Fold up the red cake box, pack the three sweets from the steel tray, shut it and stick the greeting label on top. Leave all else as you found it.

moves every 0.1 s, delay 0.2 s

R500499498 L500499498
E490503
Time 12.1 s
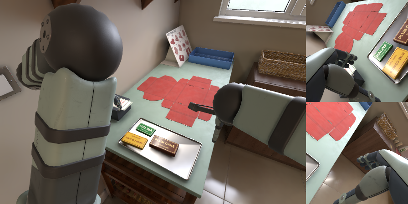C537 R552589331500600500561500579081t513490603i518589604m503590605r489590602e552521247 L458592355500600501438501421081t513510603i518411604m503410605r489410602e477513297 E537538

E465512
E432523
E403532
E389536
E395534
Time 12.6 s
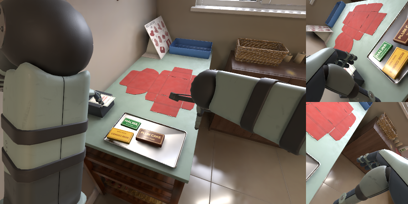C541 R533588340500600500546500589081t513490603i518589604m503590605r489590602e548520257 L436590347500600500453501412081t513510603i518411604m503410605r489410602e465512293 E527541

E420527
hold
hold
hold
hold
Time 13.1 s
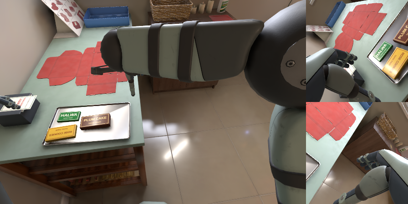C549 R481585346499600500502500600081t513490603i518589604m503590605r489590602e531517279 L391587311500600501497501400081t513510603i518411604m503410605r489410602e440509275 E501550

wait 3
R501498499 L501498499
R501492499e499494501 L501492499e499493501
R501484499e499485501 L501483499e499484501
R501478499e499480501 L501478499e500480501
R501478499e499480501 L501478499e500480501
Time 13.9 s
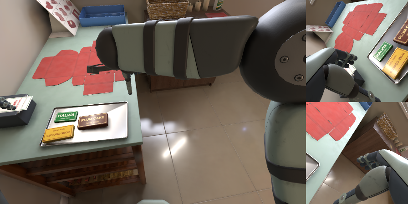C549 R479585346500600500501500600081t513490603i518589604m503590605r489590602e530517279 L390587309500600500498500400081t513510603i518411604m503410605r489410602e440509274 E500550

R501483499e499483502 L501483499e499483502
R501492499e499492502 L501491499e499491502
hold
hold
hold
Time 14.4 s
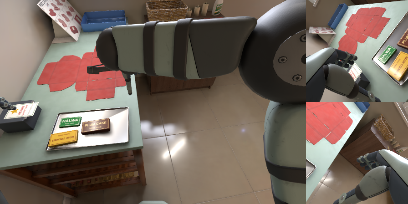C549 R479585346499600500501500600081t513490603i518589604m503590605r489590602e530517279 L390588309500600501498501400081t513510603i518411604m503410605r489410602e439509274 E500550

hold
B500499501
B501497504
B501493510
B502488517
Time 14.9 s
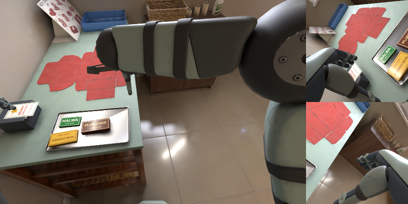C549 R479585346500600500501500600081t513490603i518589604m503590605r489590602e530517279 L390587309500600501498501400081t513510603i518411604m503410605r489410602e440509274 E500550

B503483523
B504479529
B504476535
B505472540
B507468545
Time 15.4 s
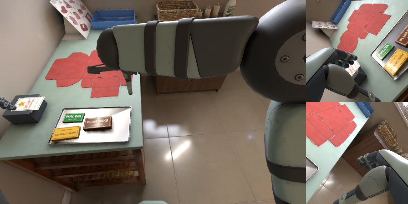C549 R480585346499600500501500600081t513490603i518589604m503590605r489590602e530517279 L390587309500600501498501400081t513510603i518411604m503410605r489410602e440509275 E500550

B508464550
B508460556
B509458560
B510454565
B510453567
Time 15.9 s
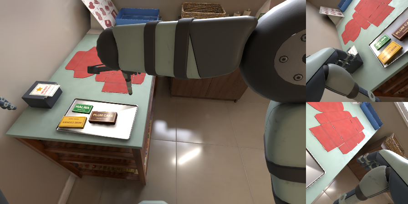C549 R480585346499600500501500600081t513490603i518589604m503590605r489590602e530517278 L390587309500600501498501400081t513510603i518411604m503410605r489410602e439509275 E500550

B511450571
B513447576
B513446577
B513445578
B513443581
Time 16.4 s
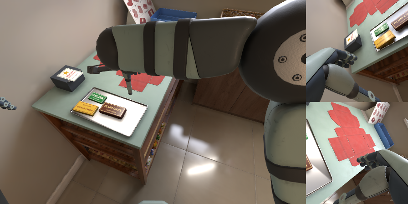C549 R479585347500600500501500600081t513490603i518589604m503590605r489590602e529517278 L390587310500600501498501400081t513510603i518411604m503410605r489410602e439509276 E500550

B513443582
B514442583
B514440585
B514441583
B514441583
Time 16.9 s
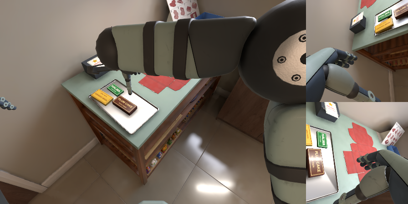C549 R479585347500600500501500600081t513490603i518589604m503590605r489590602e529517278 L390587310500600501498501400081t513510603i518411604m503410605r489410602e439509276 E500550

B514443582
B513444581
B513445579
B512447576
B512448573
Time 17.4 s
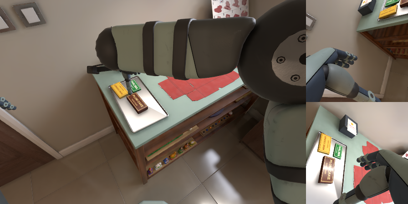C549 R479585347500600500501500600081t513490603i518589604m503590605r489590602e529517278 L390587310500600501498501400081t513510603i518411604m503410605r489410602e438509276 E500550

B511450570
B510453567
B510455564
B509458560
B508462554
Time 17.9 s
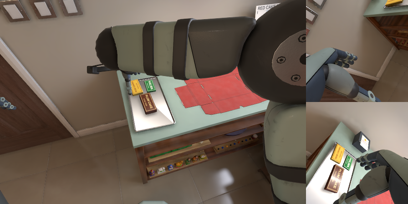C549 R479585346499600500501500600081t513490603i518589604m503590605r489590602e529517278 L390587310500600501498501400081t513510603i518411604m503410605r489410602e438509275 E500550

B507466549
B507469545
B506472539
B504477532
B503481527
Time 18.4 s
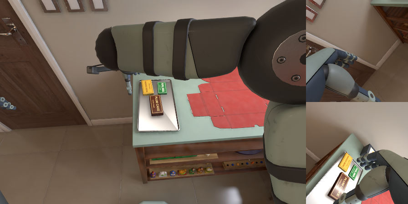C549 R479585346499600500501500600081t513490603i518589604m503590605r489590602e529517279 L390587309500600501498501400081t513510603i518411604m503410605r489410602e439509275 E500550

B503485521
B502489516
B501493510
hold
B500494500
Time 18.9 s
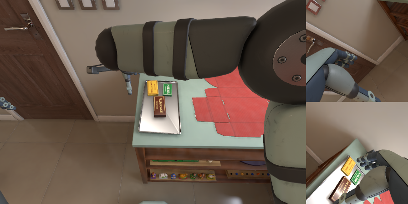C549 R479585346499600500501500600081t513490603i518589604m503590605r489590602e530517279 L390587309500600501498501400081t513510603i518411604m503410605r489410602e439509274 E500550

B500487499
B500477500
B500469500
B500460499
B500453499
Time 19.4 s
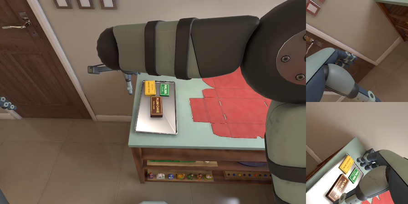C549 R480585346500600500501500600081t513490603i518589604m503590605r489590602e531517279 L391588309500600501498501400081t513510603i518411604m503410605r489410602e440509274 E500550

B500447499
B500442499
B500438499
B500435499
B500433499
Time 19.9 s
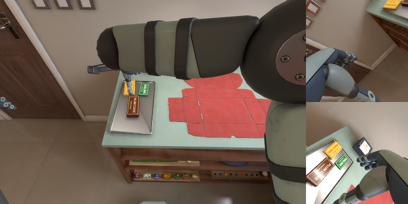C549 R480585346500600500501500600081t513490603i518589604m503590605r489590602e528517279 L390587309500600501498501400081t513510603i518411604m503410605r489410602e437509274 E500550

B500432499
B500432500
B500434499
B500436499
B500441499
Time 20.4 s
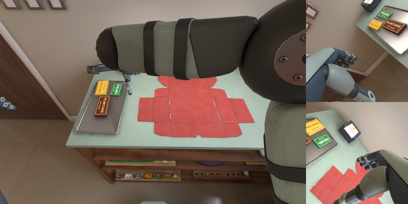C549 R479585346499600500501500600081t513490603i518589604m503590605r489590602e526517279 L390587309500600501498501400081t513510603i518411604m503410605r489410602e436509274 E500550

B500446500
B500453500
B500460499
B500467499
B500476500
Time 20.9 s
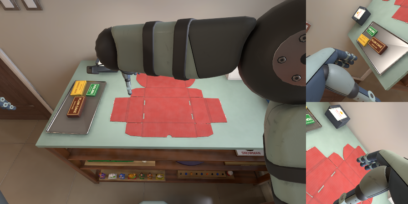C549 R479585346499600500501500600081t513490603i518589604m503590605r489590602e527517279 L389587309500600501498501400081t513510603i518411604m503410605r489410602e436509274 E500550

B500485500
hold
hold
hold
hold
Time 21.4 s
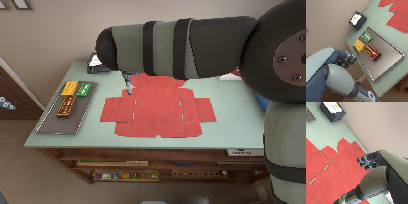C549 R479585346499600500501500600081t513490603i518589604m503590605r489590602e529517279 L389587309500600501498501400081t513510603i518411604m503410605r489410602e439509274 E500550

hold
hold
Lt503499501i500498499
Lt526483502i501492496m500494499r500498499
Lt546457492i503478487m500485496r499490496
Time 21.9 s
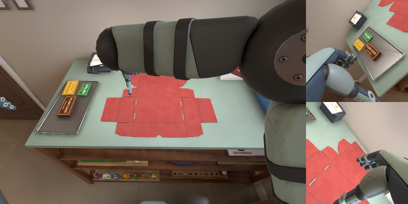C549 R479585346499600500501500600081t513490603i518589604m503590605r489590602e530517279 L390587309500600501498501400081t513510603i518411604m503410605r489410602e440509274 E500550

Lt545434475i504472481m500471488r498484493
Lt517426462i504476481m500472486r496474483
Lt491443467i502488488r497482488
Lt482468481i501496496m500491493
Lt487487494i500497497m500494495r499494494
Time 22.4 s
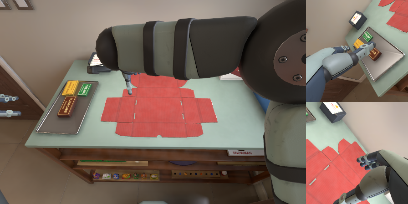C549 R479585346499600500501500600081t513490603i518589604m503590605r489590602e530517279 L390587309500600501498501400042t566435575i522383586m503379593r487387590e440509274 E500550

Lt492495498m500496496
Rt503501501i500502499 Li500498497
Rt526517502i501508496m500506499r500502499 Lt498499500i500498497
Rt547543492i503522487m500515496r499510496 Lt498498499m500501500
Rt545566475i504528481m500529488r498517493 Lt500499500m500497497
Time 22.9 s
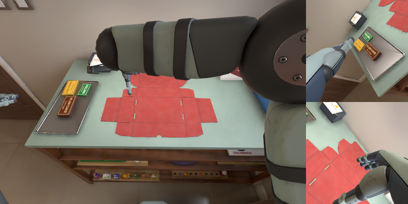C549 R479585346499600500501500600081t515491604i518589604m503590605r489590602e530517279 L390587309500600501498501400025t548414564i522381583m503373589r485378582e440509274 E500550

Rt516574462i504524481m500528486r496526483 Lt501500500
Rt491557467i502513488
Rt483532480i501504495m500509493 Lt499499500m500500499
Rt487514491i500502497m501506494r499505495 Lm500500499
Rt492505498i500502497r500503497 Lm501500500
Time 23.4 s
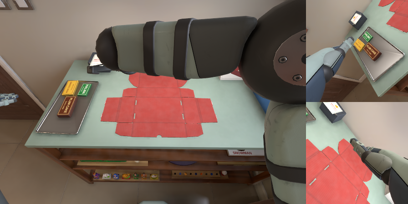C549 R479585346499600500501500600030t558578567i522619584m503624591r486618586e530517279 L390587309500600501498501400025t548414563i522381583m503372587r485378582e440509274 E500550

R509504501i500502498 L506503505m500501500
R528513505499498500500t497501500m500501499r500501499 L516512517499502500500m500497496
R543520509497497500500 L525519527497503501500
R548523511497497500500 L529520530497503501500
R547523510497497500500 L529520530498503500500
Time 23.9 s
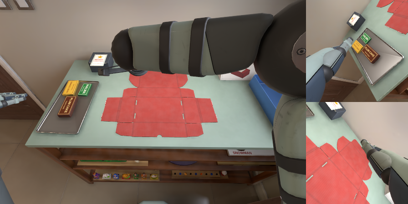C549 R487589348500600499499501600026t547587563i522621581m504629585r485621582e536517281 L395591315500600499496499400023t547413563i522381583m503375590r485378582e442510277 E500550

R544521508497497500500 L527520528498503500500
R544521508498497499500 L526520528498503501500m500501500
R545522508498497499500 L526521529498503501500m500497497
R546522509497497500500 L527521530498503500500
R546522510497498500500 L527520529498503500500i501497497e507509508
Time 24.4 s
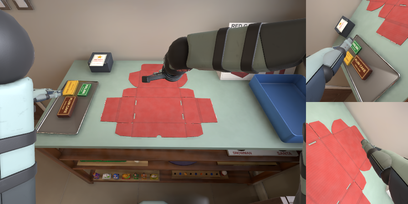C549 R512601353501600494494506600025t546587562i522621581m504629585r485622582e554519286 L409603331499600494490494401022t547413563i522381583m503375591r485378582e452518286 E500550

R545522509498498500500 L527520528498503500500m500500499e499502502
R544521509498497500500 L526520528498503500500m500500499e494501502
R544521509498497500500 L526519528498503501500m500500499e495506506
R545522509498497499500 L527519530498503501500i500501501m500497496
R545522510498497499500 L527521530498503501500e502519515
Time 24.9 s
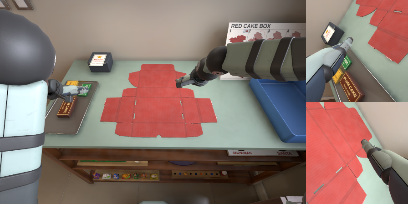C549 R536614359501599489488511599025t546587562i522621581m504629585r485622582e571526289 L424615347498599489485489402024t547413563i523378580m503374590r485378582e455523290 E500550

R545522510497497500500 L527521529498504500500e497519515
R543521509497497500500 L525520528498503500500m500501500e498521515
R544521509498498500500 L525520529498503500500m500497497
R536516507499498500500 L521516523499503500500
R517508502 L511508510
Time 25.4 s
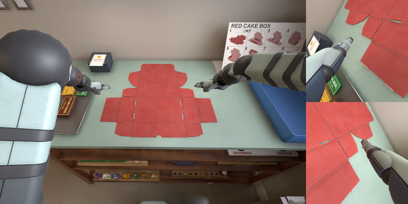C549 R561626364503599484483516597025t546587562i522621581m504629585r485622582e582536290 L438626364496599484479483404023t547413563i523379581m503375591r485378582e455531297 E500550

R503501499 L502501501m500500499
R498498498500500499500 Lm500500499
Lm500500499
Lm500497496
hold
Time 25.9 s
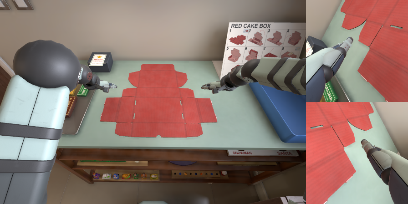C549 R568630365503598483481517597025t546587562i522621581m504629585r485622582e585540291 L443629368496599483477483404024t547413563i523379581m503374589r485378582e455537300 E500550

hold
R499498498 L499499498m500501500
Lm500498497
Lm500497496
R499499499
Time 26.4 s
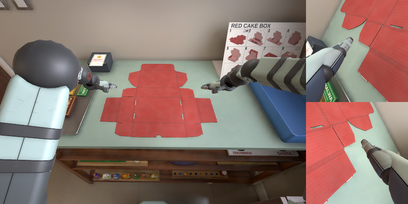C549 R568630365503598483482517597025t546587562i522621581m504629585r485622582e585540291 L443629368496599483477483404023t547413563i523379581m503375591r485378582e455537300 E500550

hold
R499500499 L499501499
R499511499 L499512498
R499525500 L498525498
R500530501 L498530499
R500528500e501521509 L498528500
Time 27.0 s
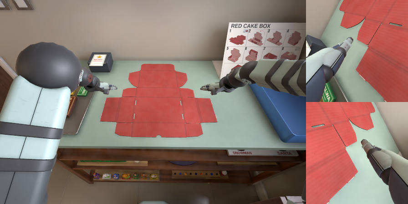C549 R568633366503598483482517597025t546587562i522621581m504629585r485622582e585541292 L442633368496599483477483404024t547413563i523379581m503374589r485378582e455538301 E500550

R499520499 L499519499
R500511498 L499511497
R500507498 L499508497
R500507497 L499508497m500497496
R499506495 L500507495
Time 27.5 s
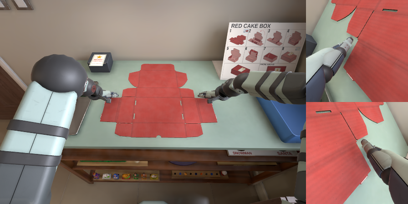C549 R568645366503598483482517597026t546587562i522621581m504630585r485622582e585549295 L442644368496599484477483404024t547413563i523379581m504373588r485378582e454546305 E500550

R499504491 L499505491m500499498
R497503478 L497504478m500503502
R495502464m501495506 L495502464m501503503
R494501455 L494501455m501503503
R493501454m501494507 L493502454m501504503e498485493
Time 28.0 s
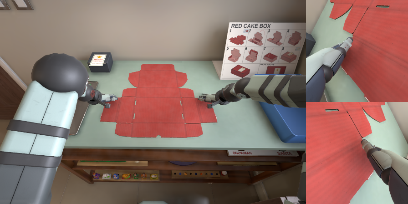C549 R567647360503599485482516597028t546587562i522621581m503633580r485622581e587549293 L441646362496599486477485404027t547413563i523379581m503369583r485378582e455545304 E500550

R493502456i501501499m501494507 L493502456m501504502e494486494
R493502457 L493502457497500500500m500502500
R493502457m501494507 L493502458
R494502457i501499501e512498487 L493501458m500503500
R495502462i500499501m501493508 L494501463m500503502
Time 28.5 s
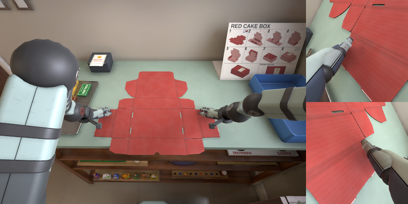C549 R563646338503599485482515597028t546587562i523623579m503632582r485622581e595543285 L437646340496599485477485404026t547413563i523379581m504370582r485377581e455536300 E500550

R496502468i500499501 L496501470m500503503
R497502476i500499501m501493508 L497501478i499501501
R498502482497500500500i500498502m501492509r500499502 L498501483m500503504
R499502488 L499501490i499502502m500503505
Ri499498502m501491509 L500501495
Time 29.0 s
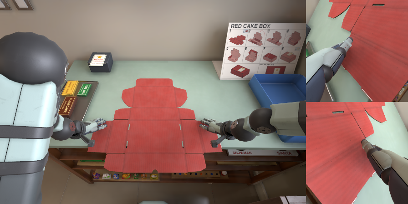C549 R561646323503599486482515597027t546587562i523622580m503631583r485622581e601541279 L435646324496599485477484404026t547413563i523379580m504370582r485377581e452533299 E500550

R501503496m501491510 Lm501503505
Lm501504505r501501501
Ri500498502m501491510 Lm501504505
Rm501491509 Lm501504505r501501501
Ri500499501m501492509 Li500502502m501504506r501502501
R501499496m501492509r501499500e498497504 L500497498e503497501
R500491496m501490509e498489504 L500489498m501505506r500501501e503490501
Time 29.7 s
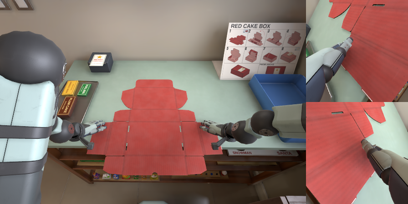C549 R561646321503599486482514597025t546587562i523620582m504630585r485622582e602541278 L435646323496599485477485404026t547413563i522379581m503370583r485378581e451533299 E500550

R500484497i500501500m501488511r500501498e497482504 L499483498i501500500m501505506r500500501e502483501
R500481498i500501499m500495503r499502497e498480503 L499481499i500499499m500501501e501481501
R499484499m499505496e498484502 L499484499m500498497r500499500e501485501
R499492499m499508493e499493502 Li500499499m499497496e501493501
Rm499507493e500499501
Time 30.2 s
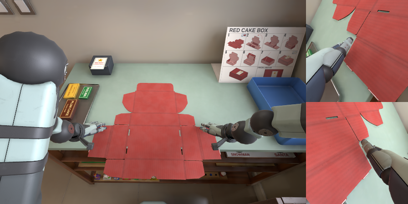C549 R561647320503599483482517597020t546587562i523620582m505619595r486619585e601541277 L435646322496599484477483404023t547413563i523381582m504375590r486379583e452533298 E500550

Rm500504495 Lr500499499
L500499499r499499498
hold
R498499497500498500500 L499499500500501500500
R493500491501492501500 L498500510503506497500r500499499
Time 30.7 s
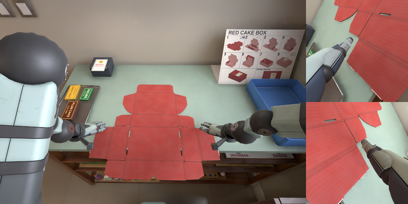C549 R561647320503598483482517597025t546587562i523620581m504628586r485619585e601541278 L435647322496599483477483404025t547413563i522380581m503372586r485378582e452533298 E500550

R487500484501485501500 L496500520506512494500r500499499
R484500481501482501500 L495500524508514493500r500499498
R483501480501482501500 L495501524508515493500r500498498
R483501479501482502500 L495501525508515493500
R484501480501481502500 L496502525507514492500r500499498
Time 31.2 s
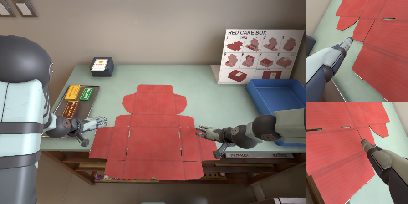C549 R556647315505599485464516592025t546587562i523620581m504629586r485619585e604543276 L434647330501600491463492408025t547413563i523380581m503372586r485379583e442535301 E500550

R485501481501481501500 L498504527506513491500r500499498
R485501481501482501500 L500506530505513490500
R484500480501482502500 L502509532503513489500r500498498
R485500481501482502500 L504512532501512488500
R487501483501484501500 L505512529500511488500r500499498
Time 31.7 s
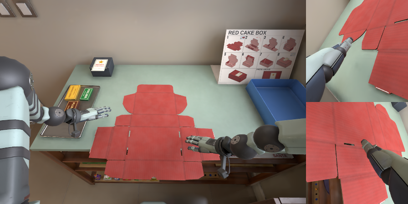C549 R547648305508599490433513573025t546587562i523620581m504629586r485620585e606545274 L433648346516599500439510422025t547413563i523380581m503372586r485379584e425547304 E500550

R488501485501487501500 L506510527500509490500r500499498e472553496
R488500484501486501500 L503508523500507492500r500500499e476551491
R487500482501484501500 L499503512r500500501
R485501481501483501500 Lr500500501
R485502480501482502500
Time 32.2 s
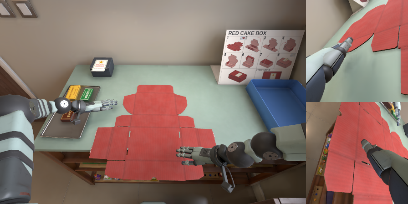C549 R540649296508600494414510550025t546587562i523620581m504629586r485620585e606548276 L437655361534594494428523435025t547413563i523380581m503372586r485378581e411574303 E500550

R486504481501482502500
R489509485500486501500 Lr500499498
R492513489501490500500 L500499499
R496516493503495500500 L500499499500500499500
R499517497505499500500 Lr500499499
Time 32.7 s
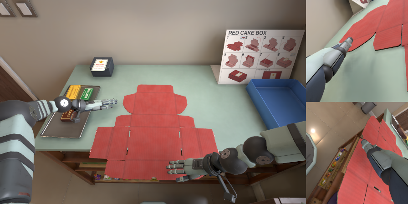C549 R532651287507600498402507521025t546587562i523620581m504629586r485620584e602550283 L437655362535594495428523435025t547413563i523380581m503372586r485378582e411576303 E500550

R501517497506500500500
R500516497507500500500
R500516498507500500500 Lr500499498
R500515500507500500500
R499515501508500500500
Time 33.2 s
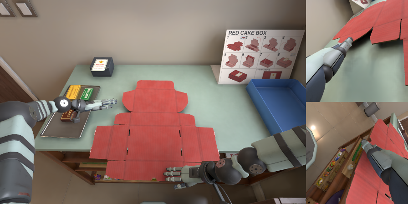C549 R531660285507599508402506517025t546587562i523620581m504629585r485620584e603561286 L436655362536593495428524435025t547413563i523380581m503372586r485378582e410576303 E500550

R499514500507500500500r501501498 Lr500499499
R500508499r501501497 Lr500498498
Rr501501497 Lr500499498
Rr500502496 Lr500498498
Rr500502496 Lr500500499
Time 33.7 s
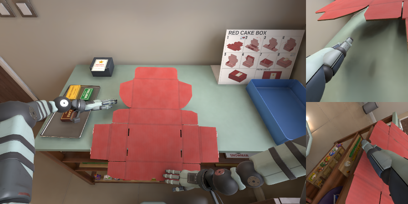C549 R531667286507598519402504518025t546587562i523620581m504629585r486621583e605572285 L436655362536593495428524435025t547413563i523380581m503372586r485378582e410576303 E500550

Rr499501496
Lr500501501
R501500499r499499498
L501498498
Rr500500501
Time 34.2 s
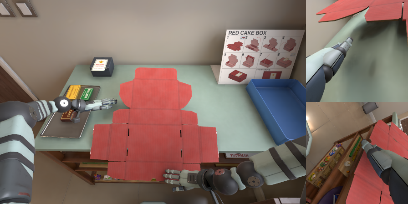C549 R531667286507598519402504518025t546587562i523620581m504629585r486622581e605572285 L437655362536593495428524435025t547413563i523380581m503372586r485378581e410576303 E500550

Rr500500502 L501499499
Rm500499502
hold
Rm499499502 L511500499500502499500
Rm499500500r500499501 L525502500501505497500
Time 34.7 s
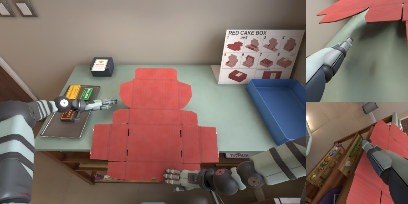C549 R531667286507598519402504518025t546587562i523620581m504630585r485622581e605572284 L437655362536593495428524435025t547413563i523380581m503372586r485378582e411576303 E500550

Rr500499502 L533503501501507496500
Rm500499501 L534503501501507496500
Rm500499500r500500501 L534503501501507496500
Rm500499501 L534503501501507496500
Rm500501499 L534503501501508496500
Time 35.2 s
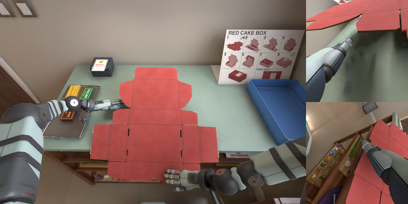C549 R531667286507598519402504518025t546587562i523620581m503629586r485621582e605572284 L449656363540591492423528442025t547413563i523380581m503372586r485378582e415581304 E500550

Rm500501498r500500499 L533502501501507496500
R500495497498500500500 L523501500501505497500
R500486495494501500500m500501498r500497503
R500480494492501500500r500501498e496474501
R499478495492501500500e496472500
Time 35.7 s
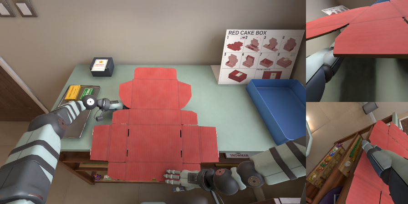C549 R531666285507598518402504518025t546587562i523620581m504628587r485621583e605571284 L466658364545589488419534453025t547413563i523380581m503372586r485378582e422594304 E500550

R497479500493503501500e497476499 L500499498
R493481508495507504500e500484497
R488486513498512506500e501497498
R485492516500515507500e501507501
R484496520501516509500
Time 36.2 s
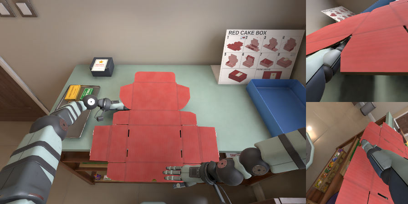C549 R529655285504600505403503523025t546587562i523620581m504629585r485619585e604559283 L467658364545589488419535453025t547413563i523380581m503372586r485378582e423594304 E500550

R486500525502516510500
R496503531502508510500
R509506535502497509500
R519507535502488507500
R524508533502484505500
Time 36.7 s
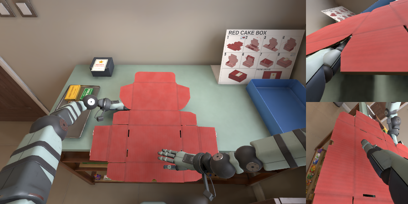C549 R523654298489599506412487547025t546587562i523620581m504629585r485619585e606565283 L467658364545589488419535453025t547413563i523380581m503372586r485378582e423594304 E500550

R524510528502484504500
R521513524501485504500
R514516516500490502500
R507519508500496500500
R504522502500499499500
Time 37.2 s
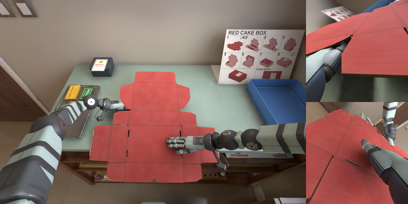C549 R534659315477597505405476521025t546587562i523620581m504629585r487621583e606566283 L467658364545589488419535453025t547413563i523380581m503372586r485378582e423594304 E500550

R503525500i500499501m498496505r496496504
R502523499i500499502m498495507r496495505 Lt501500499
Ri500498503m498493510r496494507
Rt501500500i500496506m498492511r495493507
R502513497t501499501i500496506m498493509r495493508 Lt502500498
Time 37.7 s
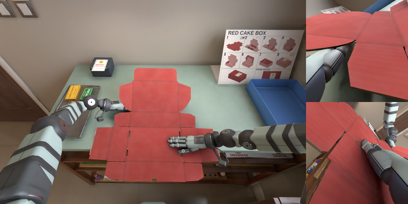C549 R535666319471595507406470515030t546587562i523625575m504635577r489627575e604572286 L467658364545589488419535453025t545413564i523380581m503372586r485378582e423595305 E500550

Ri500495506m498491511r494492508
Rt500499502i500493509m498491512r494491508 Lt502499498
R502512497t499499502m498491511r493491509 L500498499t503500499
Ri499491512m498490513r493490510 L501491496503503503500
Rt499499502i500490512m498487515r494490510 L500481493508507507500e504449512
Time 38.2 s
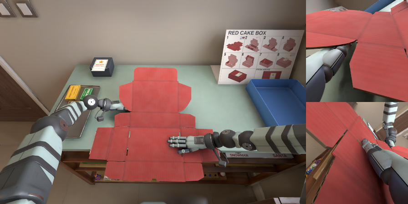C549 R535666319470595507406469514030t547588561i523625575m504635578r487626575e604573286 L467658364545589488419535453024t545412562i523380581m503372586r485378582e423595305 E500550

Rt501499502m499487514r495490510 L499477491510510510500t503501499
Rt502499502i500490511m499487514r496491510 L499477490509512511500
Rt499500501m499487513 L500479489508514510500
Rt500500501i500490511m499486513r498492509 L500481487507515509500t503501500
Ri500489511m499486514 L500485481507514509500t502500500
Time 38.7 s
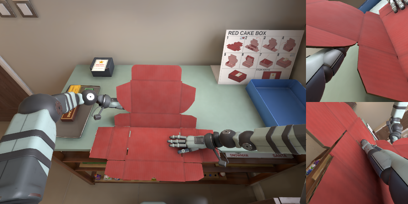C549 R535665319469595507406468514028t547587563i522623578m503632582r483623579e604573286 L466650361532595495409529469024t546412562i523380581m503372586r485378582e426574309 E500550

Ri500488512m499486513r499491509 L501489473506513508500
Rt499500500m499485514r499491510 L501496469504510505500t504501500
Rt500500499i500487512m499485513r499491510 L501505469502507501500t505502500
Ri501487513m499486513 L502515472501505497500e497501500
Rm499485513r500491509 L502522475500503494500
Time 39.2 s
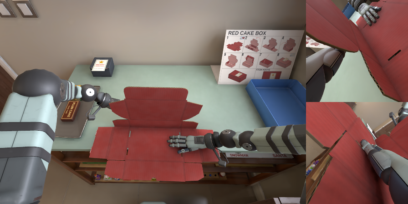C549 R535665319469595508406468514028t546587563i522623579m503631582r483623579e604573286 L466643350518598501402518495023t544412562i523380581m503372586r485378582e437556309 E500550

Rm499485514r500491510 L503522481500501494500t505502501
Ri500486513m499484514 L506519487500500494500
Ri500485514m499484515r500490510 L506516491500500495500t504502501
Rr500490510 L504516492500500496500t505503502
Rm499484515r500490510 L504517493501500497500t506504503e490515500
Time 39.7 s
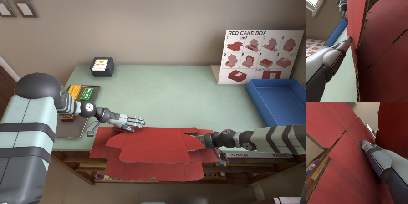C549 R535665320469595508406468515027t547587563i523622579m504630582r484623580e605573286 L468652338528596500404528499024t547412561i523380581m503372586r485378582e434561310 E500550

Ri500485514m499483516r500490510 L503518493501500498500t506505504e490513499
L502515494t507506506e495510500
Lt509507507e502505501
Rm499483516 L501514496502500503500t509507508
Ri499485514r501490510 Lt510508509
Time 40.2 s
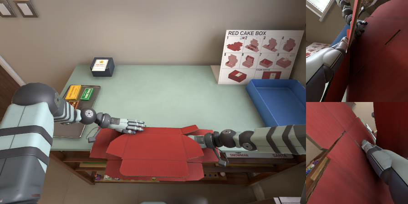C549 R535665320468595508407468515026t547587563i523621581m504630584r484622582e605573286 L470656336536593499407536499020t541409557i523380581m503372586r485378582e428567310 E500550

Lt511510509
Rm498482517 Lt512510509
Ri499485513 Lt512511510
Ri499486513
Rm498481517r501490509
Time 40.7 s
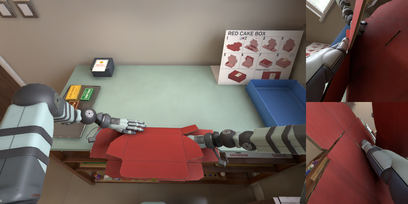C549 R535665320468594508407467515026t547587563i523621581m504630584r485622582e605573286 L470656336536593499407536499021t542410558i523380581m503372586r485378582e428568310 E500550

Ri499485513m498480517 Lt511510510
Ri499486512 Lt512511510
Lt511512511
Ri499486512m498481515 Lt512513511
Lt513513511
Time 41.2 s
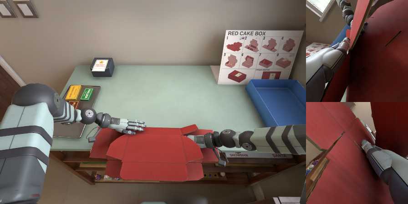C549 R535665320468594508407467515025t547587563i523620582m504629586r485621583e605573286 L470656336537593498407537499022t543410559i523380581m503372586r485378582e428568310 E500550

Rm498482515r501492508 Lt514514510
hold
Ri499487511r502492508 Lt514514510
Rr502493507 Lt513515510
Lt512514510
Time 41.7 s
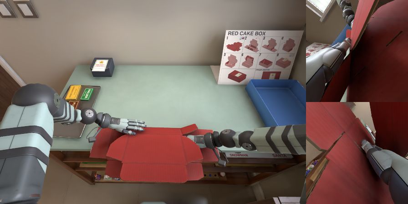C549 R534665320468594508407467515025t547587563i523620582m504629585r485621583e605573286 L470656336537593498407537498023t544411562i523380581m503372586r485378582e428568310 E500550

Lt512514510
Ri499486512m498481516 Lt511514511
hold
L498509499503501506500t511514511
L497500505503501510500t512513509
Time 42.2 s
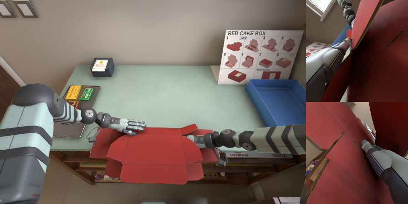C549 R534665320468594508407467515026t547587563i523620581m504629585r485621582e604573286 L470656336537593498407537498024t545412563i523380581m503372586r485378582e428568310 E500550

L496492512504501512500t511513509
Rr502493507 L495486516503501513500t509513508
L495484519502500512500t509509504
L495482524502499511500t505504501
Ri498486513m498480517r501494506 L492485529501498509500t507503498
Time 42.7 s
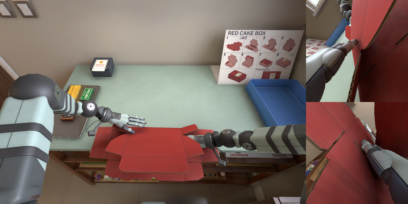C549 R534665320468594508407467515026t547587563i523620581m504629585r485621582e604573286 L469651340525597499403525499033t551421571i523380581m503372586r485378582e433559309 E500550

L488491531501495506500t501499498
L481501532500492504500t497495496
Ri498486513 L474507533500491502500t493492495
L467508521501493501500t492491494
L462504503501496501500t497495496
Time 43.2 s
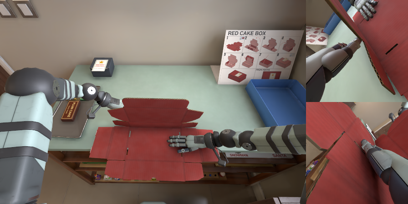C549 R534665320468595508407467515026t547587563i523621581m504630585r485622582e604573286 L462645355511599501401511492035t557423569i523380581m503372586r485378582e433557309 E500550

Ri498487512m498479518 L459502493500498501500t496496497
L459501490t496497499
Rm498478518 L459502490500498501500
L460501491t498499500
L471501494
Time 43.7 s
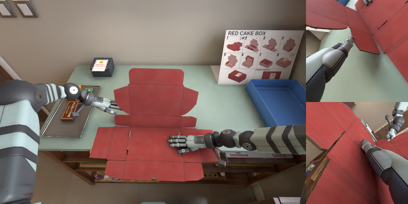C549 R535665320468595508407467515026t547587563i522621581m504630585r485622582e605573286 L442647358509600502402509484026t549414563i523380581m503372586r485378582e420563307 E500550

L489501498
Rr502494506
Rm498478518
hold
Rm498477518
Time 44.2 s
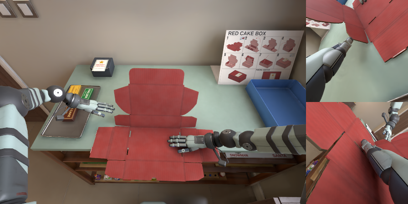C549 R535665320468594508407467515026t547587563i522621581m504629585r485621582e605573286 L429648355509600502402509483025t547413563i523380581m503372586r485378582e413564304 E500550

hold
Ri498487511 L501501501
Rr502495506
L500501501
hold
hold
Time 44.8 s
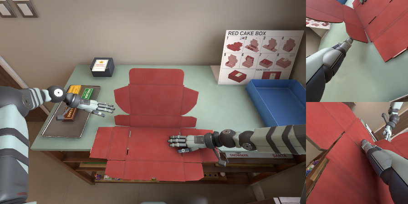C549 R535665320468594508407467515026t547587563i522620581m504629585r485621582e605573286 L430648356509600502402509483025t547413563i523380581m503372586r485378582e413565304 E500550

Rr502494506 L513518499500501499500
Ri498487512m498477518 L524532495500503499500
L519524486500504499500
Rr502495505 L510508476
Rm497476518 L506497470500502500500
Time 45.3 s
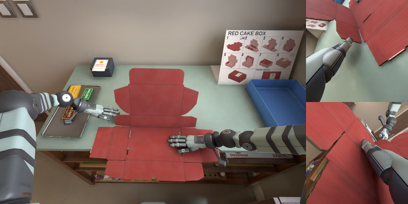C549 R535665320468594508407467515026t547587563i522620581m504629585r485621582e605573286 L436656354510600501402510486025t547413563i523380581m503372586r485378582e416569306 E500550

L506492469500503500500
L510491470500503500500
Ri499487511m498476519 L515491472500503500500
L520492474499504500500
Rr501496505 L523495477499504500500i502500500
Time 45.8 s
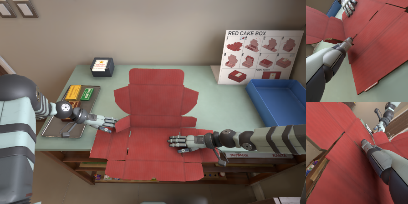C549 R535665320468594508407467515025t547587563i522620581m503629585r485621582e605573286 L440654338510599502401510490025t547413563i521380582m503372586r485378582e422558307 E500550

L526498484500504500500
Ri498487512r501496504 L527500490500504500500i500499500
Rr502493507 L527503495499504500500m501499500
Rr502493506 L526505501500504500500m502499500
Rr501496504 L523506506500505500500i500500499m501499499
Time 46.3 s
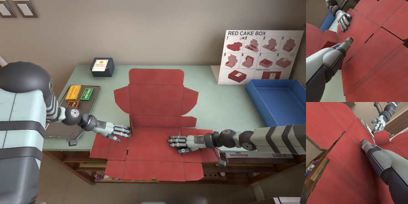C549 R535665320468594508407467515026t547587563i522620581m504629585r485622582e605573286 L453653328510599501401511497025t547413563i523379581m503372586r485378582e433551308 E500550

Ri499487512m498475520r501496504 L520507510500505500500i500501500
L516507513500504500500
L511507513500503500500m499500500
L506504509m499500500r499499499
hold
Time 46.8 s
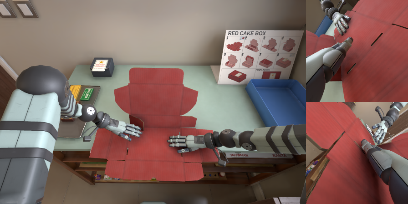C549 R535665320468594508407467515026t547587563i522621581m504630585r485622582e604573286 L464656332511599500401511505024t547413563i522380581m504373588r486379582e440554309 E500550

hold
Lm500500499
hold
Rm498474520 Lm501500500
Lm500496495
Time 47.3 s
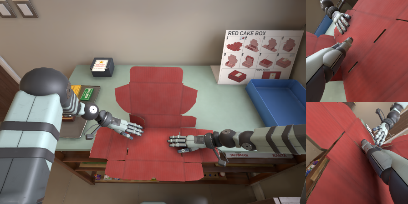C549 R535665320468594508407467515026t547587563i522621581m504630585r485622582e605573286 L465656334511599500401511506023t547413563i522380581m503374590r485378581e440556310 E500550

Lm500496495
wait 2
Rm498473520
Rr501495505 L499500499
L490496492500498500500
L479492486500496500500
Rr501495505 L470491489500494500500
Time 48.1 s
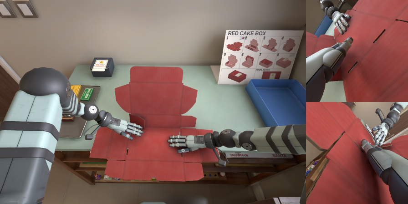C549 R534665320468594508407467514026t547587563i523620581m504629585r485621582e605573286 L464656333511599500401511505023t547413563i522380581m504374589r485378581e440556310 E500550

Rm498474519r502495506 L465492493499494500500r499501500
L462496492499494498500r500501500
Rr502496505 L460500487500495495500
Rr501496505 L462503476501496493500
Rr501496504 L469505467501497492500r500500501e458509487
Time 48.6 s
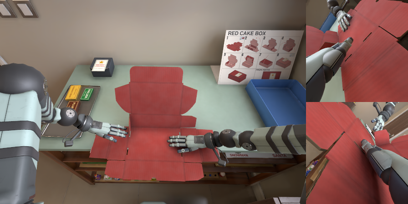C549 R534665320468594508407467514025t547587563i523620582m504629585r485621582e604573286 L446652327513599501401513494023t547413563i522380581m504374589r485379582e430552307 E500550

Rr501494506 L490506460500499493500e471505489
Rr501492507 L509506456e487499493
Rr501497503 L521505457500502500500e501496499
Rr501497502 L526504458500503500500
Ri498489510r501497502 L527505458499503500500r500500499
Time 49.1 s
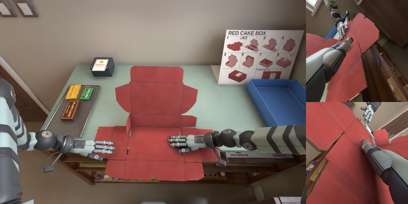C549 R535664320468594508407467514025t547587563i522619583m504628586r485620584e605573286 L439655307524597503403524492023t547413563i522380581m504374589r485379582e414554303 E500550

Rr501497502 L527505459499502501500
Rm498475519r501497501 L527504459
L527506460500501500500r500499500
Ri499489510 L526511465500500500500
Rr501497502 L525517471499496500500
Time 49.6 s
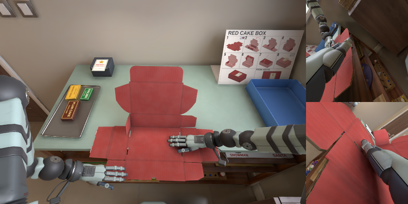C549 R535664320468594508407467514025t547587563i522620582m503629585r485621582e605573286 L453658284523597502403523495023t547413563i522380581m504374589r485379582e418557305 E500550

Rr500499500 L523522481499491499500
L521523491500488498500r500499499
Rr500497504 L520516502500486499500r500499498
L519506511500486500500e501521497
L513501509500491500500e504510500
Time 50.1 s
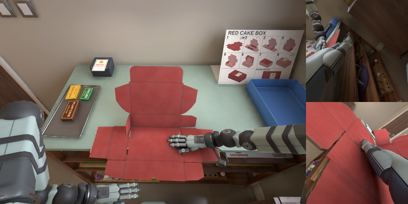C549 R535665320468595508407467514026t547587563i522621581m503630585r485621580e605573286 L466668273523597505405524481023t547413563i522380581m504374589r485377581e414578305 E500550

Rm499473521r500498502 Lr500499499
Rr500498503
Rm499472521
hold
Rr500496505 L500498502r499499498
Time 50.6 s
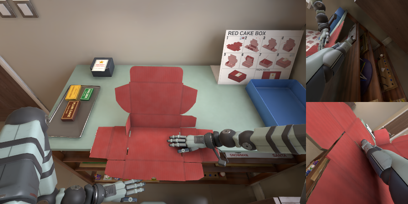C549 R535665320468595508407467515026t547587563i522621581m503630585r485622581e605573286 L470669276523597507407524471023t547413563i522380581m504374589r486378583e415584305 E500550

Rr500495506 L501487505500501499500
Rm499471521r500495505 L502477509501503499500
L502472514501506498500r497498497
Ri500488511 L501472519500508498500r497497495
Ri500488511r500496505 L501476524499508499500m500501500r496496494
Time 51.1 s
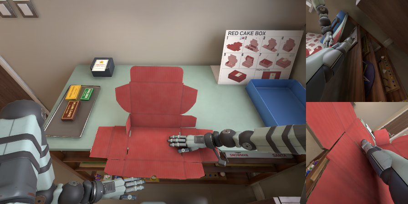C549 R535665320468594508407467515026t547587563i522620581m503629585r485621582e605573287 L470663278524597507407525475024t547413563i522380581m504374589r488382586e415578306 E500550

L501479528499508500500m500497496r495496493
L499483530499508502500r495496493
Rr500496504 L499487531499507504500r495496492
Rr500497503 L499490532499505507500m500497496r496495491
L499492532499504508500r496495491e532473495
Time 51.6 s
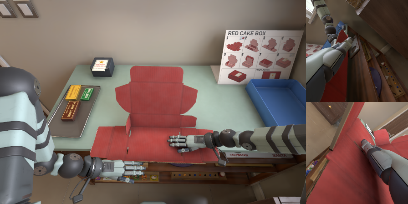C549 R535665320468594508407467515025t547587563i522620582m503629585r485621582e605573286 L470651290525597503404525490023t547413563i522380581m504374589r486380585e425553307 E500550

Rm500471521r500496504 L499497530501503507500m500501500r495496492
L500503528503503505500m500497497r494497493
L500508523504502502500r493498495
Rr500497504 L499511518504500501500
Ri500489511 L499511513m500500499r493499500
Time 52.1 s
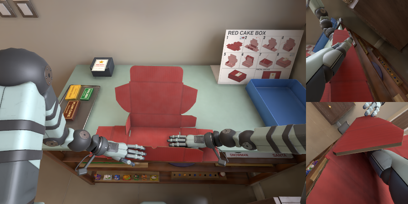C549 R534664320468594508407467515025t547587563i522620582m504629585r485621582e605573286 L469650305514599504401514499024t547413563i522380581m504374589r487376575e438542305 E500550

Rr500497503 L500511511501499500500m500500499r493500502
Rr500495505 L501511509500498500500m500499498r494501503
Ri499490510 L500512508r494502504
Rr500497503 L500510507m498499498r494504506
Ri500489510 Lm496503503r493506509
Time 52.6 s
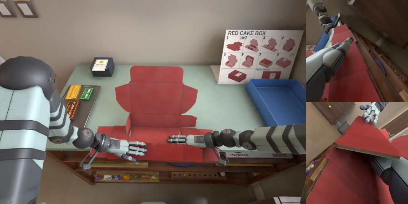C549 R535664320468594508407467515025t547587563i523620582m504629586r485621582e605573287 L469655310516598508401516500025t547413563i522380581m506371586r486372571e437548308 E500550

Lm496501500
Lm495503502r492507510
Ri500489509r500497503 Lm495503502r491508510
Lm494501499r491509511
Lm494500498r491510512
Ri500488510 Lm493501498r491510513
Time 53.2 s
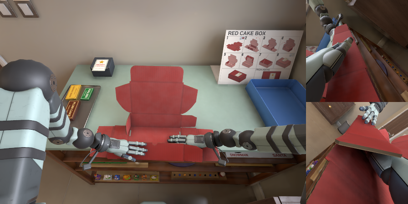C549 R535664320468594508407467515025t547587563i522620582m503629586r485621582e605573287 L470655311518598509402518501025t547413563i522380581m507371586r486371572e436550308 E500550

Ri500488511 Lm493500497r491511514
hold
Rr501498502 Lm495499496r491513515
Lm497501500r490515517
Lm498501502r490516517
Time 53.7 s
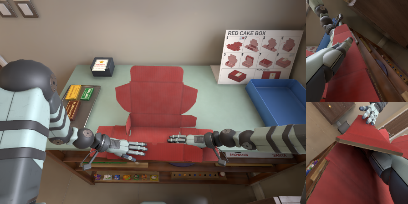C549 R535664321468595508407467515025t547587563i522620582m503629585r485621582e605573287 L470655311519598509402518501025t547413563i522380581m502370582r486372573e436550308 E500550

Rr500497503 Lm499502503r490517517
Lm499502503r490517518
Rr500497504 Lm500501503r490518517
Rm501471521r501497504 Lm500501503r490519518
Ri501488511r501497503 Lm501502503r490519518
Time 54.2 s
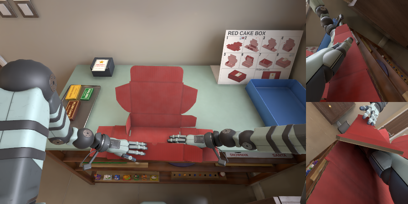C549 R535664321468595508407468515025t547587563i522620582m503629585r485621582e605573287 L470655311519598510402519501025t547413563i522380581m500371583r486373576e436550308 E500550

Rr501498503 Lm501501501r489520518
Ri500489511 Lm502501501r489521518
Ri500489511 Lm503500501r489522519
Ri500489511r500495505 L498507503m502501502r489523519
Ri500489510r500497502 L497498495494496506500m501500501r490524519
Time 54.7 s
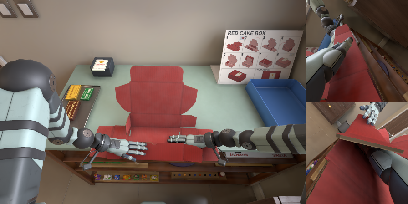C549 R535664321468595508407468515025t547587563i523620582m504629585r486622582e605573287 L470655311519598510402519501025t547413563i522380581m501371585r486375577e435550308 E500550

Rr500495504 L496489485492496506500r490525519
Rr500498502 L496488476493496503500r493522516
Rr499497503 L494491469494496499500r497519512
Rm499471521r499498503 L486498464496497497500r500512507
Rm499470521r499497503 L478506464498498496500r501500501
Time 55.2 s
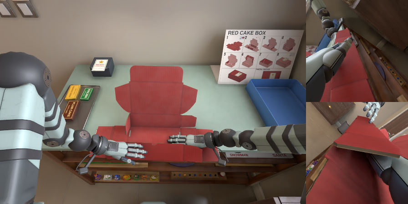C549 R534664320468594508407467515026t547587563i523620581m505629585r486622582e604573286 L469650304518598504402518498025t547413563i522380581m503371586r477392593e435544306 E500550

L466510472499500497500r499491495
Ri499489510 L455510482r506481488
Rr499497503 L449510489499502502500r504483487e472510492
Rm499471521r499497504 L451508494499502503500r505489490e480507493
Ri499490510 L470505498r504495495e487503495
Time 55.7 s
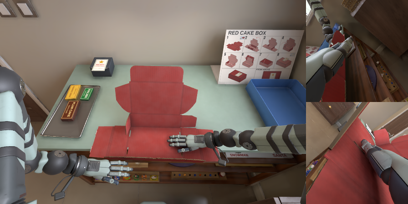C549 R535664320468594508407467515025t547587563i523620582m504629585r486621582e605573286 L454652288523597502403523495025t547413563i522380581m503371586r478391593e418551304 E500550

Rm499471521r499497503 L490502499500501501500r503497497
Rr499497503 Lr502498498
Ri499490510
Rm499470521
Ri499491509
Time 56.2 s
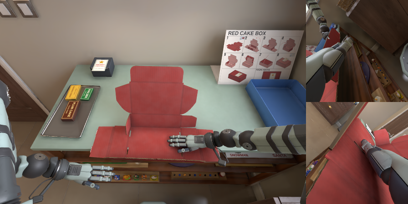C549 R535665320468594508407467515026t547587563i523621581m504629585r485622582e605573286 L440655286521598501402521498025t547413563i522380581m503371586r485379582e412553301 E500550

L499506507500500499500
L495517518500500497500
L494516526500500497500
L497504531
L503495532
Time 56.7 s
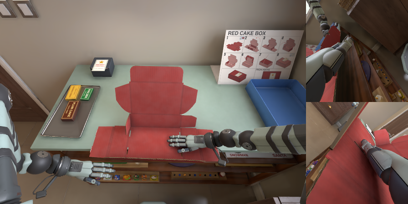C549 R535665320468594508407467515026t547587563i522621581m503629585r485622582e605573286 L439659291523597501403523498025t547413563i522380581m503371586r485378582e410556302 E500550

L508493532
Ri500491508 L513493531
L516494529
Ri500490509 L519496526500501500500r497499499
L522497522500503500500m499499499r499500500
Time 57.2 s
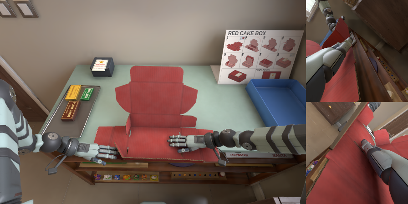C549 R535665320468594508407467515026t547587563i522621581m503629585r485622582e605573286 L442657308524597501403524498025t547413563i522380581m504371586r487379582e413555302 E500550

L523499517500504499500
Rr500497503 L524501512500504498500
L523503509500503497500m499499499
L522506507500502495500
Rm500470521r500497504 L522507505500502494500i500501501m500499498
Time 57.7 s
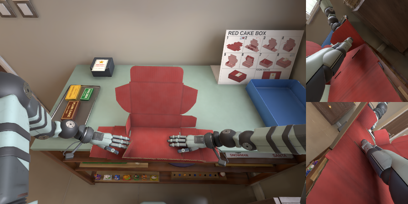C549 R535665320468594508407467515026t547587563i522620581m504629585r485622582e605573286 L455656318526596499404526504025t547413563i522380581m504371586r485379582e419555305 E500550

Ri499490510 L521507504500502494500
L521507504500501494500
Rr500498503 L521507503500501495500i500500501m500499498
Rr500497503 L521506501500501497500m500499499
Rr500496504 L520505498500500498500m500498498
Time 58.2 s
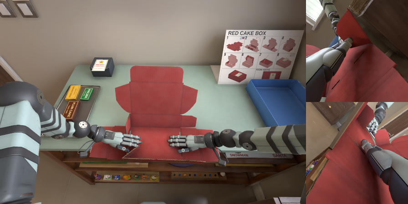C549 R535665320468594508407467515026t547587563i523621581m504629585r485622582e605573286 L466660320537593498407537507024t547413563i522381582m503372587r485379582e421564307 E500550

L518505495500500499500i500499499
Rm499470521r499497503 L516505493m500498497
L511504494t500500499
hold
L501501499m500499498
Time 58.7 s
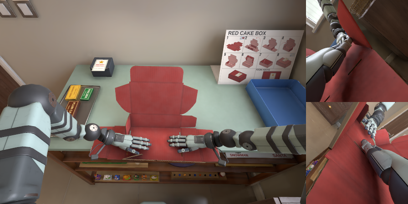C549 R535665320468594508407467515026t547587563i523620581m504629585r485622582e605573286 L476662318539592497408539508025t546413563i522380582m503371586r485379582e426568309 E500550

Rr500497503 Lt499500500m500499498
Lt501500500m500499498
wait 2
Lt501500500
hold
Lt502501500
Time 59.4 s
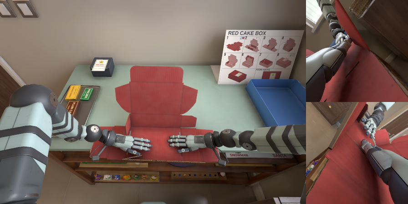C549 R535665320468594508407467515026t547587563i522621581m504629585r485622582e605573286 L477663317539592497408539507023t546412562i522380582m503373589r485379582e426568309 E500550

hold
Rr500497504
L494498503
L483495508t501500501
Rr500498503 L474493508500499501500
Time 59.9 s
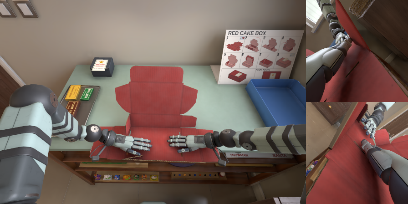C549 R535665320468594508407467515026t547587563i522621581m504629585r485622582e605573286 L476662317539592497408539507024t546413562i522380582m503373589r485379582e426568309 E500550

Rr500497504 L470493504500498503500t501501501
Rr500496504 L468492498500497505500
Rr500494506 L466492493500496506500t501500500i501500500
Rr500497503 L467491491500495507500t499499499
Rr500498502 L467490491500494507500
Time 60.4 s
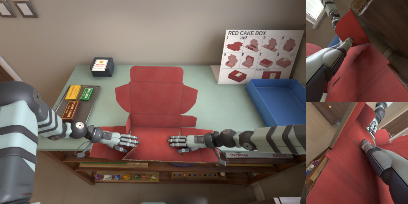C549 R535665320468594508407467514025t547587563i522620581m504629585r485621583e605573286 L461658319534594499406534504025t548413563i522379581m503373589r485379582e420563307 E500550

Rr500498501 L468486492500492506500
Ri500491509 L471480494499488506500
Rr500498501 L476476496499486505500
Ri499491508r499498500 L479474498499485503500
Rm499471520 L486479500499488502500
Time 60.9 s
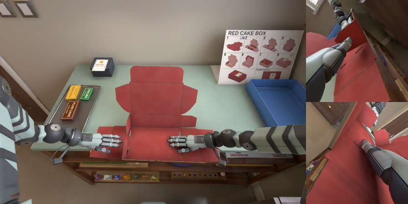C549 R535664320468594508407467514025t547587563i523620582m504629586r485621583e605573286 L443650315523597503403523487024t546412562i523379581m503373589r485379582e414550301 E500550

L495491500500494501500
Rm500471521r500498501
Rm500471521r500500499
Rr500498502 L501500501
Ri500490510r500501499 Lt504502501
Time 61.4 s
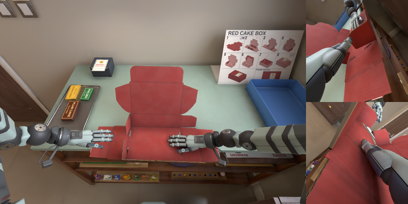C549 R535665320468594508407467515026t547587563i522621581m504629585r485621581e605573286 L438643315520598506406521474024t546412562i523379581m503373589r485379582e411541296 E500550

Rr500498504 Lt520517508i498503503m500500499r501500500
Lt525545522i497506506m500506502r502502501
Rr501497504 Lt507572532i496507506m500512503r503507504
Lt470587527i497507505m500517503r503508504
Rr501496504 Lt444578506i498505503m500506498r503504502
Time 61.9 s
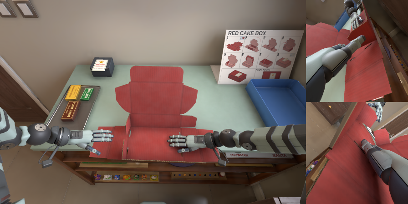C549 R535665320468594508407467515026t547587563i523621581m504629585r485622581e605573286 L438643315520598506406521474046t569440576i520384586m503378592r486380583e411541296 E500550

Rm499471521 Lm500502497r502504501
hold
Ri499489510r500496504 Lt491508494r500502501
Lt498503496
Rr500496505 Lt498501498
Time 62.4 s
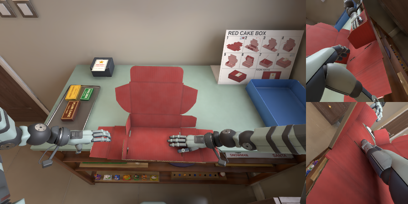C549 R535665320468594508407467515026t547587563i523621581m504629585r485621581e605573286 L438643315520598506406521474081t515530592i518390590m503389591r490389587e411541296 E500550

L506496502499498501500t499498502i500503503m500503503r500503502
Ri499489511r501496505 L521487507498491504500t499494505i500507505m500507505r500506505
Rm499472521r501497504 L533480512497486506500t500491507i500510507m500510507r500509507
L537477513496485507500t500490508i500511508m500511508r500510508
L538476514496484507500t500493505i500511507m500511507r500511507
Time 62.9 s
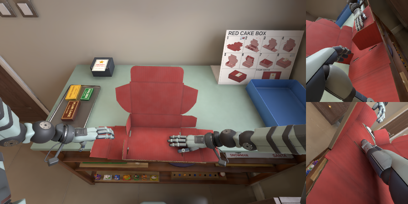C549 R535665320468594508407467515026t547587563i523620581m504629585r485622582e605573286 L444640317516599506408517465081t513527593i518395593m503394594r490393591e416537296 E500550

Rr500498503 L537477514497483507500t500495503i500511507m500511507r500511507e557470487
L539479513497484506500t500496502i500511506m500511505r500511505e562475484
Rr500497503 L543485510497487505500t500494503i500509504m500511503r500511503e560483482
Rr501496504 L547493507498490504500t500493504i500505502m500504501r500505501e547489483
Ri498489511r501497503 L549503504499494502500t500493503i500504500m500503500r500504500e525497491
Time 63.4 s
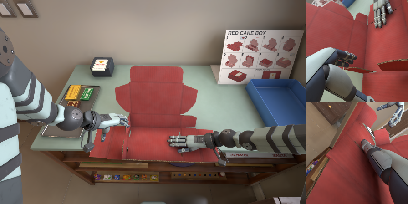C549 R535665320468594508407467515026t547587563i523621581m504630585r485622581e605573286 L464628324503600502421503438081t513517600i518411604m504411605r490410602e444520289 E500550

Rr501496504 L547512501i500502500m500502500e510504503
Rr500497502 L541521500t500494502e504513513
Ri499490509 L533528499i500501500m500501500e503521521
Rm499472521r500498502 L521535500t500487503i500507501m500503500e499529527
Ri499490509 L510536500t500499500i500499500m499500500e500531526
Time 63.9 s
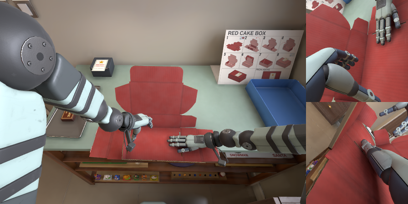C549 R534664320468594508407467515026t547587563i522621582m504629585r485621583e604573286 L489633324500600500426500433079t513507604i517416605m504416605r490416602e458520288 E500550

Ri499489510m499471521r501498501 L504529499i500498500m500499500e503526518
Rr500497501 L502521499t500504499
Rr500498500 L501516500
Rr500499499 L500514500
Rr500499500 L500513500
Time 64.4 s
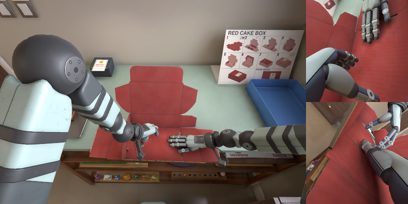C549 R534665320468594508407467515026t547587563i523620581m504629585r485622582e604573286 L494649324500600500426500433076t513505605i518417606m503416605r490416602e459533298 E500550

Rr500501498 L500511500
Rm499470521r501498502
Rr500499502
Rr500501501
Rr500500502 Lt500499500m500498502
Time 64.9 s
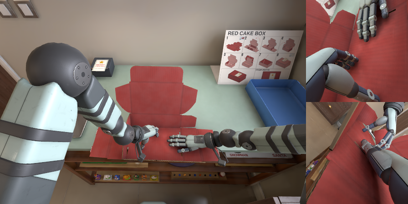C549 R535665320468595508407467515026t547587563i522621581m503629585r485621580e604573287 L494652325501600502426502433076t513505605i517417606m504418604r490416602e460538302 E500550

R505513497r500500501 L499508500i500499499
R505503497r500498502 L499510500t500499499m500497502
R505493497496502491500 L498511499
R505486497i500491508e504480494 Lt500497500m499495502
R511484499497501493500i500494505m500473515r500501499e506481491
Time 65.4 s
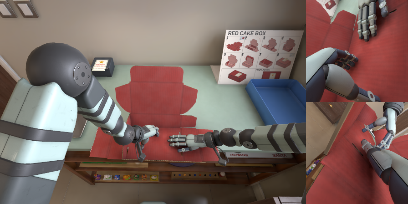C549 R535662320471595507406470516021t547587563i522616586m503625590r485621582e605571286 L495652325502600502426503433077t513507604i518416605m504419604r490416602e460538302 E500550

R528486502497501491500i501506495m501481510 Lt500496501
R543489505497502489500i501511491m501491505 Lt500496501m499494502
R549490506497502488500m500499501
R549490506497502489500t500501500i500505495m500505498 Lt500495501m499493502
R548489507497502490500m500512493 Lt500494502i500500501
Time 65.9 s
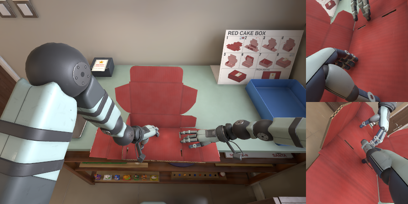C549 R550654320484599504403483519010t547587562i523618585m504601606r485622581e609561279 L494652325502600503426503433077t513507603i518416605m504419604r490416602e459538301 E500550

R543490512498501490500i500502498m500519488 Lm499492502
R537492524498500490500m500517488 L498511499m499491502
R526496536498500492500i500501498m500511491 Lt500494502i500501500
R512500546499501495500m500507493 Lm499491502
R497507547500500499500m500506494 Lt500494501m499490502
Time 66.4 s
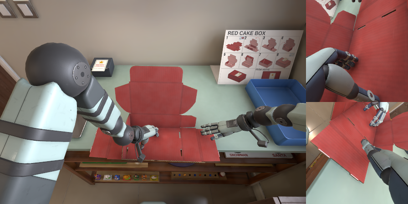C549 R574649329502600500402502521022t547587562i522621581m503622593r485622581e609552276 L494652325502600503426503433077t512506604i517416606m503418605r490416602e459538302 E500550

R482518539501500505500i500501499
R474523525502500509500 Lm499489501
R477519505502500510500
R482509488502500508500i500501498 Lt501494501m499488500
R489498476502499504500e516496484
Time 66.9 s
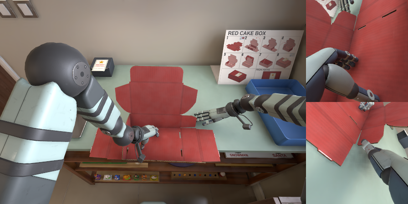C549 R569656347495600500402495521025t547588562i522621581m503629586r485622581e600563290 L494652324502600503426504433075t512505605i517416605m504419606r490416602e459538301 E500550

R491490471501498501500i500500499 Lm498487500
R488488471500497500500i501501499
R483490473500497500500 Lm498487500
R478492476500497500500 Lt501495500m499487499
R475494480499496500500i503501498 Lm499486499
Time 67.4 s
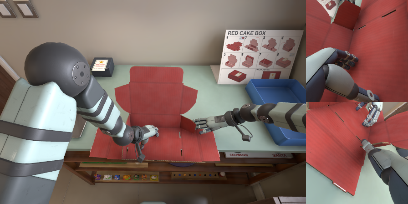C549 R561653334490599502402490518024t547588562i521619583m503629586r485622581e606560284 L494652325502600503426503433075t512505605i517416605m503418606r490416602e459538302 E500550

R473497486499496500500i502501498m500498502
R472500492500496501500i500502497m501498502 Lt501495501
R472504498500496501500i499501498
R474506504500496500500i500502497m501501498 Lm498486499
R477508509500495500500m501503496
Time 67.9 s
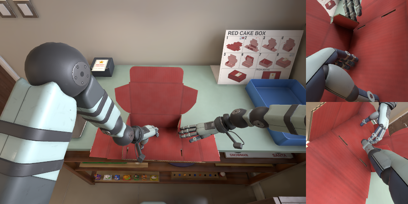C549 R547651325489599502401489512023t547588562i523619583m503626589r485622581e605556283 L494652325502600503426503433075t512505604i517416605m503417605r490416602e459538302 E500550

R482508513500495500500
R486509514499496500500m500501499 Lt501496502
R490507512500497500500 Lm499489500
R496504507
Li500502500m500498501
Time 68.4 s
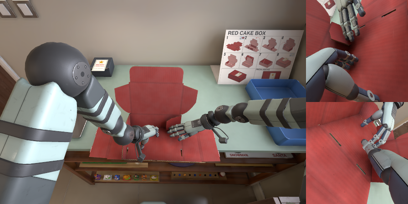C549 R536655331489599500401489504024t547588562i523619583m504629585r486622582e596560293 L494652324501600502426502433079t513505605i517416605m503412604r490416602e459538301 E500550

Lt500488502i500506501m500504501
Rr499500500 Lt500478502i500512502m501508501
Lt501472501i500513502m501510501
R499500500i500502497 Lt501475501i500511501m500508501
Rr499499501 Lt501478501m500507501
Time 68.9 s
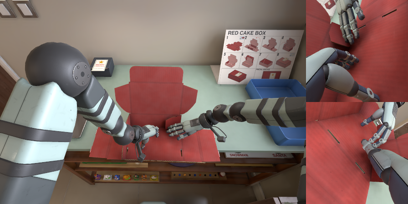C549 R536656332489599501401489503024t547588562i523619583m504628586r486622581e594560294 L494652325501600502426502432075t512504605i518419606m503414605r490416602e459538301 E500550

Lt501482501i500508501
Rr499499501 Lt501487501i500506501m500504501
Lt501492501i500503501m500503501
Lt500494500i500502500
R503499498 Lt500496500i500501500m500502501
R511494491500502500500
R518491487500504500500r499500500 Lt500498501i500499500
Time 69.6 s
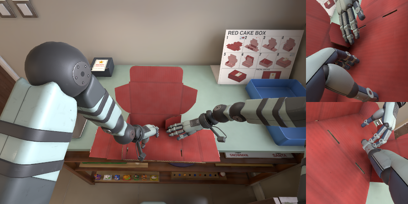C549 R536656331489599501401489503024t547588562i522619584m504628586r485621582e594560294 L494652325501600501426501433070t512501605i518421606m503416605r490416602e459537301 E500550

R524491488499505500500e522495479 Lt500499501i500498500
R528492492499506500500 Lt501500500
R531494498500506499500
R528496501500505499500r501500500 Lt500495500i500500499m500502500
R514498501 Lt501493501i500501500
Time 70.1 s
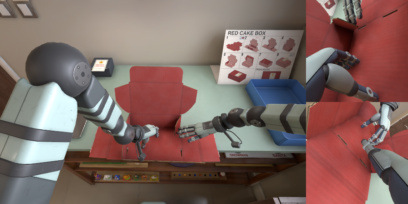C549 R548652326489599501401489511024t547588562i522619584m504628586r484621582e604557284 L494652325501600502426502432070t512501606i517421607m503416605r490416602e459538301 E500550

Lt500495501i500499500
Lt501497500
Lt500499500i500498500m500501501
Lt501500500
Lt500501500i500497499
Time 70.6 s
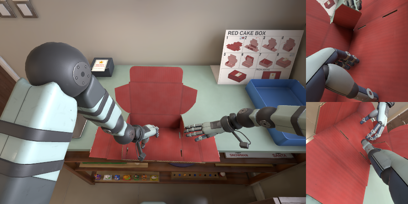C549 R554651326490599502402490514024t547588562i522619584m504628586r485621582e607556280 L494652325501600501426501433071t512501605i517420606m503416605r490416602e459538301 E500550

R499500501
R498500501
Lt500501500m500500501
Lm500499501
Lt500501500i500499500
R500500499
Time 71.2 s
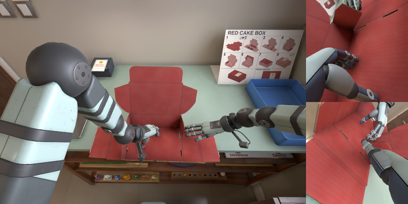C549 R554651326490599502402490514024t547588562i522619584m504628586r485621582e606556280 L494652325501600501426501432073t512503605i517418605m503417604r490416602e459538301 E500550

R513502488500500501500
R528505473500499502500
R536506464500498502500
R535506463500498502500
R528506458500497502500e518504464
R518505454500496502500e515504464
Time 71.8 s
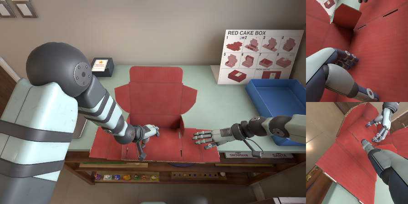C549 R564653316488599502402487513024t547588562i522619584m504628586r485621582e613557271 L494652325500600501426501432073t512503605i518417605m503417604r490416602e459538300 E500550

R504506452500496502500e512504467
R491507453500497503500
R475511462499500504500
R463514477499503505500e506525490
R469509497500503504500e505527494
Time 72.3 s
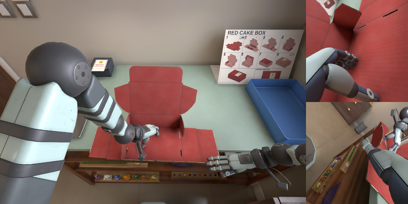C549 R570657291482598502402482507024t547588562i522619584m504628586r485621582e620559252 L494652325500600501426501432073t512503605i517417605m503417604r490416602e459538301 E500550

R485500517500502503500
R493494528
R493492533
R489491534
R486492532r497501499
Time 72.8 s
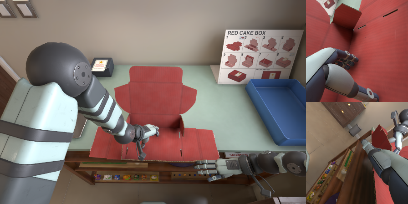C549 R558659293476597502404476511024t547588562i522619584m504628586r486621582e621567253 L494652325500600501426501432073t512502605i517417605m503417604r490416602e459538301 E500550

R483493528
R479495525501498500500
R477498521501496500500m499501499
R475500516500496501500r501500500
R475503511500496504500m499502498
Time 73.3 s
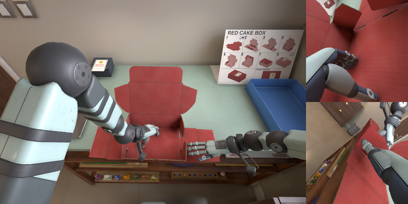C549 R551655309476597502403475509023t547588562i522619584m505628587r484622582e614563270 L494652325500600501426501432073t512503605i517417605m503417604r490416602e459538301 E500550

R477506508500497505500
R478507506500498506500m499501499
R478507505501499506500i500502498
R478508505501499506500i500502497m500499501
R478507504500499505500
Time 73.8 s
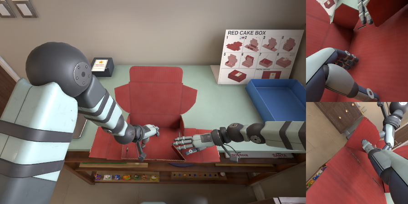C549 R538657315468595500405468503025t547588562i522619584m503630585r485622582e607567282 L494652325500600501426501432073t512503605i517417605m503417604r490416602e459537300 E500550

R478506502500499503500
R479506499i501502497
R481505496500500501500i501500499
R483505493
R489504495i500500499
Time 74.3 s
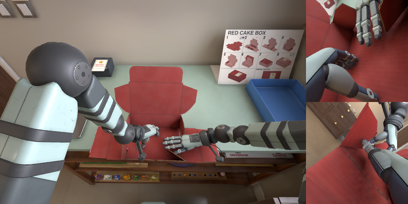C549 R526661317461592500408461501024t546588562i522619584m503629586r485622582e602574288 L494652325500600501426501432073t512503605i517417605m503417604r490416602e459537300 E500550

Ri500503496
R499500500
hold
hold
hold
Rt501499500
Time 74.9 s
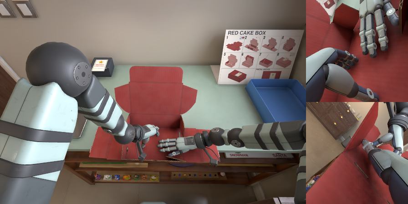C549 R522662315460592500408460501023t546588562i522618585m503629586r485622582e600576290 L494652325500600501426501432073t512503605i517417605m503417604r490416602e459537300 E500550

hold
hold
Rt500500501
Rt501499501
R500500500t500500501
R510497503t501500500
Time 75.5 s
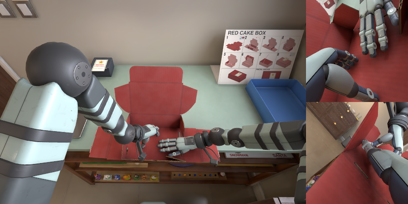C549 R522662315460592500408460501024t546587563i522618584m503629586r485622582e600576290 L494652325500600501426501432073t512503605i517417605m503417604r490416602e459537300 E500550

R524492507500500499500e513492489
R533490504500502497500e518489482
R537490496500504495500t502499499
R538490490500504493500t501500500
R538490487500505492500t499500500
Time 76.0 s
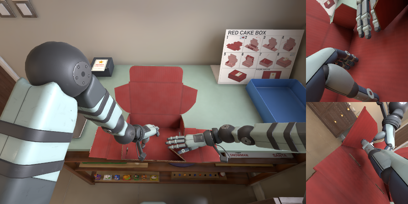C549 R534659316463593501407463503024t547587563i522618584m503629586r485622582e605572285 L494652325500600501426501432073t513503605i517417605m503417604r490416602e459537300 E500550

R541491487499506492500
R544492489499506493500
R547495493499505494500
R548498496499505495500e514500468
R533499499499504497500e509502479
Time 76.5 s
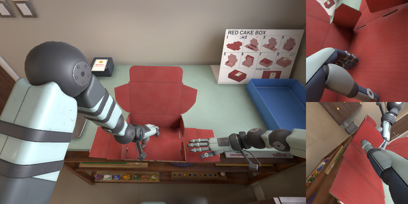C549 R557654310476597504404475513024t546587563i522619584m503629585r485622582e616563267 L494652325500600501426501432073t512503605i517417605m503417604r490416602e459537300 E500550

R513500500
hold
Ri500500499
R500500499
R516500494500499498500
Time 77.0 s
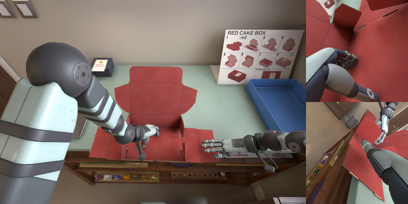C549 R569655309479598504404479518024t546587563i522619584m503629585r485622582e619564258 L494652325501600501426501432073t512503605i517417605m503417604r490416602e459538301 E500550

R536501487500497497500i501503496
R546502483500495496500
R546504482499495496500
R535511486499495497500i500503496
R521520490499495499500
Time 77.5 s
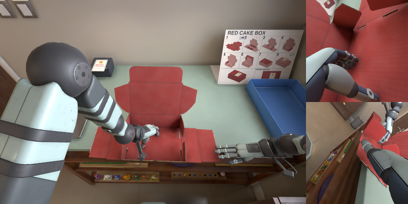C549 R585656303483599503402483513024t546587563i522618585m503629585r485622582e620563253 L494652325500600501426501432073t512503605i517417605m503417604r490416602e459538301 E500550

R503523494500496501500
R487520498500498502500
R477511500500500503500
R472501500500501503500
R472492500501502503500
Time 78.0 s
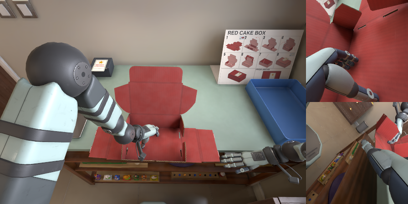C549 R589666299482598501402482506024t546587563i522618585m503629586r485622582e619566258 L494652325500600501426501432073t512503605i517417605m503417604r490416602e459538301 E500550

R476486499501503502500e505501484
R478485501500505502500
R476486505500506502500
R474490507500506502500
R472494508500506501500m501500499
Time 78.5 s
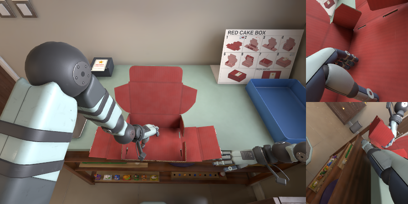C549 R576660300477597503403477512024t546587563i522618584m503629586r485622582e621567254 L494652325500600501426501432073t512503605i517417605m503417604r490416602e459537301 E500550

R474495511
R477492513500500499500
R481488517500497498500m500502498
R486484519500495497500
R488481521500494496500
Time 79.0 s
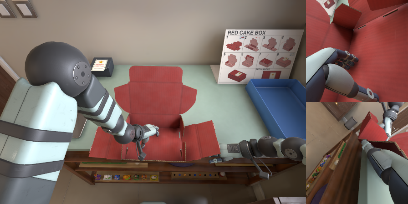C549 R562656306477597504404477518023t546587563i522618584m505627587r485622582e620566258 L494652325500600501426501432073t512503605i517417605m503417604r490416602e459537301 E500550

R488481520500493497500m498503497
R485482519500494498500m498504496
R483485518500495499500
R487490511500496500500m498504495
Ri500500499m498504495
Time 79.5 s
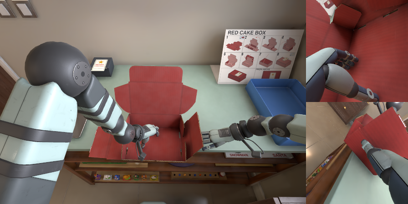C549 R556647317483598501402482507023t546587563i522619584m505627588r485622582e613558270 L494652325500600501426501432073t512503605i517417605m503417604r490416602e459537300 E500550

R498499500m498504495
R500500500
R510497500i500503496
R523495499
R531498498500501500500
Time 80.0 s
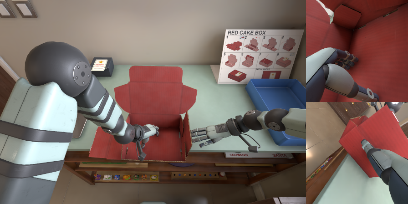C549 R555645318482598501402482504024t546587563i522617586m503629585r485622582e611556273 L494652325500600501426501432073t512503605i517417605m503417604r490416602e459537300 E500550

R532503498500502501500
R531509497500502502500m501501500
R530512497500502502500m501499501e506513493
R519509498499502501500m501498503
hold
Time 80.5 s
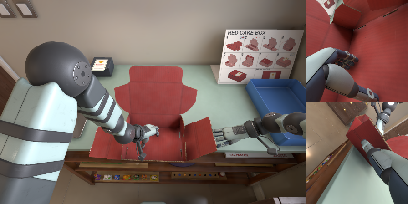C549 R572647317480598502402480506025t546587563i522618585m503631583r485622582e615557266 L494652325500600501426501432073t512503605i517417605m503417604r490416602e459537300 E500550

R499500500500500500500
hold
R499499500
Rm500500499 L495504496
Rm500499500 L494494496
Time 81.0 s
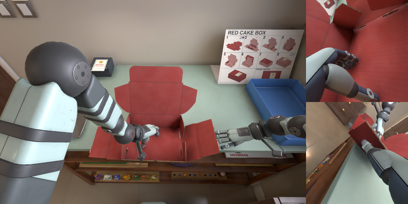C549 R575649317479598502403479508024t546587563i522618585m503629586r485622582e616560265 L494652325501600501426501432073t512503605i517417605m503417604r490416602e459537300 E500550

L493480498
L491466499t500498500i500502500m500502500
L486459498499499497500t500502499i500498499m500497499r500496499
L483457499498498494500t500512496i500488495m500488496r500488496
L484466500496497489500t500520492i500481491m500485494r500483493
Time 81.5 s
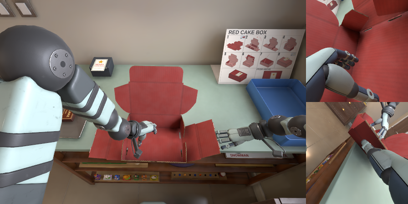C549 R575648316479598501403479508024t546587563i522618584m503628586r485622582e616559263 L491641323500600500426500433073t512502605i517418605m503416605r490416602e456529295 E500550

R499500500 L487480500495496486500t502518491i500484491m500486493
L489488501494495484500t500511494i500491495m500491495r500491495
L491492500494494483500i500496498
L492495499494494483500t499502499
L492496498494495483500
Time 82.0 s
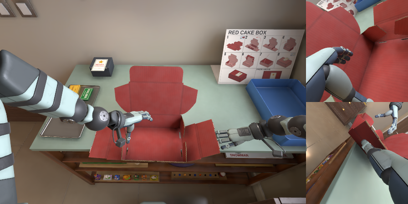C549 R575649316479598501403479508024t546587563i522618584m503628586r485622582e617560264 L485628324524597493433511427081t513524596i518398596m503398597r490398594e436522290 E500550

L492496499495495483500t500500499
L492497500495494483500
L493498499494495484500
L493498499494495484500
L493498499495494483500
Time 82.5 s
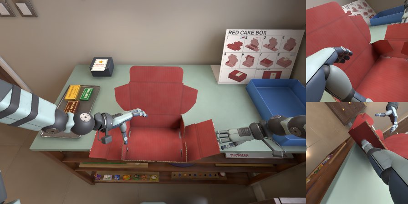C549 R576649316479598502403479508024t546587563i522618584m503628586r485622582e617560264 L482625324555583487447522418081t513525595i518397596m503397597r490396594e416532292 E500550

L494498499495494483500
L494499499494495483500
Ri500500499 L494499499494495483500
L494499498495495483500
L494499498495495483500
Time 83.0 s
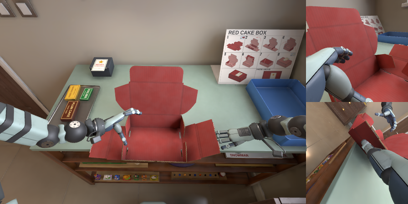C549 R576649316479598502403479508024t546587563i522619584m503628586r485622582e617560264 L479624323579560485463526411081t513524595i518397596m503397597r490396594e402547292 E500550

Ri501503496 L494500498494494483500
L494500499494494483500
L495501499494494483500
L495501498495495484500
L495503498495495484500
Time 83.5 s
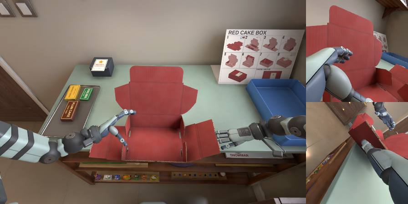C549 R576649316479598502403479508024t546587563i522618585m503628586r485622582e617560264 L477623323595530489481525405081t513524595i518397596m503397597r490396594e394563291 E500550

L495506498495495483500e495539493
L496512498496496488500e494536490
L497519498e497530491
L499519499
L499515499500500500500
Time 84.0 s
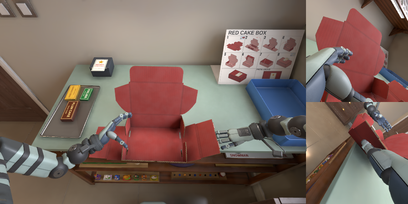C549 R576649316479598502403479508024t546587563i522618585m503628586r485622582e617560264 L475626323600504496495520402081t513524595i518397596m503397597r490396594e391582288 E500550

L500513499
R499499499 L500514499e502513498
R494492500500499499500 L500512498
R488482500500499498500 L499507498t496502499
R484478500500498498500 L499506498499500500500t495503498
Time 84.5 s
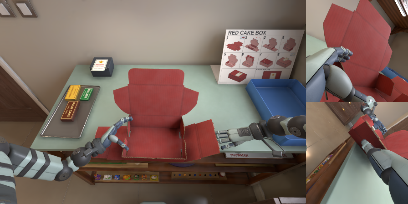C549 R575648316479598501403479508024t546587563i522618585m503628586r485622582e617560264 L474633324600504496495521402081t516523596i518397596m504397597r493396593e391590287 E500550

R483478500500498498500m500501500 Lt493504498r496501501
R481481501 Lt492504497
R478483501500499499500 Lt491504497r495501501
R477485500m500501499 Lt491504497r495501501
R476486500 Lt492504497i500502501r494502501
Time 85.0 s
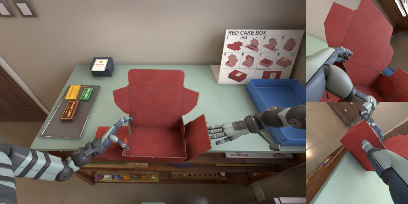C549 R566638317482598501402482505024t546587563i522618584m504629586r485622582e616554264 L475633324600504496495521402081t517523596i518397596m504397597r493396593e392591287 E500550

R483491500m501502498 Lt496499501i500504503m500504503r496504503
R493496500i500502497 L499506497500500500500i500505503r497505504
R498499500m501501499 L499507496i500504503m500505503
Rm500500499 L499507496500500500500t495500501i500504503m499504503r497505503e499507496
R499499499m500501498 L499507496501500500500t494500500i500503502m499504502e499507496
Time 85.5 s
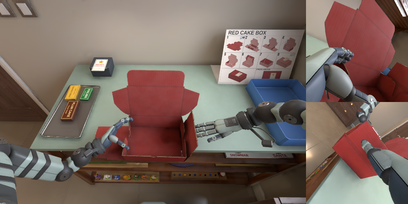C549 R558633318483599501402483504024t546587563i522618584m504629586r485622582e614551265 L474634324600503496495521402081t518520598i517401598m504400599r493399596e392591287 E500550

R498499499m500502496 L498508496t494499501i500504502m499503502r496504503e501507498
Rm500501498 L498508497500500500500t493499500i500505503m499505503r496505503
Rm500500499 L499508497500500501500t492499501i500505503r496505503
Rm500502498 L499508496501500501500i500505502m499505502r496506503
R498499500 L499508496t491500501i500505502m500504502r496505502e500509496
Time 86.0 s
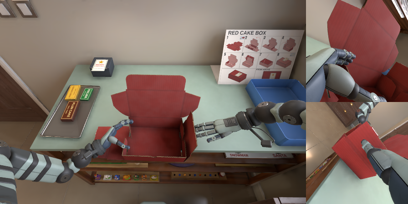C549 R558633318483598501402483504024t546587563i522618584m504628585r485622582e614551265 L474635323600503496496524403081t521513601i517407602m504406603r493405600e391593286 E500550

L499508496500501500500t491499501m500504501r496505501
R498499499 L498508497500501500500t491499500i500501500m500499500
Rm500501499 L499508497500500500500t492490502i500506502m499504500
Rm500500501 Lt493476503i500514504m499509501
R494499500500500501500 Lt493481502
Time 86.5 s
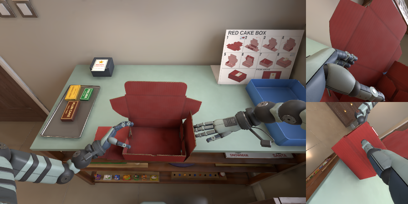C549 R557633318483598501402483504024t546587563i522618584m504630584r485622582e614551266 L474636323600503496495526404081t521505605i517413605m504411605r493413602e391594285 E500550

R489499500500500502500 L499505499t494494501i500504501m499503501
R487499500500500502500m500501498e500505503 Lt495507499i500496499m499499500
R487498500500500502500m500500499 Lt496512499i500493499m499497500
R491499500m500501498 Lt495513498i500495499m499497499
R496499500 Lt495513498i500494498
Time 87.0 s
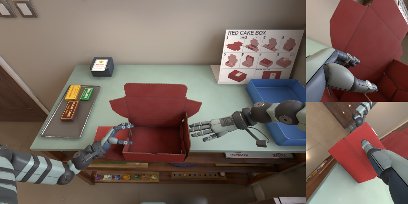C549 R553633318480598501402480505024t546587563i522618584m504628586r485622582e614552267 L474636322600503496495527404057t517489607i517422607m504417606r494413602e391595285 E500550

Rm500500499 Lt495511498i500495499m499498500
Lt495510498i500496499m499498500
Rm500501499
Ri500500499m500503498 Lt494508498i500497499
hold
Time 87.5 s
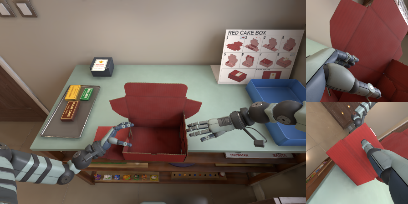C549 R552632318479598501402479505024t546587563i522619584m504628586r485622582e614552267 L474636322600503496495527404072t519499606i517416606m504414606r493413602e391595285 E500550

Rt503499501i500499501m500501500
Rt516484510i499494506m500495505r500498502
Rt518460525i497484513m500482514r501491509
Rt500437536i496479514m500469517r503482515
Rt464425533i497479512m500468513r503478515
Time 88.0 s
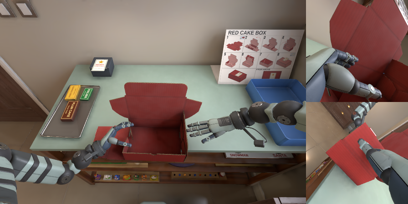C549 R552632318479598501402479505028t556579568i521613590m504626589r486621583e614552267 L474636322600503496495527404073t519500606i517416606m504414606r493413602e391595285 E500550

Rt454440517m500481505r503478511
Rt465463504m500490502r502485506
Rt484482498r501491503
Rt492493498m499498500r500497501
Rt494498499m499499500
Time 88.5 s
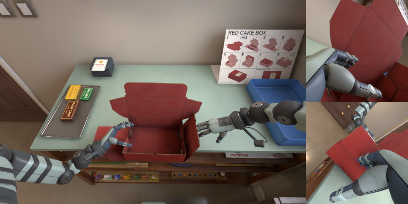C549 R552632318479598501402479505081t520494605i518589604m504590605r490591602e614552267 L474635322600503496495527404073t519500606i517416606m504414606r493413602e391595285 E500550

R494496500500500501500r500501500 Lt494507498
R486489501500500502500
R481485502500500503500
R478484502501500505500
R478490502501500508500
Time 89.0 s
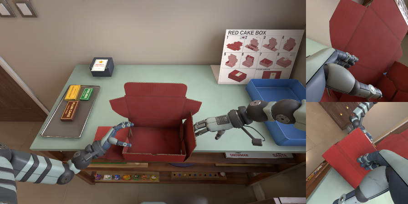C549 R548629318477597501403477504081t513490603i518589604m503588605r490590602e613552267 L474635322600503496495527404073t520500606i517415606m504414606r493413602e391595285 E500550

R480499501500500513500
R481507501500500517500
R483512500501500519500m501501500
R483515500501500518500t500501501i500499501m500501500r500498500
R483516500501500515500
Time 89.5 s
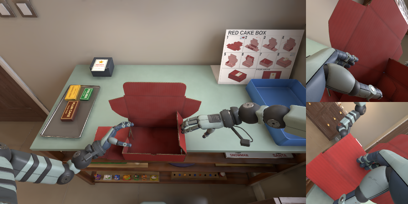C549 R536628320456590502410456504081t513490603i518588605m503586606r490590602e613557270 L474635322600503496495526404074t520501606i517415606m504414606r493413602e391595285 E500550

R485513499500500510500t500503501i500498501m500501500r500497500
R489509499500500505500
R491507499t500503501i500496501m500497500r500498500
R491508500500500498500t500503501i500498501m500499500r500496500
R491507500500500497500t500513502i500493501m500496500
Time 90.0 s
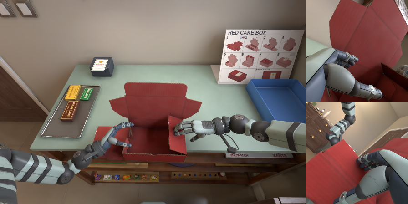C549 R529634320438578503422438503081t513493604i518586605m503586605r490586602e612569276 L474635322600503496495526404074t520501606i517415606m504414606r493413602e391595284 E500550

R495504500t500526502i499486502m500493500
R497503499500500498500t500525501i499486501m500492500r500496500
R498503500500500497500t501530496i499481500m500490500
R496502500500500494500t501520497i500488500m500495500r500496500
R492503500501500490500t501513497i500493499m500497500r500495500
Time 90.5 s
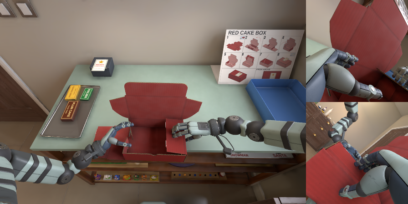C549 R527637320441581503420441503052t512511607i517575607m503577605r490581602e610570278 L474635322600503496495526404074t520501606i517415606m504414606r493413602e391595285 E500550

R491503500501500489500t501516494i500484496m500486498r500493500 Lm500499500
R493502500501500491500t501509496i500488497m500488499r500491500
R494503500501500491500t500504498i501495499m500493500r500490500
R495504500502500488500r500489500
R496506500502500487500t500502500r500498500
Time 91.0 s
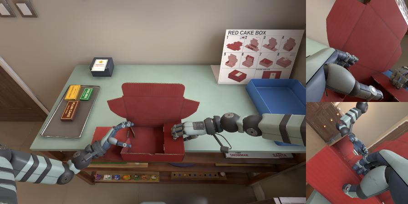C549 R525639320455589504411455503032t513518604i517562605m503563604r490571602e607564281 L474636322600503496495526404076t520503605i517415606m504413606r493412601e391595285 E500550

R497508500502500490500t500501501i499500500m500500499r500506500e492493507
R499509500501500492500t500501500i499501500m500501499r500509500e495498505
R500509500501500493500t500501500i499501500m500502500
R501508500502500493500t500502500i500499500m500501500
R502508500502501493500t500501500i500499500
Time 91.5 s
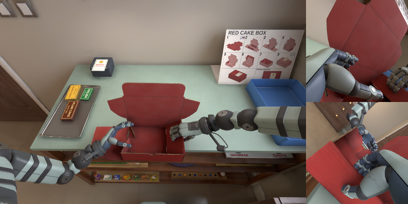C549 R525642321471596506404471502035t513516604i517564605m503564604r490572603e604559284 L474636322600503496495526404076t520503605i517415606m504413606r493412602e391595285 E500550

R502507500502501493500t500499500i500501500m500502500r500502500
R502506500501500494500i500501500r500501500
R502505500501500496500t500501500i500496500m500499501r500497500
R502504500501501497500i500494500m500497501r500495500
R503504500501501496500t499500500i501500500m500501501r500498500
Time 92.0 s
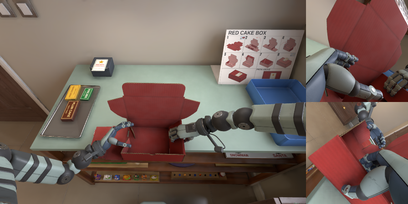C549 R526645321482598509402482502039t513516604i517567605m503567604r490574603e601557287 L474636322600503496495526404076t520502605i517415606m504413606r493412602e391595285 E500550

R504505501502500496500t500508499i500497500m500499500r500497500
R504505501502500496500t501517496i500492499m500497499r500494500
R503503500t503527490i500484497m500492498r500492500
R502501500t503526488i500482496m500492498
R502501500501500500500t503524489i500480495m501491498
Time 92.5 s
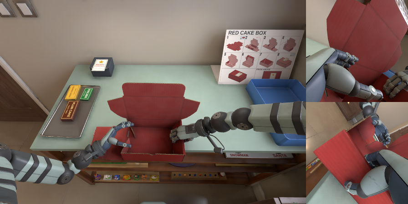C549 R527647321488599512401488503023t513528603i517563605m503564605r490566603e600556287 L474636322600503496495526404076t520502605i517415606m504413606r493412602e391595285 E500550

R502503500501500499500i499479494m501489497r500495500
R504506500501500498500t502522490m500490498r500494500
R506509500501500498500t501518492i499483496m500492498r500495499
R508513500501501498500t501513495i500486497m500493499r500495498
R508514500t502521490i500480495m500490498r500494498
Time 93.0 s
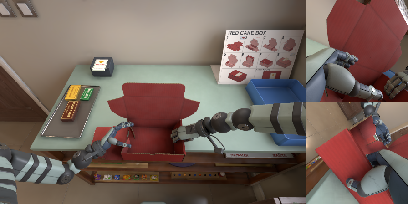C549 R528648322488598514401488502018t514531602i517562605m503562604r490561603e600556288 L474636323600503496495526404076t520502606i517415606m504413606r493412602e392595285 E500550

Rt503524488
Ri499479494
hold
R508512500499501499500
R508510500499500501500
R508509501499500503500
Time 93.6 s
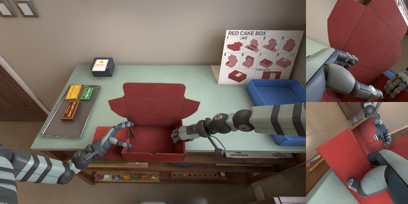C549 R528648322487598515401487502018t514531602i517562605m503562604r489561602e601556288 L474636323600503496495527404075t520502606i517415606m504413606r493412602e392595286 E500550

R508507500499501505500
R508505500499501505500
R507503500499500506500
R506501500500500507500
R506500500500500509500
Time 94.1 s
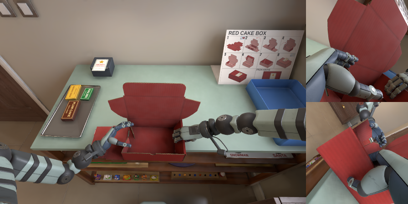C549 R529648322478596515402478500017t513533601i517563605m503563605r489562603e604559285 L474636323600503496495526404076t520502606i517415606m504413606r493412602e392595285 E500550

R504499500500499508500t503521489i500477493m501487496
R503498500
hold
Rt503522489i498481494r500495499
hold
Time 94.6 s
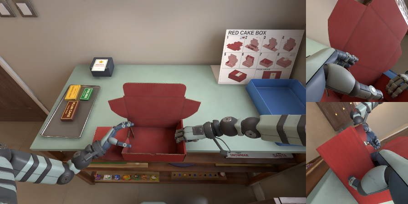C549 R530648322467593514406467499011t514535601i519558605m503558605r489559602e606563283 L474635322600503496495526404076t520503605i517415606m504413606r493413602e391595284 E500550

hold
hold
hold
R501501500500501498500
R500504500500501493500
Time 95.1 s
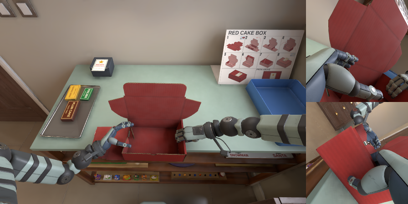C549 R530648322468594514405468499010t514535601i517557605m503557605r489558602e607563282 L474636322600503496495526404076t520502605i517415606m504413606r493413602e391595284 E500550

R500506500500502491500
R499509500500502490500t503522488r501495499
R499511500499502489500
R500513500499502489500
R501513500499501493500
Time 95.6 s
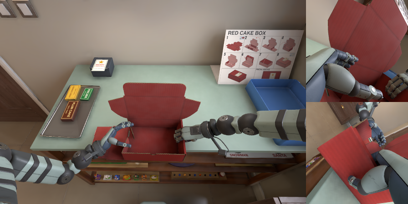C549 R530648322480597515402479501009t513536601i517557604m503557604r489557602e603559285 L474636323600503496495527404076t520502606i517415606m504413606r493413602e391595285 E500550

R501512500
R500507500499500500500t503520489i500483494m500492498r500496499
R500505500499500502500
R500504500500500503500i501483494
R500502500500500504500
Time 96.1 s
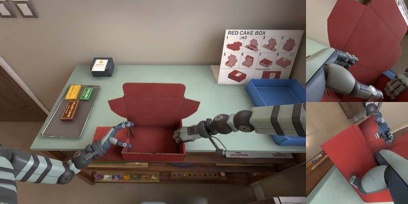C549 R530650322488598515401488502003t513539600i516554604m504555603r490555602e600557288 L474636323600503496495526404076t520502605i517415606m504413606r493413602e391595285 E500550

R500501500500500505500
R500500500500499506500
R500498500500499507500
R500497500500499508500
R501496500500499509500t503522487
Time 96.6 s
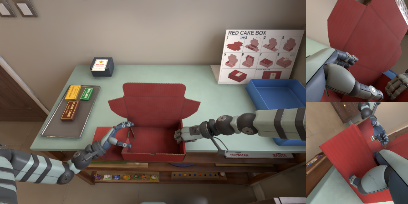C549 R530649322480597515402479501004t514538600i518553604m503554604r490555602e603559285 L474635322600503496495526404076t520503605i517415606m504413606r493413602e391595285 E500550

R502495500501499511500
R502495499i499486495m500495498
R501496499500498506500
Rt504526485i499488496r500499500 Lt492504499
hold
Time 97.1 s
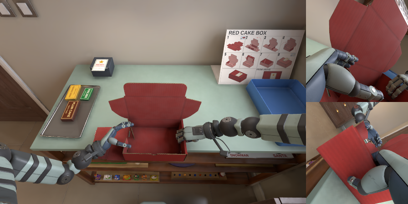C549 R530648322471594515405470501005t513535602i518551603m503552604r490553601e606562283 L474635322600503496495526404077t521504605i517415606m504413606r493413602e391595284 E500550

hold
R499499499501500500500e501502499
R498502499501500496500e497499503
R498505499500500494500t504527484m501496498r500498500e493497507
R497508499499501492500e491496509
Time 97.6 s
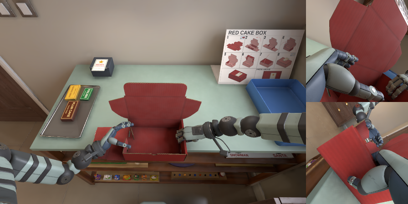C549 R530648322474595515404474501004t513535602i518551604m503552604r490553602e606561283 L474635322600503496495526404079t520505605i517415606m504413606r493413602e391594284 E500550

R497510499499501491500
R497511499499501491500t504522487i499485494m500494498r500495498
R497511499499501494500
hold
R498509499499499500500
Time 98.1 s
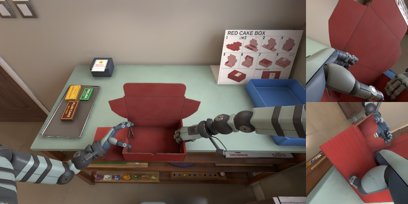C549 R530650323489598515401488503003t513537601i518552604m504553604r489554602e601558287 L474636323600503496495527404078t520505605i517415606m504413606r493412601e391595285 E500550

R499506499499499502500
R499505499499500503500
R499503499499500504500
R499501499500499504500
R498500499500499505500
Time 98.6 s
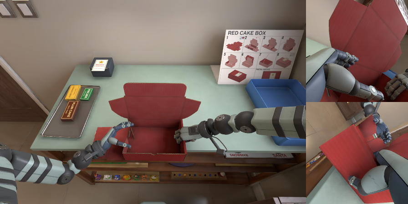C549 R530650322485598515401485502004t513536601i518552604m504553604r489553601e602558287 L474636323600503496495526404078t520505605i517415606m504413606r493412601e391595285 E500550

R498498499500499507500
R498497499500499508500
R499495499500499509500
R499494499501498510500
R500495499501499508500
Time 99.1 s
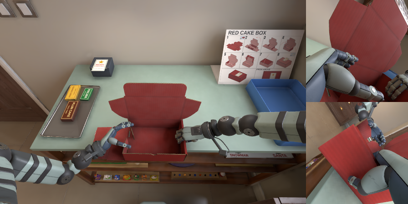C549 R530649322475596514403474501004t513535601i518551604m504552604r489553602e605561284 L474636322600503496495526404079t520505605i517415606m504413606r493412602e391595284 E500550

Ri499488495m500497498r501498500
Rt504527485
hold
hold
R499499500500499499500i499489496m500497499r500497499 L500499499498500501500i500498499r498499500
R499502500500500495500 L500491499497500501500t492504499i500497499m499499500r498498500
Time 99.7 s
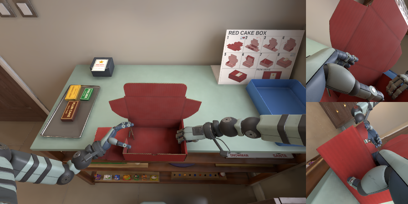C549 R530648322470594515405470500005t513533602i518550603m504551603r490552602e606563282 L474636322600503496495526404079t520505605i517415606m504413606r493412602e391595284 E500550

R499504499500500495500 L499485500497500500500t495505498i500495498m499497499r498497500
R499506498500500497500i499487495r500496499 L500482500497500500500t499504498r498498500
R500508498500500498500 L500482500497500500500
R500510498 L500483501498500500500t500501500
R500513498499500499500 L499490501
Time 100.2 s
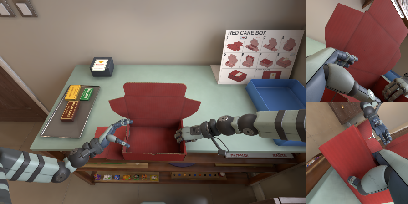C549 R530649322478596515402478501004t513535602i518551604m503552604r490552602e604560284 L474629322600504496495521402081t513511603i517414605m503410605r490410602e388589283 E500550

R500514498t504524487m500495498 L499497500499500500500
R500514498
hold
hold
hold
hold
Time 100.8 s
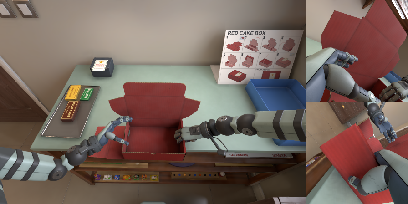C549 R530650323478596515402478501003t513536601i519551604m503552604r490552602e603560286 L473626323600504496495519402081t513511603i517414605m503410605r490410602e386585283 E500550

L498500501
hold
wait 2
R500509498
R500505499
R499502499500500500500
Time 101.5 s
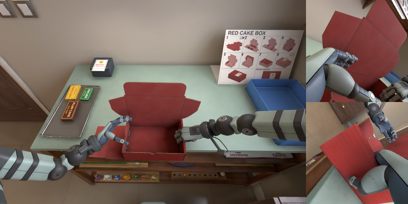C549 R530650323479596515402478501004t513536601i519551604m503552604r490552602e603560286 L473626323600504496495519402081t513511603i517414605m503410605r490410602e386585283 E500550

R499499500
R500498499i498485494r500495498
Rt503522488i498486494
Rt503519490i499487495m501496498
Rt502514494i500491497m500497499r501497499
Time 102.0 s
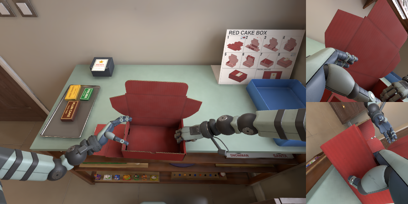C549 R530649322479597515402479501004t513536601i518552604m503552604r489552602e604559284 L473626323600504496495519402081t513511603i517414605m503410605r490410602e386584282 E500550

Rt500505498i500497499m500499500r500499500
R500499500t499500500i499500500m500501500r500501500
Ri500501500m500501500r500501500
Rt500500499i500501500m500501500r500501500
Rt500500499i500501500m500501500r500502500
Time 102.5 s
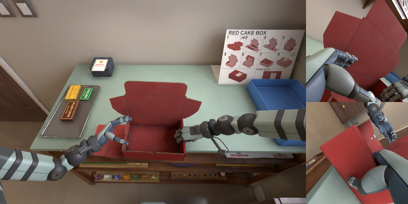C549 R530649322479597515402479501007t513534602i517553605m503553604r489553602e604559284 L473626322600504496495519402081t513511603i517414605m503410605r490410602e386584282 E500550

Rt500499499i500502500m500502500r500503500
Rr500502500
Rt501499500i500502500m500502500r500502500
Rt501498500i500502500r500502500
Rt500498500i500502500m500501500
Rt500492502i500504500m500502500r500503500
R500499499t499490503m500502501
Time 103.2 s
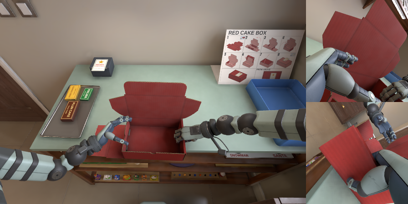C549 R530649322479597515402478501013t513531602i518557605m503556604r489557602e604559284 L473626323600504496495519402081t513511603i517414605m503410605r490410602e386584282 E500550

Ri500501501m500502501
R500496498t500494501i500501501m500502501r500502500 L499500499501500501500
R499477493t500496500m500502500 L490501497505503505500
R496459490500502500500e511480481 L481503494508507509500
R491459491498508499500 L477504493510509511500
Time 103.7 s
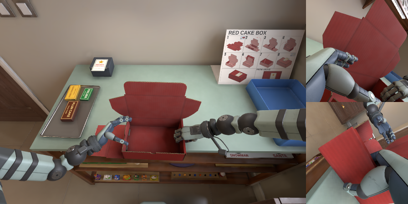C549 R530647321479597515402478501027t513520604i518560606m503559605r489560602e604559284 L473626322600505495494520402081t513511603i517414605m503410605r490410602e386584282 E500550

R488469495496514497500 L477504493511509512500
R487481500495516496500 L478504494511508512500
R486490503495517497500 L478505495510508512500
R486494504495518497500 L478505494510509512500
R487496503495518497500 L479504493510509512500
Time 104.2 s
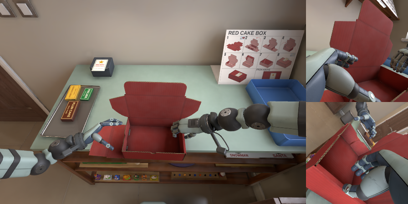C549 R524631319485598513404483522030t512518604i518560606m503560605r489561602e606549278 L460629319594529484474536410081t513511603i517414605m503410605r490410602e381576277 E500550

R487497503495518497500 L479504493510508511500
R487498503495518497500 L479504493510508511500
R486501504496517496500 L479504493510509512500e498487496
R484504505496517496500 L479504493511509512500
R482511504496517497500 L480504492510509512500
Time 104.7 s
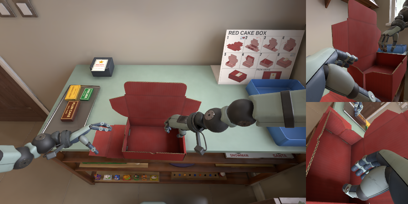C549 R517629321495600506417492555030t512518604i518560606m503560605r489561602e596542285 L448633316582552477452544424081t513511603i517414605m503410605r490410602e379569273 E500550

R481520503496515498500 L480504492510509512500
R481530502497509499500 L480505493510508512500
R483536501 L480505493510508512500
R489531499 L481504492510509512500
R494522498e491521511 L481504492511509512500
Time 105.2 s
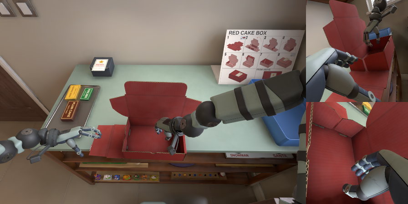C549 R507640324500600499432500574030t512518604i518561606m503560605r489561602e576541297 L435637312564574478431544443081t513511603i517414605m503410605r490410602e381559272 E500550

R497516498e494518508 L480504492511509512500
R499514499e495515506 L480504492510508512500
R500513500e497513504 L480505492510508512500
R500512499e499510503 L480505492510509511500
R502511497e498509503 L480505492510509512500
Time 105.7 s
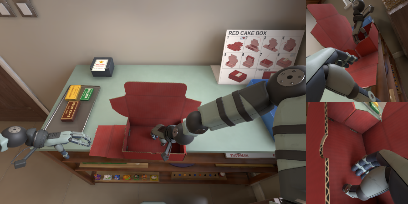C549 R504652324499600500432500574029t512518604i518559605m503560605r489561602e571552303 L423640309543589486414536463081t513511603i517414605m503410605r490410602e385550275 E500550

Rt501500501i500503501e497509503 L480506493510508512500
Rt501500501i500504501m500501501 L480506493510508512500
L481505493509508511500
Ri501505501m500502501 L489503496505505507500
Ri501506501
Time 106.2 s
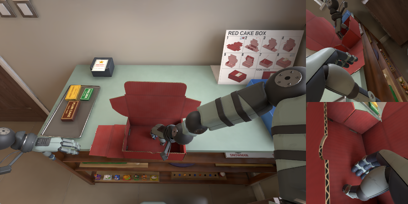C549 R503652325499600500433499574029t512518604i517558605m503560605r489561602e570553304 L411644306521598500403521484081t513511603i517414605m503410605r490410602e390544279 E500550

Rt502500501
Ri501506501
Rt502500501i501507501
Rm501502501
Ri501507501 L501499500
L502498500
Rm500503501
Ri500507501
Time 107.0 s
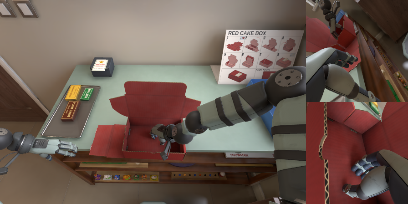C549 R503652325499600500432499574029t512518605i518560605m504560605r489561602e570553304 L409644305517599502402517487081t513511603i517414605m503410605r490410602e392542280 E500550

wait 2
Lt504497501i501494498
Ri500507501 Lt527482502i501489496m500494499r500497499
R502511498500500499500t503499501 Lt547456492i503477487m500482496r499490496
Lt544434475i504472480m501471488r498483492
Rt503498500m499503501 Lt514425462i504477481m501472484r496477486
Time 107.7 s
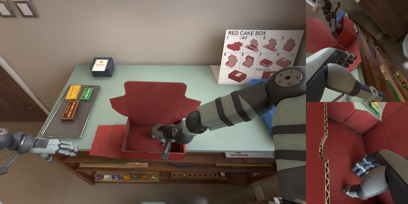C549 R503652325499600500432499574029t512519605i518560605m504561605r489561602e570553304 L409644306517599502402517487081t530502605i518407602m503406604r490408601e392542280 E500550

Lt488442466m501484490
Ri499507501 Lt480467481m500492494r498490492
Lt487488494m500496496r499493493
Rm500503501 Lt494496499
R503511498i500508501 L495510500t497498499m500498498
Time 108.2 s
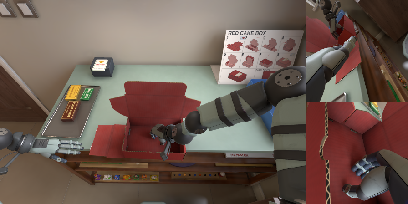C549 R503652325499600501432499574030t512518604i518560605m503560605r489561602e570553304 L409644306517599502402517487025t551415564i522382585m504374589r486382586e392542280 E500550

Rt504499501 L486529500500501500500m500499499
Ri500508501 L482540498500501499500
Rt504498501i500508501 L487539497
L498533497501500498500t501500500
L509526497501500497500
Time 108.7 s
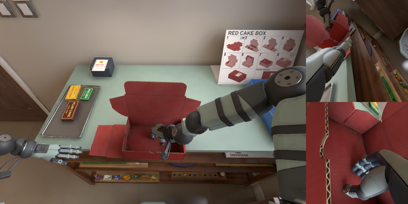C549 R503652325499600501432499574030t512518604i518560605m503561605r489561602e570553304 L403657305518598502402518488023t547413562i522382585m504371586r485378582e387552281 E500550

Rt505498501i500509501 L518518497501500497500t499500500
L525508498501500498500t497499500
L528498499500500498500
L525491500t499500500
L522487502
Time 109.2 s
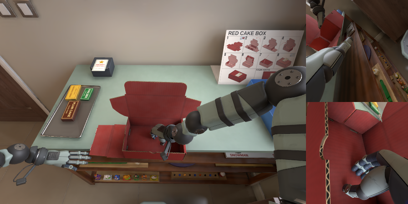C549 R503652325499600501432499574030t512518605i518560605m503561605r489561602e570553304 L411667304523597503403523489023t546412562i522382585m504371586r485378582e386564283 E500550

Rm500502501 L520484503t502501500
L521485506e507484503
L523488510
L524493513
Rt505497500 L525496515
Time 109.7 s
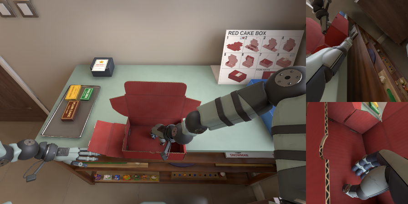C549 R503651325500600501432499574030t512518605i518561605m503561605r489561602e570553304 L423660305523597503404524488024t547413562i522382585m504372586r485379582e390556286 E500550

L524496516500502500500
L519491518500504501500m499499498
L515486519500505503500
L513483520500506503500m499497496
Rt506498501 L513482519500506503500
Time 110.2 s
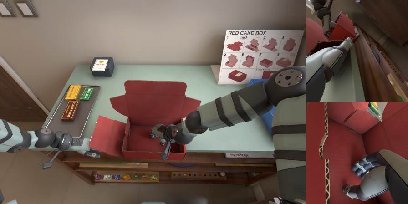C549 R503651325499600501432499574030t512518604i518560605m503560605r489561602e570553304 L435656314522597502403522492023t547413562i522382584m504374588r485378582e397553291 E500550

Rm500503501 L513481518500506503500m499496496
L513479516500505502500m499495495
Rt506498501 L514476513500505500500i500498497
L514474510500503499500
L515473505500501497500
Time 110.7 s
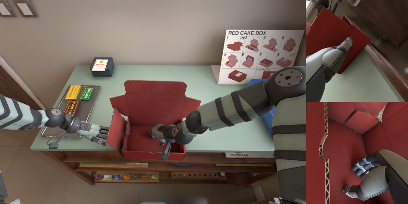C549 R503651325499600501432499573030t512518604i518561605m504561605r489561602e570553304 L441645323517599500402517503024t547413562i522382584m504372587r485378582e406545294 E500550

L516477501500501496500
L517484500500500496500
L514491500499500496500
Rt506498501 L507496500
hold
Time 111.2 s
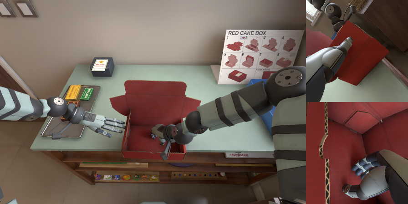C549 R503651325499600501432499573030t512518604i518561605m504561605r489561602e570553304 L450634325523597499403523505024t547413562i522382584m503371585r485378582e408538292 E500550

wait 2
Ri499508501m499502501 Lt503501501i500499499m500501501
Lt516516510i499506506m500505506r500502502
Lt517540526i497517514m500517514r502509509
Lt499563537i496522516m500526516r503515512
Lt463575533i497522513m500532514r504525516
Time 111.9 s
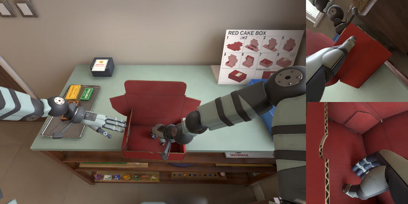C549 R503651325499600501432499573030t512518605i517561605m503561605r489561602e570553304 L451633325525597499403525505030t557421567i521385588m503372587r485380583e407538292 E500550

Rt506497501 Lt454560517m500520507r502518510
Rm500502501 Lt465536503m500514503r501512506
Ri500507501 Lt484517497i500503501r501509503
Lt494507498m500504501r500506502
Lt495503499r500503501
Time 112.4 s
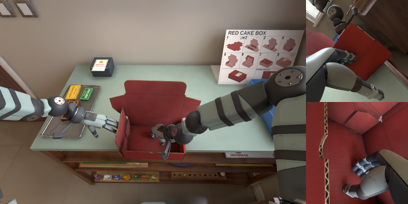C549 R503651325499600501432499573031t513518605i517562605m503561605r489561602e570553304 L451633325524597499403524505081t520506605i518410604m503409605r489406601e407538292 E500550

Ri500506501 Lt496501499
Lt497500500
hold
hold
Rt506497500i500506501 L507491501t500499501i500501501m500501500r500501500
L514483501500500499500t500498501r500502500
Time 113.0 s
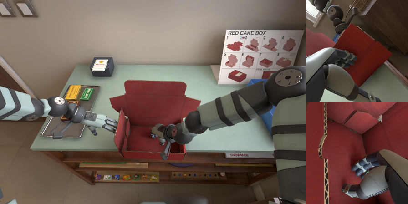C549 R503651325499600501432499574031t513518605i517561606m503561605r489561602e570553304 L451633325524597499403524505081t513510603i518411604m503412606r489410602e407538292 E500550

L518481501500500496500t500499500i500500501m500499499r500499500
L519486501500500492500t500501500m500498499r500499500
Ri500506501 L517497501500500487500m500497499
Rt504499501 L516508500499500483500t500501500i500498499
L516514500499500482500i500497499m500498500
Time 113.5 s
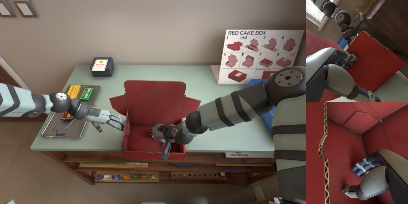C549 R503651325499600501432498574031t514517604i518561606m503561606r489561602e570553304 L458626325530595499405530505081t513509604i518413605m503412605r489411602e407535290 E500550

L516515500499499483500t500498501i500499500m500498500r500501500
Rt503499500i501506500 L515514499500499487500
L513512499500500491500t500499500i500502500m499500500r500501500
Rt503500500m500501500 L511510499500500495500t500498500i500501500m500501500r500502500
Rt502500500 L509508499t500492502i500504501m500503500r500505500
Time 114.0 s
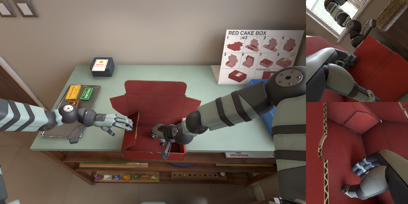C549 R503651325499600501432499574031t514517605i518561606m503561606r489561602e570553304 L467632325557582498418558504081t513509604i518412605m504414605r489412602e401555295 E500550

Rt500504500i500499500m500499500 L508508499500500501500t500479504i500511503m500507501
Rt500511498i500494499m500496499 L508508500500500503500t500477503i499513503m500507501r500506500
Rt500519496i499489498m500494499 L506506500t501471500i499517502m500510500r500505500
Rt501522494i500488497m500494498 L503503500500500502500t501474497i499517501m500509500
Rt501518495i500489498m500497499 L504502500500500502500t501481498i500511500m500505500r500502500
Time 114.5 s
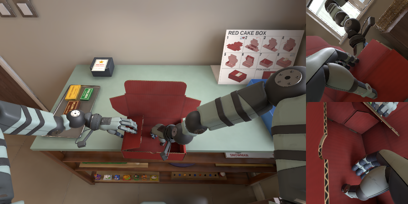C549 R503652325499600501433499574031t514517604i518561605m503561605r489561602e570553304 L472636325560580498420560504060t513492607i518420607m503419606r489417602e402561298 E500550

Rt500502500i500497501m500501501 L506501500500500503500t500491498i500505499m500501500r500503500
Rt498482505i501510504m500508503 L508502499501500508500t498500499i500500499m500499500r500504500
Ri501513504m500510504 L509503499502500512500t498506499i500497499m500497500
Rt499485503i501514503m500510503 L507504500502500511500t498509499i500493499m500496500r500502500
R503510496t499486502i501514502m500509502 L505505501502500509500i500493499
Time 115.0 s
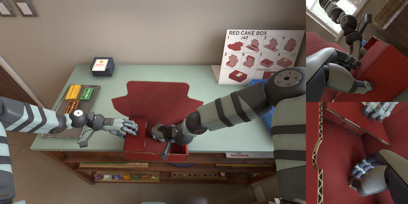C549 R503652325499600502433498574009t514532602i517552603m503555603r489561602e571553304 L473638324554584498416554504043t514484607i517431607m503427606r490423602e406557298 E500550

Rt499486502i501514502 L503506501502500510500t500501499i500498499m500500499r500503500
Rt499486502i502514502 L502507501503500512500t500500499i500502500m500501500
Rt499485502i502514502m500507502 L501507501503500512500t500499500m500502500
Rt499485502i501514502 L500507501502500510500t500498500i500505500m500504500r500504500
Rt499485502i501514502 L500507501502499507500t500497500
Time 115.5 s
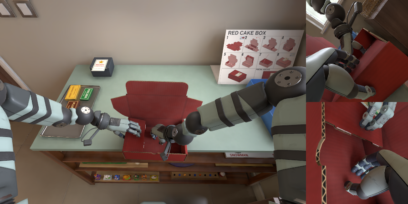C549 R503652325499600501433498574023t513523603i518557605m504561605r489561602e570553304 L474640325536593502407536506055t513492605i517424606m503424605r490427602e414548300 E500550

Rt499485501i501514501 L499507501502499505500
Rm499503502 L498507501502500506500t500497499i500504500m500503500r500503500
Rt499486501 L498507501502500507500t500496499i500505500m500504500r500503500
Rt500488501i500511501m500502502 L499506501502499506500t500496499i500506500m500505500r500504500
Rt500490501i500507501 L499504501t500496500i500506500m500505500r500504500
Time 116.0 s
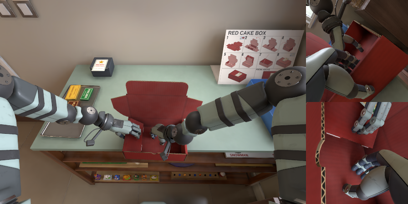C549 R503651325499600501433498574033t512517604i518562606m503563605r489561602e570553304 L474644325523597506403523507049t513489605i517428606m503428605r490431602e420544301 E500550

Ri499503500m500503501 L498504501501500503500t500496500i500506500m500505500r500505500
Rt500492501i499502500 L497504501501500503500t500496500i500506500m500504500r500505500
Rt500493501i499500500m500502501 L497504501502499503500t500496499i500506499m500505499r500501500
Ri499498500 L497504501502499503500t500496499i500506499r500501500
Rt501494501i499497500 L497503501502500503500t500496499i500505499m500504500r500501500
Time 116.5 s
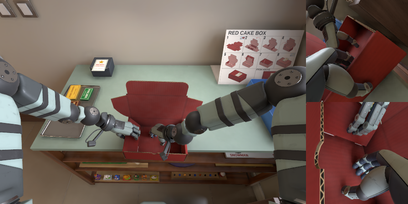C549 R503651325499600501433498574038t512515605i518568606m503562606r489561602e570553304 L473646326516598509402516507037t513483604i518434606m503434605r490437602e423542302 E500550

Rt501495500i499496499 L498502501t500496499i500505499m500504500
Ri499495499m500502500 L499502501t500495500i499506500m500504500r500502500
Rt501496500i499494499 L499502501t500495500i499506500m500504500
Rt501497500i500495499 L497504501501499501500t500494499i499507499m500504499r500502500
Rt501498500i500494499 L495507501t500493498i500508498m500506499r500502499
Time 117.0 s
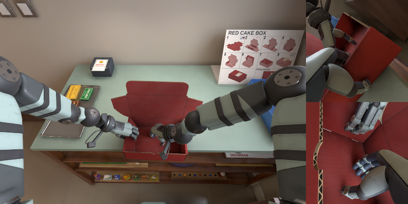C549 R503651325499600501433499574036t512515605i517565606m503562606r489561602e569553304 L472647326513598512401512507026t513477603i518438605m503439605r490438602e424542302 E500550

Ri500494500m500501501 L494510501501500502500t500493498i500510498m500507499r500502499
Rt501498501m500499501 L492512501t500493498
Ri500500501 L492512501t501492498i500511498
Rt501498501i500501500m500498501 Lt501491498
Lt501490497i500512498m500508499
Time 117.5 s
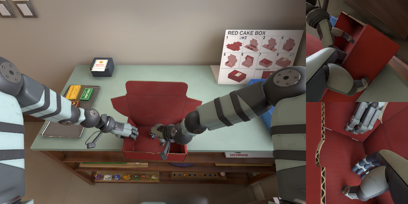C549 R502652325499600501432499574033t512516604i517559605m503563605r489561602e569553305 L471649327513598514401512508022t513473603i518439605m503439605r490439602e423543303 E500550

Rt501498501m500497501 L493510501499499502500t501489496i499513497m500509498
Rm500496500 L493509501499499499500t501488496i499514497
Rt501499500 L492507501499500497500t501488496
Rt501500500m500496500 L493505501499500495500t501487495i500515497
Rm500495500 L494503501499500495500
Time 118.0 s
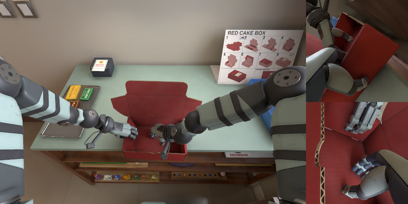C549 R502651326499600501433499574033t513516605i517560605m504563606r489561602e569553305 L470649327516598514401515508020t513471602i517439605m503439605r490439602e422544303 E500550

L494502501499500494500t501486495i500517496m501511497r500503500
Rt501502500 L494500501499500493500
Rm500495500 L494498501500500492500t502485494i499519495m500512496r500504499
Rt501503500 L495497501500501491500m500513496r500505499
L496496501t502485494i499519495r500506499
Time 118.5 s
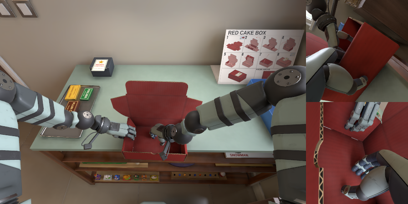C549 R502651325499600501432499574033t513515605i517560605m504562605r489561602e569553304 L470648326528595512404527509019t513469602i518438605m504438606r490438602e416549302 E500550

Rt500504500 Lt502482492i499519494m500513496
Ri501501500 Lt502481491i499519494r500504499
Rt500504500 Lt502479490m501511496r501504499
Rm499499500 Lt503478489i500517494r501504499
Ri500499501 Lt503477488
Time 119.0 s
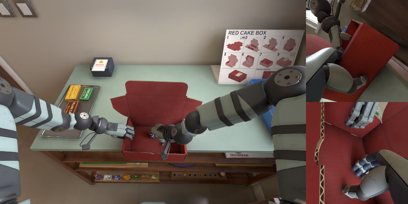C549 R502651325499600501432499574031t513517604i518562605m504559605r489561602e569553304 L469648326533594511406532510010t513468602i517445605m503445605r489443601e413552301 E500550

Rt499503501m499500500 Lt503476487i500517494
Rt499503500i500498500m500501500
Ri500498500m500502500 L499499500500499501500
Rt498503500 L500501500501499505500
Ri500497500m501502500 L500504500501499508500
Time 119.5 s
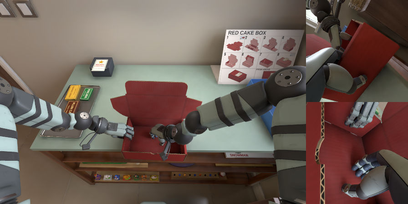C549 R503651325499600501433499574030t514518605i518562606m503559605r489561602e569553304 L469648326532594512405531509008t513467602i517447605m504446605r490445601e413552301 E500550

L501506500500498510500t504475487i500519493m500511496
L501508500500498510500
Ri500496500 L501511500500499511500
L502509500499499508500
Li497518492m500511496r500502500
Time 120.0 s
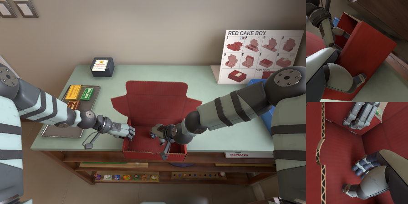C549 R503652325499600501433499574031t513518605i518562606m504561605r489561602e570553305 L469650327516598514401515507003t513464601i519449605m504448604r490446601e420546303 E500550

L500508500499500500500
Rt498503499i500496499 L500506500499501497500
Ri501495499 L500504501499500496500
L500503501500500496500
L500501501500500495500
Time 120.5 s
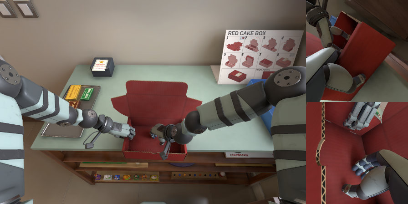C549 R503651325499600501433499574031t513518605i517562605m504561605r489561602e570553305 L469649327515598513401514507003t512464601i515449604m503448604r490446601e423544303 E500550

Rt498505499 L500500501499500494500
Rm499500500 L501499501500501494500t504477487r500503499
Rt498505500 L501497501500501493500
L500496501500501491500
Rt498506500i500495500 L500495501500501490500
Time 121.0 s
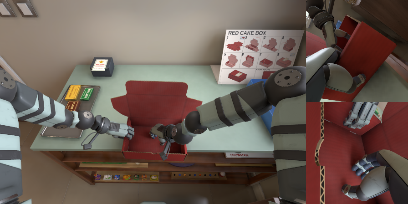C549 R503651325499600501433499574032t513517604i518561605m503561605r489561602e570553304 L469649326524596513403523508003t512464601i515449604m503448605r490447601e418548302 E500550

L500494501500501492500
L499495501
Ri500494499 Lt504474486i502516494m500508496r500501500
Rt497505499
hold
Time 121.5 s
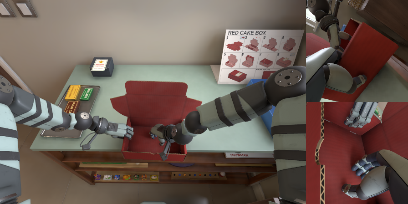C549 R502651325499600501433499574031t513518605i518561606m503561605r489561602e569553304 L469649326531594512405530509004t513467602i515450604m503450605r490448601e414551302 E500550

Lt503473484
hold
Rm501500500 L500498500500500499500e495502498
L500501500500500504500
L500504500500500505500
Ri499496500 L500506500500500504500
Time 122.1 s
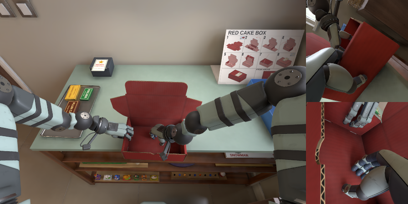C549 R502651325499600500433499574030t513518604i518560605m503561605r489561602e569553304 L469648326529595512404528508004t514467602i520451604m503450605r490448601e414550301 E500550

Rt497505500 L500508500500500502500
L500510500500500501500t503475486i496517493m501509496r500502500
L500512500
Ri501496499 L500514500499500501500t504476487i497517492r500503499
L501514500
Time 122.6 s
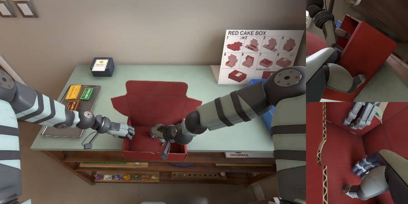C549 R503651325499600501433499574030t512518605i517560605m504561605r489561602e570553305 L469649327523596514403522508003t513465601i519450605m503449605r490447601e417548303 E500550

hold
Rt499503500i501499500
Ri500501500m499500500
Rt500502500i500502501m499500501
hold
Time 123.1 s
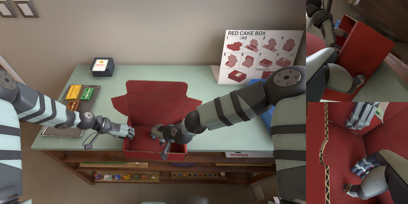C549 R503651325500600500433500574026t511520604i518557605m503561605r489561602e569553305 L469650327522597514403521509003t512465601i514450604m503449605r490448601e418549303 E500550

Rt500501500i500503501
R504512501t501501500i500504501 L501509501
R504514501i500505501 L501505500
Ri500506501 L501502500500500500500
R504514500t501501501i500508501 L501499500
Rt502501501 L501498500
Ri500509501m500502501
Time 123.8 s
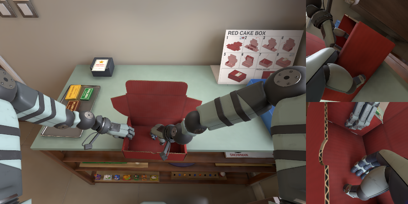C549 R503651325499600500432499574026t511519604i518556605m503560605r489561602e569553305 L469650327522597514403521509003t512465601i514450604m503449605r490448601e418548303 E500550

Ri500509501 L501498500t504482491i503513495m501508496
Rt501500500m500503501 Lt503487495i503511497m500506498r500501500
Ri500508501 Lt501494498i501505499m500503499
Ri500508501 Lt500499500i498500500m499500500r500501500
Rt501500501i500509502 L501499499t500499499r500499500
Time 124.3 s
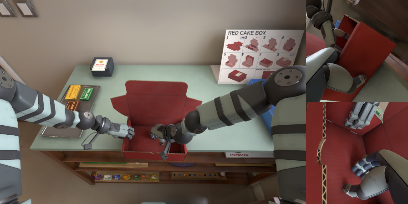C549 R503651325500600500432500574028t512519604i518559605m504559605r489561602e569552304 L469649327522597514403521509004t512466602i516450605m503449605r490448601e418547302 E500550

Rm499504502 Lt500499499i499499499m500499499
Ri500510501 Lt500499499i499499499r500498500
Ri500510501 L500500501t500500499i499498500m501497500r500497500
Ri500510501 Lt500501499i499497500m500496500
Ri500509501m500504501 Lt501500499i499499500m500498500r500500499
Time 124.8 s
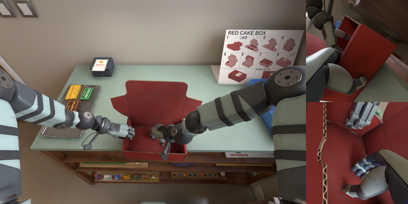C549 R503651325499600500432499574028t512519604i518559605m503560605r489561602e570553305 L469649326522597514403521509009t511469602i514448604m503448605r490446602e418547302 E500550

Rt502499501 Lt501505501i500497500m500497500r500498500
Lt501506502i502498500m500499500r500499500
Lt500509502i502495500m500496500r500496501
Rt502498501 Lt500507502i502496501
L500500500t500505501i502497501
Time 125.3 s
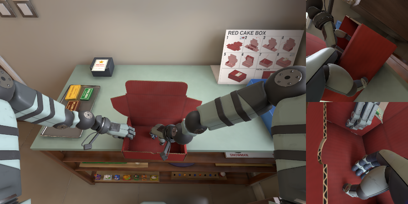C549 R503651325499600500432499574029t512519605i518561605m503560605r489561602e569553305 L469649326522597514403521509016t512473602i514445604m503443605r490444601e417547302 E500550

Rm500504501 L500499500t500503501i502499501r500498500
Rt502498500 L500485497t500503500i502499500m501499500r500498500
Rt502497500 L501464492500500499500
Ri500508501 L496458491500499495500
L488463494499497489500t501500500r500501500
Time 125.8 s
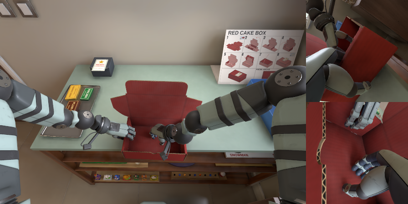C549 R503651325499600500432499574030t513519605i518561605m503561605r489561602e570553304 L469646326522597514403521509028t512481604i517440605m503440605r490440602e417544301 E500550

L481475500497496485500t501496500i500504500m500504500r500504500
Rt501498501 L478486504497496483500r500505500
L478493505497496482500t500496500i500504500m500504500r500505500
L478496506497496482500t500497500i500504500m500504500r500505500
Rt501498501 L478497506498495482500t500497500i500504500m500504500r500504500
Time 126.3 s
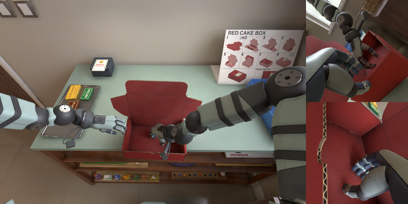C549 R503651325499600501432498574031t513518604i518561605m503561605r489561602e570553305 L463628324541590513409541503024t513479604i518443605m504443605r490442602e403540290 E500550

Ri499508501 L479497507498495482500t500497500i500504500m500504500
Rm500502502 L479497511498495483500t500497500
L479497516498494483500t500497500i500502500m500501500
L483498526498493487500t500501500i500500501
Ri500507501 L489499539499491491500t500499500i500500501
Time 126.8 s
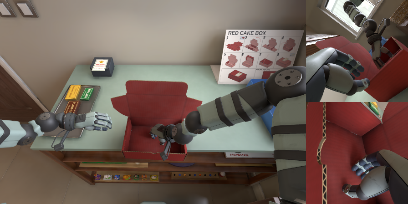C549 R503651325499600501432499574031t512518604i517561605m503561605r489561602e570553305 L452625328568572514428569493014t513475604i518448605m504448605r490448602e387559283 E500550

L501499547500491495500t501490497i500506498m500503499
L511499547500492499500t500499500i500500499m499500500
L524499533500494500500
L535500511500498500500
Rm499504501 L529501492500503501500
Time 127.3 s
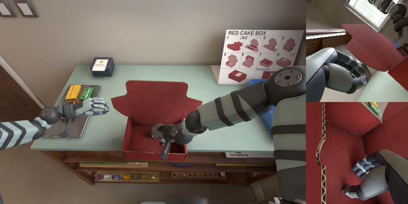C549 R503651325499600501432499574031t513517605i517561605m503560605r489561602e570553305 L449624348575562523441579482006t514469603i518452605m504450604r490448602e389575287 E500550

Rt501500501 L514501480500507501500
Ri501506501 L505501475500509500500
L503501473500511500500
Rm500503501 L507501475500511500500
L512501476500510500500
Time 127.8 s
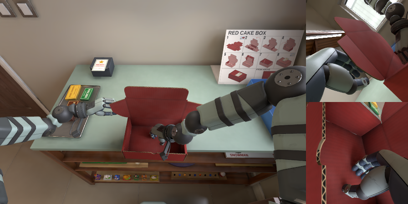C549 R503651325499600501432499574031t513518605i517562606m503561605r489561602e570553304 L459624344577562518440579486012t513473604i518448605m503449605r490448602e392573290 E500550

L517500478500508500500
L521498481500506500500i501499501
Ri501505501 L524497486
L527497492500500500500
L527498499500496500500m501499501e507494505
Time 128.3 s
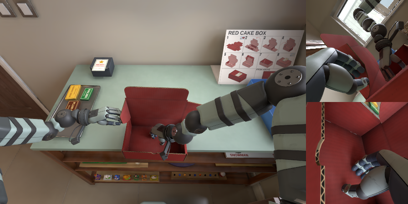C549 R503651325499600501433499574031t513518605i518561606m503561605r489561602e570553304 L466624331579561506439579496011t513473604i518450605m503449605r490448602e393569291 E500550

L526500506500494501500m501498501
Rm500502501 L522502513500493501500
L518503517500492500500
Rt500500499i500504500 L514503520500492500500r499498501
Rm500502500 L510503520500492500500
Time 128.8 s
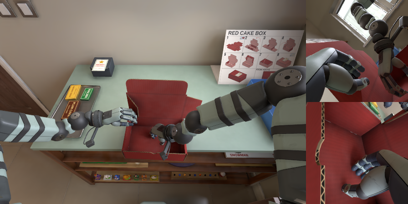C549 R503651325499600501433499574031t513518605i518561606m503561606r489561602e570553305 L479623332578562511439579492012t513473604i518448606m504448605r490450602e398567295 E500550

L506503514499494500500r499497501
Rm500502501 L503502506
Rt500501501
Rm500501501
hold
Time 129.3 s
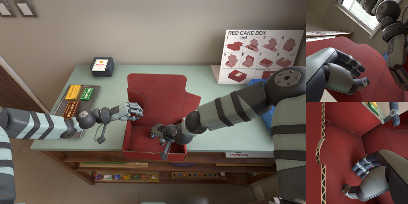C549 R503651325499600501433498574032t513517604i518561605m503561605r489561602e570553305 L483625339576562520440579485012t513473604i518448606m504448605r489448602e401569298 E500550

Rt500501501i500503501 Lr500498501
hold
L501500501
Rt499502501i500503501
Ri500502501
Rm500500501
Lr500498500
Rt499501500
hold
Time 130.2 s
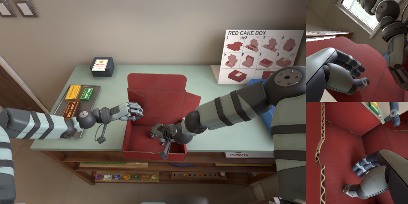C549 R503651325499600500433499574031t513518605i518561606m503561606r489561602e570553305 L484625339576562520440579484012t513473604i518448606m504448605r490448602e401569298 E500550

Ri500502500
Rt499502499m501500500
hold
Lr499498501
Rt499503500
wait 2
Rt499504500 L494500489500502500500
Rm500500501 L486500477500504500500
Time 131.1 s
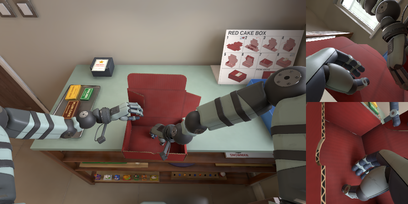C549 R503651325499600501433499574032t513517604i518561605m504561605r489561602e570553305 L484624339576562520440579485012t513473604i518448606m504448605r489448602e401569298 E500550

L477500474
Ri500501501 L470500475500499501500
L468499475499498503500r500501500
Rm499500501 L468499472499498504500t500502501i499498500m500498500r500499499
Rt499505500 L471499470498499506500t500504501i499496500m500496500r501498499
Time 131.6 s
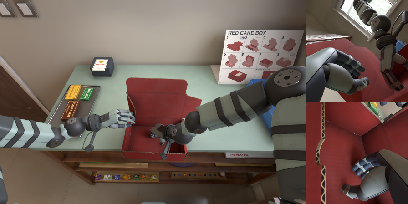C549 R503651325499600501433499574031t513517604i517561605m504561605r489561602e570553304 L474624329576562519440579486012t513473604i518448606m504448605r489446603e393565291 E500550

R505511497 L476499471497500508500t500502500i500498500m500498500r501499500
R508492498i501502500m500501500 L491498482497500508500t500504500i500496500m500496500r500497500
R512469500499501499500t499505500 L506499495498500509500t500506500i500494500m500494500r500494500
R513450501t501500500i500499500 L513498500498501510500
R518448496500501500500t501497500e523464475 L513498499498501509500
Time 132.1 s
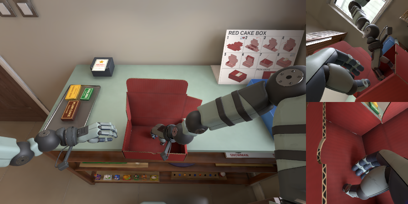C549 R504650324500600500432500574029t512520604i518562606m503561606r489561602e571551303 L460624315568571518432571482019t513476605i518445606m504445605r490445602e385554278 E500550

R529459491 L512498498498500509500
R540470488 L512498499498500509500
R546479485 L513499501497500509500
R547484485500499501500t500502500i500496500m500498500r500498500 L514499502497499509500
R535492490503496506500t500505500i500493500m500495500r500494500 L519501502497495510500
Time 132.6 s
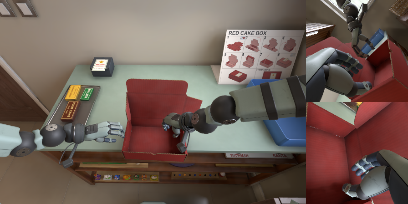C549 R517627321500600500434500575030t513519604i518561606m503561605r489561602e587535287 L466624314555582515420557480030t513482605i517440606m504439605r490439602e392543281 E500550

R521498496506493511500i500493499m500495500 L524504503495491511500
R516501500508492513500t500505500i500494499m500494500r500494500 L526505505495489512500
R515502501508492513500t500504500m500495500r500496500 L526506506495489512500
R515501501508491513500t500504500i500498500 L526507506495489512500
R516501500509491513500t501508498i500495499m500497499 L525509506495488512500
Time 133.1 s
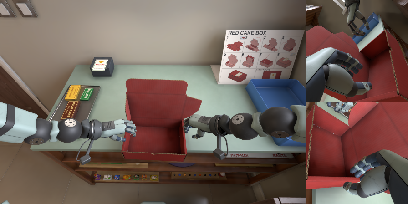C549 R534623318485599508428484568019t513523604i518554605m503556606r489555602e613548265 L476626316536593513414538466030t513482605i517439606m504439605r490439602e406533287 E500550

R516501500509491513500t500501500i500499500m500499500 L524514507495488512500
R515501501508491514500i500501500 L523520510494489511500
R515502501508492514500 L520527512494490510500
R514502502508492513500 L517531512495490508500
R514501503509492514500 L513530509496492506500
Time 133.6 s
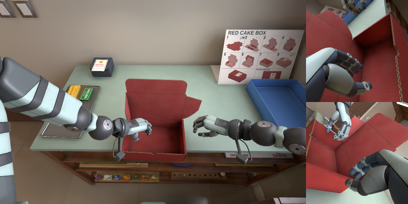C549 R541623319459589519426455550011t513528604i518550605m503552605r489552602e622567249 L489633321512599507418514445030t513482605i517439606m504439605r490439602e434526294 E500550

R515501504509492514500 L508525507497495504500
R516501507509492513500 L504519504498497503500
R516501513508494513500 L501513501499498501500
R514501525507497510500 L500512500
R511500537505501507500 L499512500500500500500
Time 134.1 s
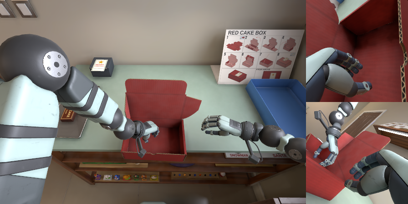C549 R550624322435572525435431530012t513527604i518552605m503552605r489552602e622571250 L496648325500600501424500435030t513482605i517439606m504439605r490439602e452535300 E500550

R507499545503505504500 L499512500
R504499545501507502500 L499511499
R501499528501506501500 L497512498i500498500
R500500511500503500500 Lt500499500i500497500m499499500
hold
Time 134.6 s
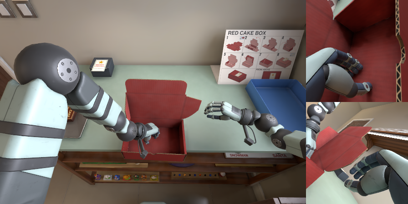C549 R556624342428562532444421525012t513527604i518552605m503552605r489552602e615576270 L496652327501600501425501434030t513483605i517442605m504440605r490439602e453539303 E500550

R499499501 L497512498500500501500i500497500
Li501496501
Lt500498500
R496500501 Lt501495500i500499501m500500501
R479500503 Lt501490498i500503500m500502500
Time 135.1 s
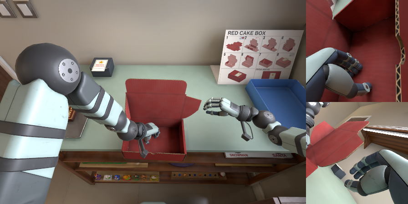C549 R556624345429561534445421526012t513527604i518552605m503552605r489552602e614577272 L496652327500600500425500434030t512483604i517441604m503440605r490439602e453539303 E500550

R463500504500499500500 L497513497t501484497i500506499m500503499
R467500496500496500500 Lt501485497i500505499
R481500486500494500500 Lt501487498m500502500
R492500479500492500500e504499494 Lt501489498i500504499
R496500476500491500500 L498513498t501490499i500504500m500499501
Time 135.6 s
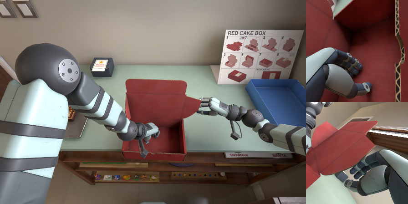C549 R545624345428561532444421525012t513527604i518552605m503552605r489552602e612576276 L497652327500600500425501434029t513483604i518441605m503442604r490439602e454539303 E500550

R494499476500490500500i500500501 Lt501491499i500503500
R490499477500490500500 Lt500492499
R486499479500491500500 Lt500492499i500501500
R482499481500492500500 Lt500494499m500498500
R479498485500495500500i501502500 Lt500495500i500500501
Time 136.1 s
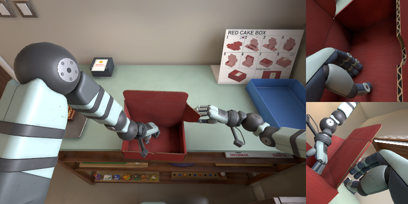C549 R541624333424561520441421515012t513527604i517551605m503552605r489552602e613574273 L496651327500600500425500434029t513483604i518442604m503443604r490439602e453539302 E500550

R476497489 Lt500494500
R475497494 Lt501490499i500502500m500500501
R474498499500502499500 Lt501487498i500503500m500501500
R476500507500505499500 Lt501489499i500502500
R478501513500507500500 Lt501490499
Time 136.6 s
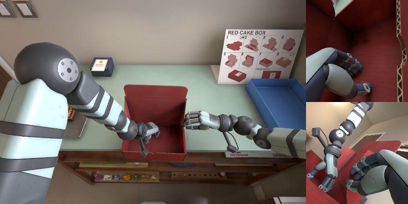C549 R529622326422561514440421511012t513527604i518552605m503550605r489552602e612571276 L496651327500600500425500433030t512484604i518442605m503441605r490439602e453539303 E500550

R483502517500508500500 Lt501492499i500501500
R488504518500508500500 Lt500494499i500501500m500499500
R491504519500507500500 Li500500501
R493504518500507500500r500502501 Lt500495500
R495502512 Lt501492499i500501500
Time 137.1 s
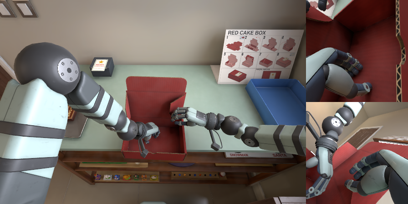C549 R520623333425561524442421518013t513527604i518552605m503551605r489551602e608572282 L497651327500600500425500434029t512483604i518442605m503442604r490439602e454539303 E500550

Rr500502500 Lt501490499i500502500m500501500
hold
Lt501489499
Rr500503501 Lt501490499
Lt501491499i500502500
Lt501493499i500501500m500499500
Lt500494499
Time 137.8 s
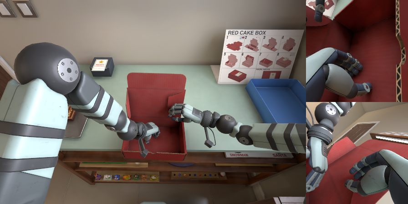C549 R518624338426561529443421522013t513527604i518552605m503551605r490552602e606574285 L497651327500600500425500434029t512483604i518442605m503441604r490439602e453539303 E500550

Lt500495500i500500501
Rr499503501 Lt501493499i500501500
Lt501489499i500503500m500501500
Lt501488499
Lt501487498i500504500
Lt501489498i500503499
Rr499502501 Lt501491499i500502500m500499500
Lt501493499i500501500
hold
Lt501492499i500502500
Lt501490499i500503500
Lt501488498i500504500m500501500
Lt501487498i500505500
hold
Rr500502501 Lt501488498i500504499
Lt501491499i500502500m500499500
R501501499 Lt501494500i500500501
R507500486500497499500 Lt501495500
R515499473500495499500e517495479
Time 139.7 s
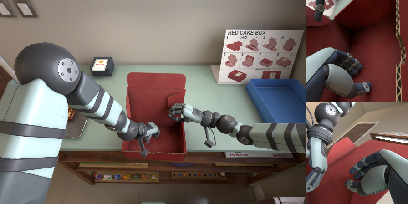C549 R518624338426561529443421522013t513527604i518552605m503551605r489552602e606574285 L497652327500600501425501433027t512481604i518442604m503442604r490439602e453539303 E500550

R526498470499499500500 Lt500496500i500499500m500499501
R535498471499503500500 L497512497t500497500
R533496478499500499500r500499499 L497506497
R526494487499495497500r500498499 L498500498501499499500t500498500
R523493491499492495500 L500497501505497495500t500499500i500499500m500499500
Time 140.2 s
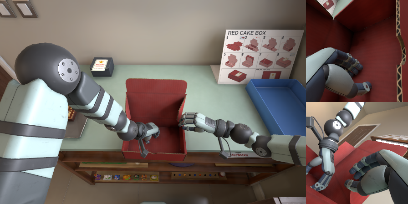C549 R529623325426562527442421521013t513527604i518552605m503551605r489554603e615572270 L497652327500600501425500434028t512482604i518442605m503441605r490439602e454539303 E500550

R523493490499492495500 L503495504509495492500
R523493488499492496500 L505496505511494490500t500502500i500498500m500499500
R523493489499492496500 L507498505511494490500
R514496494499495497500 L504500504507496494500
hold
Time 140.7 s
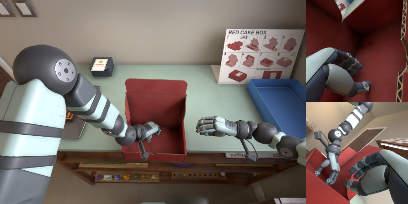C549 R543620317428567517434426515013t513527604i518552605m503551605r489552602e621568256 L498650328510599512431515430028t512480604i518440605m503440605r490439602e451541303 E500550

hold
R499499499
L499499499
hold
hold
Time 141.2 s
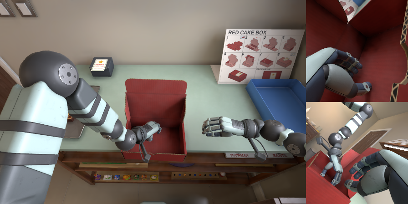C549 R547620316429569513432428513013t513527604i518552605m503551605r489552602e621567253 L500650330515597518434523428030t512482604i518439605m503439605r490439602e450544305 E500550

R509497494500497498500 L501500502504497495500
R517495491500494496500 L503501507508495491500
R513496493499495497500 L501502516506496494500
L500502525
L499502531i500500501
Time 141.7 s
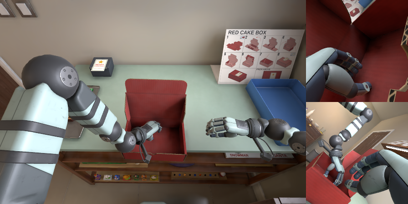C549 R551619314431571511429430510013t513527604i518552605m503551605r489552602e622567251 L501650332520595524439532427030t512482604i518439605m503439605r490439602e448548306 E500550

L499502531t500501501
R499499499 L499502530
L499502530t499503501
L499502530t499504501r499499500
L499502530t499505501
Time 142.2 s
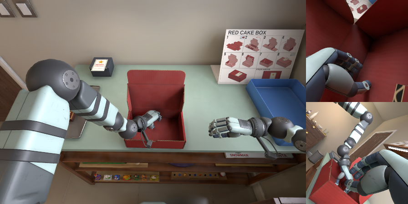C549 R552618314431572508429431509013t513527604i518552605m503551605r489552602e622566251 L501650347521594526440534427027t513479604i518439606m503439605r490439602e447550307 E500550

L499502524t499506501
L499502519
L499502515t499507501
L499501511r500498500
L499494494t500507501
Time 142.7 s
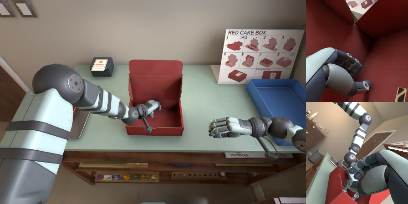C549 R552618313431572508429431509013t513527604i518552605m503551605r489552602e622566250 L501650362521594526440534427028t512480604i518439606m503439605r489440602e448554308 E500550

L497484477499499500500
L494474471496496502500t500502500
L492471473492494505500t501497499r500501500
L490471478489493508500
L487473484487493509500t500497499
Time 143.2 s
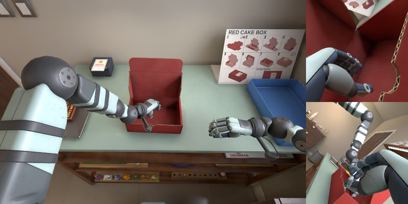C549 R552618313431572508429431509013t513527604i518552605m503551605r489552602e622566250 L500644356519595524442531425034t512486605i518439606m503439605r489438602e447545305 E500550

L479473485487493509500
L470475485488495508500t500501500i500498500m500498500r500498500
L460483487492500505500t500505500i500495499m500495500r500494500
L453491489496506502500t500509500i500492499m500491500r500491500
L450495491498509501500t500511500i500490500m500490500r500490500
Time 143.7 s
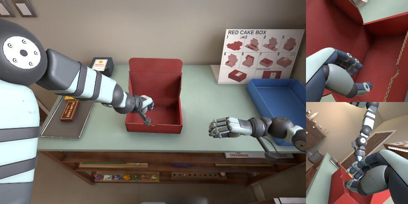C549 R552618313431572508429431509013t513527604i518552605m503551605r489552602e621566250 L490629347502600504449504414031t512482604i518439606m503439605r489439602e446525293 E500550

L448496492500509500500t500511500i500489500m500489500r500489500e454499490
L450498490500508500500t500511500i500489500m500489500r500489500e455502488
L451498486500508500500t500511500i500489500m500489500r500490500
L451499481500507500500t500510500i500493501m500491500r500492500
L453500477500506500500i500494500r500494500
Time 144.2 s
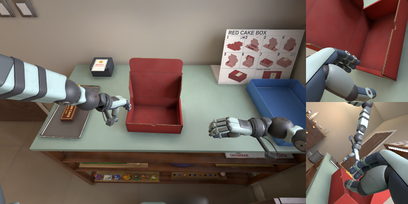C549 R553618313431572508429431509013t513527604i518552605m503551605r489552602e622566250 L463626342500600500438500422061t512497604i518424605m503424605r489423602e424522287 E500550

L455501475500505500500
L456502474500504500500
L456502473499504500500
L456502473499504500500
L456501473500504500500
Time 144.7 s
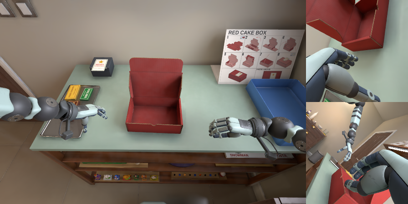C549 R553618313431572508429431509013t513527604i518552605m503551605r489552602e622566250 L437626330500600501429501429080t512507604i518414605m503415605r489414602e404522274 E500550

L457501473500504500500
L456502473500504500500e495498489
L456502473500504500500e504496501
L456502474499504501500e505499508
L456502474499504501500e501504509
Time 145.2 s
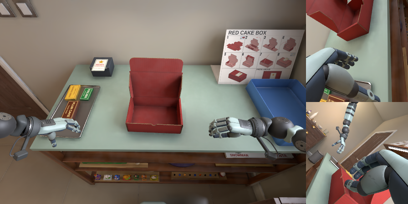C549 R553618314431572508429431509013t513527604i518552605m503551605r489552602e622566251 L413628316501600501424501435080t512507604i518414605m503415605r489414602e395523262 E500550

L456502473500504500500e495509507
L458502474500503500500e491512503
L474501483500502500500e493508501
Le497503500
hold
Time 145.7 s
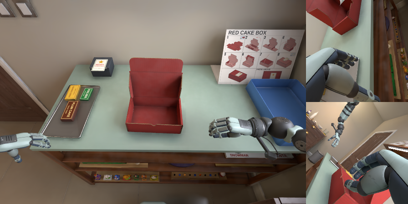C549 R553618313431572508429431509013t513527604i518552605m503551605r489552602e622566250 L389629302500600500419500441080t512507604i518414605m503415605r489414602e394525265 E500550

hold
hold
hold
R500499497 L499500498
R500498497
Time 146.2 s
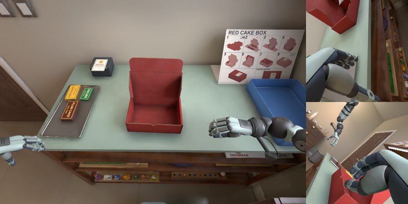C549 R553618314431572508429431509013t513527604i518552605m503551605r489552602e622566250 L387629301500600500419500442080t512507604i518414605m503415605r489414602e393526265 E500550

hold
hold
hold
B500504494
B499512483
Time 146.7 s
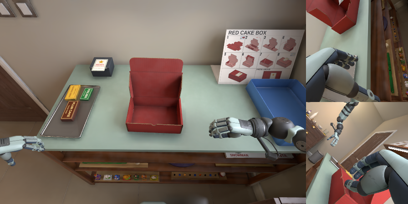C549 R553618313431572508429431509013t513527604i518552605m503551605r489552602e622566250 L387629300500600500419500442080t512507604i518414605m503415605r489414602e393526265 E500550

L498500499 B499522470
B499531457
R496498498 B499539447
B500545439
B500550432
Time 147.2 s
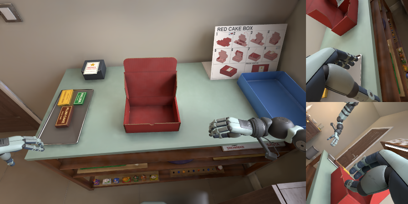C549 R552618313431572508429431509013t513527604i518552605m503551605r489552602e623566253 L386629300500600500419500442080t512507604i518414605m503415605r489414602e394526263 E500550

B500551429
B500553425
B501553426
B500551430
B500547435
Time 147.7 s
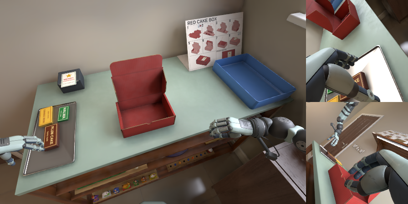C549 R553618313431572508429431509013t513527604i518552605m503551605r489552602e624566254 L387629301500600500419500442080t512507604i518414605m503415605r489414602e395526262 E500550

B500541443
B500535452
B499526463
B499517476
B500507490
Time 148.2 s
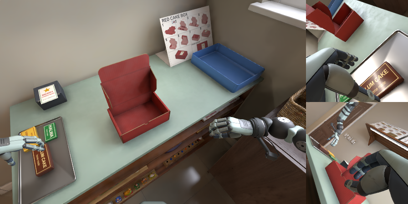C549 R553618313431572508428431509013t513527604i518552605m503551605r489552602e624566252 L387629301500600500419500442080t512507604i518414605m503415605r489414602e395526263 E500550

hold
hold
hold
hold
hold
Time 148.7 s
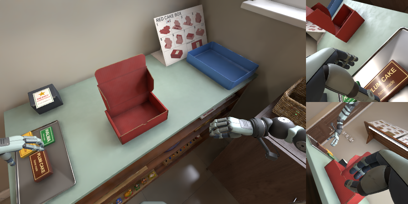C549 R553618313431572508429431509013t513527604i518552605m503551605r489552602e622566250 L386629300500600500419500442080t512507604i518414605m503415605r489414602e393526265 E500550

hold
hold
L500522498
L499544496
L498542496
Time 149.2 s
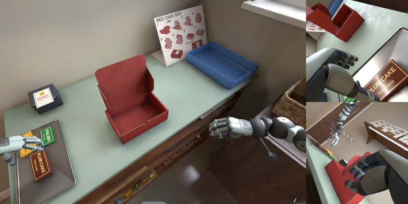C549 R553618313431572508429431509013t513527604i518552605m503551605r489552602e622566250 L386630301500600500419500442080t512507604i518414605m503415605r489414602e393526265 E500550

L498528497
L500520498
L501516499
L501509499
hold
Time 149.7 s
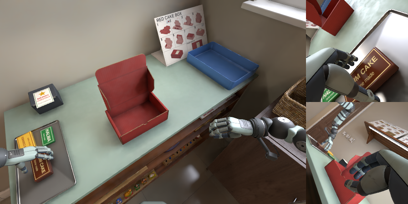C549 R553618313431572508428431509013t513527604i518552605m503551605r489552602e623566250 L386648299500600500419500442080t512507604i518414605m503415605r489414602e386539269 E500550

hold
Lt500498500m500502500r500502500
Lt500496500i500503500m500504500r500505500
Li500503500r500504500
Lt500498500i500502500
Li500498499
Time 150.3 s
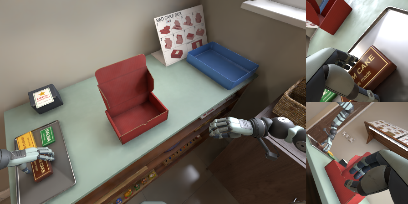C549 R553618313431572508429431509013t513527604i518552605m503551605r489552602e623566250 L386650299500600500419500441074t513504605i518417606m503418605r489417602e385541269 E500550

Li500497498
Lt500498500i500493498m500502500r500502500
Lt500497501i500494499m500501500
Lt500491501i500498500m500503500r500502500
Lt500499500i500498499m500501500
Li500501499
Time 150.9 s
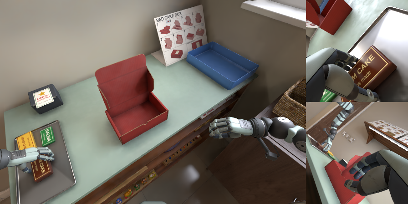C549 R553618313431572508428431509013t513527604i518552605m503551605r489552602e623566250 L386650299500600500419500441070t513500605i517416606m503420605r489420602e385541269 E500550

Li500500499
Li500499499
Li500497499
hold
Lt500497500i500494499m500501500
Lt500490501i500498500m500503500
Lt501483500i500504501m500505500
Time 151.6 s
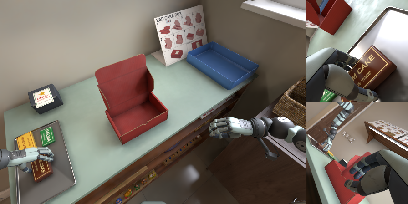C549 R553618313431572508428431509013t513527604i518552605m503551605r489552602e623566250 L386650299500600500419500442066t512500605i517421607m503421605r489420602e385541269 E500550

Lt501484500i500507502m500505500
Lt500506499i501494498m500501500
Lt500501499i500496499m500503500r500503500
Lt500493499i500501500m500504500
Lt501485499i500507502m500505500
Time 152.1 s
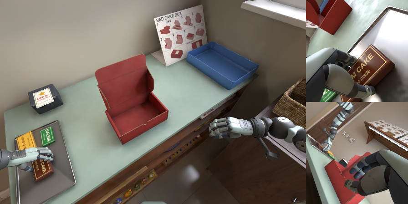C549 R553618313431572508428431509013t513527604i518552605m503551605r489552602e623566250 L386650299500600500419500442057t513491605i517420607m503423605r489420602e385541269 E500550

Lt500487499
Lt500486498i500507500m501510499r500503500
Lr500504500
Lm501511499r500503500
Lt500485498
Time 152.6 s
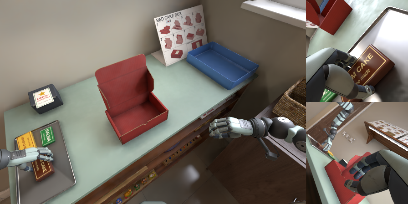C549 R553618313431572508428431509013t513527604i518552605m503551605r489552602e623566250 L386650299500600500419500442055t513490605i517421607m503424606r489423602e385541269 E500550

Li500503500m500510499
hold
L500498499
L500490499
L500481499
L501471500
L501464500
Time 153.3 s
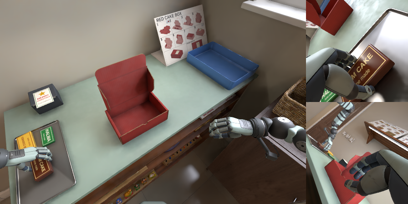C549 R553618313431572508428431509013t513527604i518552605m503551605r489552602e623566250 L386647299500600500419500441054t514490605i517423606m503425605r489424602e386540269 E500550

L501457499
L500456499
L500471499
L500490499t498485498
hold
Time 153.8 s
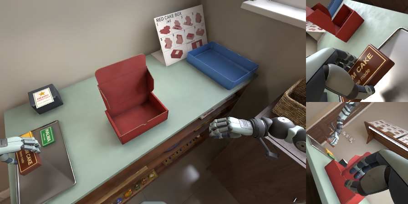C549 R553618313431572508429431509013t513527604i518552605m503551605r489552602e622566250 L386627300500600500419500442054t514490605i517423606m503425605r489424602e394526265 E500550

hold
hold
hold
L501499498
hold
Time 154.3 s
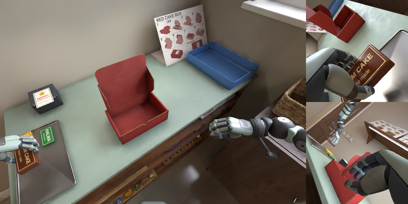C549 R553618313431572508428431509013t513527604i518552605m503551605r489552602e623566250 L386626299500600500419500442054t513490605i517423606m503425605r489424602e395524264 E500550

hold
hold
Le498499495
Le496499489
Le495499486
L509499501500498500500e499496490
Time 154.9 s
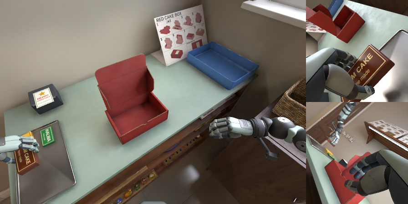C549 R553618313431572508429431509013t513527604i518552605m503551605r489552602e623566250 L386626299500600500419500442054t513490605i517423606m503425605r489424602e394524263 E500550

L529499506500493500500e509489499
L545499510500490501500e518485505
L552498512500489501500
L552497511500489500500
L552498511500489500500
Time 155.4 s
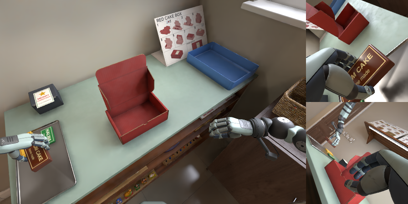C549 R553618313431572508428431509013t513527604i518552605m503551605r489552602e623566250 L398627302500600500424500435054t513490605i517423606m503425605r489424602e398520260 E500550

L550499511500489500500
L550499511501489500500
L549498511501490500500
L544498511500490500500
L540498513500490500500e551495527
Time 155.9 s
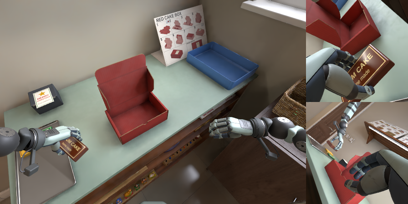C549 R553618313431572508428431509013t513527604i518552605m503551605r489552602e622566250 L426626308500600500440500420054t513490605i517423606m503425605r489424602e410514267 E500550

L541499516501489500500e576498531
L544500521501486500500e586502522
L544501526500484500500e580505508
L541500531500483499500e564506498
L539501533501482499500e545508495
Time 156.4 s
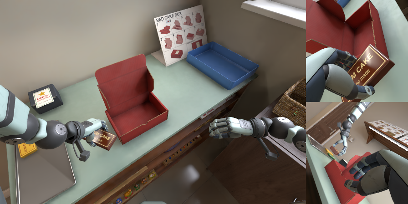C549 R553618313431572508428431509013t513527604i518552605m503551605r489552602e622566249 L450626317499600500459499409054t513490605i517423606m503425605r489424602e443512279 E500550

L538501534501482500500e530509499
L535505534501484500500e516513510
L529512534501487499500e503519523
L520520532501492499500e491526533
L512526530e482532537
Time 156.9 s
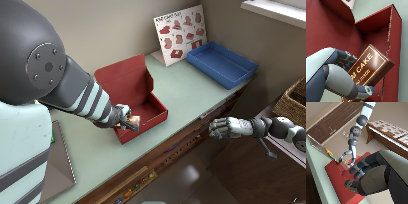C549 R552618313431572509429431509013t513527604i518552605m503551605r489552602e622566250 L472628335499600499489499401054t513490605i517423606m503425605r489424602e465517280 E500550

L506529526e482535534
L504529522e492534527
L502523515
L501516507
L500513502
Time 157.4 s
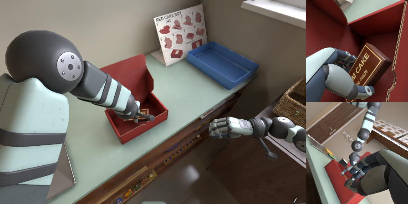C549 R552618313431572508428431509013t513527604i518552605m503551605r489552602e622566249 L480642351500600499496499400054t513490605i517423606m503425605r489424602e459533297 E500550

L500513500t500488499m501509499r501502500
L499509499t500495500i500501501m500504500r500501500
L499503499t500501500i500499500m500499500r499500500
L499500499r500499500
Li500499500m500499500r500498500
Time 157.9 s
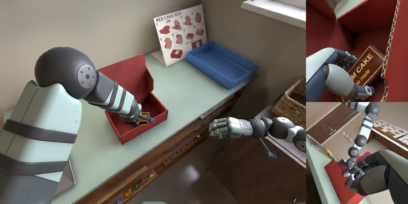C549 R552618313431572508429431509013t513527604i518552605m503551605r489552602e622566249 L481650353500600500496500400054t513491605i517423607m503425605r490424602e460540301 E500550

Lt499500500i500498500m500499500
Lt500502500i500497500m500497500r500497500
Lt500503500i500498500r500498500
Lt500502500i500501500m500499500r500499500
Lt500505500i500498500m500498500r500499500
L499498499t500507500i500497499m500499500
L499488497
L499475494i500500499
L497465485i500499499
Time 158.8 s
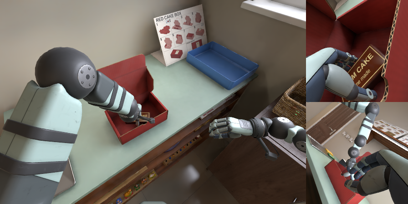C549 R552618313431572508429431509013t513527604i518552605m503551605r489552602e622566249 L480649353500600500496500400068t512499605i518418606m503420606r489420602e460540301 E500550

L495459475i500496498
L487462467500504500500i500499499
L478471464500508500500i500496499
L469482463499512500500t500494501i500495499m501501500
L463492464499515500500t500501500i500493498
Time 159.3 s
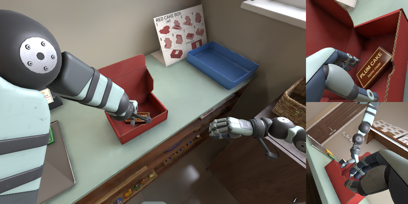C549 R552618313431572508429430509013t513527604i518552605m503551605r489552602e622566249 L476631342500600501491501400068t512501605i517422607m503420606r489420602e456523290 E500550

L460496465499517500500t500501500i500498499
L460496464499517500500i500500499
L460496465500517500500i500499499
L458496468500517500500
L455498479500516500500
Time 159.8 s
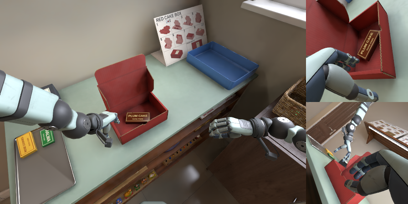C549 R552618313431572508429431509013t513527604i518552605m503551605r489552602e622566249 L456626322500600500463500407068t512501605i517420607m504421606r489420602e428515280 E500550

L451501492500514500500t500499500i500494498
L448503503499513500500t500492501i500498500m500503500
L449504509499512500500t501485501i500502501m500505500
L450503511500511500500t501484500i500505501e489509497
L448503512500511501500t500508499i501495499m500497500e494508504
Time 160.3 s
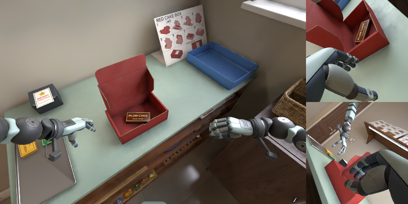C549 R553618313431572508429431509013t513527604i518552605m503551605r489552602e623566250 L430627317501600500440500420063t513496605i517419607m504422606r489420602e397521262 E500550

L449503511500510501500i501495498e492512506
L448503511500510500500e488517506
L448503511500511500500t500505499i500500499e486521508
L450503511500511500500t500499500i500499500m499500500
L449503512500510500500t500491501i500503501m500503500
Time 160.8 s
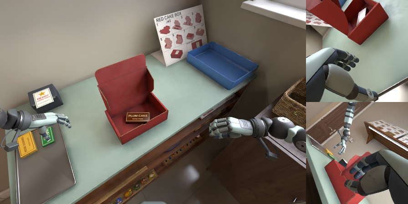C549 R553618313431572508429431509013t513527604i518552605m503551605r489552602e622566250 L402628324500600500424500435069t513500605i518418606m504421606r489420602e390528262 E500550

L452503512500510500500t500501500i500502500m500499500
L466502507500507500500t500498500m500501500
L487500502t500505499m500498500
hold
hold
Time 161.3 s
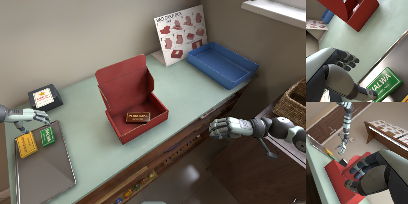C549 R553618313431572508428431509013t513527604i518552605m503551605r489552602e623566249 L379631330501600500415500448065t513498605i518420606m504421606r489420602e384542267 E500550

hold
hold
L499523500
L499544501500499500500
L498541500
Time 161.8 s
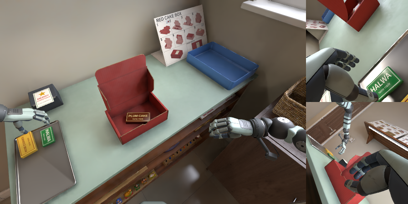C549 R553618313431572508429431509013t513527604i518552605m503551605r489552602e622566250 L379631330500600500415500448069t513501604i518420606m504420606r489420602e384542268 E500550

L499528500
L500520499
L501516498
L501509499
hold
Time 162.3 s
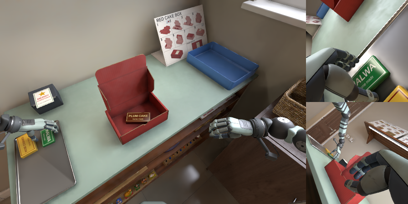C549 R553618313431572508428431509013t513527604i518552605m503551605r489552602e623566250 L379650330500600500415500447069t513501604i518420606m504420606r489420602e382555273 E500550

L500500499
Lt500498500m500501500r500502500
Lt500496500i500504500m500504500r500503500
Lr500503500
Lt500499500i500499500m499500500
Lt500494500i500501500m500502500
Lt500487500i500505500m500504500
Lr500502500
Lt501485499i500509500m500507500
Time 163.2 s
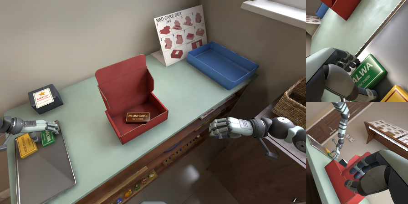C549 R553618313431572508429431509013t513527604i518552605m503551605r489552602e622566250 L379651331500600500415500447063t513497605i518422606m503422605r489423602e381557274 E500550

Lt500505500i500499500m500502500
Lt500502500r500504500
Lt500499500i500500499m500501500r500502500
Lt500490499i500505500m500503500r500504500
Lt501484498i500508500m500505500r500504500
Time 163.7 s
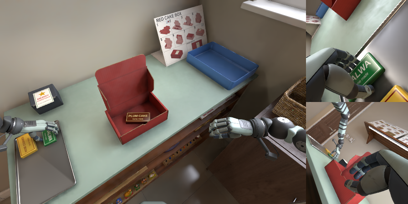C549 R553618313431572508429431509013t513527604i518552605m503551605r489552602e622566250 L379651331500600500415500447051t513489605i518426606m504426605r489426602e381557274 E500550

Lt501483497i499509500m500505500r500503500
Lt501483497i499510500m500506500
hold
Lm500506499
Li500510499
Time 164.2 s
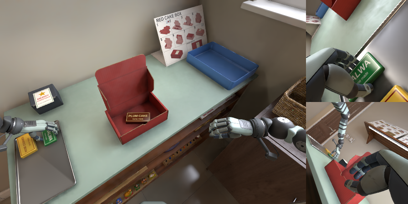C549 R553618313431572508429431509013t513527604i518552605m503551605r489552602e622566250 L379651331500600500415500447045t513486605i517428606m503428605r489428602e381557274 E500550

L500498499
L500491499
L500481499
L501471499
L501463499
L501456499
L501455499t499483497r501503500
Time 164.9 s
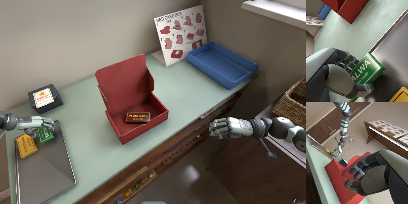C549 R553618313431572508428431509013t513527604i518552605m503551605r489552602e623566250 L379642330500600500415500447045t513486605i517428605m503428605r489428602e382552272 E500550

L500471499
L500490499
hold
hold
hold
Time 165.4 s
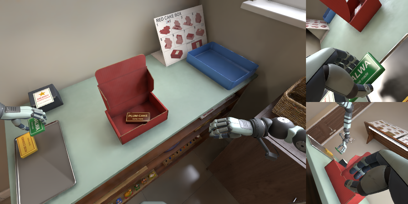C549 R553618313431572508429431509013t513527604i518552605m503551605r489552602e622566250 L379628331500600500415500447045t512486605i517428605m503428605r490428602e384541268 E500550

hold
L522498494500496500500e504487493
L542498489500491500500
L550497486500490501500
L550497485500490501500
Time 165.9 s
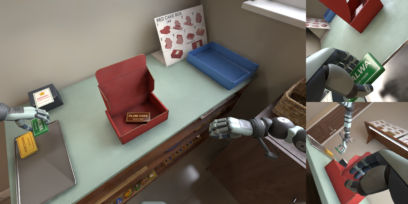C549 R553618313431572508428431509013t513527604i518552605m503551605r489552602e623566249 L386628329501600500418500443045t512486605i517428605m503428605r490428602e385539266 E500550

L549497486500490500500
L550498487500490500500
L550498487500490500500e520481504
L548498487500490500500e522482507
L548498486500490500500e520486507
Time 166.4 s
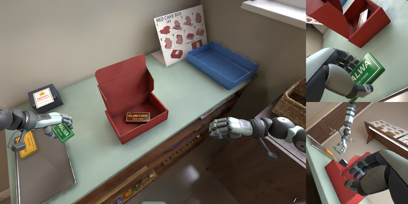C549 R553618313431572508428431509013t513527604i518552605m503551605r489552602e623566250 L413627322499600500430499428045t512486605i517428605m503428605r490428602e392525262 E500550

L550497487501490499500t501483497i500509500r499503500e520488509
L549498488501490499500e524489514
L548498492500489500500e533489521
L545499503500486501500
L544500514500484500500e558491531
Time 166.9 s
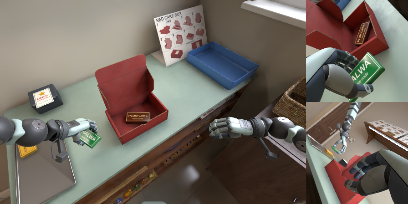C549 R553618313431572508428431509013t513527604i518552605m503551605r489552602e622566250 L440626315500600500446500416045t513486605i517428605m503428605r489428602e405517267 E500550

L541500523500483499500e565495526
L538500529501483499500e571498519
L537500531501482500500e571503513
L535501531501482500500
L532505532501484499500
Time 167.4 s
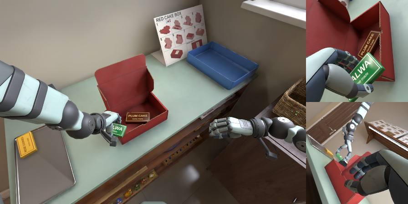C549 R553618313431572508429431509013t513527604i518552605m503551605r489552602e622566249 L463626326499600500473500404045t513486605i517428605m503428605r489428602e438512280 E500550

L528510534500487499500e534521517
L521516534500491499500e516526524
L513521532e500530529
L507524528501499500500e498531527
L504522522e502527520
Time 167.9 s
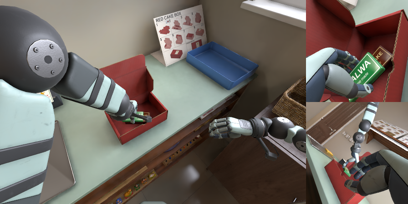C549 R552618313431572509429431509013t513527604i518552605m503551605r489552602e622566250 L478632344500600499497500400045t513486605i517428605m503428605r489428602e460521288 E500550

L503518514
L501514507
L499513502
L499513499t500487498i500507500m500504500r501502500
L499508499t500496499i500502500m500501500r500501500
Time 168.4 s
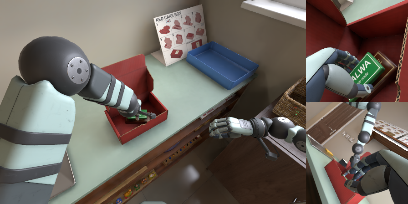C549 R552618313431572508429431509013t513527604i518552605m503551605r489552602e622566249 L481643353500600500497500400045t513486605i517428605m503428605r489428602e460534297 E500550

Lt500501500i500499500m500499500r500499500
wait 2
Lt500499500i500499500m500499500r500499500
Lt500502500i500497500m500497500r500497500
Lt500504500i500496500m500496500r500496500
Lr500498500
Lt500505500i500499500m500499500
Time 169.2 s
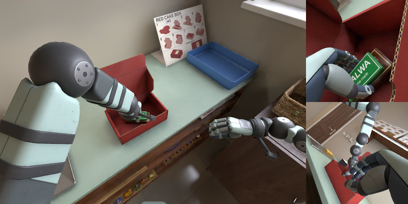C549 R552618313431572508429431509013t513527604i518552605m503551605r489552602e622566249 L481646353500600500497500400051t513489605i518425606m503425605r489426602e461537299 E500550

Lt500505500
Lt500505500
L499497498i500501500m500501500r501500500
L499485495
L498472490
L495465478
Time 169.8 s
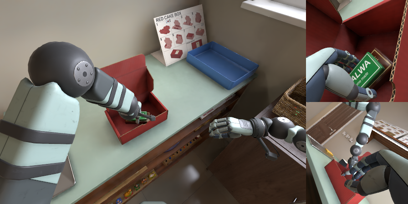C549 R552618313431572508429431509013t513527604i518552605m503551605r489552602e622566249 L481645353500600500497500400061t513496605i518423606m503424605r489424602e461537299 E500550

L490465467500502500500t500503500i500498500m500498500r500497500
L480473462500507500500t500504500i500497500m500497500r500496500
L469483461499511500500
L463491462499514500500
L461495462499515500500
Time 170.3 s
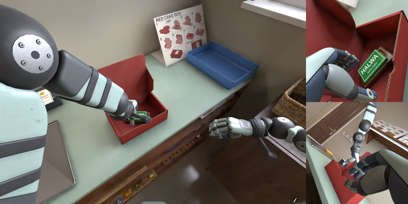C549 R552618313431572508429430509013t513527604i518552605m503551605r489552602e622566250 L476629341500600501492501400064t513499605i518422606m503423605r490422602e455520288 E500550

L460496462499515500500
L459496462500516500500
L456497467500515500500
L453498475499514500500
L450500486499513500500
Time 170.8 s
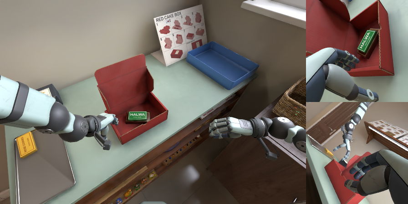C549 R552618313431572508429431509013t513527604i518552605m503551605r489552602e622566249 L455626320500600500465500406067t513501605i518421606m503421605r490420602e423514277 E500550

L448502496500511500500
L447503501500509500500e482506481
L447502503500508500500e502498499
L447502505500507501500e507498510
L447502504500507501500e505503516
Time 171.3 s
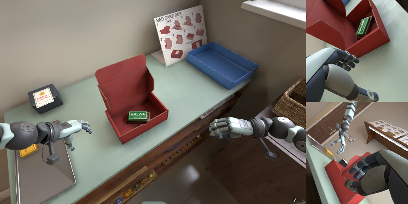C549 R553618313431572508429431509013t513527604i518552605m503551605r489552602e623566250 L428626315501600500446501416067t513501605i518421606m503421605r490420602e396520259 E500550

L447502503500508500500e501508519
L446502503500508500500e491515513
L445502504500508500500e481521503
L446502504500507500500
L446503504500507500500
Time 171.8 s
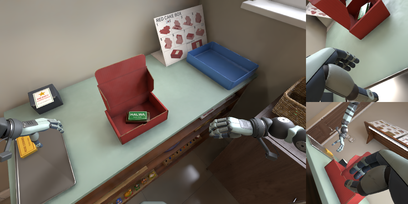C549 R553618313431572508429431509013t513527604i518552605m503551605r489552602e622566250 L398628317500600500434500425067t513501605i518421606m503421605r490420602e396523265 E500550

L447502504500508500500
L447502505500508500500
L450502504500507500500
L469501501
L489499499501501501500
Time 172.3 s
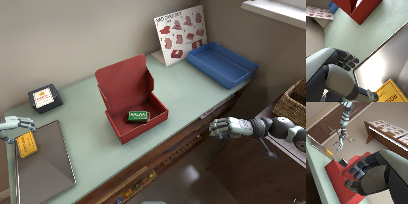C549 R553618313431572508429431509013t513527604i518552605m503551605r489552602e623566250 L369629320501600500423500436067t513501605i518421606m503421605r490420602e383541264 E500550

hold
hold
hold
hold
L500522500
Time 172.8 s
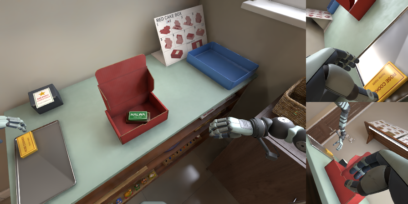C549 R553618313431572508429431509013t513527604i518552605m503551605r489552602e622566250 L360629321500600500421500439067t513501605i518421606m503421605r490420602e379547263 E500550

L501543500500501500500
L500541499
L500526499
L501518499
L501514499
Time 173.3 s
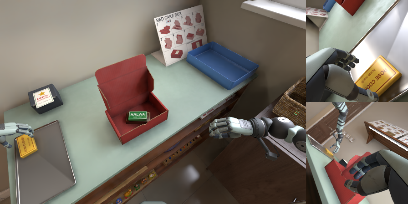C549 R553618313431572508428431509013t513527604i518552605m503551605r489552602e623566250 L361643321500600500420500440067t513501605i518421606m503421605r490420602e378556266 E500550

L503507501
L505502503
L506499503
L506499503
L504501501
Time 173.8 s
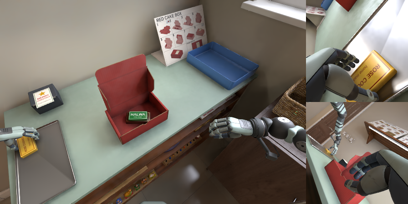C549 R553618313431572508428431509013t513527604i518552605m503551605r489552602e623566250 L362650322500600500420500440067t513501605i518421606m503421605r490420602e378561268 E500550

L501503499
hold
hold
L500500499
Lt500498500i500503500m500502500r500503500
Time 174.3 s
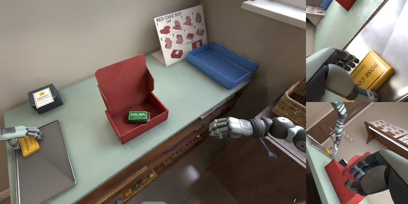C549 R553618313431572508428431509013t513527604i518552605m503551605r489552602e623566250 L363651323500600500420500440067t513501605i518421606m503421605r490420602e378561269 E500550

L501499499i500501500m500501500
Lt500492500i500504500m500503500
Lt500499500i500501500m500501500
Lt500497500i500502500m500502500
Lt500502500i500499500m501500500
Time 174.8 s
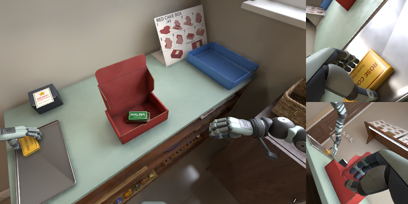C549 R553618313431572508428431509013t513527604i518552605m503551605r489552602e623566250 L363651323500600500420500440063t513498605i518423606m503423605r490423602e378561269 E500550

Lt500498500i500502500m500503500r500503500
Lt500497500m500502500
Lt500501500i500501500r500501500
Lt500500499r500502500
Lt500493500i500504500m500502500r500501500
Lt501485500i500508500m500505500
Lt501483499i500510500m500506500r500505500
Lt500490500i500507500m500504500
Lt500485498i500511499m500506499r500502500
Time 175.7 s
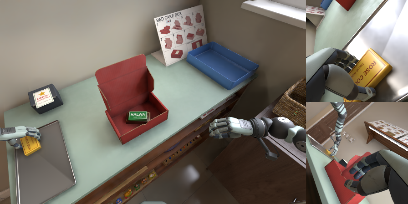C549 R553618313431572508428431509013t513527604i518552605m503551605r489552602e623566250 L363651323500600500420500440053t513493605i518427605m503427605r490427602e378561269 E500550

Lt500484498m500506499
Lt500483498m500506499
Lr500502500
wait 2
L500494499
L500486499
L501476499
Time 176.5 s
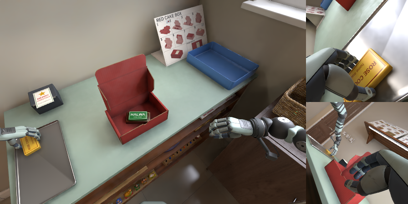C549 R553618313431572508428431509013t513527604i518552605m503551605r489552602e623566250 L363651323500600500420500440053t513493605i518428605m503428605r490428602e378561269 E500550

L501467499
L501460499
L501454499
L501462499
L501481499
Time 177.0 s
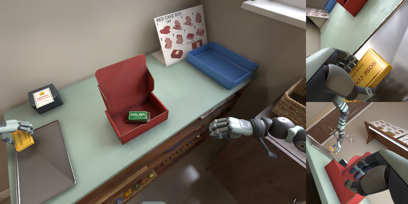C549 R553618313431572508428431509013t513527604i518552605m503551605r489552602e623566250 L363637323500600501420500440053t513493605i518428605m503428605r490428602e379551266 E500550

L500496499
hold
hold
L524499497500497500500e510480501
L547498494500493500500e521462502
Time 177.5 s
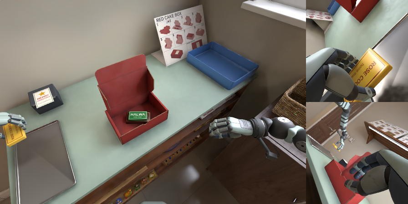C549 R553618313431572508428431509013t513527604i518552605m503551605r489552602e623566250 L363627323500600500420500440053t513493605i518428605m503428605r490428602e381545264 E500550

L555496493500492501500e525461503
L555497493500492500500
L555499492500492500500
L554499492499492500500
L554498493500492500500
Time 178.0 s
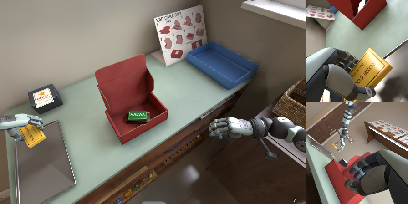C549 R553618313431572508429431509013t513527604i518552605m503551605r489552602e622566250 L384626321500600501427500431053t513493605i518428605m503428605r490428602e390529265 E500550

L554499493500492500500
L554498493500492499500
L553498493500492499500
L553499493500492500500
L553499494500492500500
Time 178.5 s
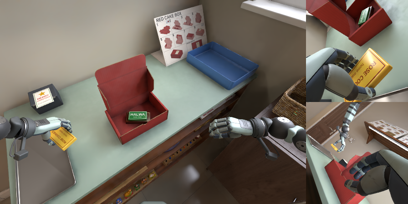C549 R553618313431572508429431509013t513527604i518552605m503551605r489552602e622566250 L414626317500600500439500420053t513493605i518428605m503428605r490428602e404518267 E500550

L554499497500491500500
L551498502500490500500
L549499511500487500500
L545500522501485500500
L543501530501483500500
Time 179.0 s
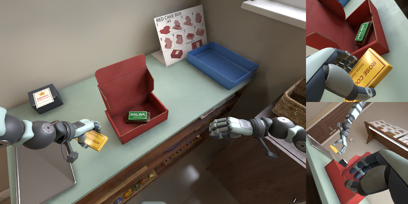C549 R553618313431572508428431509013t513527604i518552605m503551605r489552602e622566250 L444625315500600500454499411053t513493605i518428605m503428605r490428602e424512274 E500550

L541501532500482500500e565508504
L540502534500482499500e540511505
L537503536501483499500e521515513
L530508537501487499500e505520523
L522513537501492500500e499525528
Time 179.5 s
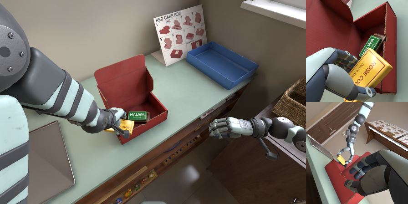C549 R552618313431572508429431509013t513527604i518552605m503551605r489552602e621566250 L468626331499600499483499401053t513493605i518428605m503428605r490428602e458514279 E500550

L514519536501496500500e501529528
L509521532e496531528
L504518520e494524521
L501515510
L499513503
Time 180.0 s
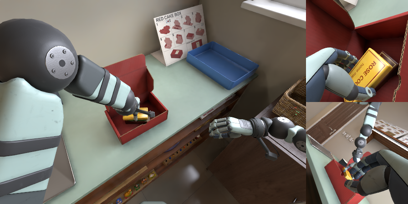C549 R552618313431572508429431509013t513527604i518552605m503551605r489552602e622566249 L480635350500600500497500400053t513493605i518428605m503428605r490428602e459527293 E500550

L499513500t501487499i499507500m500504500
L499508499t500496500i500502500m500501500r500501500
L499503499t500501500i500499500m500499500r500499500
hold
Li500499500m500499500r500498500
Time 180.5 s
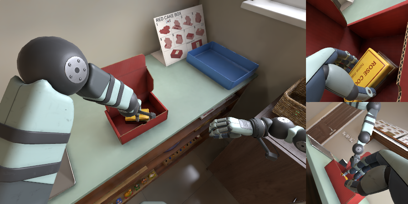C549 R552618313431572508429431509013t513527604i518552605m503551605r489552602e622566249 L481642354500600500497500400054t513494605i517428605m503428605r490428602e460534298 E500550

Lt500501500i500499500m500499500
Li500498500m500498500r500498500
Lt500504500i500496500m500496500r500495500
hold
Li500498500
Lm500499500
Lt500502500i500498500m500498500r500498500
hold
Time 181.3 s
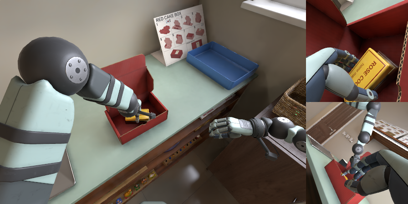C549 R552618313431572508429431509013t513527604i518552605m503551605r489552602e622566249 L481642354500600500497500400067t513500605i518421605m503422605r490421602e460534298 E500550

hold
L499497499
L499485499
L500472498501500500500
L501464493505499500500
L502461488511498500500t500498500i500502500m500502500r500501500
L503465485515497500500t500495500i500506500m500505500r500504500e505480480
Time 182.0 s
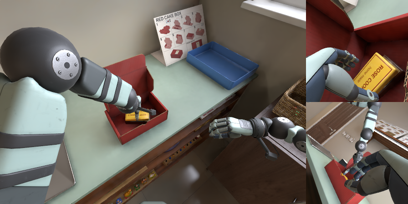C549 R552618313431572508429431509013t513527604i518552605m503551605r489552602e622566249 L481634353500600502497502400068t513501605i518420605m503421605r489420602e459530295 E500550

L504471483517497501500t500492500i500509500m500509500r500508500e507487485
L505474483518499500500t500490500i500510500m500510500r500510500e508492488
L507475485518501499500t500489500i500511500m500511500r500511500e507495493
L509477487516504498500t500489500i500511500m500511500r500511500e504498497
L511478489515508497500t500489500i500511500m500511500r500511500e500499500
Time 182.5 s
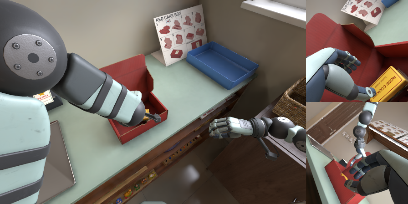C549 R552618313431572508429431509013t513527604i518552605m503551605r489552602e622566250 L483616346500595532501532405048t513492605i518431605m503431605r490429602e462519285 E500550

L511481491513512496500t500490500i500511500m500511500r500511500e493501503
L512483493512514496500t500490500i500505500m500505500r500506500e490500503
L511486495511514496500t500496500i500505500m500505500r500506500
L511487496509514496500t500496500
L509489496508512497500t500498499e482495500
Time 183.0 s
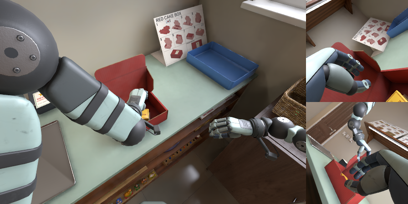C549 R552618313431572508429431509013t513527604i518552605m503551605r489552602e622566250 L491605342514583553487555418019t513476605i518445605m503445605r490444603e460518284 E500550

L506491497507510498500t500492498i500505499m500503499e487495497
L507493497505509498500t500499500i500501500m500501500e488494496
R500499501 L507494496504508498500t500495499i500503499m500502499e493495495
R499500508 L505494496504507498500t499502501i500498500m500499500e503497495
R499501513e494494521 L505495497503506498500e513500498
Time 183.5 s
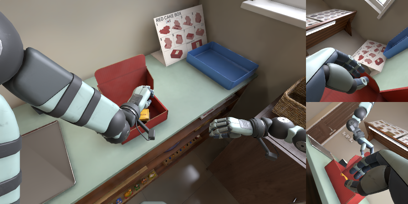C549 R552618313431572508429431509013t513527604i518552605m503551605r489552602e622566250 L496600341530575559474566430009t513471604i518450605m503449605r490448603e452516283 E500550

R498501515e493495523 L506494498503506498500e522504500
R498501515 L506494498503506498500t500501500e525510505
R498501515 L505493497504506498500e524516510
R498501518 L506492497505507497500
R498502523500499500500 L508491498506508497500e490524527
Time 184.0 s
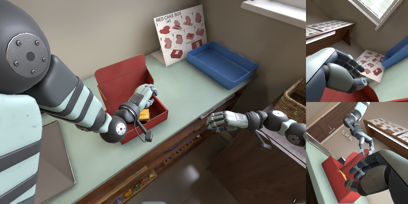C549 R552619321431572508429431509013t513527604i518552605m503551605r489552602e619564259 L499597340538570561468571437012t512473604i518448605m503448605r490448603e459516282 E500550

R497502526 L507491499506509497500e466520528
R496502529 L507490498507511496500e452519527
R496502536501500500500 L509487497509513496500e450520521
R497503534 L509487496509512497500e462517513
R499502518 L505492497505507498500e482509506
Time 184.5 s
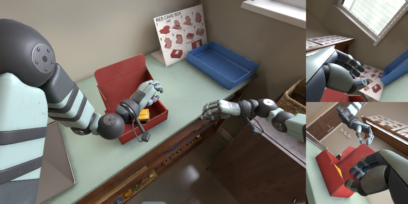C549 R552620336431572507429431508013t513527604i518552605m503551605r489552602e614568271 L503592339551561561463579451012t512473604i518448605m503448605r490448603e451527294 E500550

hold
R500498498
hold
B500499502
B501494510
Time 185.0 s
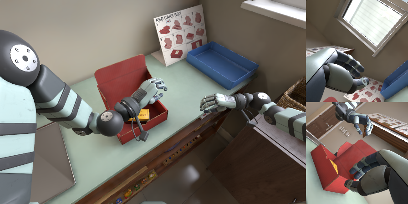C549 R552621343431572508429430508013t513527604i518552605m503551605r489552602e610574278 L506589339558556560461583460012t512473604i518448605m503448605r490448603e440531298 E500550

B501486523
B502477536
B503470547
L502500499 B505464557
B505460565
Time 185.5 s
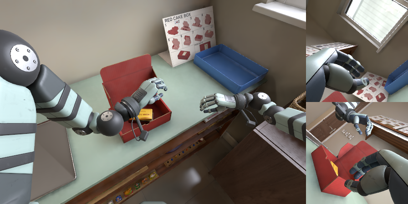C549 R552621343431572508429431508013t513527604i518552605m503551605r489552602e610574276 L506589339558556559461583460012t512473604i518448605m503448605r490448603e441531299 E500550

B506456571
B506455574
B507454575
B506456571
B505460565
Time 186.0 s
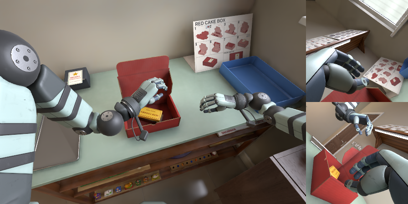C549 R552621343431572508429430508013t513527604i518552605m503551605r489552602e609574275 L506589339558556559461583460012t512473604i518448605m503448605r490448603e440531300 E500550

B505464558
B504470548
B503477538
B501485525
B500493511
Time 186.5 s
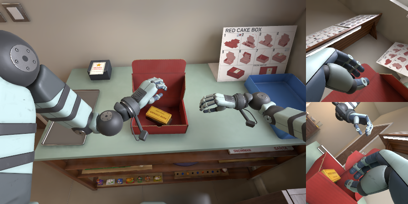C549 R551621343431572508429430508013t513527604i518552605m503551605r489552602e609574276 L505589339558556559461583460012t512473604i518448605m503448605r490448603e440531299 E500550

hold
hold
hold
hold
R489512504 L500490514504500496500e485506503
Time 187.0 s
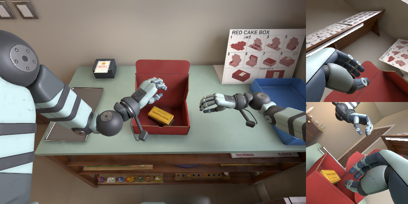C549 R551621343431572508429430508013t513527604i518552605m503551605r489552602e610574278 L505589339558556559461583460012t512473604i518448605m503448605r490448603e441531298 E500550

R477523508 L501480528508499493500e471512505
R474526509 L503479536507498493500e475512504
R480522507 L508481537505497495500e494506503
R489515503 L514483535504496497500e510501502
R495510500 L518483534504495498500e515501503
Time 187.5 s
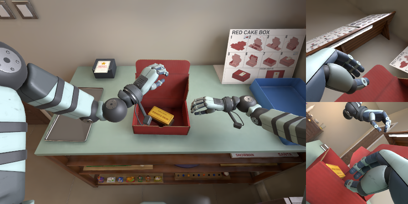C549 R544630347431572507429430508013t513527604i518552605m503551605r489552602e606579283 L508582352561545565469589467012t512473604i518448605m503448605r490448603e432535299 E500550

R497509499 L518484534504495497500
R497509499 L517484536503495497500
R497509499 L516485536503495497500
R497511498m500499500 L515487533503496498500
R497511499i500499500m500498500 L509500521500497500500
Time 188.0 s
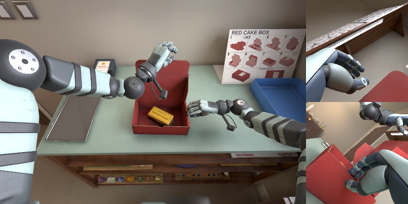C549 R541636348430571508429430508013t513527604i518552605m503553605r489552602e602585286 L517573372557538573477593471012t512473604i518448605m503448605r490448603e438537301 E500550

L503512508497499502500
Ri499497499m500495500 L499514501497500502500
L498512500498500501500
Ri499496499m500494500 L499511500
Rm500494501 L499509500
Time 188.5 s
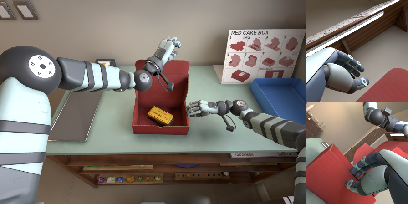C549 R541637349430571509430429507015t513527604i518554606m503555605r489552602e601586287 L521575380554539574477592469012t512473604i518448605m503448605r490448603e443541304 E500550

Rm500494501
Ri500496500m500494501 Lt500504501
Ri500497499m500493500 L500504501
Ri500497499 Lt500507501
Lt500507501
Rm500493500 Lt500508501
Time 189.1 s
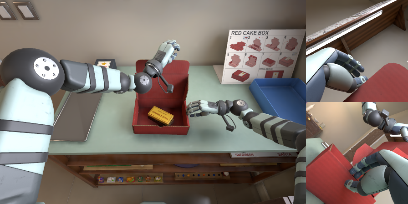C549 R541636349430570509430429506013t513527604i517552606m503553605r489552602e601587287 L521577381554539574477592468008t512469604i518448605m503448605r490448603e443543305 E500550

L500505500t500509502
L499505495501500499500
L499506490503500498500t501509502
Rm500493499 L499506489504500498500t501509501
Ri501499500m500492499 L499507489503500498500t501509501
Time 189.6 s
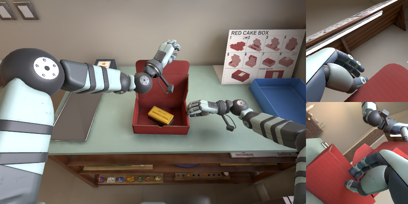C549 R541636349430570510430429506013t513527605i517551605m503553606r489552602e601587288 L521577380555539574477592469010t512471604i518448605m503448605r490448603e443542305 E500550

L499508490503500498500
L499509490503500498500t500511502
L499510491503500498500
L499510492503500498500t500512502
Rm500492498 L500511492503500498500t500513502e509514505
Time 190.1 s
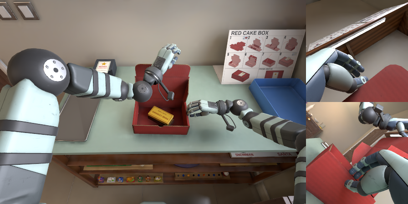C549 R541636349430570510430429506012t513527605i518551605m503552606r489552602e601587288 L520577373556532577481595474009t513470604i518448605m503448605r490448603e446543306 E500550

Ri499500500 L500512493503500498500t500514502
L500513493503500498500t500515502
R497511499 L501516492503501498500t500516502e505526508
Ri500501500 L505523489502502498500t500518502e478550515
L501519493504500498500t501519502e457569515
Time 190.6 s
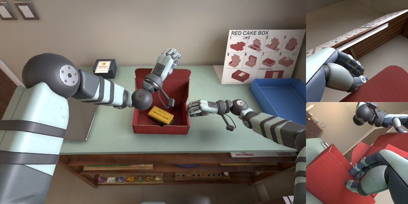C549 R541636350430571510430429506012t513527605i517550605m503552605r489552602e601587288 L520577368557525578486597479008t513469604i518448605m503448605r490448603e450546307 E500550

R497511500497499498500m501492498 L496510502505498498500t502520502e469553508
L495502504e489523502
L498502501502500499500t499506500
Lt498502499
Ri500501500 L498504500t497499499
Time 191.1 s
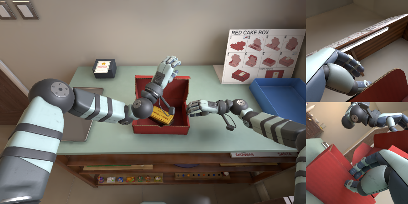C549 R541636349430571509430429506013t513527605i517551605m503553605r489552602e601586287 L520581363558521579488598483023t515483606i518448605m503448605r490448603e437566311 E500550

Rm500490498 L497511495502500499500t497497499e500517501
Ri500501501 L497520490t497497500e498529501
L497524491t497497500e497533500
L497524493t498498500e496531498
L498525495499500501500t498499500e495529497
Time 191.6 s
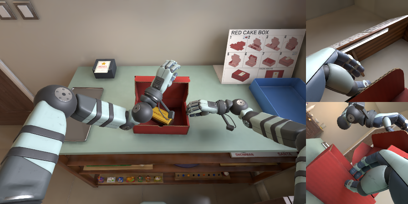C549 R541636349430571509430429506013t513527605i518552605m503553605r489552602e601586288 L519585361558519579489598485017t513478605i518448605m503448605r490448603e436572312 E500550

L499523497497500503500t499502500i500498500m500498500r500498500e493520497
L499516499492500506500e485506497
Ri500499499 L498508500488499508500t499506500m500498500e481494498
L497503500490499506500t499510501i500497500m500496500r500497500e486490499
Rm501490498 L497502500494499504500t499512501
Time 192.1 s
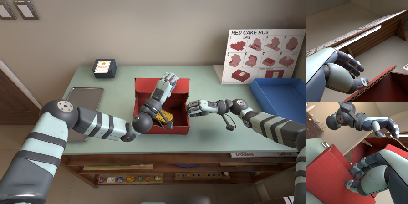C549 R541636349430571509430429506013t513527605i517552606m503552605r489552602e601586288 L519596358557526578485597479012t512472604i518447605m503447605r490446603e432583310 E500550

L498501500493499505500t499514502
Ri501499500 L499501501490499507500t498514502
Rm500490498 L499501501487499509500t498514502
L499501501486498510500t497516501i500497500m500498500r500498500
L499502501489498508500t497517501r500497500
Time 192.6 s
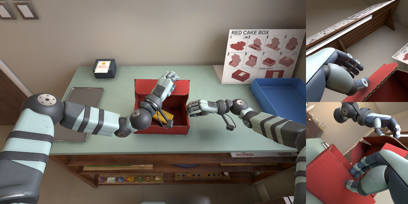C549 R541636349430571509430429506013t513527605i518552605m504552605r489552602e601586288 L519596358551544574475590463018t514474603i518444605m503443605r489443603e426575310 E500550

L498503501492499506500t497517501
Ri499500500 L498504502492499506500t497519501i500497500m500497500r500496500
L499504502491499506500t497518501
L501504502488499508500t497517500e499502500
L501505503486498509500t497516500i500497500m500497500r500498500e506500502
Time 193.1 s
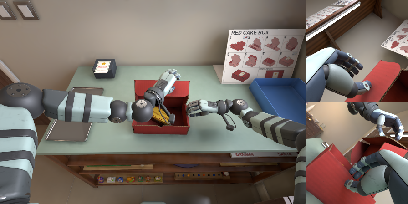C549 R541636349430571509430429506013t513527605i518552605m504552606r489552602e601586288 L519596358543563565465577447028t513481604i518441605m503441605r489440603e421565308 E500550

L499505504486498509500r500498500e512496504
Ri500499500 L500503504487498509500t499512499i500495500m500495500r500495500e516494504
Rm500490497 L500503502490498506500t500507499
L499503501493499504500t500503499
L499503502492499505500t501499500
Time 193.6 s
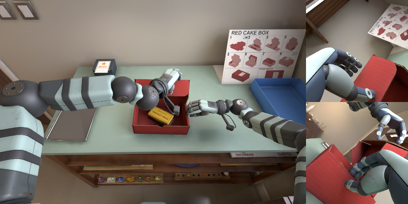C549 R541636349430571509430429506013t513527605i518552605m504552605r489552602e601586288 L520598358530582548457557430049t511497604i518436605m503436605r489436603e425564309 E500550

L501503503489499507500t500497500
L502504503486498508500t500495501
Rm500490498 L502506502485498509500t501498500m500499500r500498500
L501508502487499508500t502490501i500503500m501502501
L501511502488499506500t502483500i500506500m501503501r500498500
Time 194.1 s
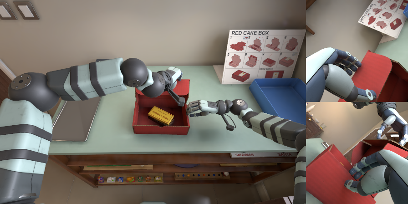C549 R541636349430571509429429506012t513527605i518551605m503551605r489552602e601586288 L521599358519593533454538420052t511497604i518434605m503432604r489433603e433558310 E500550

Ri500501500 L501516503487499507500t501482499i500506500m501503501
R498512499 L500521502484499509500i499505500m500503501r500501500
Rm501491498 L498527498485498509500t500495499i500499501m500501501
L495531494489498508500t500507501i500490504m500500501r500504500
Rm501489496 L491533491498498503500t500511501i500480506m500496501r500501500e497508502
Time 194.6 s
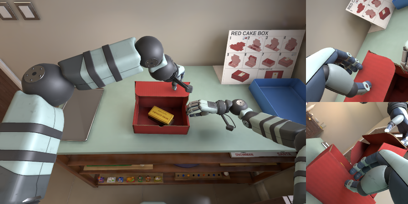C549 R541636350430571510429429506013t513527605i518552605m503552606r489552602e601587289 L522599358508599512453514413026t513479604i518445602m503436605r489431603e444553310 E500550

Ri500499500 L489531492503498500500
R497501503500500500500 L497501504499500500500t500506500i500465507
Rm501488495 Lt500502500i500461507
R501503502499500499500m501491496 Lt499499500i500491500
Li500506500
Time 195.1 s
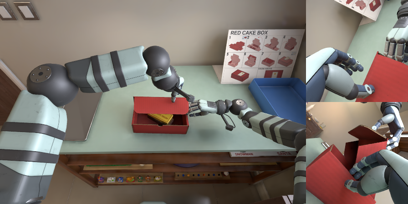C549 R541635350429570510430429505012t513527605i518552605m503550605r489552602e601587288 L522605353504600505454506411043t514490605i518437606m503433606r489433603e446552309 E500550

Rm501493497 Lt498495500i500509500
Rm501493497 Lt499495500
Lt499495500i500502500
R500507496498500498500m500493497 L497511497503500499500t500494500
R499513494496500497500 L493524493506500498500e484518505
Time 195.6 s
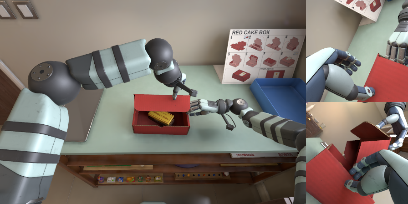C549 R541635349430570510430429505012t513527605i518551605m504550605r489552602e601586287 L523603352503600504454505412048t512492605i517431605m503432606r489433603e447551308 E500550

R499515493495500497500m500493497 L492529491509500497500t500493500e482524506
L493528491511500496500t497493500i500499500m500499500r500498500
Rm501489496 L495527492510500495500
Rm502488496 L497525495508500496500t493490500
Ri500497499m502487496 L497518499505500498500t492489499
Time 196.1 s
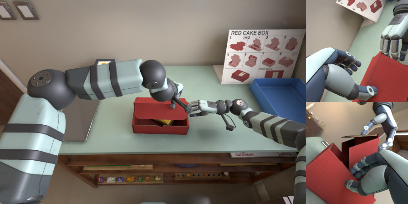C549 R541637350431571510429430507015t513527605i518554606m502555606r489552602e601586288 L521613349507599514454516413050t517494605i517432606m503432606r489432603e441559310 E500550

Ri500496499m502486496 L497509502t491486499
Rm501485496 Lt491484499
Ri500496499 Lt490483499
Ri500495498m501484495 L497503504502500500500t489482498
Rm501484495 L497508503506500498500t489481498
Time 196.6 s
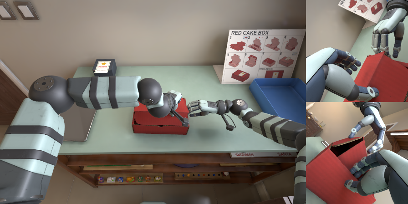C549 R541637350430571510429430507015t513527604i518554606m504555606r489552602e601586288 L521619346511597520455523414053t517497604i517431606m503432606r489431603e439563311 E500550

Rm501483494 L497513499510501495500t493482498
Ri500495499m500482494 L498516497512502494500t497483498
L498519496513501494500t499484498
Rm501482493 L498520496514500494500
Rm501481492 L499516495514501493500t501487499
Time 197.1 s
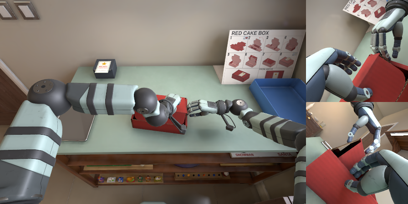C549 R541636350430571510429430507014t513527604i518552605m503555606r489552602e601586288 L521622345516594530456534417047t508491604i517431606m503432606r489431603e436566312 E500550

Rm501481492 L497511497509500494500t502489500e495496499
L497504500504499497500t503491500e498498500
Ri500496499m502480491 Lt503495500e500499500
Lt503497501
Lt503498501
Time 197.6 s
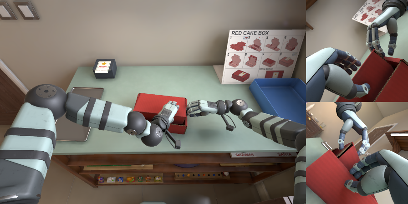C549 R541636349430571509429430507014t513527605i518552605m503554606r489552602e601586288 L520629343524586546460552425038t509482604i517431606m503432606r489431603e433569311 E500550

Rm500479490 Lt503497500i500502500m500502500r500502500
Rm500479490 L497500498500502500500t502501500i500499500m500498500r500499500
Rm499479489 L493501494499505501500t502506500i500495500m500494500r500495500
R500514494 L491502492498506501500t500509500i500493500m500492500r500492500
Rm498479490 L490502491497506501500t499510500
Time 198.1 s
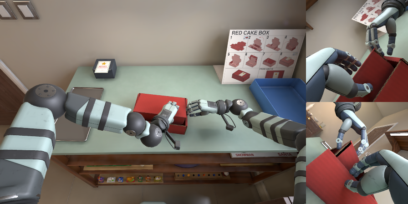C549 R541636349430571509430429507013t513527605i518551605m508554606r489552602e601586287 L519629342524586545458551425041t513485605i517432606m503432606r489431603e432568310 E500550

R502508499497503497500i499497500m502479490 L492505491496504502500t499507500i500497500
R503501499497506498500 L496510493496501503500
R506494498497507498500m502479489 L499514494496500503500i500502500
R510490497498506498500i500501500 L500513495497500502500i500503500
R515482496500504499500i501502500m500510505 L500512496498500501500
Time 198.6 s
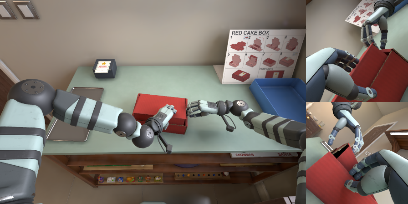C549 R541635348431571510430430510010t513527605i517549605m502550605r489552602e603584286 L515631337525589539451546426061t513496605i518422605m503423606r489424603e428564309 E500550

R523481494500503499500i501503500m499514508 L499512497m500502499
R529483494m499516508 L499508498499500500500
R532485495 L499504499i500501500
R523490496
R508496497
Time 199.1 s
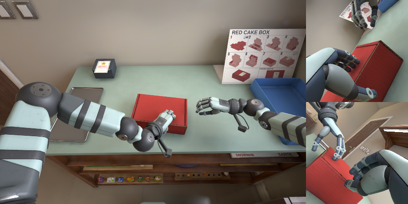C549 R551628346433573514429431516010t513527605i518551605m503547604r489552602e610576278 L515638336523591535450542424060t513497605i518424605m503423605r489424603e429567309 E500550

Rm500501500
hold
Ri500501500m500501500r500501500 L499500499500501500500m501502501
R499499501500502500500t500496500i500504500m500504500r500504500 L498493499503504498500e493495498
R500497504499504498500t500493500i500508500m500508500r500508500 L495483498507508494500e485493495
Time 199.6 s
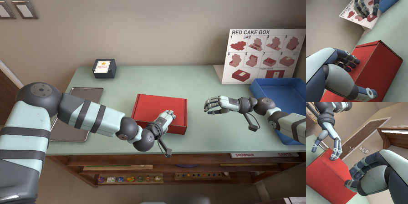C549 R557626345433573514429431516012t513527605i518552605m503551605r489552602e611575276 L515638335523591535450542424060t513497605i518425605m503424605r489424603e429567309 E500550

R500496504499504497500t500490500i500510500m500510500r500509500 L487476505509511493500m499500500e477487492
R500496504499504497500t500491500i500509500m500509500r500509500 L479474515507514495500t500501500i500501500m499500500e470482488
R501497505499505497500m500506500 L474476526503516498500t500498500i500504500m500504500r500503500
R501497505499505497500 L469479534499516501500t500494500i500505500m500505500r500506500
R501497505499505497500t500498500 L465482537497514502500t500491500i500505500m500505500r500509500
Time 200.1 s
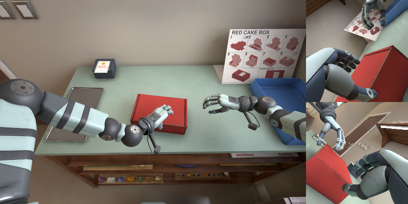C549 R558625347436575517428434522032t513517605i518562605m503562605r489562602e612572275 L510629339536585539442553438059t513497605i518425605m503425605r489424603e419561306 E500550

R502497505499505497500 L464484538497511502500t499491500i500505500m500505500r500504500
R502497505499505497500 L464488536500503501500t499490500i500507500m500507500r500505500
R501497505499505497500 L465494531503493500500t500495500i500505500r500505500
R501496505499505497500 L467499528505487498500t500497500i500505500m500505500r500505500
R501496505499505497500 L470501524505484497500t500497500i500505500m500505500r500506499
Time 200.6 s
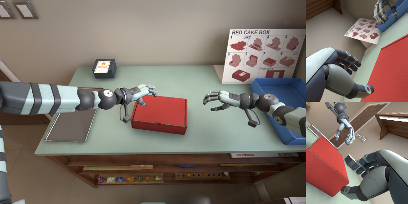C549 R560624351442579521427438530038t513514605i518564605m503565605r489565602e612568274 L493620359540586530429550451040t512486605i517433605m503434606r489432603e408552298 E500550

R501497505499505497500 L470502523506482497500t500495499i500502500m500502500
R501497505499505497500 L471503523506482498500t500499500i500501500m500502500r500502500e493514499
R501497505499505497500 L471503523506482498500t500497500i500502500r500501500
R501496505499505497500 L472502522506483497500t500501500i500501500
R501496505499505497500 L472502522506483497500
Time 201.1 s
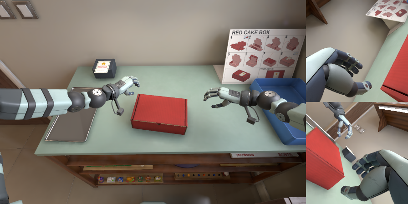C549 R561622354448582524427443539038t513514605i518564605m503565605r489565602e612564274 L476620374532581549448559438029t513481604i517439605m503440605r489439602e402558296 E500550

R501497505498505497500 L472502523506482497500t500501500
R501497505499505497500 L473502523506482497500
R501497505499504497500 L473502523506483498500
R501496505499504497500 L472502523506483498500
R502497505499505497500 L472502523506482497500
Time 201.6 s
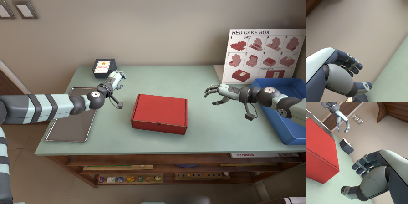C549 R562621358455585527429448547038t513514605i518564605m503565605r489565602e612561274 L460621388517573566475568431028t512481605i517440605m503440605r489440602e403564298 E500550

R501497505499505497500 L473502523506482497500
R501496505499505497500 L473502523506483498500e512521508
R501497503499504498500 L479501516505487498500
L490501506
R499499499
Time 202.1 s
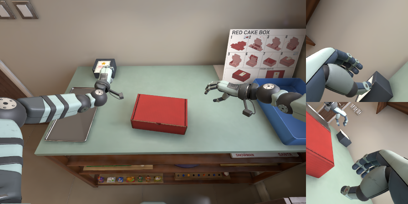C549 R563620361462588528430453554038t513514605i518564605m503565605r489565602e611557274 L444622402497565576500576435028t512481605i517440605m503440605r489440602e408573301 E500550

hold
L500499498
hold
B500501499
B500510496
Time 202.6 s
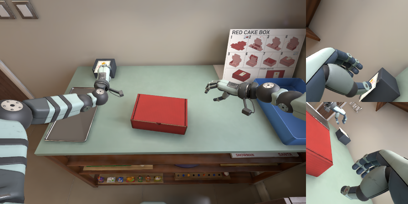C549 R563619362463589528431454556038t513514605i518564605m503565605r489565602e611557274 L442622404494563577505577437028t512481605i517440605m503440605r489440602e409574302 E500550

B501525491
B502539486
B502549483
B502555482
B502552482
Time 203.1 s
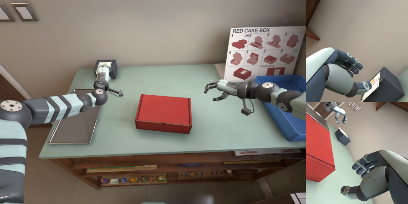C549 R562620362463589528431454556038t513514605i518564605m503565605r489565602e611557275 L440622404493563577504577437028t512481605i517440605m503440605r489440602e409574301 E500550

B502545484
B501533488
B500517494
hold
hold
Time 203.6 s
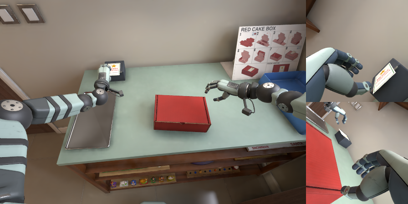C549 R564619362464589528431454556038t513514605i518564605m503565605r489565602e613557274 L442623404494563577505577437028t512481605i517440605m503440605r489440602e411574301 E500550

hold
hold
hold
hold
hold
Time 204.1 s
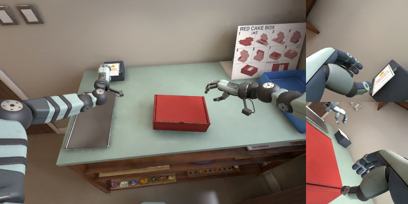C549 R563620362463589528431454556038t513514605i518564605m503565605r489565602e610557274 L442622404494563577504577437028t512481605i517440605m503440605r489440602e408574302 E500550

hold
L500513504504499500500
L500526510508499500500
L501529513508499501500
L500523514507499501500
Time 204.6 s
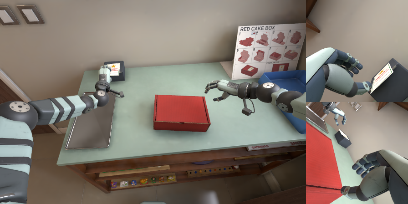C549 R563619362463589528431454556038t513514605i518564605m503565605r489565602e611557274 L442626406493560579505580440028t512481605i517440605m503440605r489440602e411577303 E500550

L499514514
L499507514502500500500
L498503516
L498502515
L498500508
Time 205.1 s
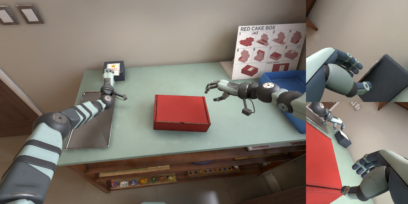C549 R563619362463589528431454556038t513514605i518564605m503565605r489565602e611557274 L442635415492553584504585447028t512481605i517440605m503440605r489440602e425592305 E500550

hold
hold
Lt500498500i500502500m500502500r500501500
Li500501500m500501500r500504500
Lt501494499i500503500m500502500
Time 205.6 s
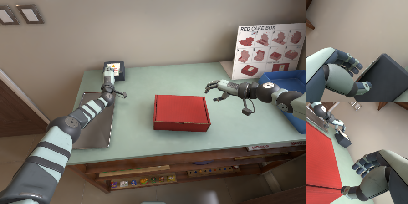C549 R563619362463589528431454556038t513514605i518564605m503565605r489565602e611557274 L441636418492553584505585447028t512481605i517440605m503441605r489440602e431598305 E500550

Lt500499500i500501500m500502500r500501500
Lt500498500m500501500r500502500
Lt500495499i500503499m500502499r500502500
Lt500498500i500503500m500502500
Lt500498500i500502500
Lt500501500i500499500
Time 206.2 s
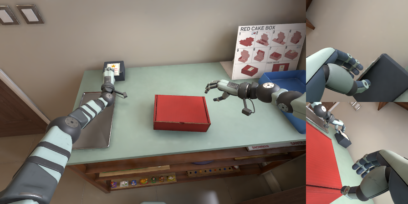C549 R563620362463589528431454556038t513514605i518564605m503565605r489565602e611557274 L441636418492553584505585447021t513476604i517443605m503443605r489444602e431597305 E500550

Lt499500500i501500500
Li500501500m500502500r500501500
Lt500499500i500499500m500501500r500502500
Lt501495499i500502500m500502499
Lt500499500m500501499
Lt500499500i500501500m500501500
Lt500495499i500502499m500502500
Lt500499500i500502500r500502500
Lt500499501i500503501m500503501r500504500
Lm500502501r500503500
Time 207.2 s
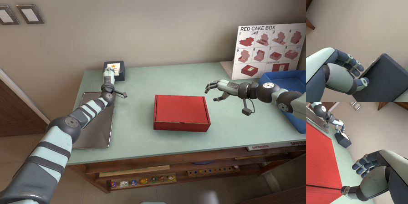C549 R563620362463589528431454556038t513514605i518564605m503565605r489565602e611557274 L441636418492553584505585447012t513472604i518447605m504448605r489447602e431597305 E500550

Li500501500m500501500
Lt501494499i500503499m500502499r500505500
Lt501493498r500504500
Lt500493498i500504499m500503499r500504500
Lm500503499r500501500
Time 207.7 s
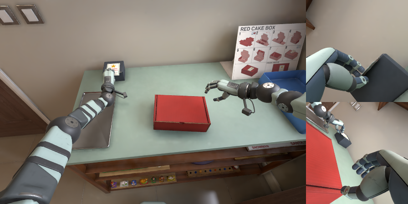C549 R563619362463589528431454556038t513514605i518564605m503565605r489565602e611557274 L441636418492553584505585447006t513468604i518450605m504450605r489452602e431597305 E500550

Lm500503499r500502499
Lt501495498i499504499m500504499
Lt501493498
Lt501493497i500505498
L499499498m500505498
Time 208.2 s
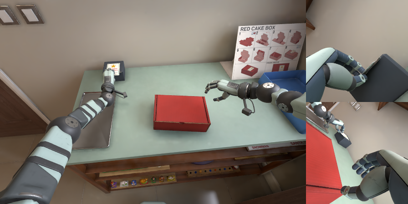C549 R563620362463589528431454556038t513514605i518564605m503565605r489565602e611557274 L441636418492553584504585447001t513465603i517452605m503451605r489454602e431597305 E500550

L499494498
L499487497
L500479496
L500473493
L500468490m500502499
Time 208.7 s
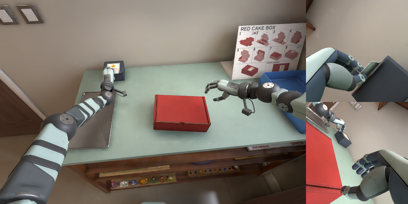C549 R563620362463589528431454556038t513514605i518564605m503565605r489565602e611557273 L441632418492553584504585447000t513464603i518454604m503453605r489455602e429594305 E500550

L500466490t500495499e480474499
L500463490e479475496
L500464490e482475496
L500477493i499504499
L500492496
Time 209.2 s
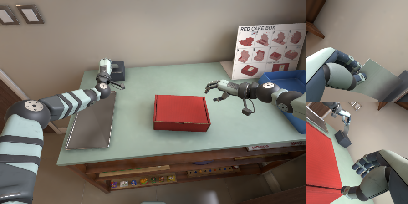C549 R563620362463589528431454556038t513514605i518564605m503565605r489565602e611557274 L442615414492553584505585447000t513463603i518453604m503454604r489455601e417579305 E500550

hold
L499499499501500500500
hold
hold
hold
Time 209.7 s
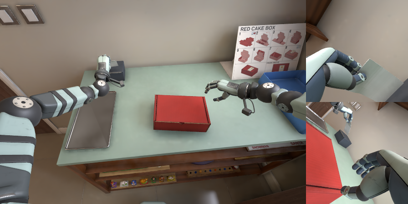C549 R563620362463589528431454556038t513514605i518564605m503565605r489565602e611557274 L442611412492553585505585447000t513463603i517453605m503454604r489455601e414574304 E500550

hold
L499499499
L498499499
L498499499
hold
hold
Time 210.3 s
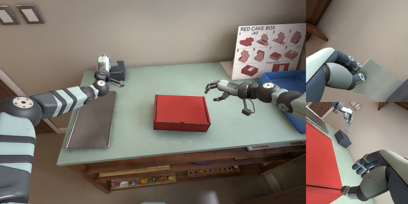C549 R563620362463589528431454556038t513514605i518564605m503565605r489565602e611557274 L442611412492553585505585447000t513463603i517453605m503454604r489455601e414574304 E500550

L517499486499501500500
L536499473499502500500
L543498468499502500500
L542498469499502500500
L542499469498502500500
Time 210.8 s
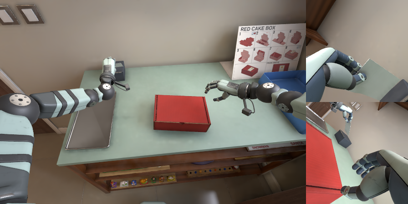C549 R563620362463589528431454556038t513514605i518564605m503565605r489565602e611557274 L452611405494554584504584446000t513463603i517453605m503454604r489455601e414572304 E500550

L542499469498502500500e512497505
L540499470499502500500e515500505
L541499469499502500500e519498506
L541499469499502500500
L541499470499503500500
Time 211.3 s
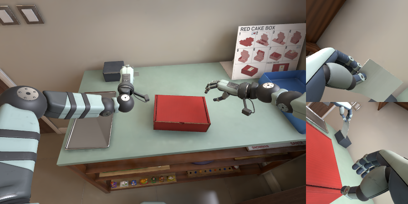C549 R563620362463589528431454556038t513514605i518564605m503565605r489565602e611557274 L475611388496556583502583444000t513463603i517453605m503454604r489455601e420567306 E500550

L541499470498503500500
L541499469
L541500468499502499500
L540499469499502499500
L541499469498502500500
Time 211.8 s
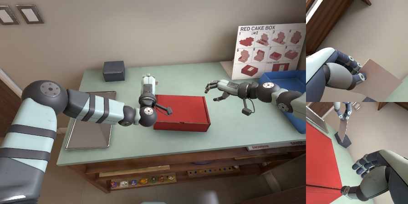C549 R563619362463589528431454556038t513514605i518564605m503565605r489565602e610557274 L498610372500558581499581442000t513463603i517453605m503454604r489455601e433566309 E500550

L540499470498502500500
L541499470499503500500
L540500472499502500500
L533509482499502500500t499495498i500505498
R496499500 L523518492
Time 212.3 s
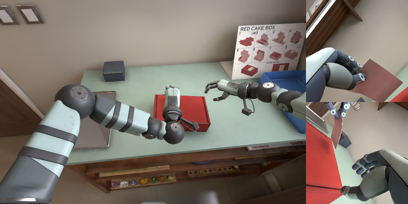C549 R563619362463589528431454556038t513514605i518564605m503565605r489565602e610557274 L521610355504561579497579439000t513463603i517453605m503454604r489455601e449570310 E500550

R480500506501499500500 L511524494
R463501512501498500500 L502526491
R454503511 L498525488
R453504507 L497522488
R455505504 L499518488
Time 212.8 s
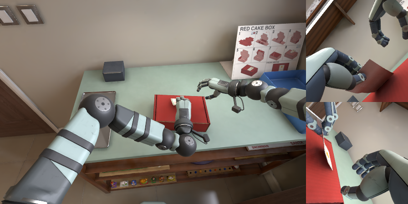C549 R552620366463588528430453554038t513514605i518564605m503565605r489565602e606557279 L530622350505561579496579439000t513463603i517454604m503454604r489455601e460577308 E500550

R457506504501500500500 L499515490
R466511502 L499508494
R475514501
R485515500
R491513499
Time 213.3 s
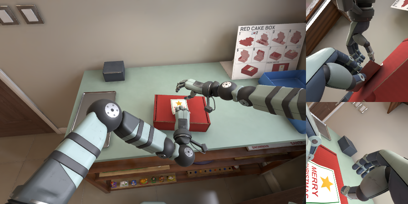C549 R531625369463588528430453554038t513514605i518564605m503565605r489565602e596557290 L530630345505561579496579439000t513463603i517454604m503454604r489455601e465580307 E500550

R495512498
R497511498
R498510498 L499498499
L499497500t500496499i500504499m500502500
Rt500495501 L499497500t500498500i500501500m500501500
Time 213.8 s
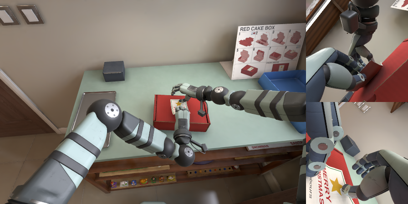C549 R527631369462588529430452554034t513518604i518564605m503565605r489565602e593562294 L529630346505561579496579439000t513464603i517454604m503454604r489455601e465580307 E500550

Rt500493501 Lt500500499i500499500m500499500
Lt500500499r500499500
Rt500492501 Lt500501500i500499500m500499500r500498500
Rt500491501 Lt500501500i500499500m500498500
Rt500490501 Lt500503500i500497500m500496500r500496500
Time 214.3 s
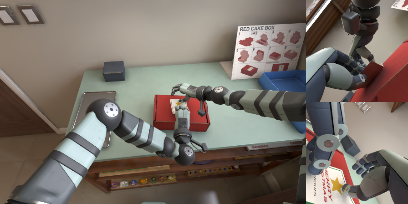C549 R527631370463588529430453554034t513518604i518564605m503565605r489565602e593562294 L529629346505561579496579439000t513465603i518453605m503453605r489455601e465580307 E500550

Lt500510500i500492500m500493500r500491500
Rt500489501 Lt500513500i500492500m500493500r500491501
Lt500513501i500495501
Rt499489501 Lt500510501i500498501
Rt499488501 Lt499507500m500499500r500499500
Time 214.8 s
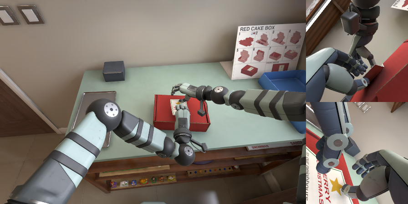C549 R527630370463588529430453554036t513517604i518564605m503565605r489565602e593561294 L529629346505561579496579439018t513476604i518445605m503445605r489445602e465580307 E500550

Li500499500r500499500
Rt499488501
Rt499488501 Lt499498501
Rt499487501 Lt500495501
hold
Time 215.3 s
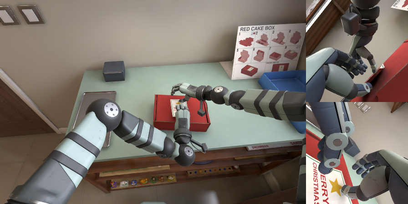C549 R527630370463588529430453554036t512516604i518564605m503565605r489565602e593561294 L530629346505561579496579439028t512484604i518443605m503444605r489443602e465580308 E500550

Rt500487501 Lt500496500
Rt500486501
hold
hold
Rt500486500 L499500501
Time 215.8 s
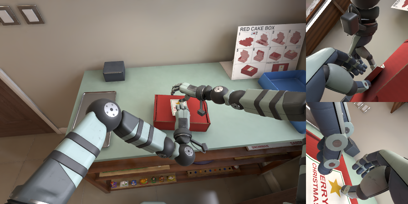C549 R527630370462588529430452554037t513515605i518564605m503565605r489565602e593561294 L530629346505561579496579439022t512478605i518443605m503444605r489443602e465580308 E500550

Rt500485499
hold
hold
hold
L498500494
Rt499485500 L496500489
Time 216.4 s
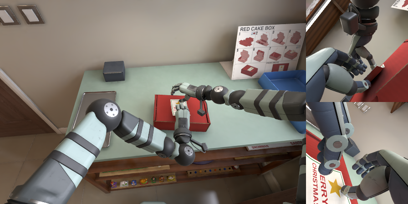C549 R527630370462588529430452554037t513515605i518564605m503565605r489565602e593561294 L530629346505561579496579439022t512478605i518443605m503444605r489443602e465580307 E500550

L494499487499501500500
L491499488499503500500e499489501
L485499488498507500500
Rt500484499 L481499488497510500500
L478498489496511501500
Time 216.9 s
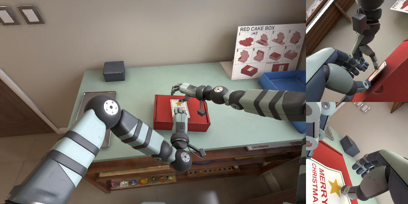C549 R527630370462588529430452554037t512515604i518564605m503565605r489565602e593562294 L526629340508562578494578438022t512478605i518443605m503444605r489443602e465577308 E500550

R501509497 L478497490496511501500t500502500i500499500m500498501r500498500
R501507495t500484500 L478495492498507500500t500505500i500495500m500494501r500495500
R501505492t500485500e505504497 L478493494501502499500t500508500i500492500m500491500r500492500
R501505487t501486500 L479492494503499499500t500510500i500490500m500490500r500490500
R501505484t502487500 L480491493503499500500t500511500i500489500m501489500r500489500
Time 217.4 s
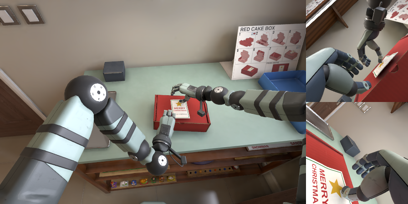C549 R527630369463588529430452554038t511514604i518564605m503565605r489565602e593561294 L515627335520566572483575436028t512481605i518440605m503440606r489440602e460561308 E500550

R500505481t503489500 L480491494503499500500t500512500i500489500m501489500r500489500
R500505480t503491500 L479491494503499499500e499487496
R499505479t504492501 L478491494503499499500m500496500e494489498
R499506479t504493501 L478491494503499499500e492491499
R499506479t505494501 L480492494503499499500
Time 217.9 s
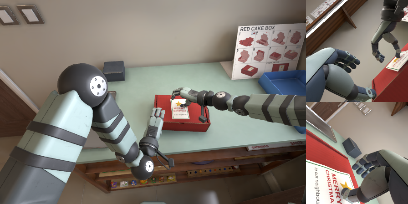C549 R527630361463588530430452554040t511512603i518564605m503565605r489565602e597560290 L504622332520561576484579441059t512496605i518425606m504425605r489425602e463551305 E500550

R500505479 L480492494503499500500
R500505479t505494500 L479491495503499500500e497492497
R499504480 L480491495503499499500e493494499
R499504487t503494501 L487495496e493498501
R499503494
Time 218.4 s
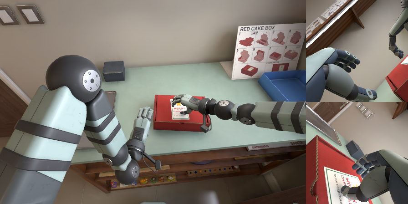C549 R526631351463588529430453554038t514514604i518564605m503565605r489565602e601559286 L493618329520557580486582445060t512497605i518425605m504424605r489424602e461545303 E500550

hold
hold
Rt501495501
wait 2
L499500499
Rt501494500
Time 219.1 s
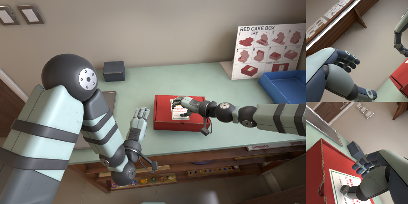C549 R526631350463588529430453554038t514515604i518564605m503565605r489565602e602559285 L491617329520556580487583446060t512497605i518425605m504424605r489424602e459545303 E500550

Rt500494500
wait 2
R503490498
R508477498t500492501i500502500m500502500r500502500
R520470497t499494500i500506500m500506500r500506500 L499499498
R532472495t499495500i500509500m500509500r500509500
R541474495t499496500i500509500m500509500r500509500
R546477495e522501465
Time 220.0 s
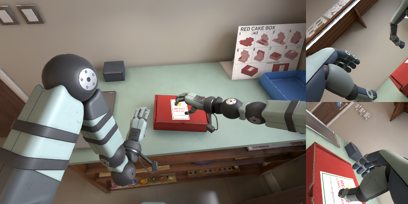C549 R531623349463588529430453554047t513507605i518567605m503567605r489567602e606554279 L491617328520556580487583445060t512497605i518425605m504424605r489424602e460545303 E500550

R548479495
R548480495
R548479496
R544480496
R527487497
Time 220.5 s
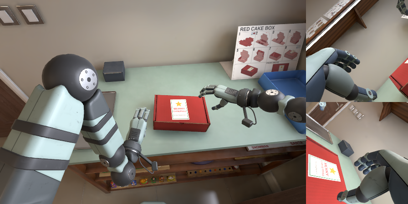C549 R556611346463588529430453554060t512503605i518576605m503576605r489576602e617554260 L491617329520556580487583445060t512497605i518425605m504424605r489424602e459545303 E500550

R508495498
hold
R498499499500500500500
R496500501
R482505512
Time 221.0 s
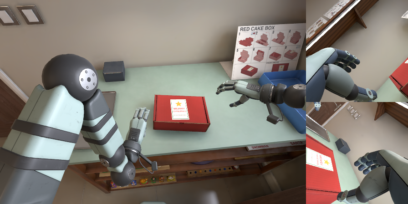C549 R568606345463588529430453554060t512503605i518576605m503576605r489576602e619555253 L491617329520556580487583445060t512497605i518425605m504424605r489424602e459545303 E500550

R465511524
R456515529
R455515530
R456514529
R456514528501501500500
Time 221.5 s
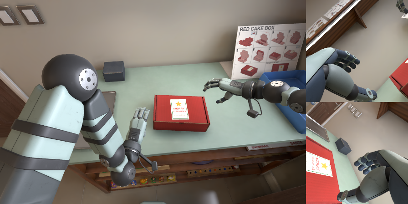C549 R556610354463588528430453554060t512503605i518576605m503576605r489576602e613552267 L491617329519556580487583445060t512497605i518425605m504424605r489424602e459545303 E500550

R457515527
R457516525
R463518518
R472519509
R482518503
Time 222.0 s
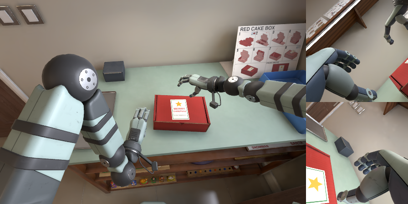C549 R533619370463588528430453554060t512503605i518576605m503576605r489576602e597555289 L491617328520556580487583445060t512497605i518425605m504424605r489424602e459545303 E500550

R489516500
R495514499e496515506
R497512499
R499508499
R499507498
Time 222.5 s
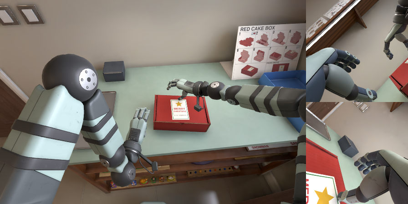C549 R524629373462588529431453554060t512503605i518576605m503576605r489576602e590562296 L491617328520556580487583445060t512497605i518425605m504424605r489424602e460545303 E500550

R499506495
R499505491t501498499
R499505488t502496499
R499504485t504494500
R500503480t505492500
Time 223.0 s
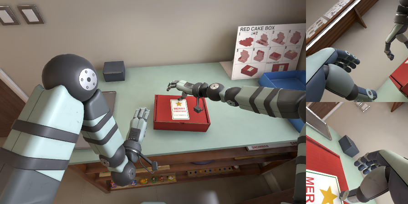C549 R524629372463588529431453554056t509507604i518576605m503576605r489576602e591562295 L491617329520556580487583445060t512497605i518425605m504424605r489424602e460545303 E500550

R500502476t505491500
R500503474t505491500
R500503474t504491500
R500503474t503491500
R499503475
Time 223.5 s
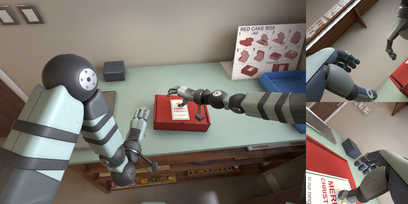C549 R524629362463588530431452554058t513506604i518576605m503576605r489576602e596560291 L491617329520556580487583446060t512497605i518425605m504424605r489424602e460545303 E500550

R499504477t502492499
R500504480
R500504483
R500501486t501493499
R503489491e507495491
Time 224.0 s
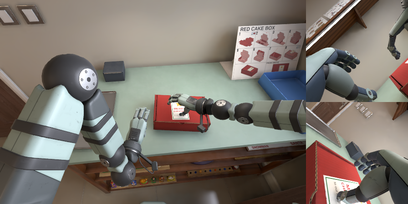C549 R523629351463588530431452554060t514503605i518576605m503576605r489576602e601558287 L491617329520556580487583446060t512497605i518425605m504424605r489424602e460545303 E500550

R508476497e510490486
R520471499t499502500
R533472498t498505501
R542476498t498505501
R547479498
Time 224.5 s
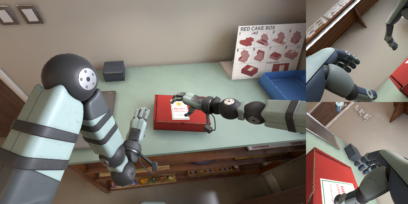C549 R528621348463588529431453554066t514498604i518576605m503576605r489576602e606554279 L491617328520556580487583445060t512497605i518425605m504424605r489424602e460545303 E500550

R549479497t500502500
R548479497
R548479498e513507472
R544481498e510508478
R527488498
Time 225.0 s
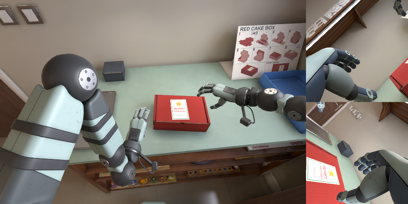C549 R554609346463588529431452554060t513503605i518576605m503576605r489576602e616553260 L491617329520556580487583445060t512497605i518425605m504424605r489424602e459545303 E500550

hold
hold
hold
hold
hold
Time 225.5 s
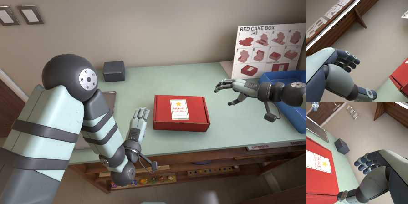C549 R566604346463588529430453554060t513503605i518576605m503576605r489576602e619555254 L491617329520556580487583445060t512497605i518425605m504424605r489424602e459545303 E500550

hold
hold
hold
hold
hold
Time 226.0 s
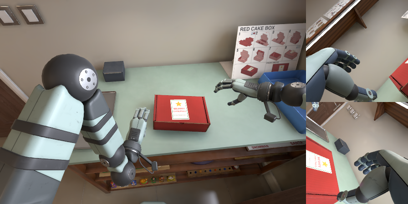C549 R566604346463588529430453554060t513503605i518576605m503576605r489576602e619555254 L491617329520556580487583445060t512497605i518425605m504424605r489424602e459545303 E500550

hold
hold
hold
hold
hold
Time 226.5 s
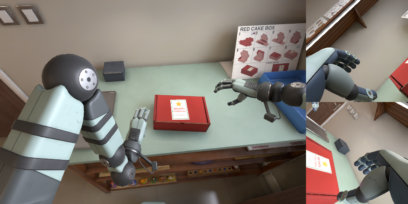C549 R566604346463588529430453554060t513503605i518576605m503576605r489576602e619555254 L491617329520556580487583445060t512497605i518425605m504424605r489424602e459545303 E500550

done
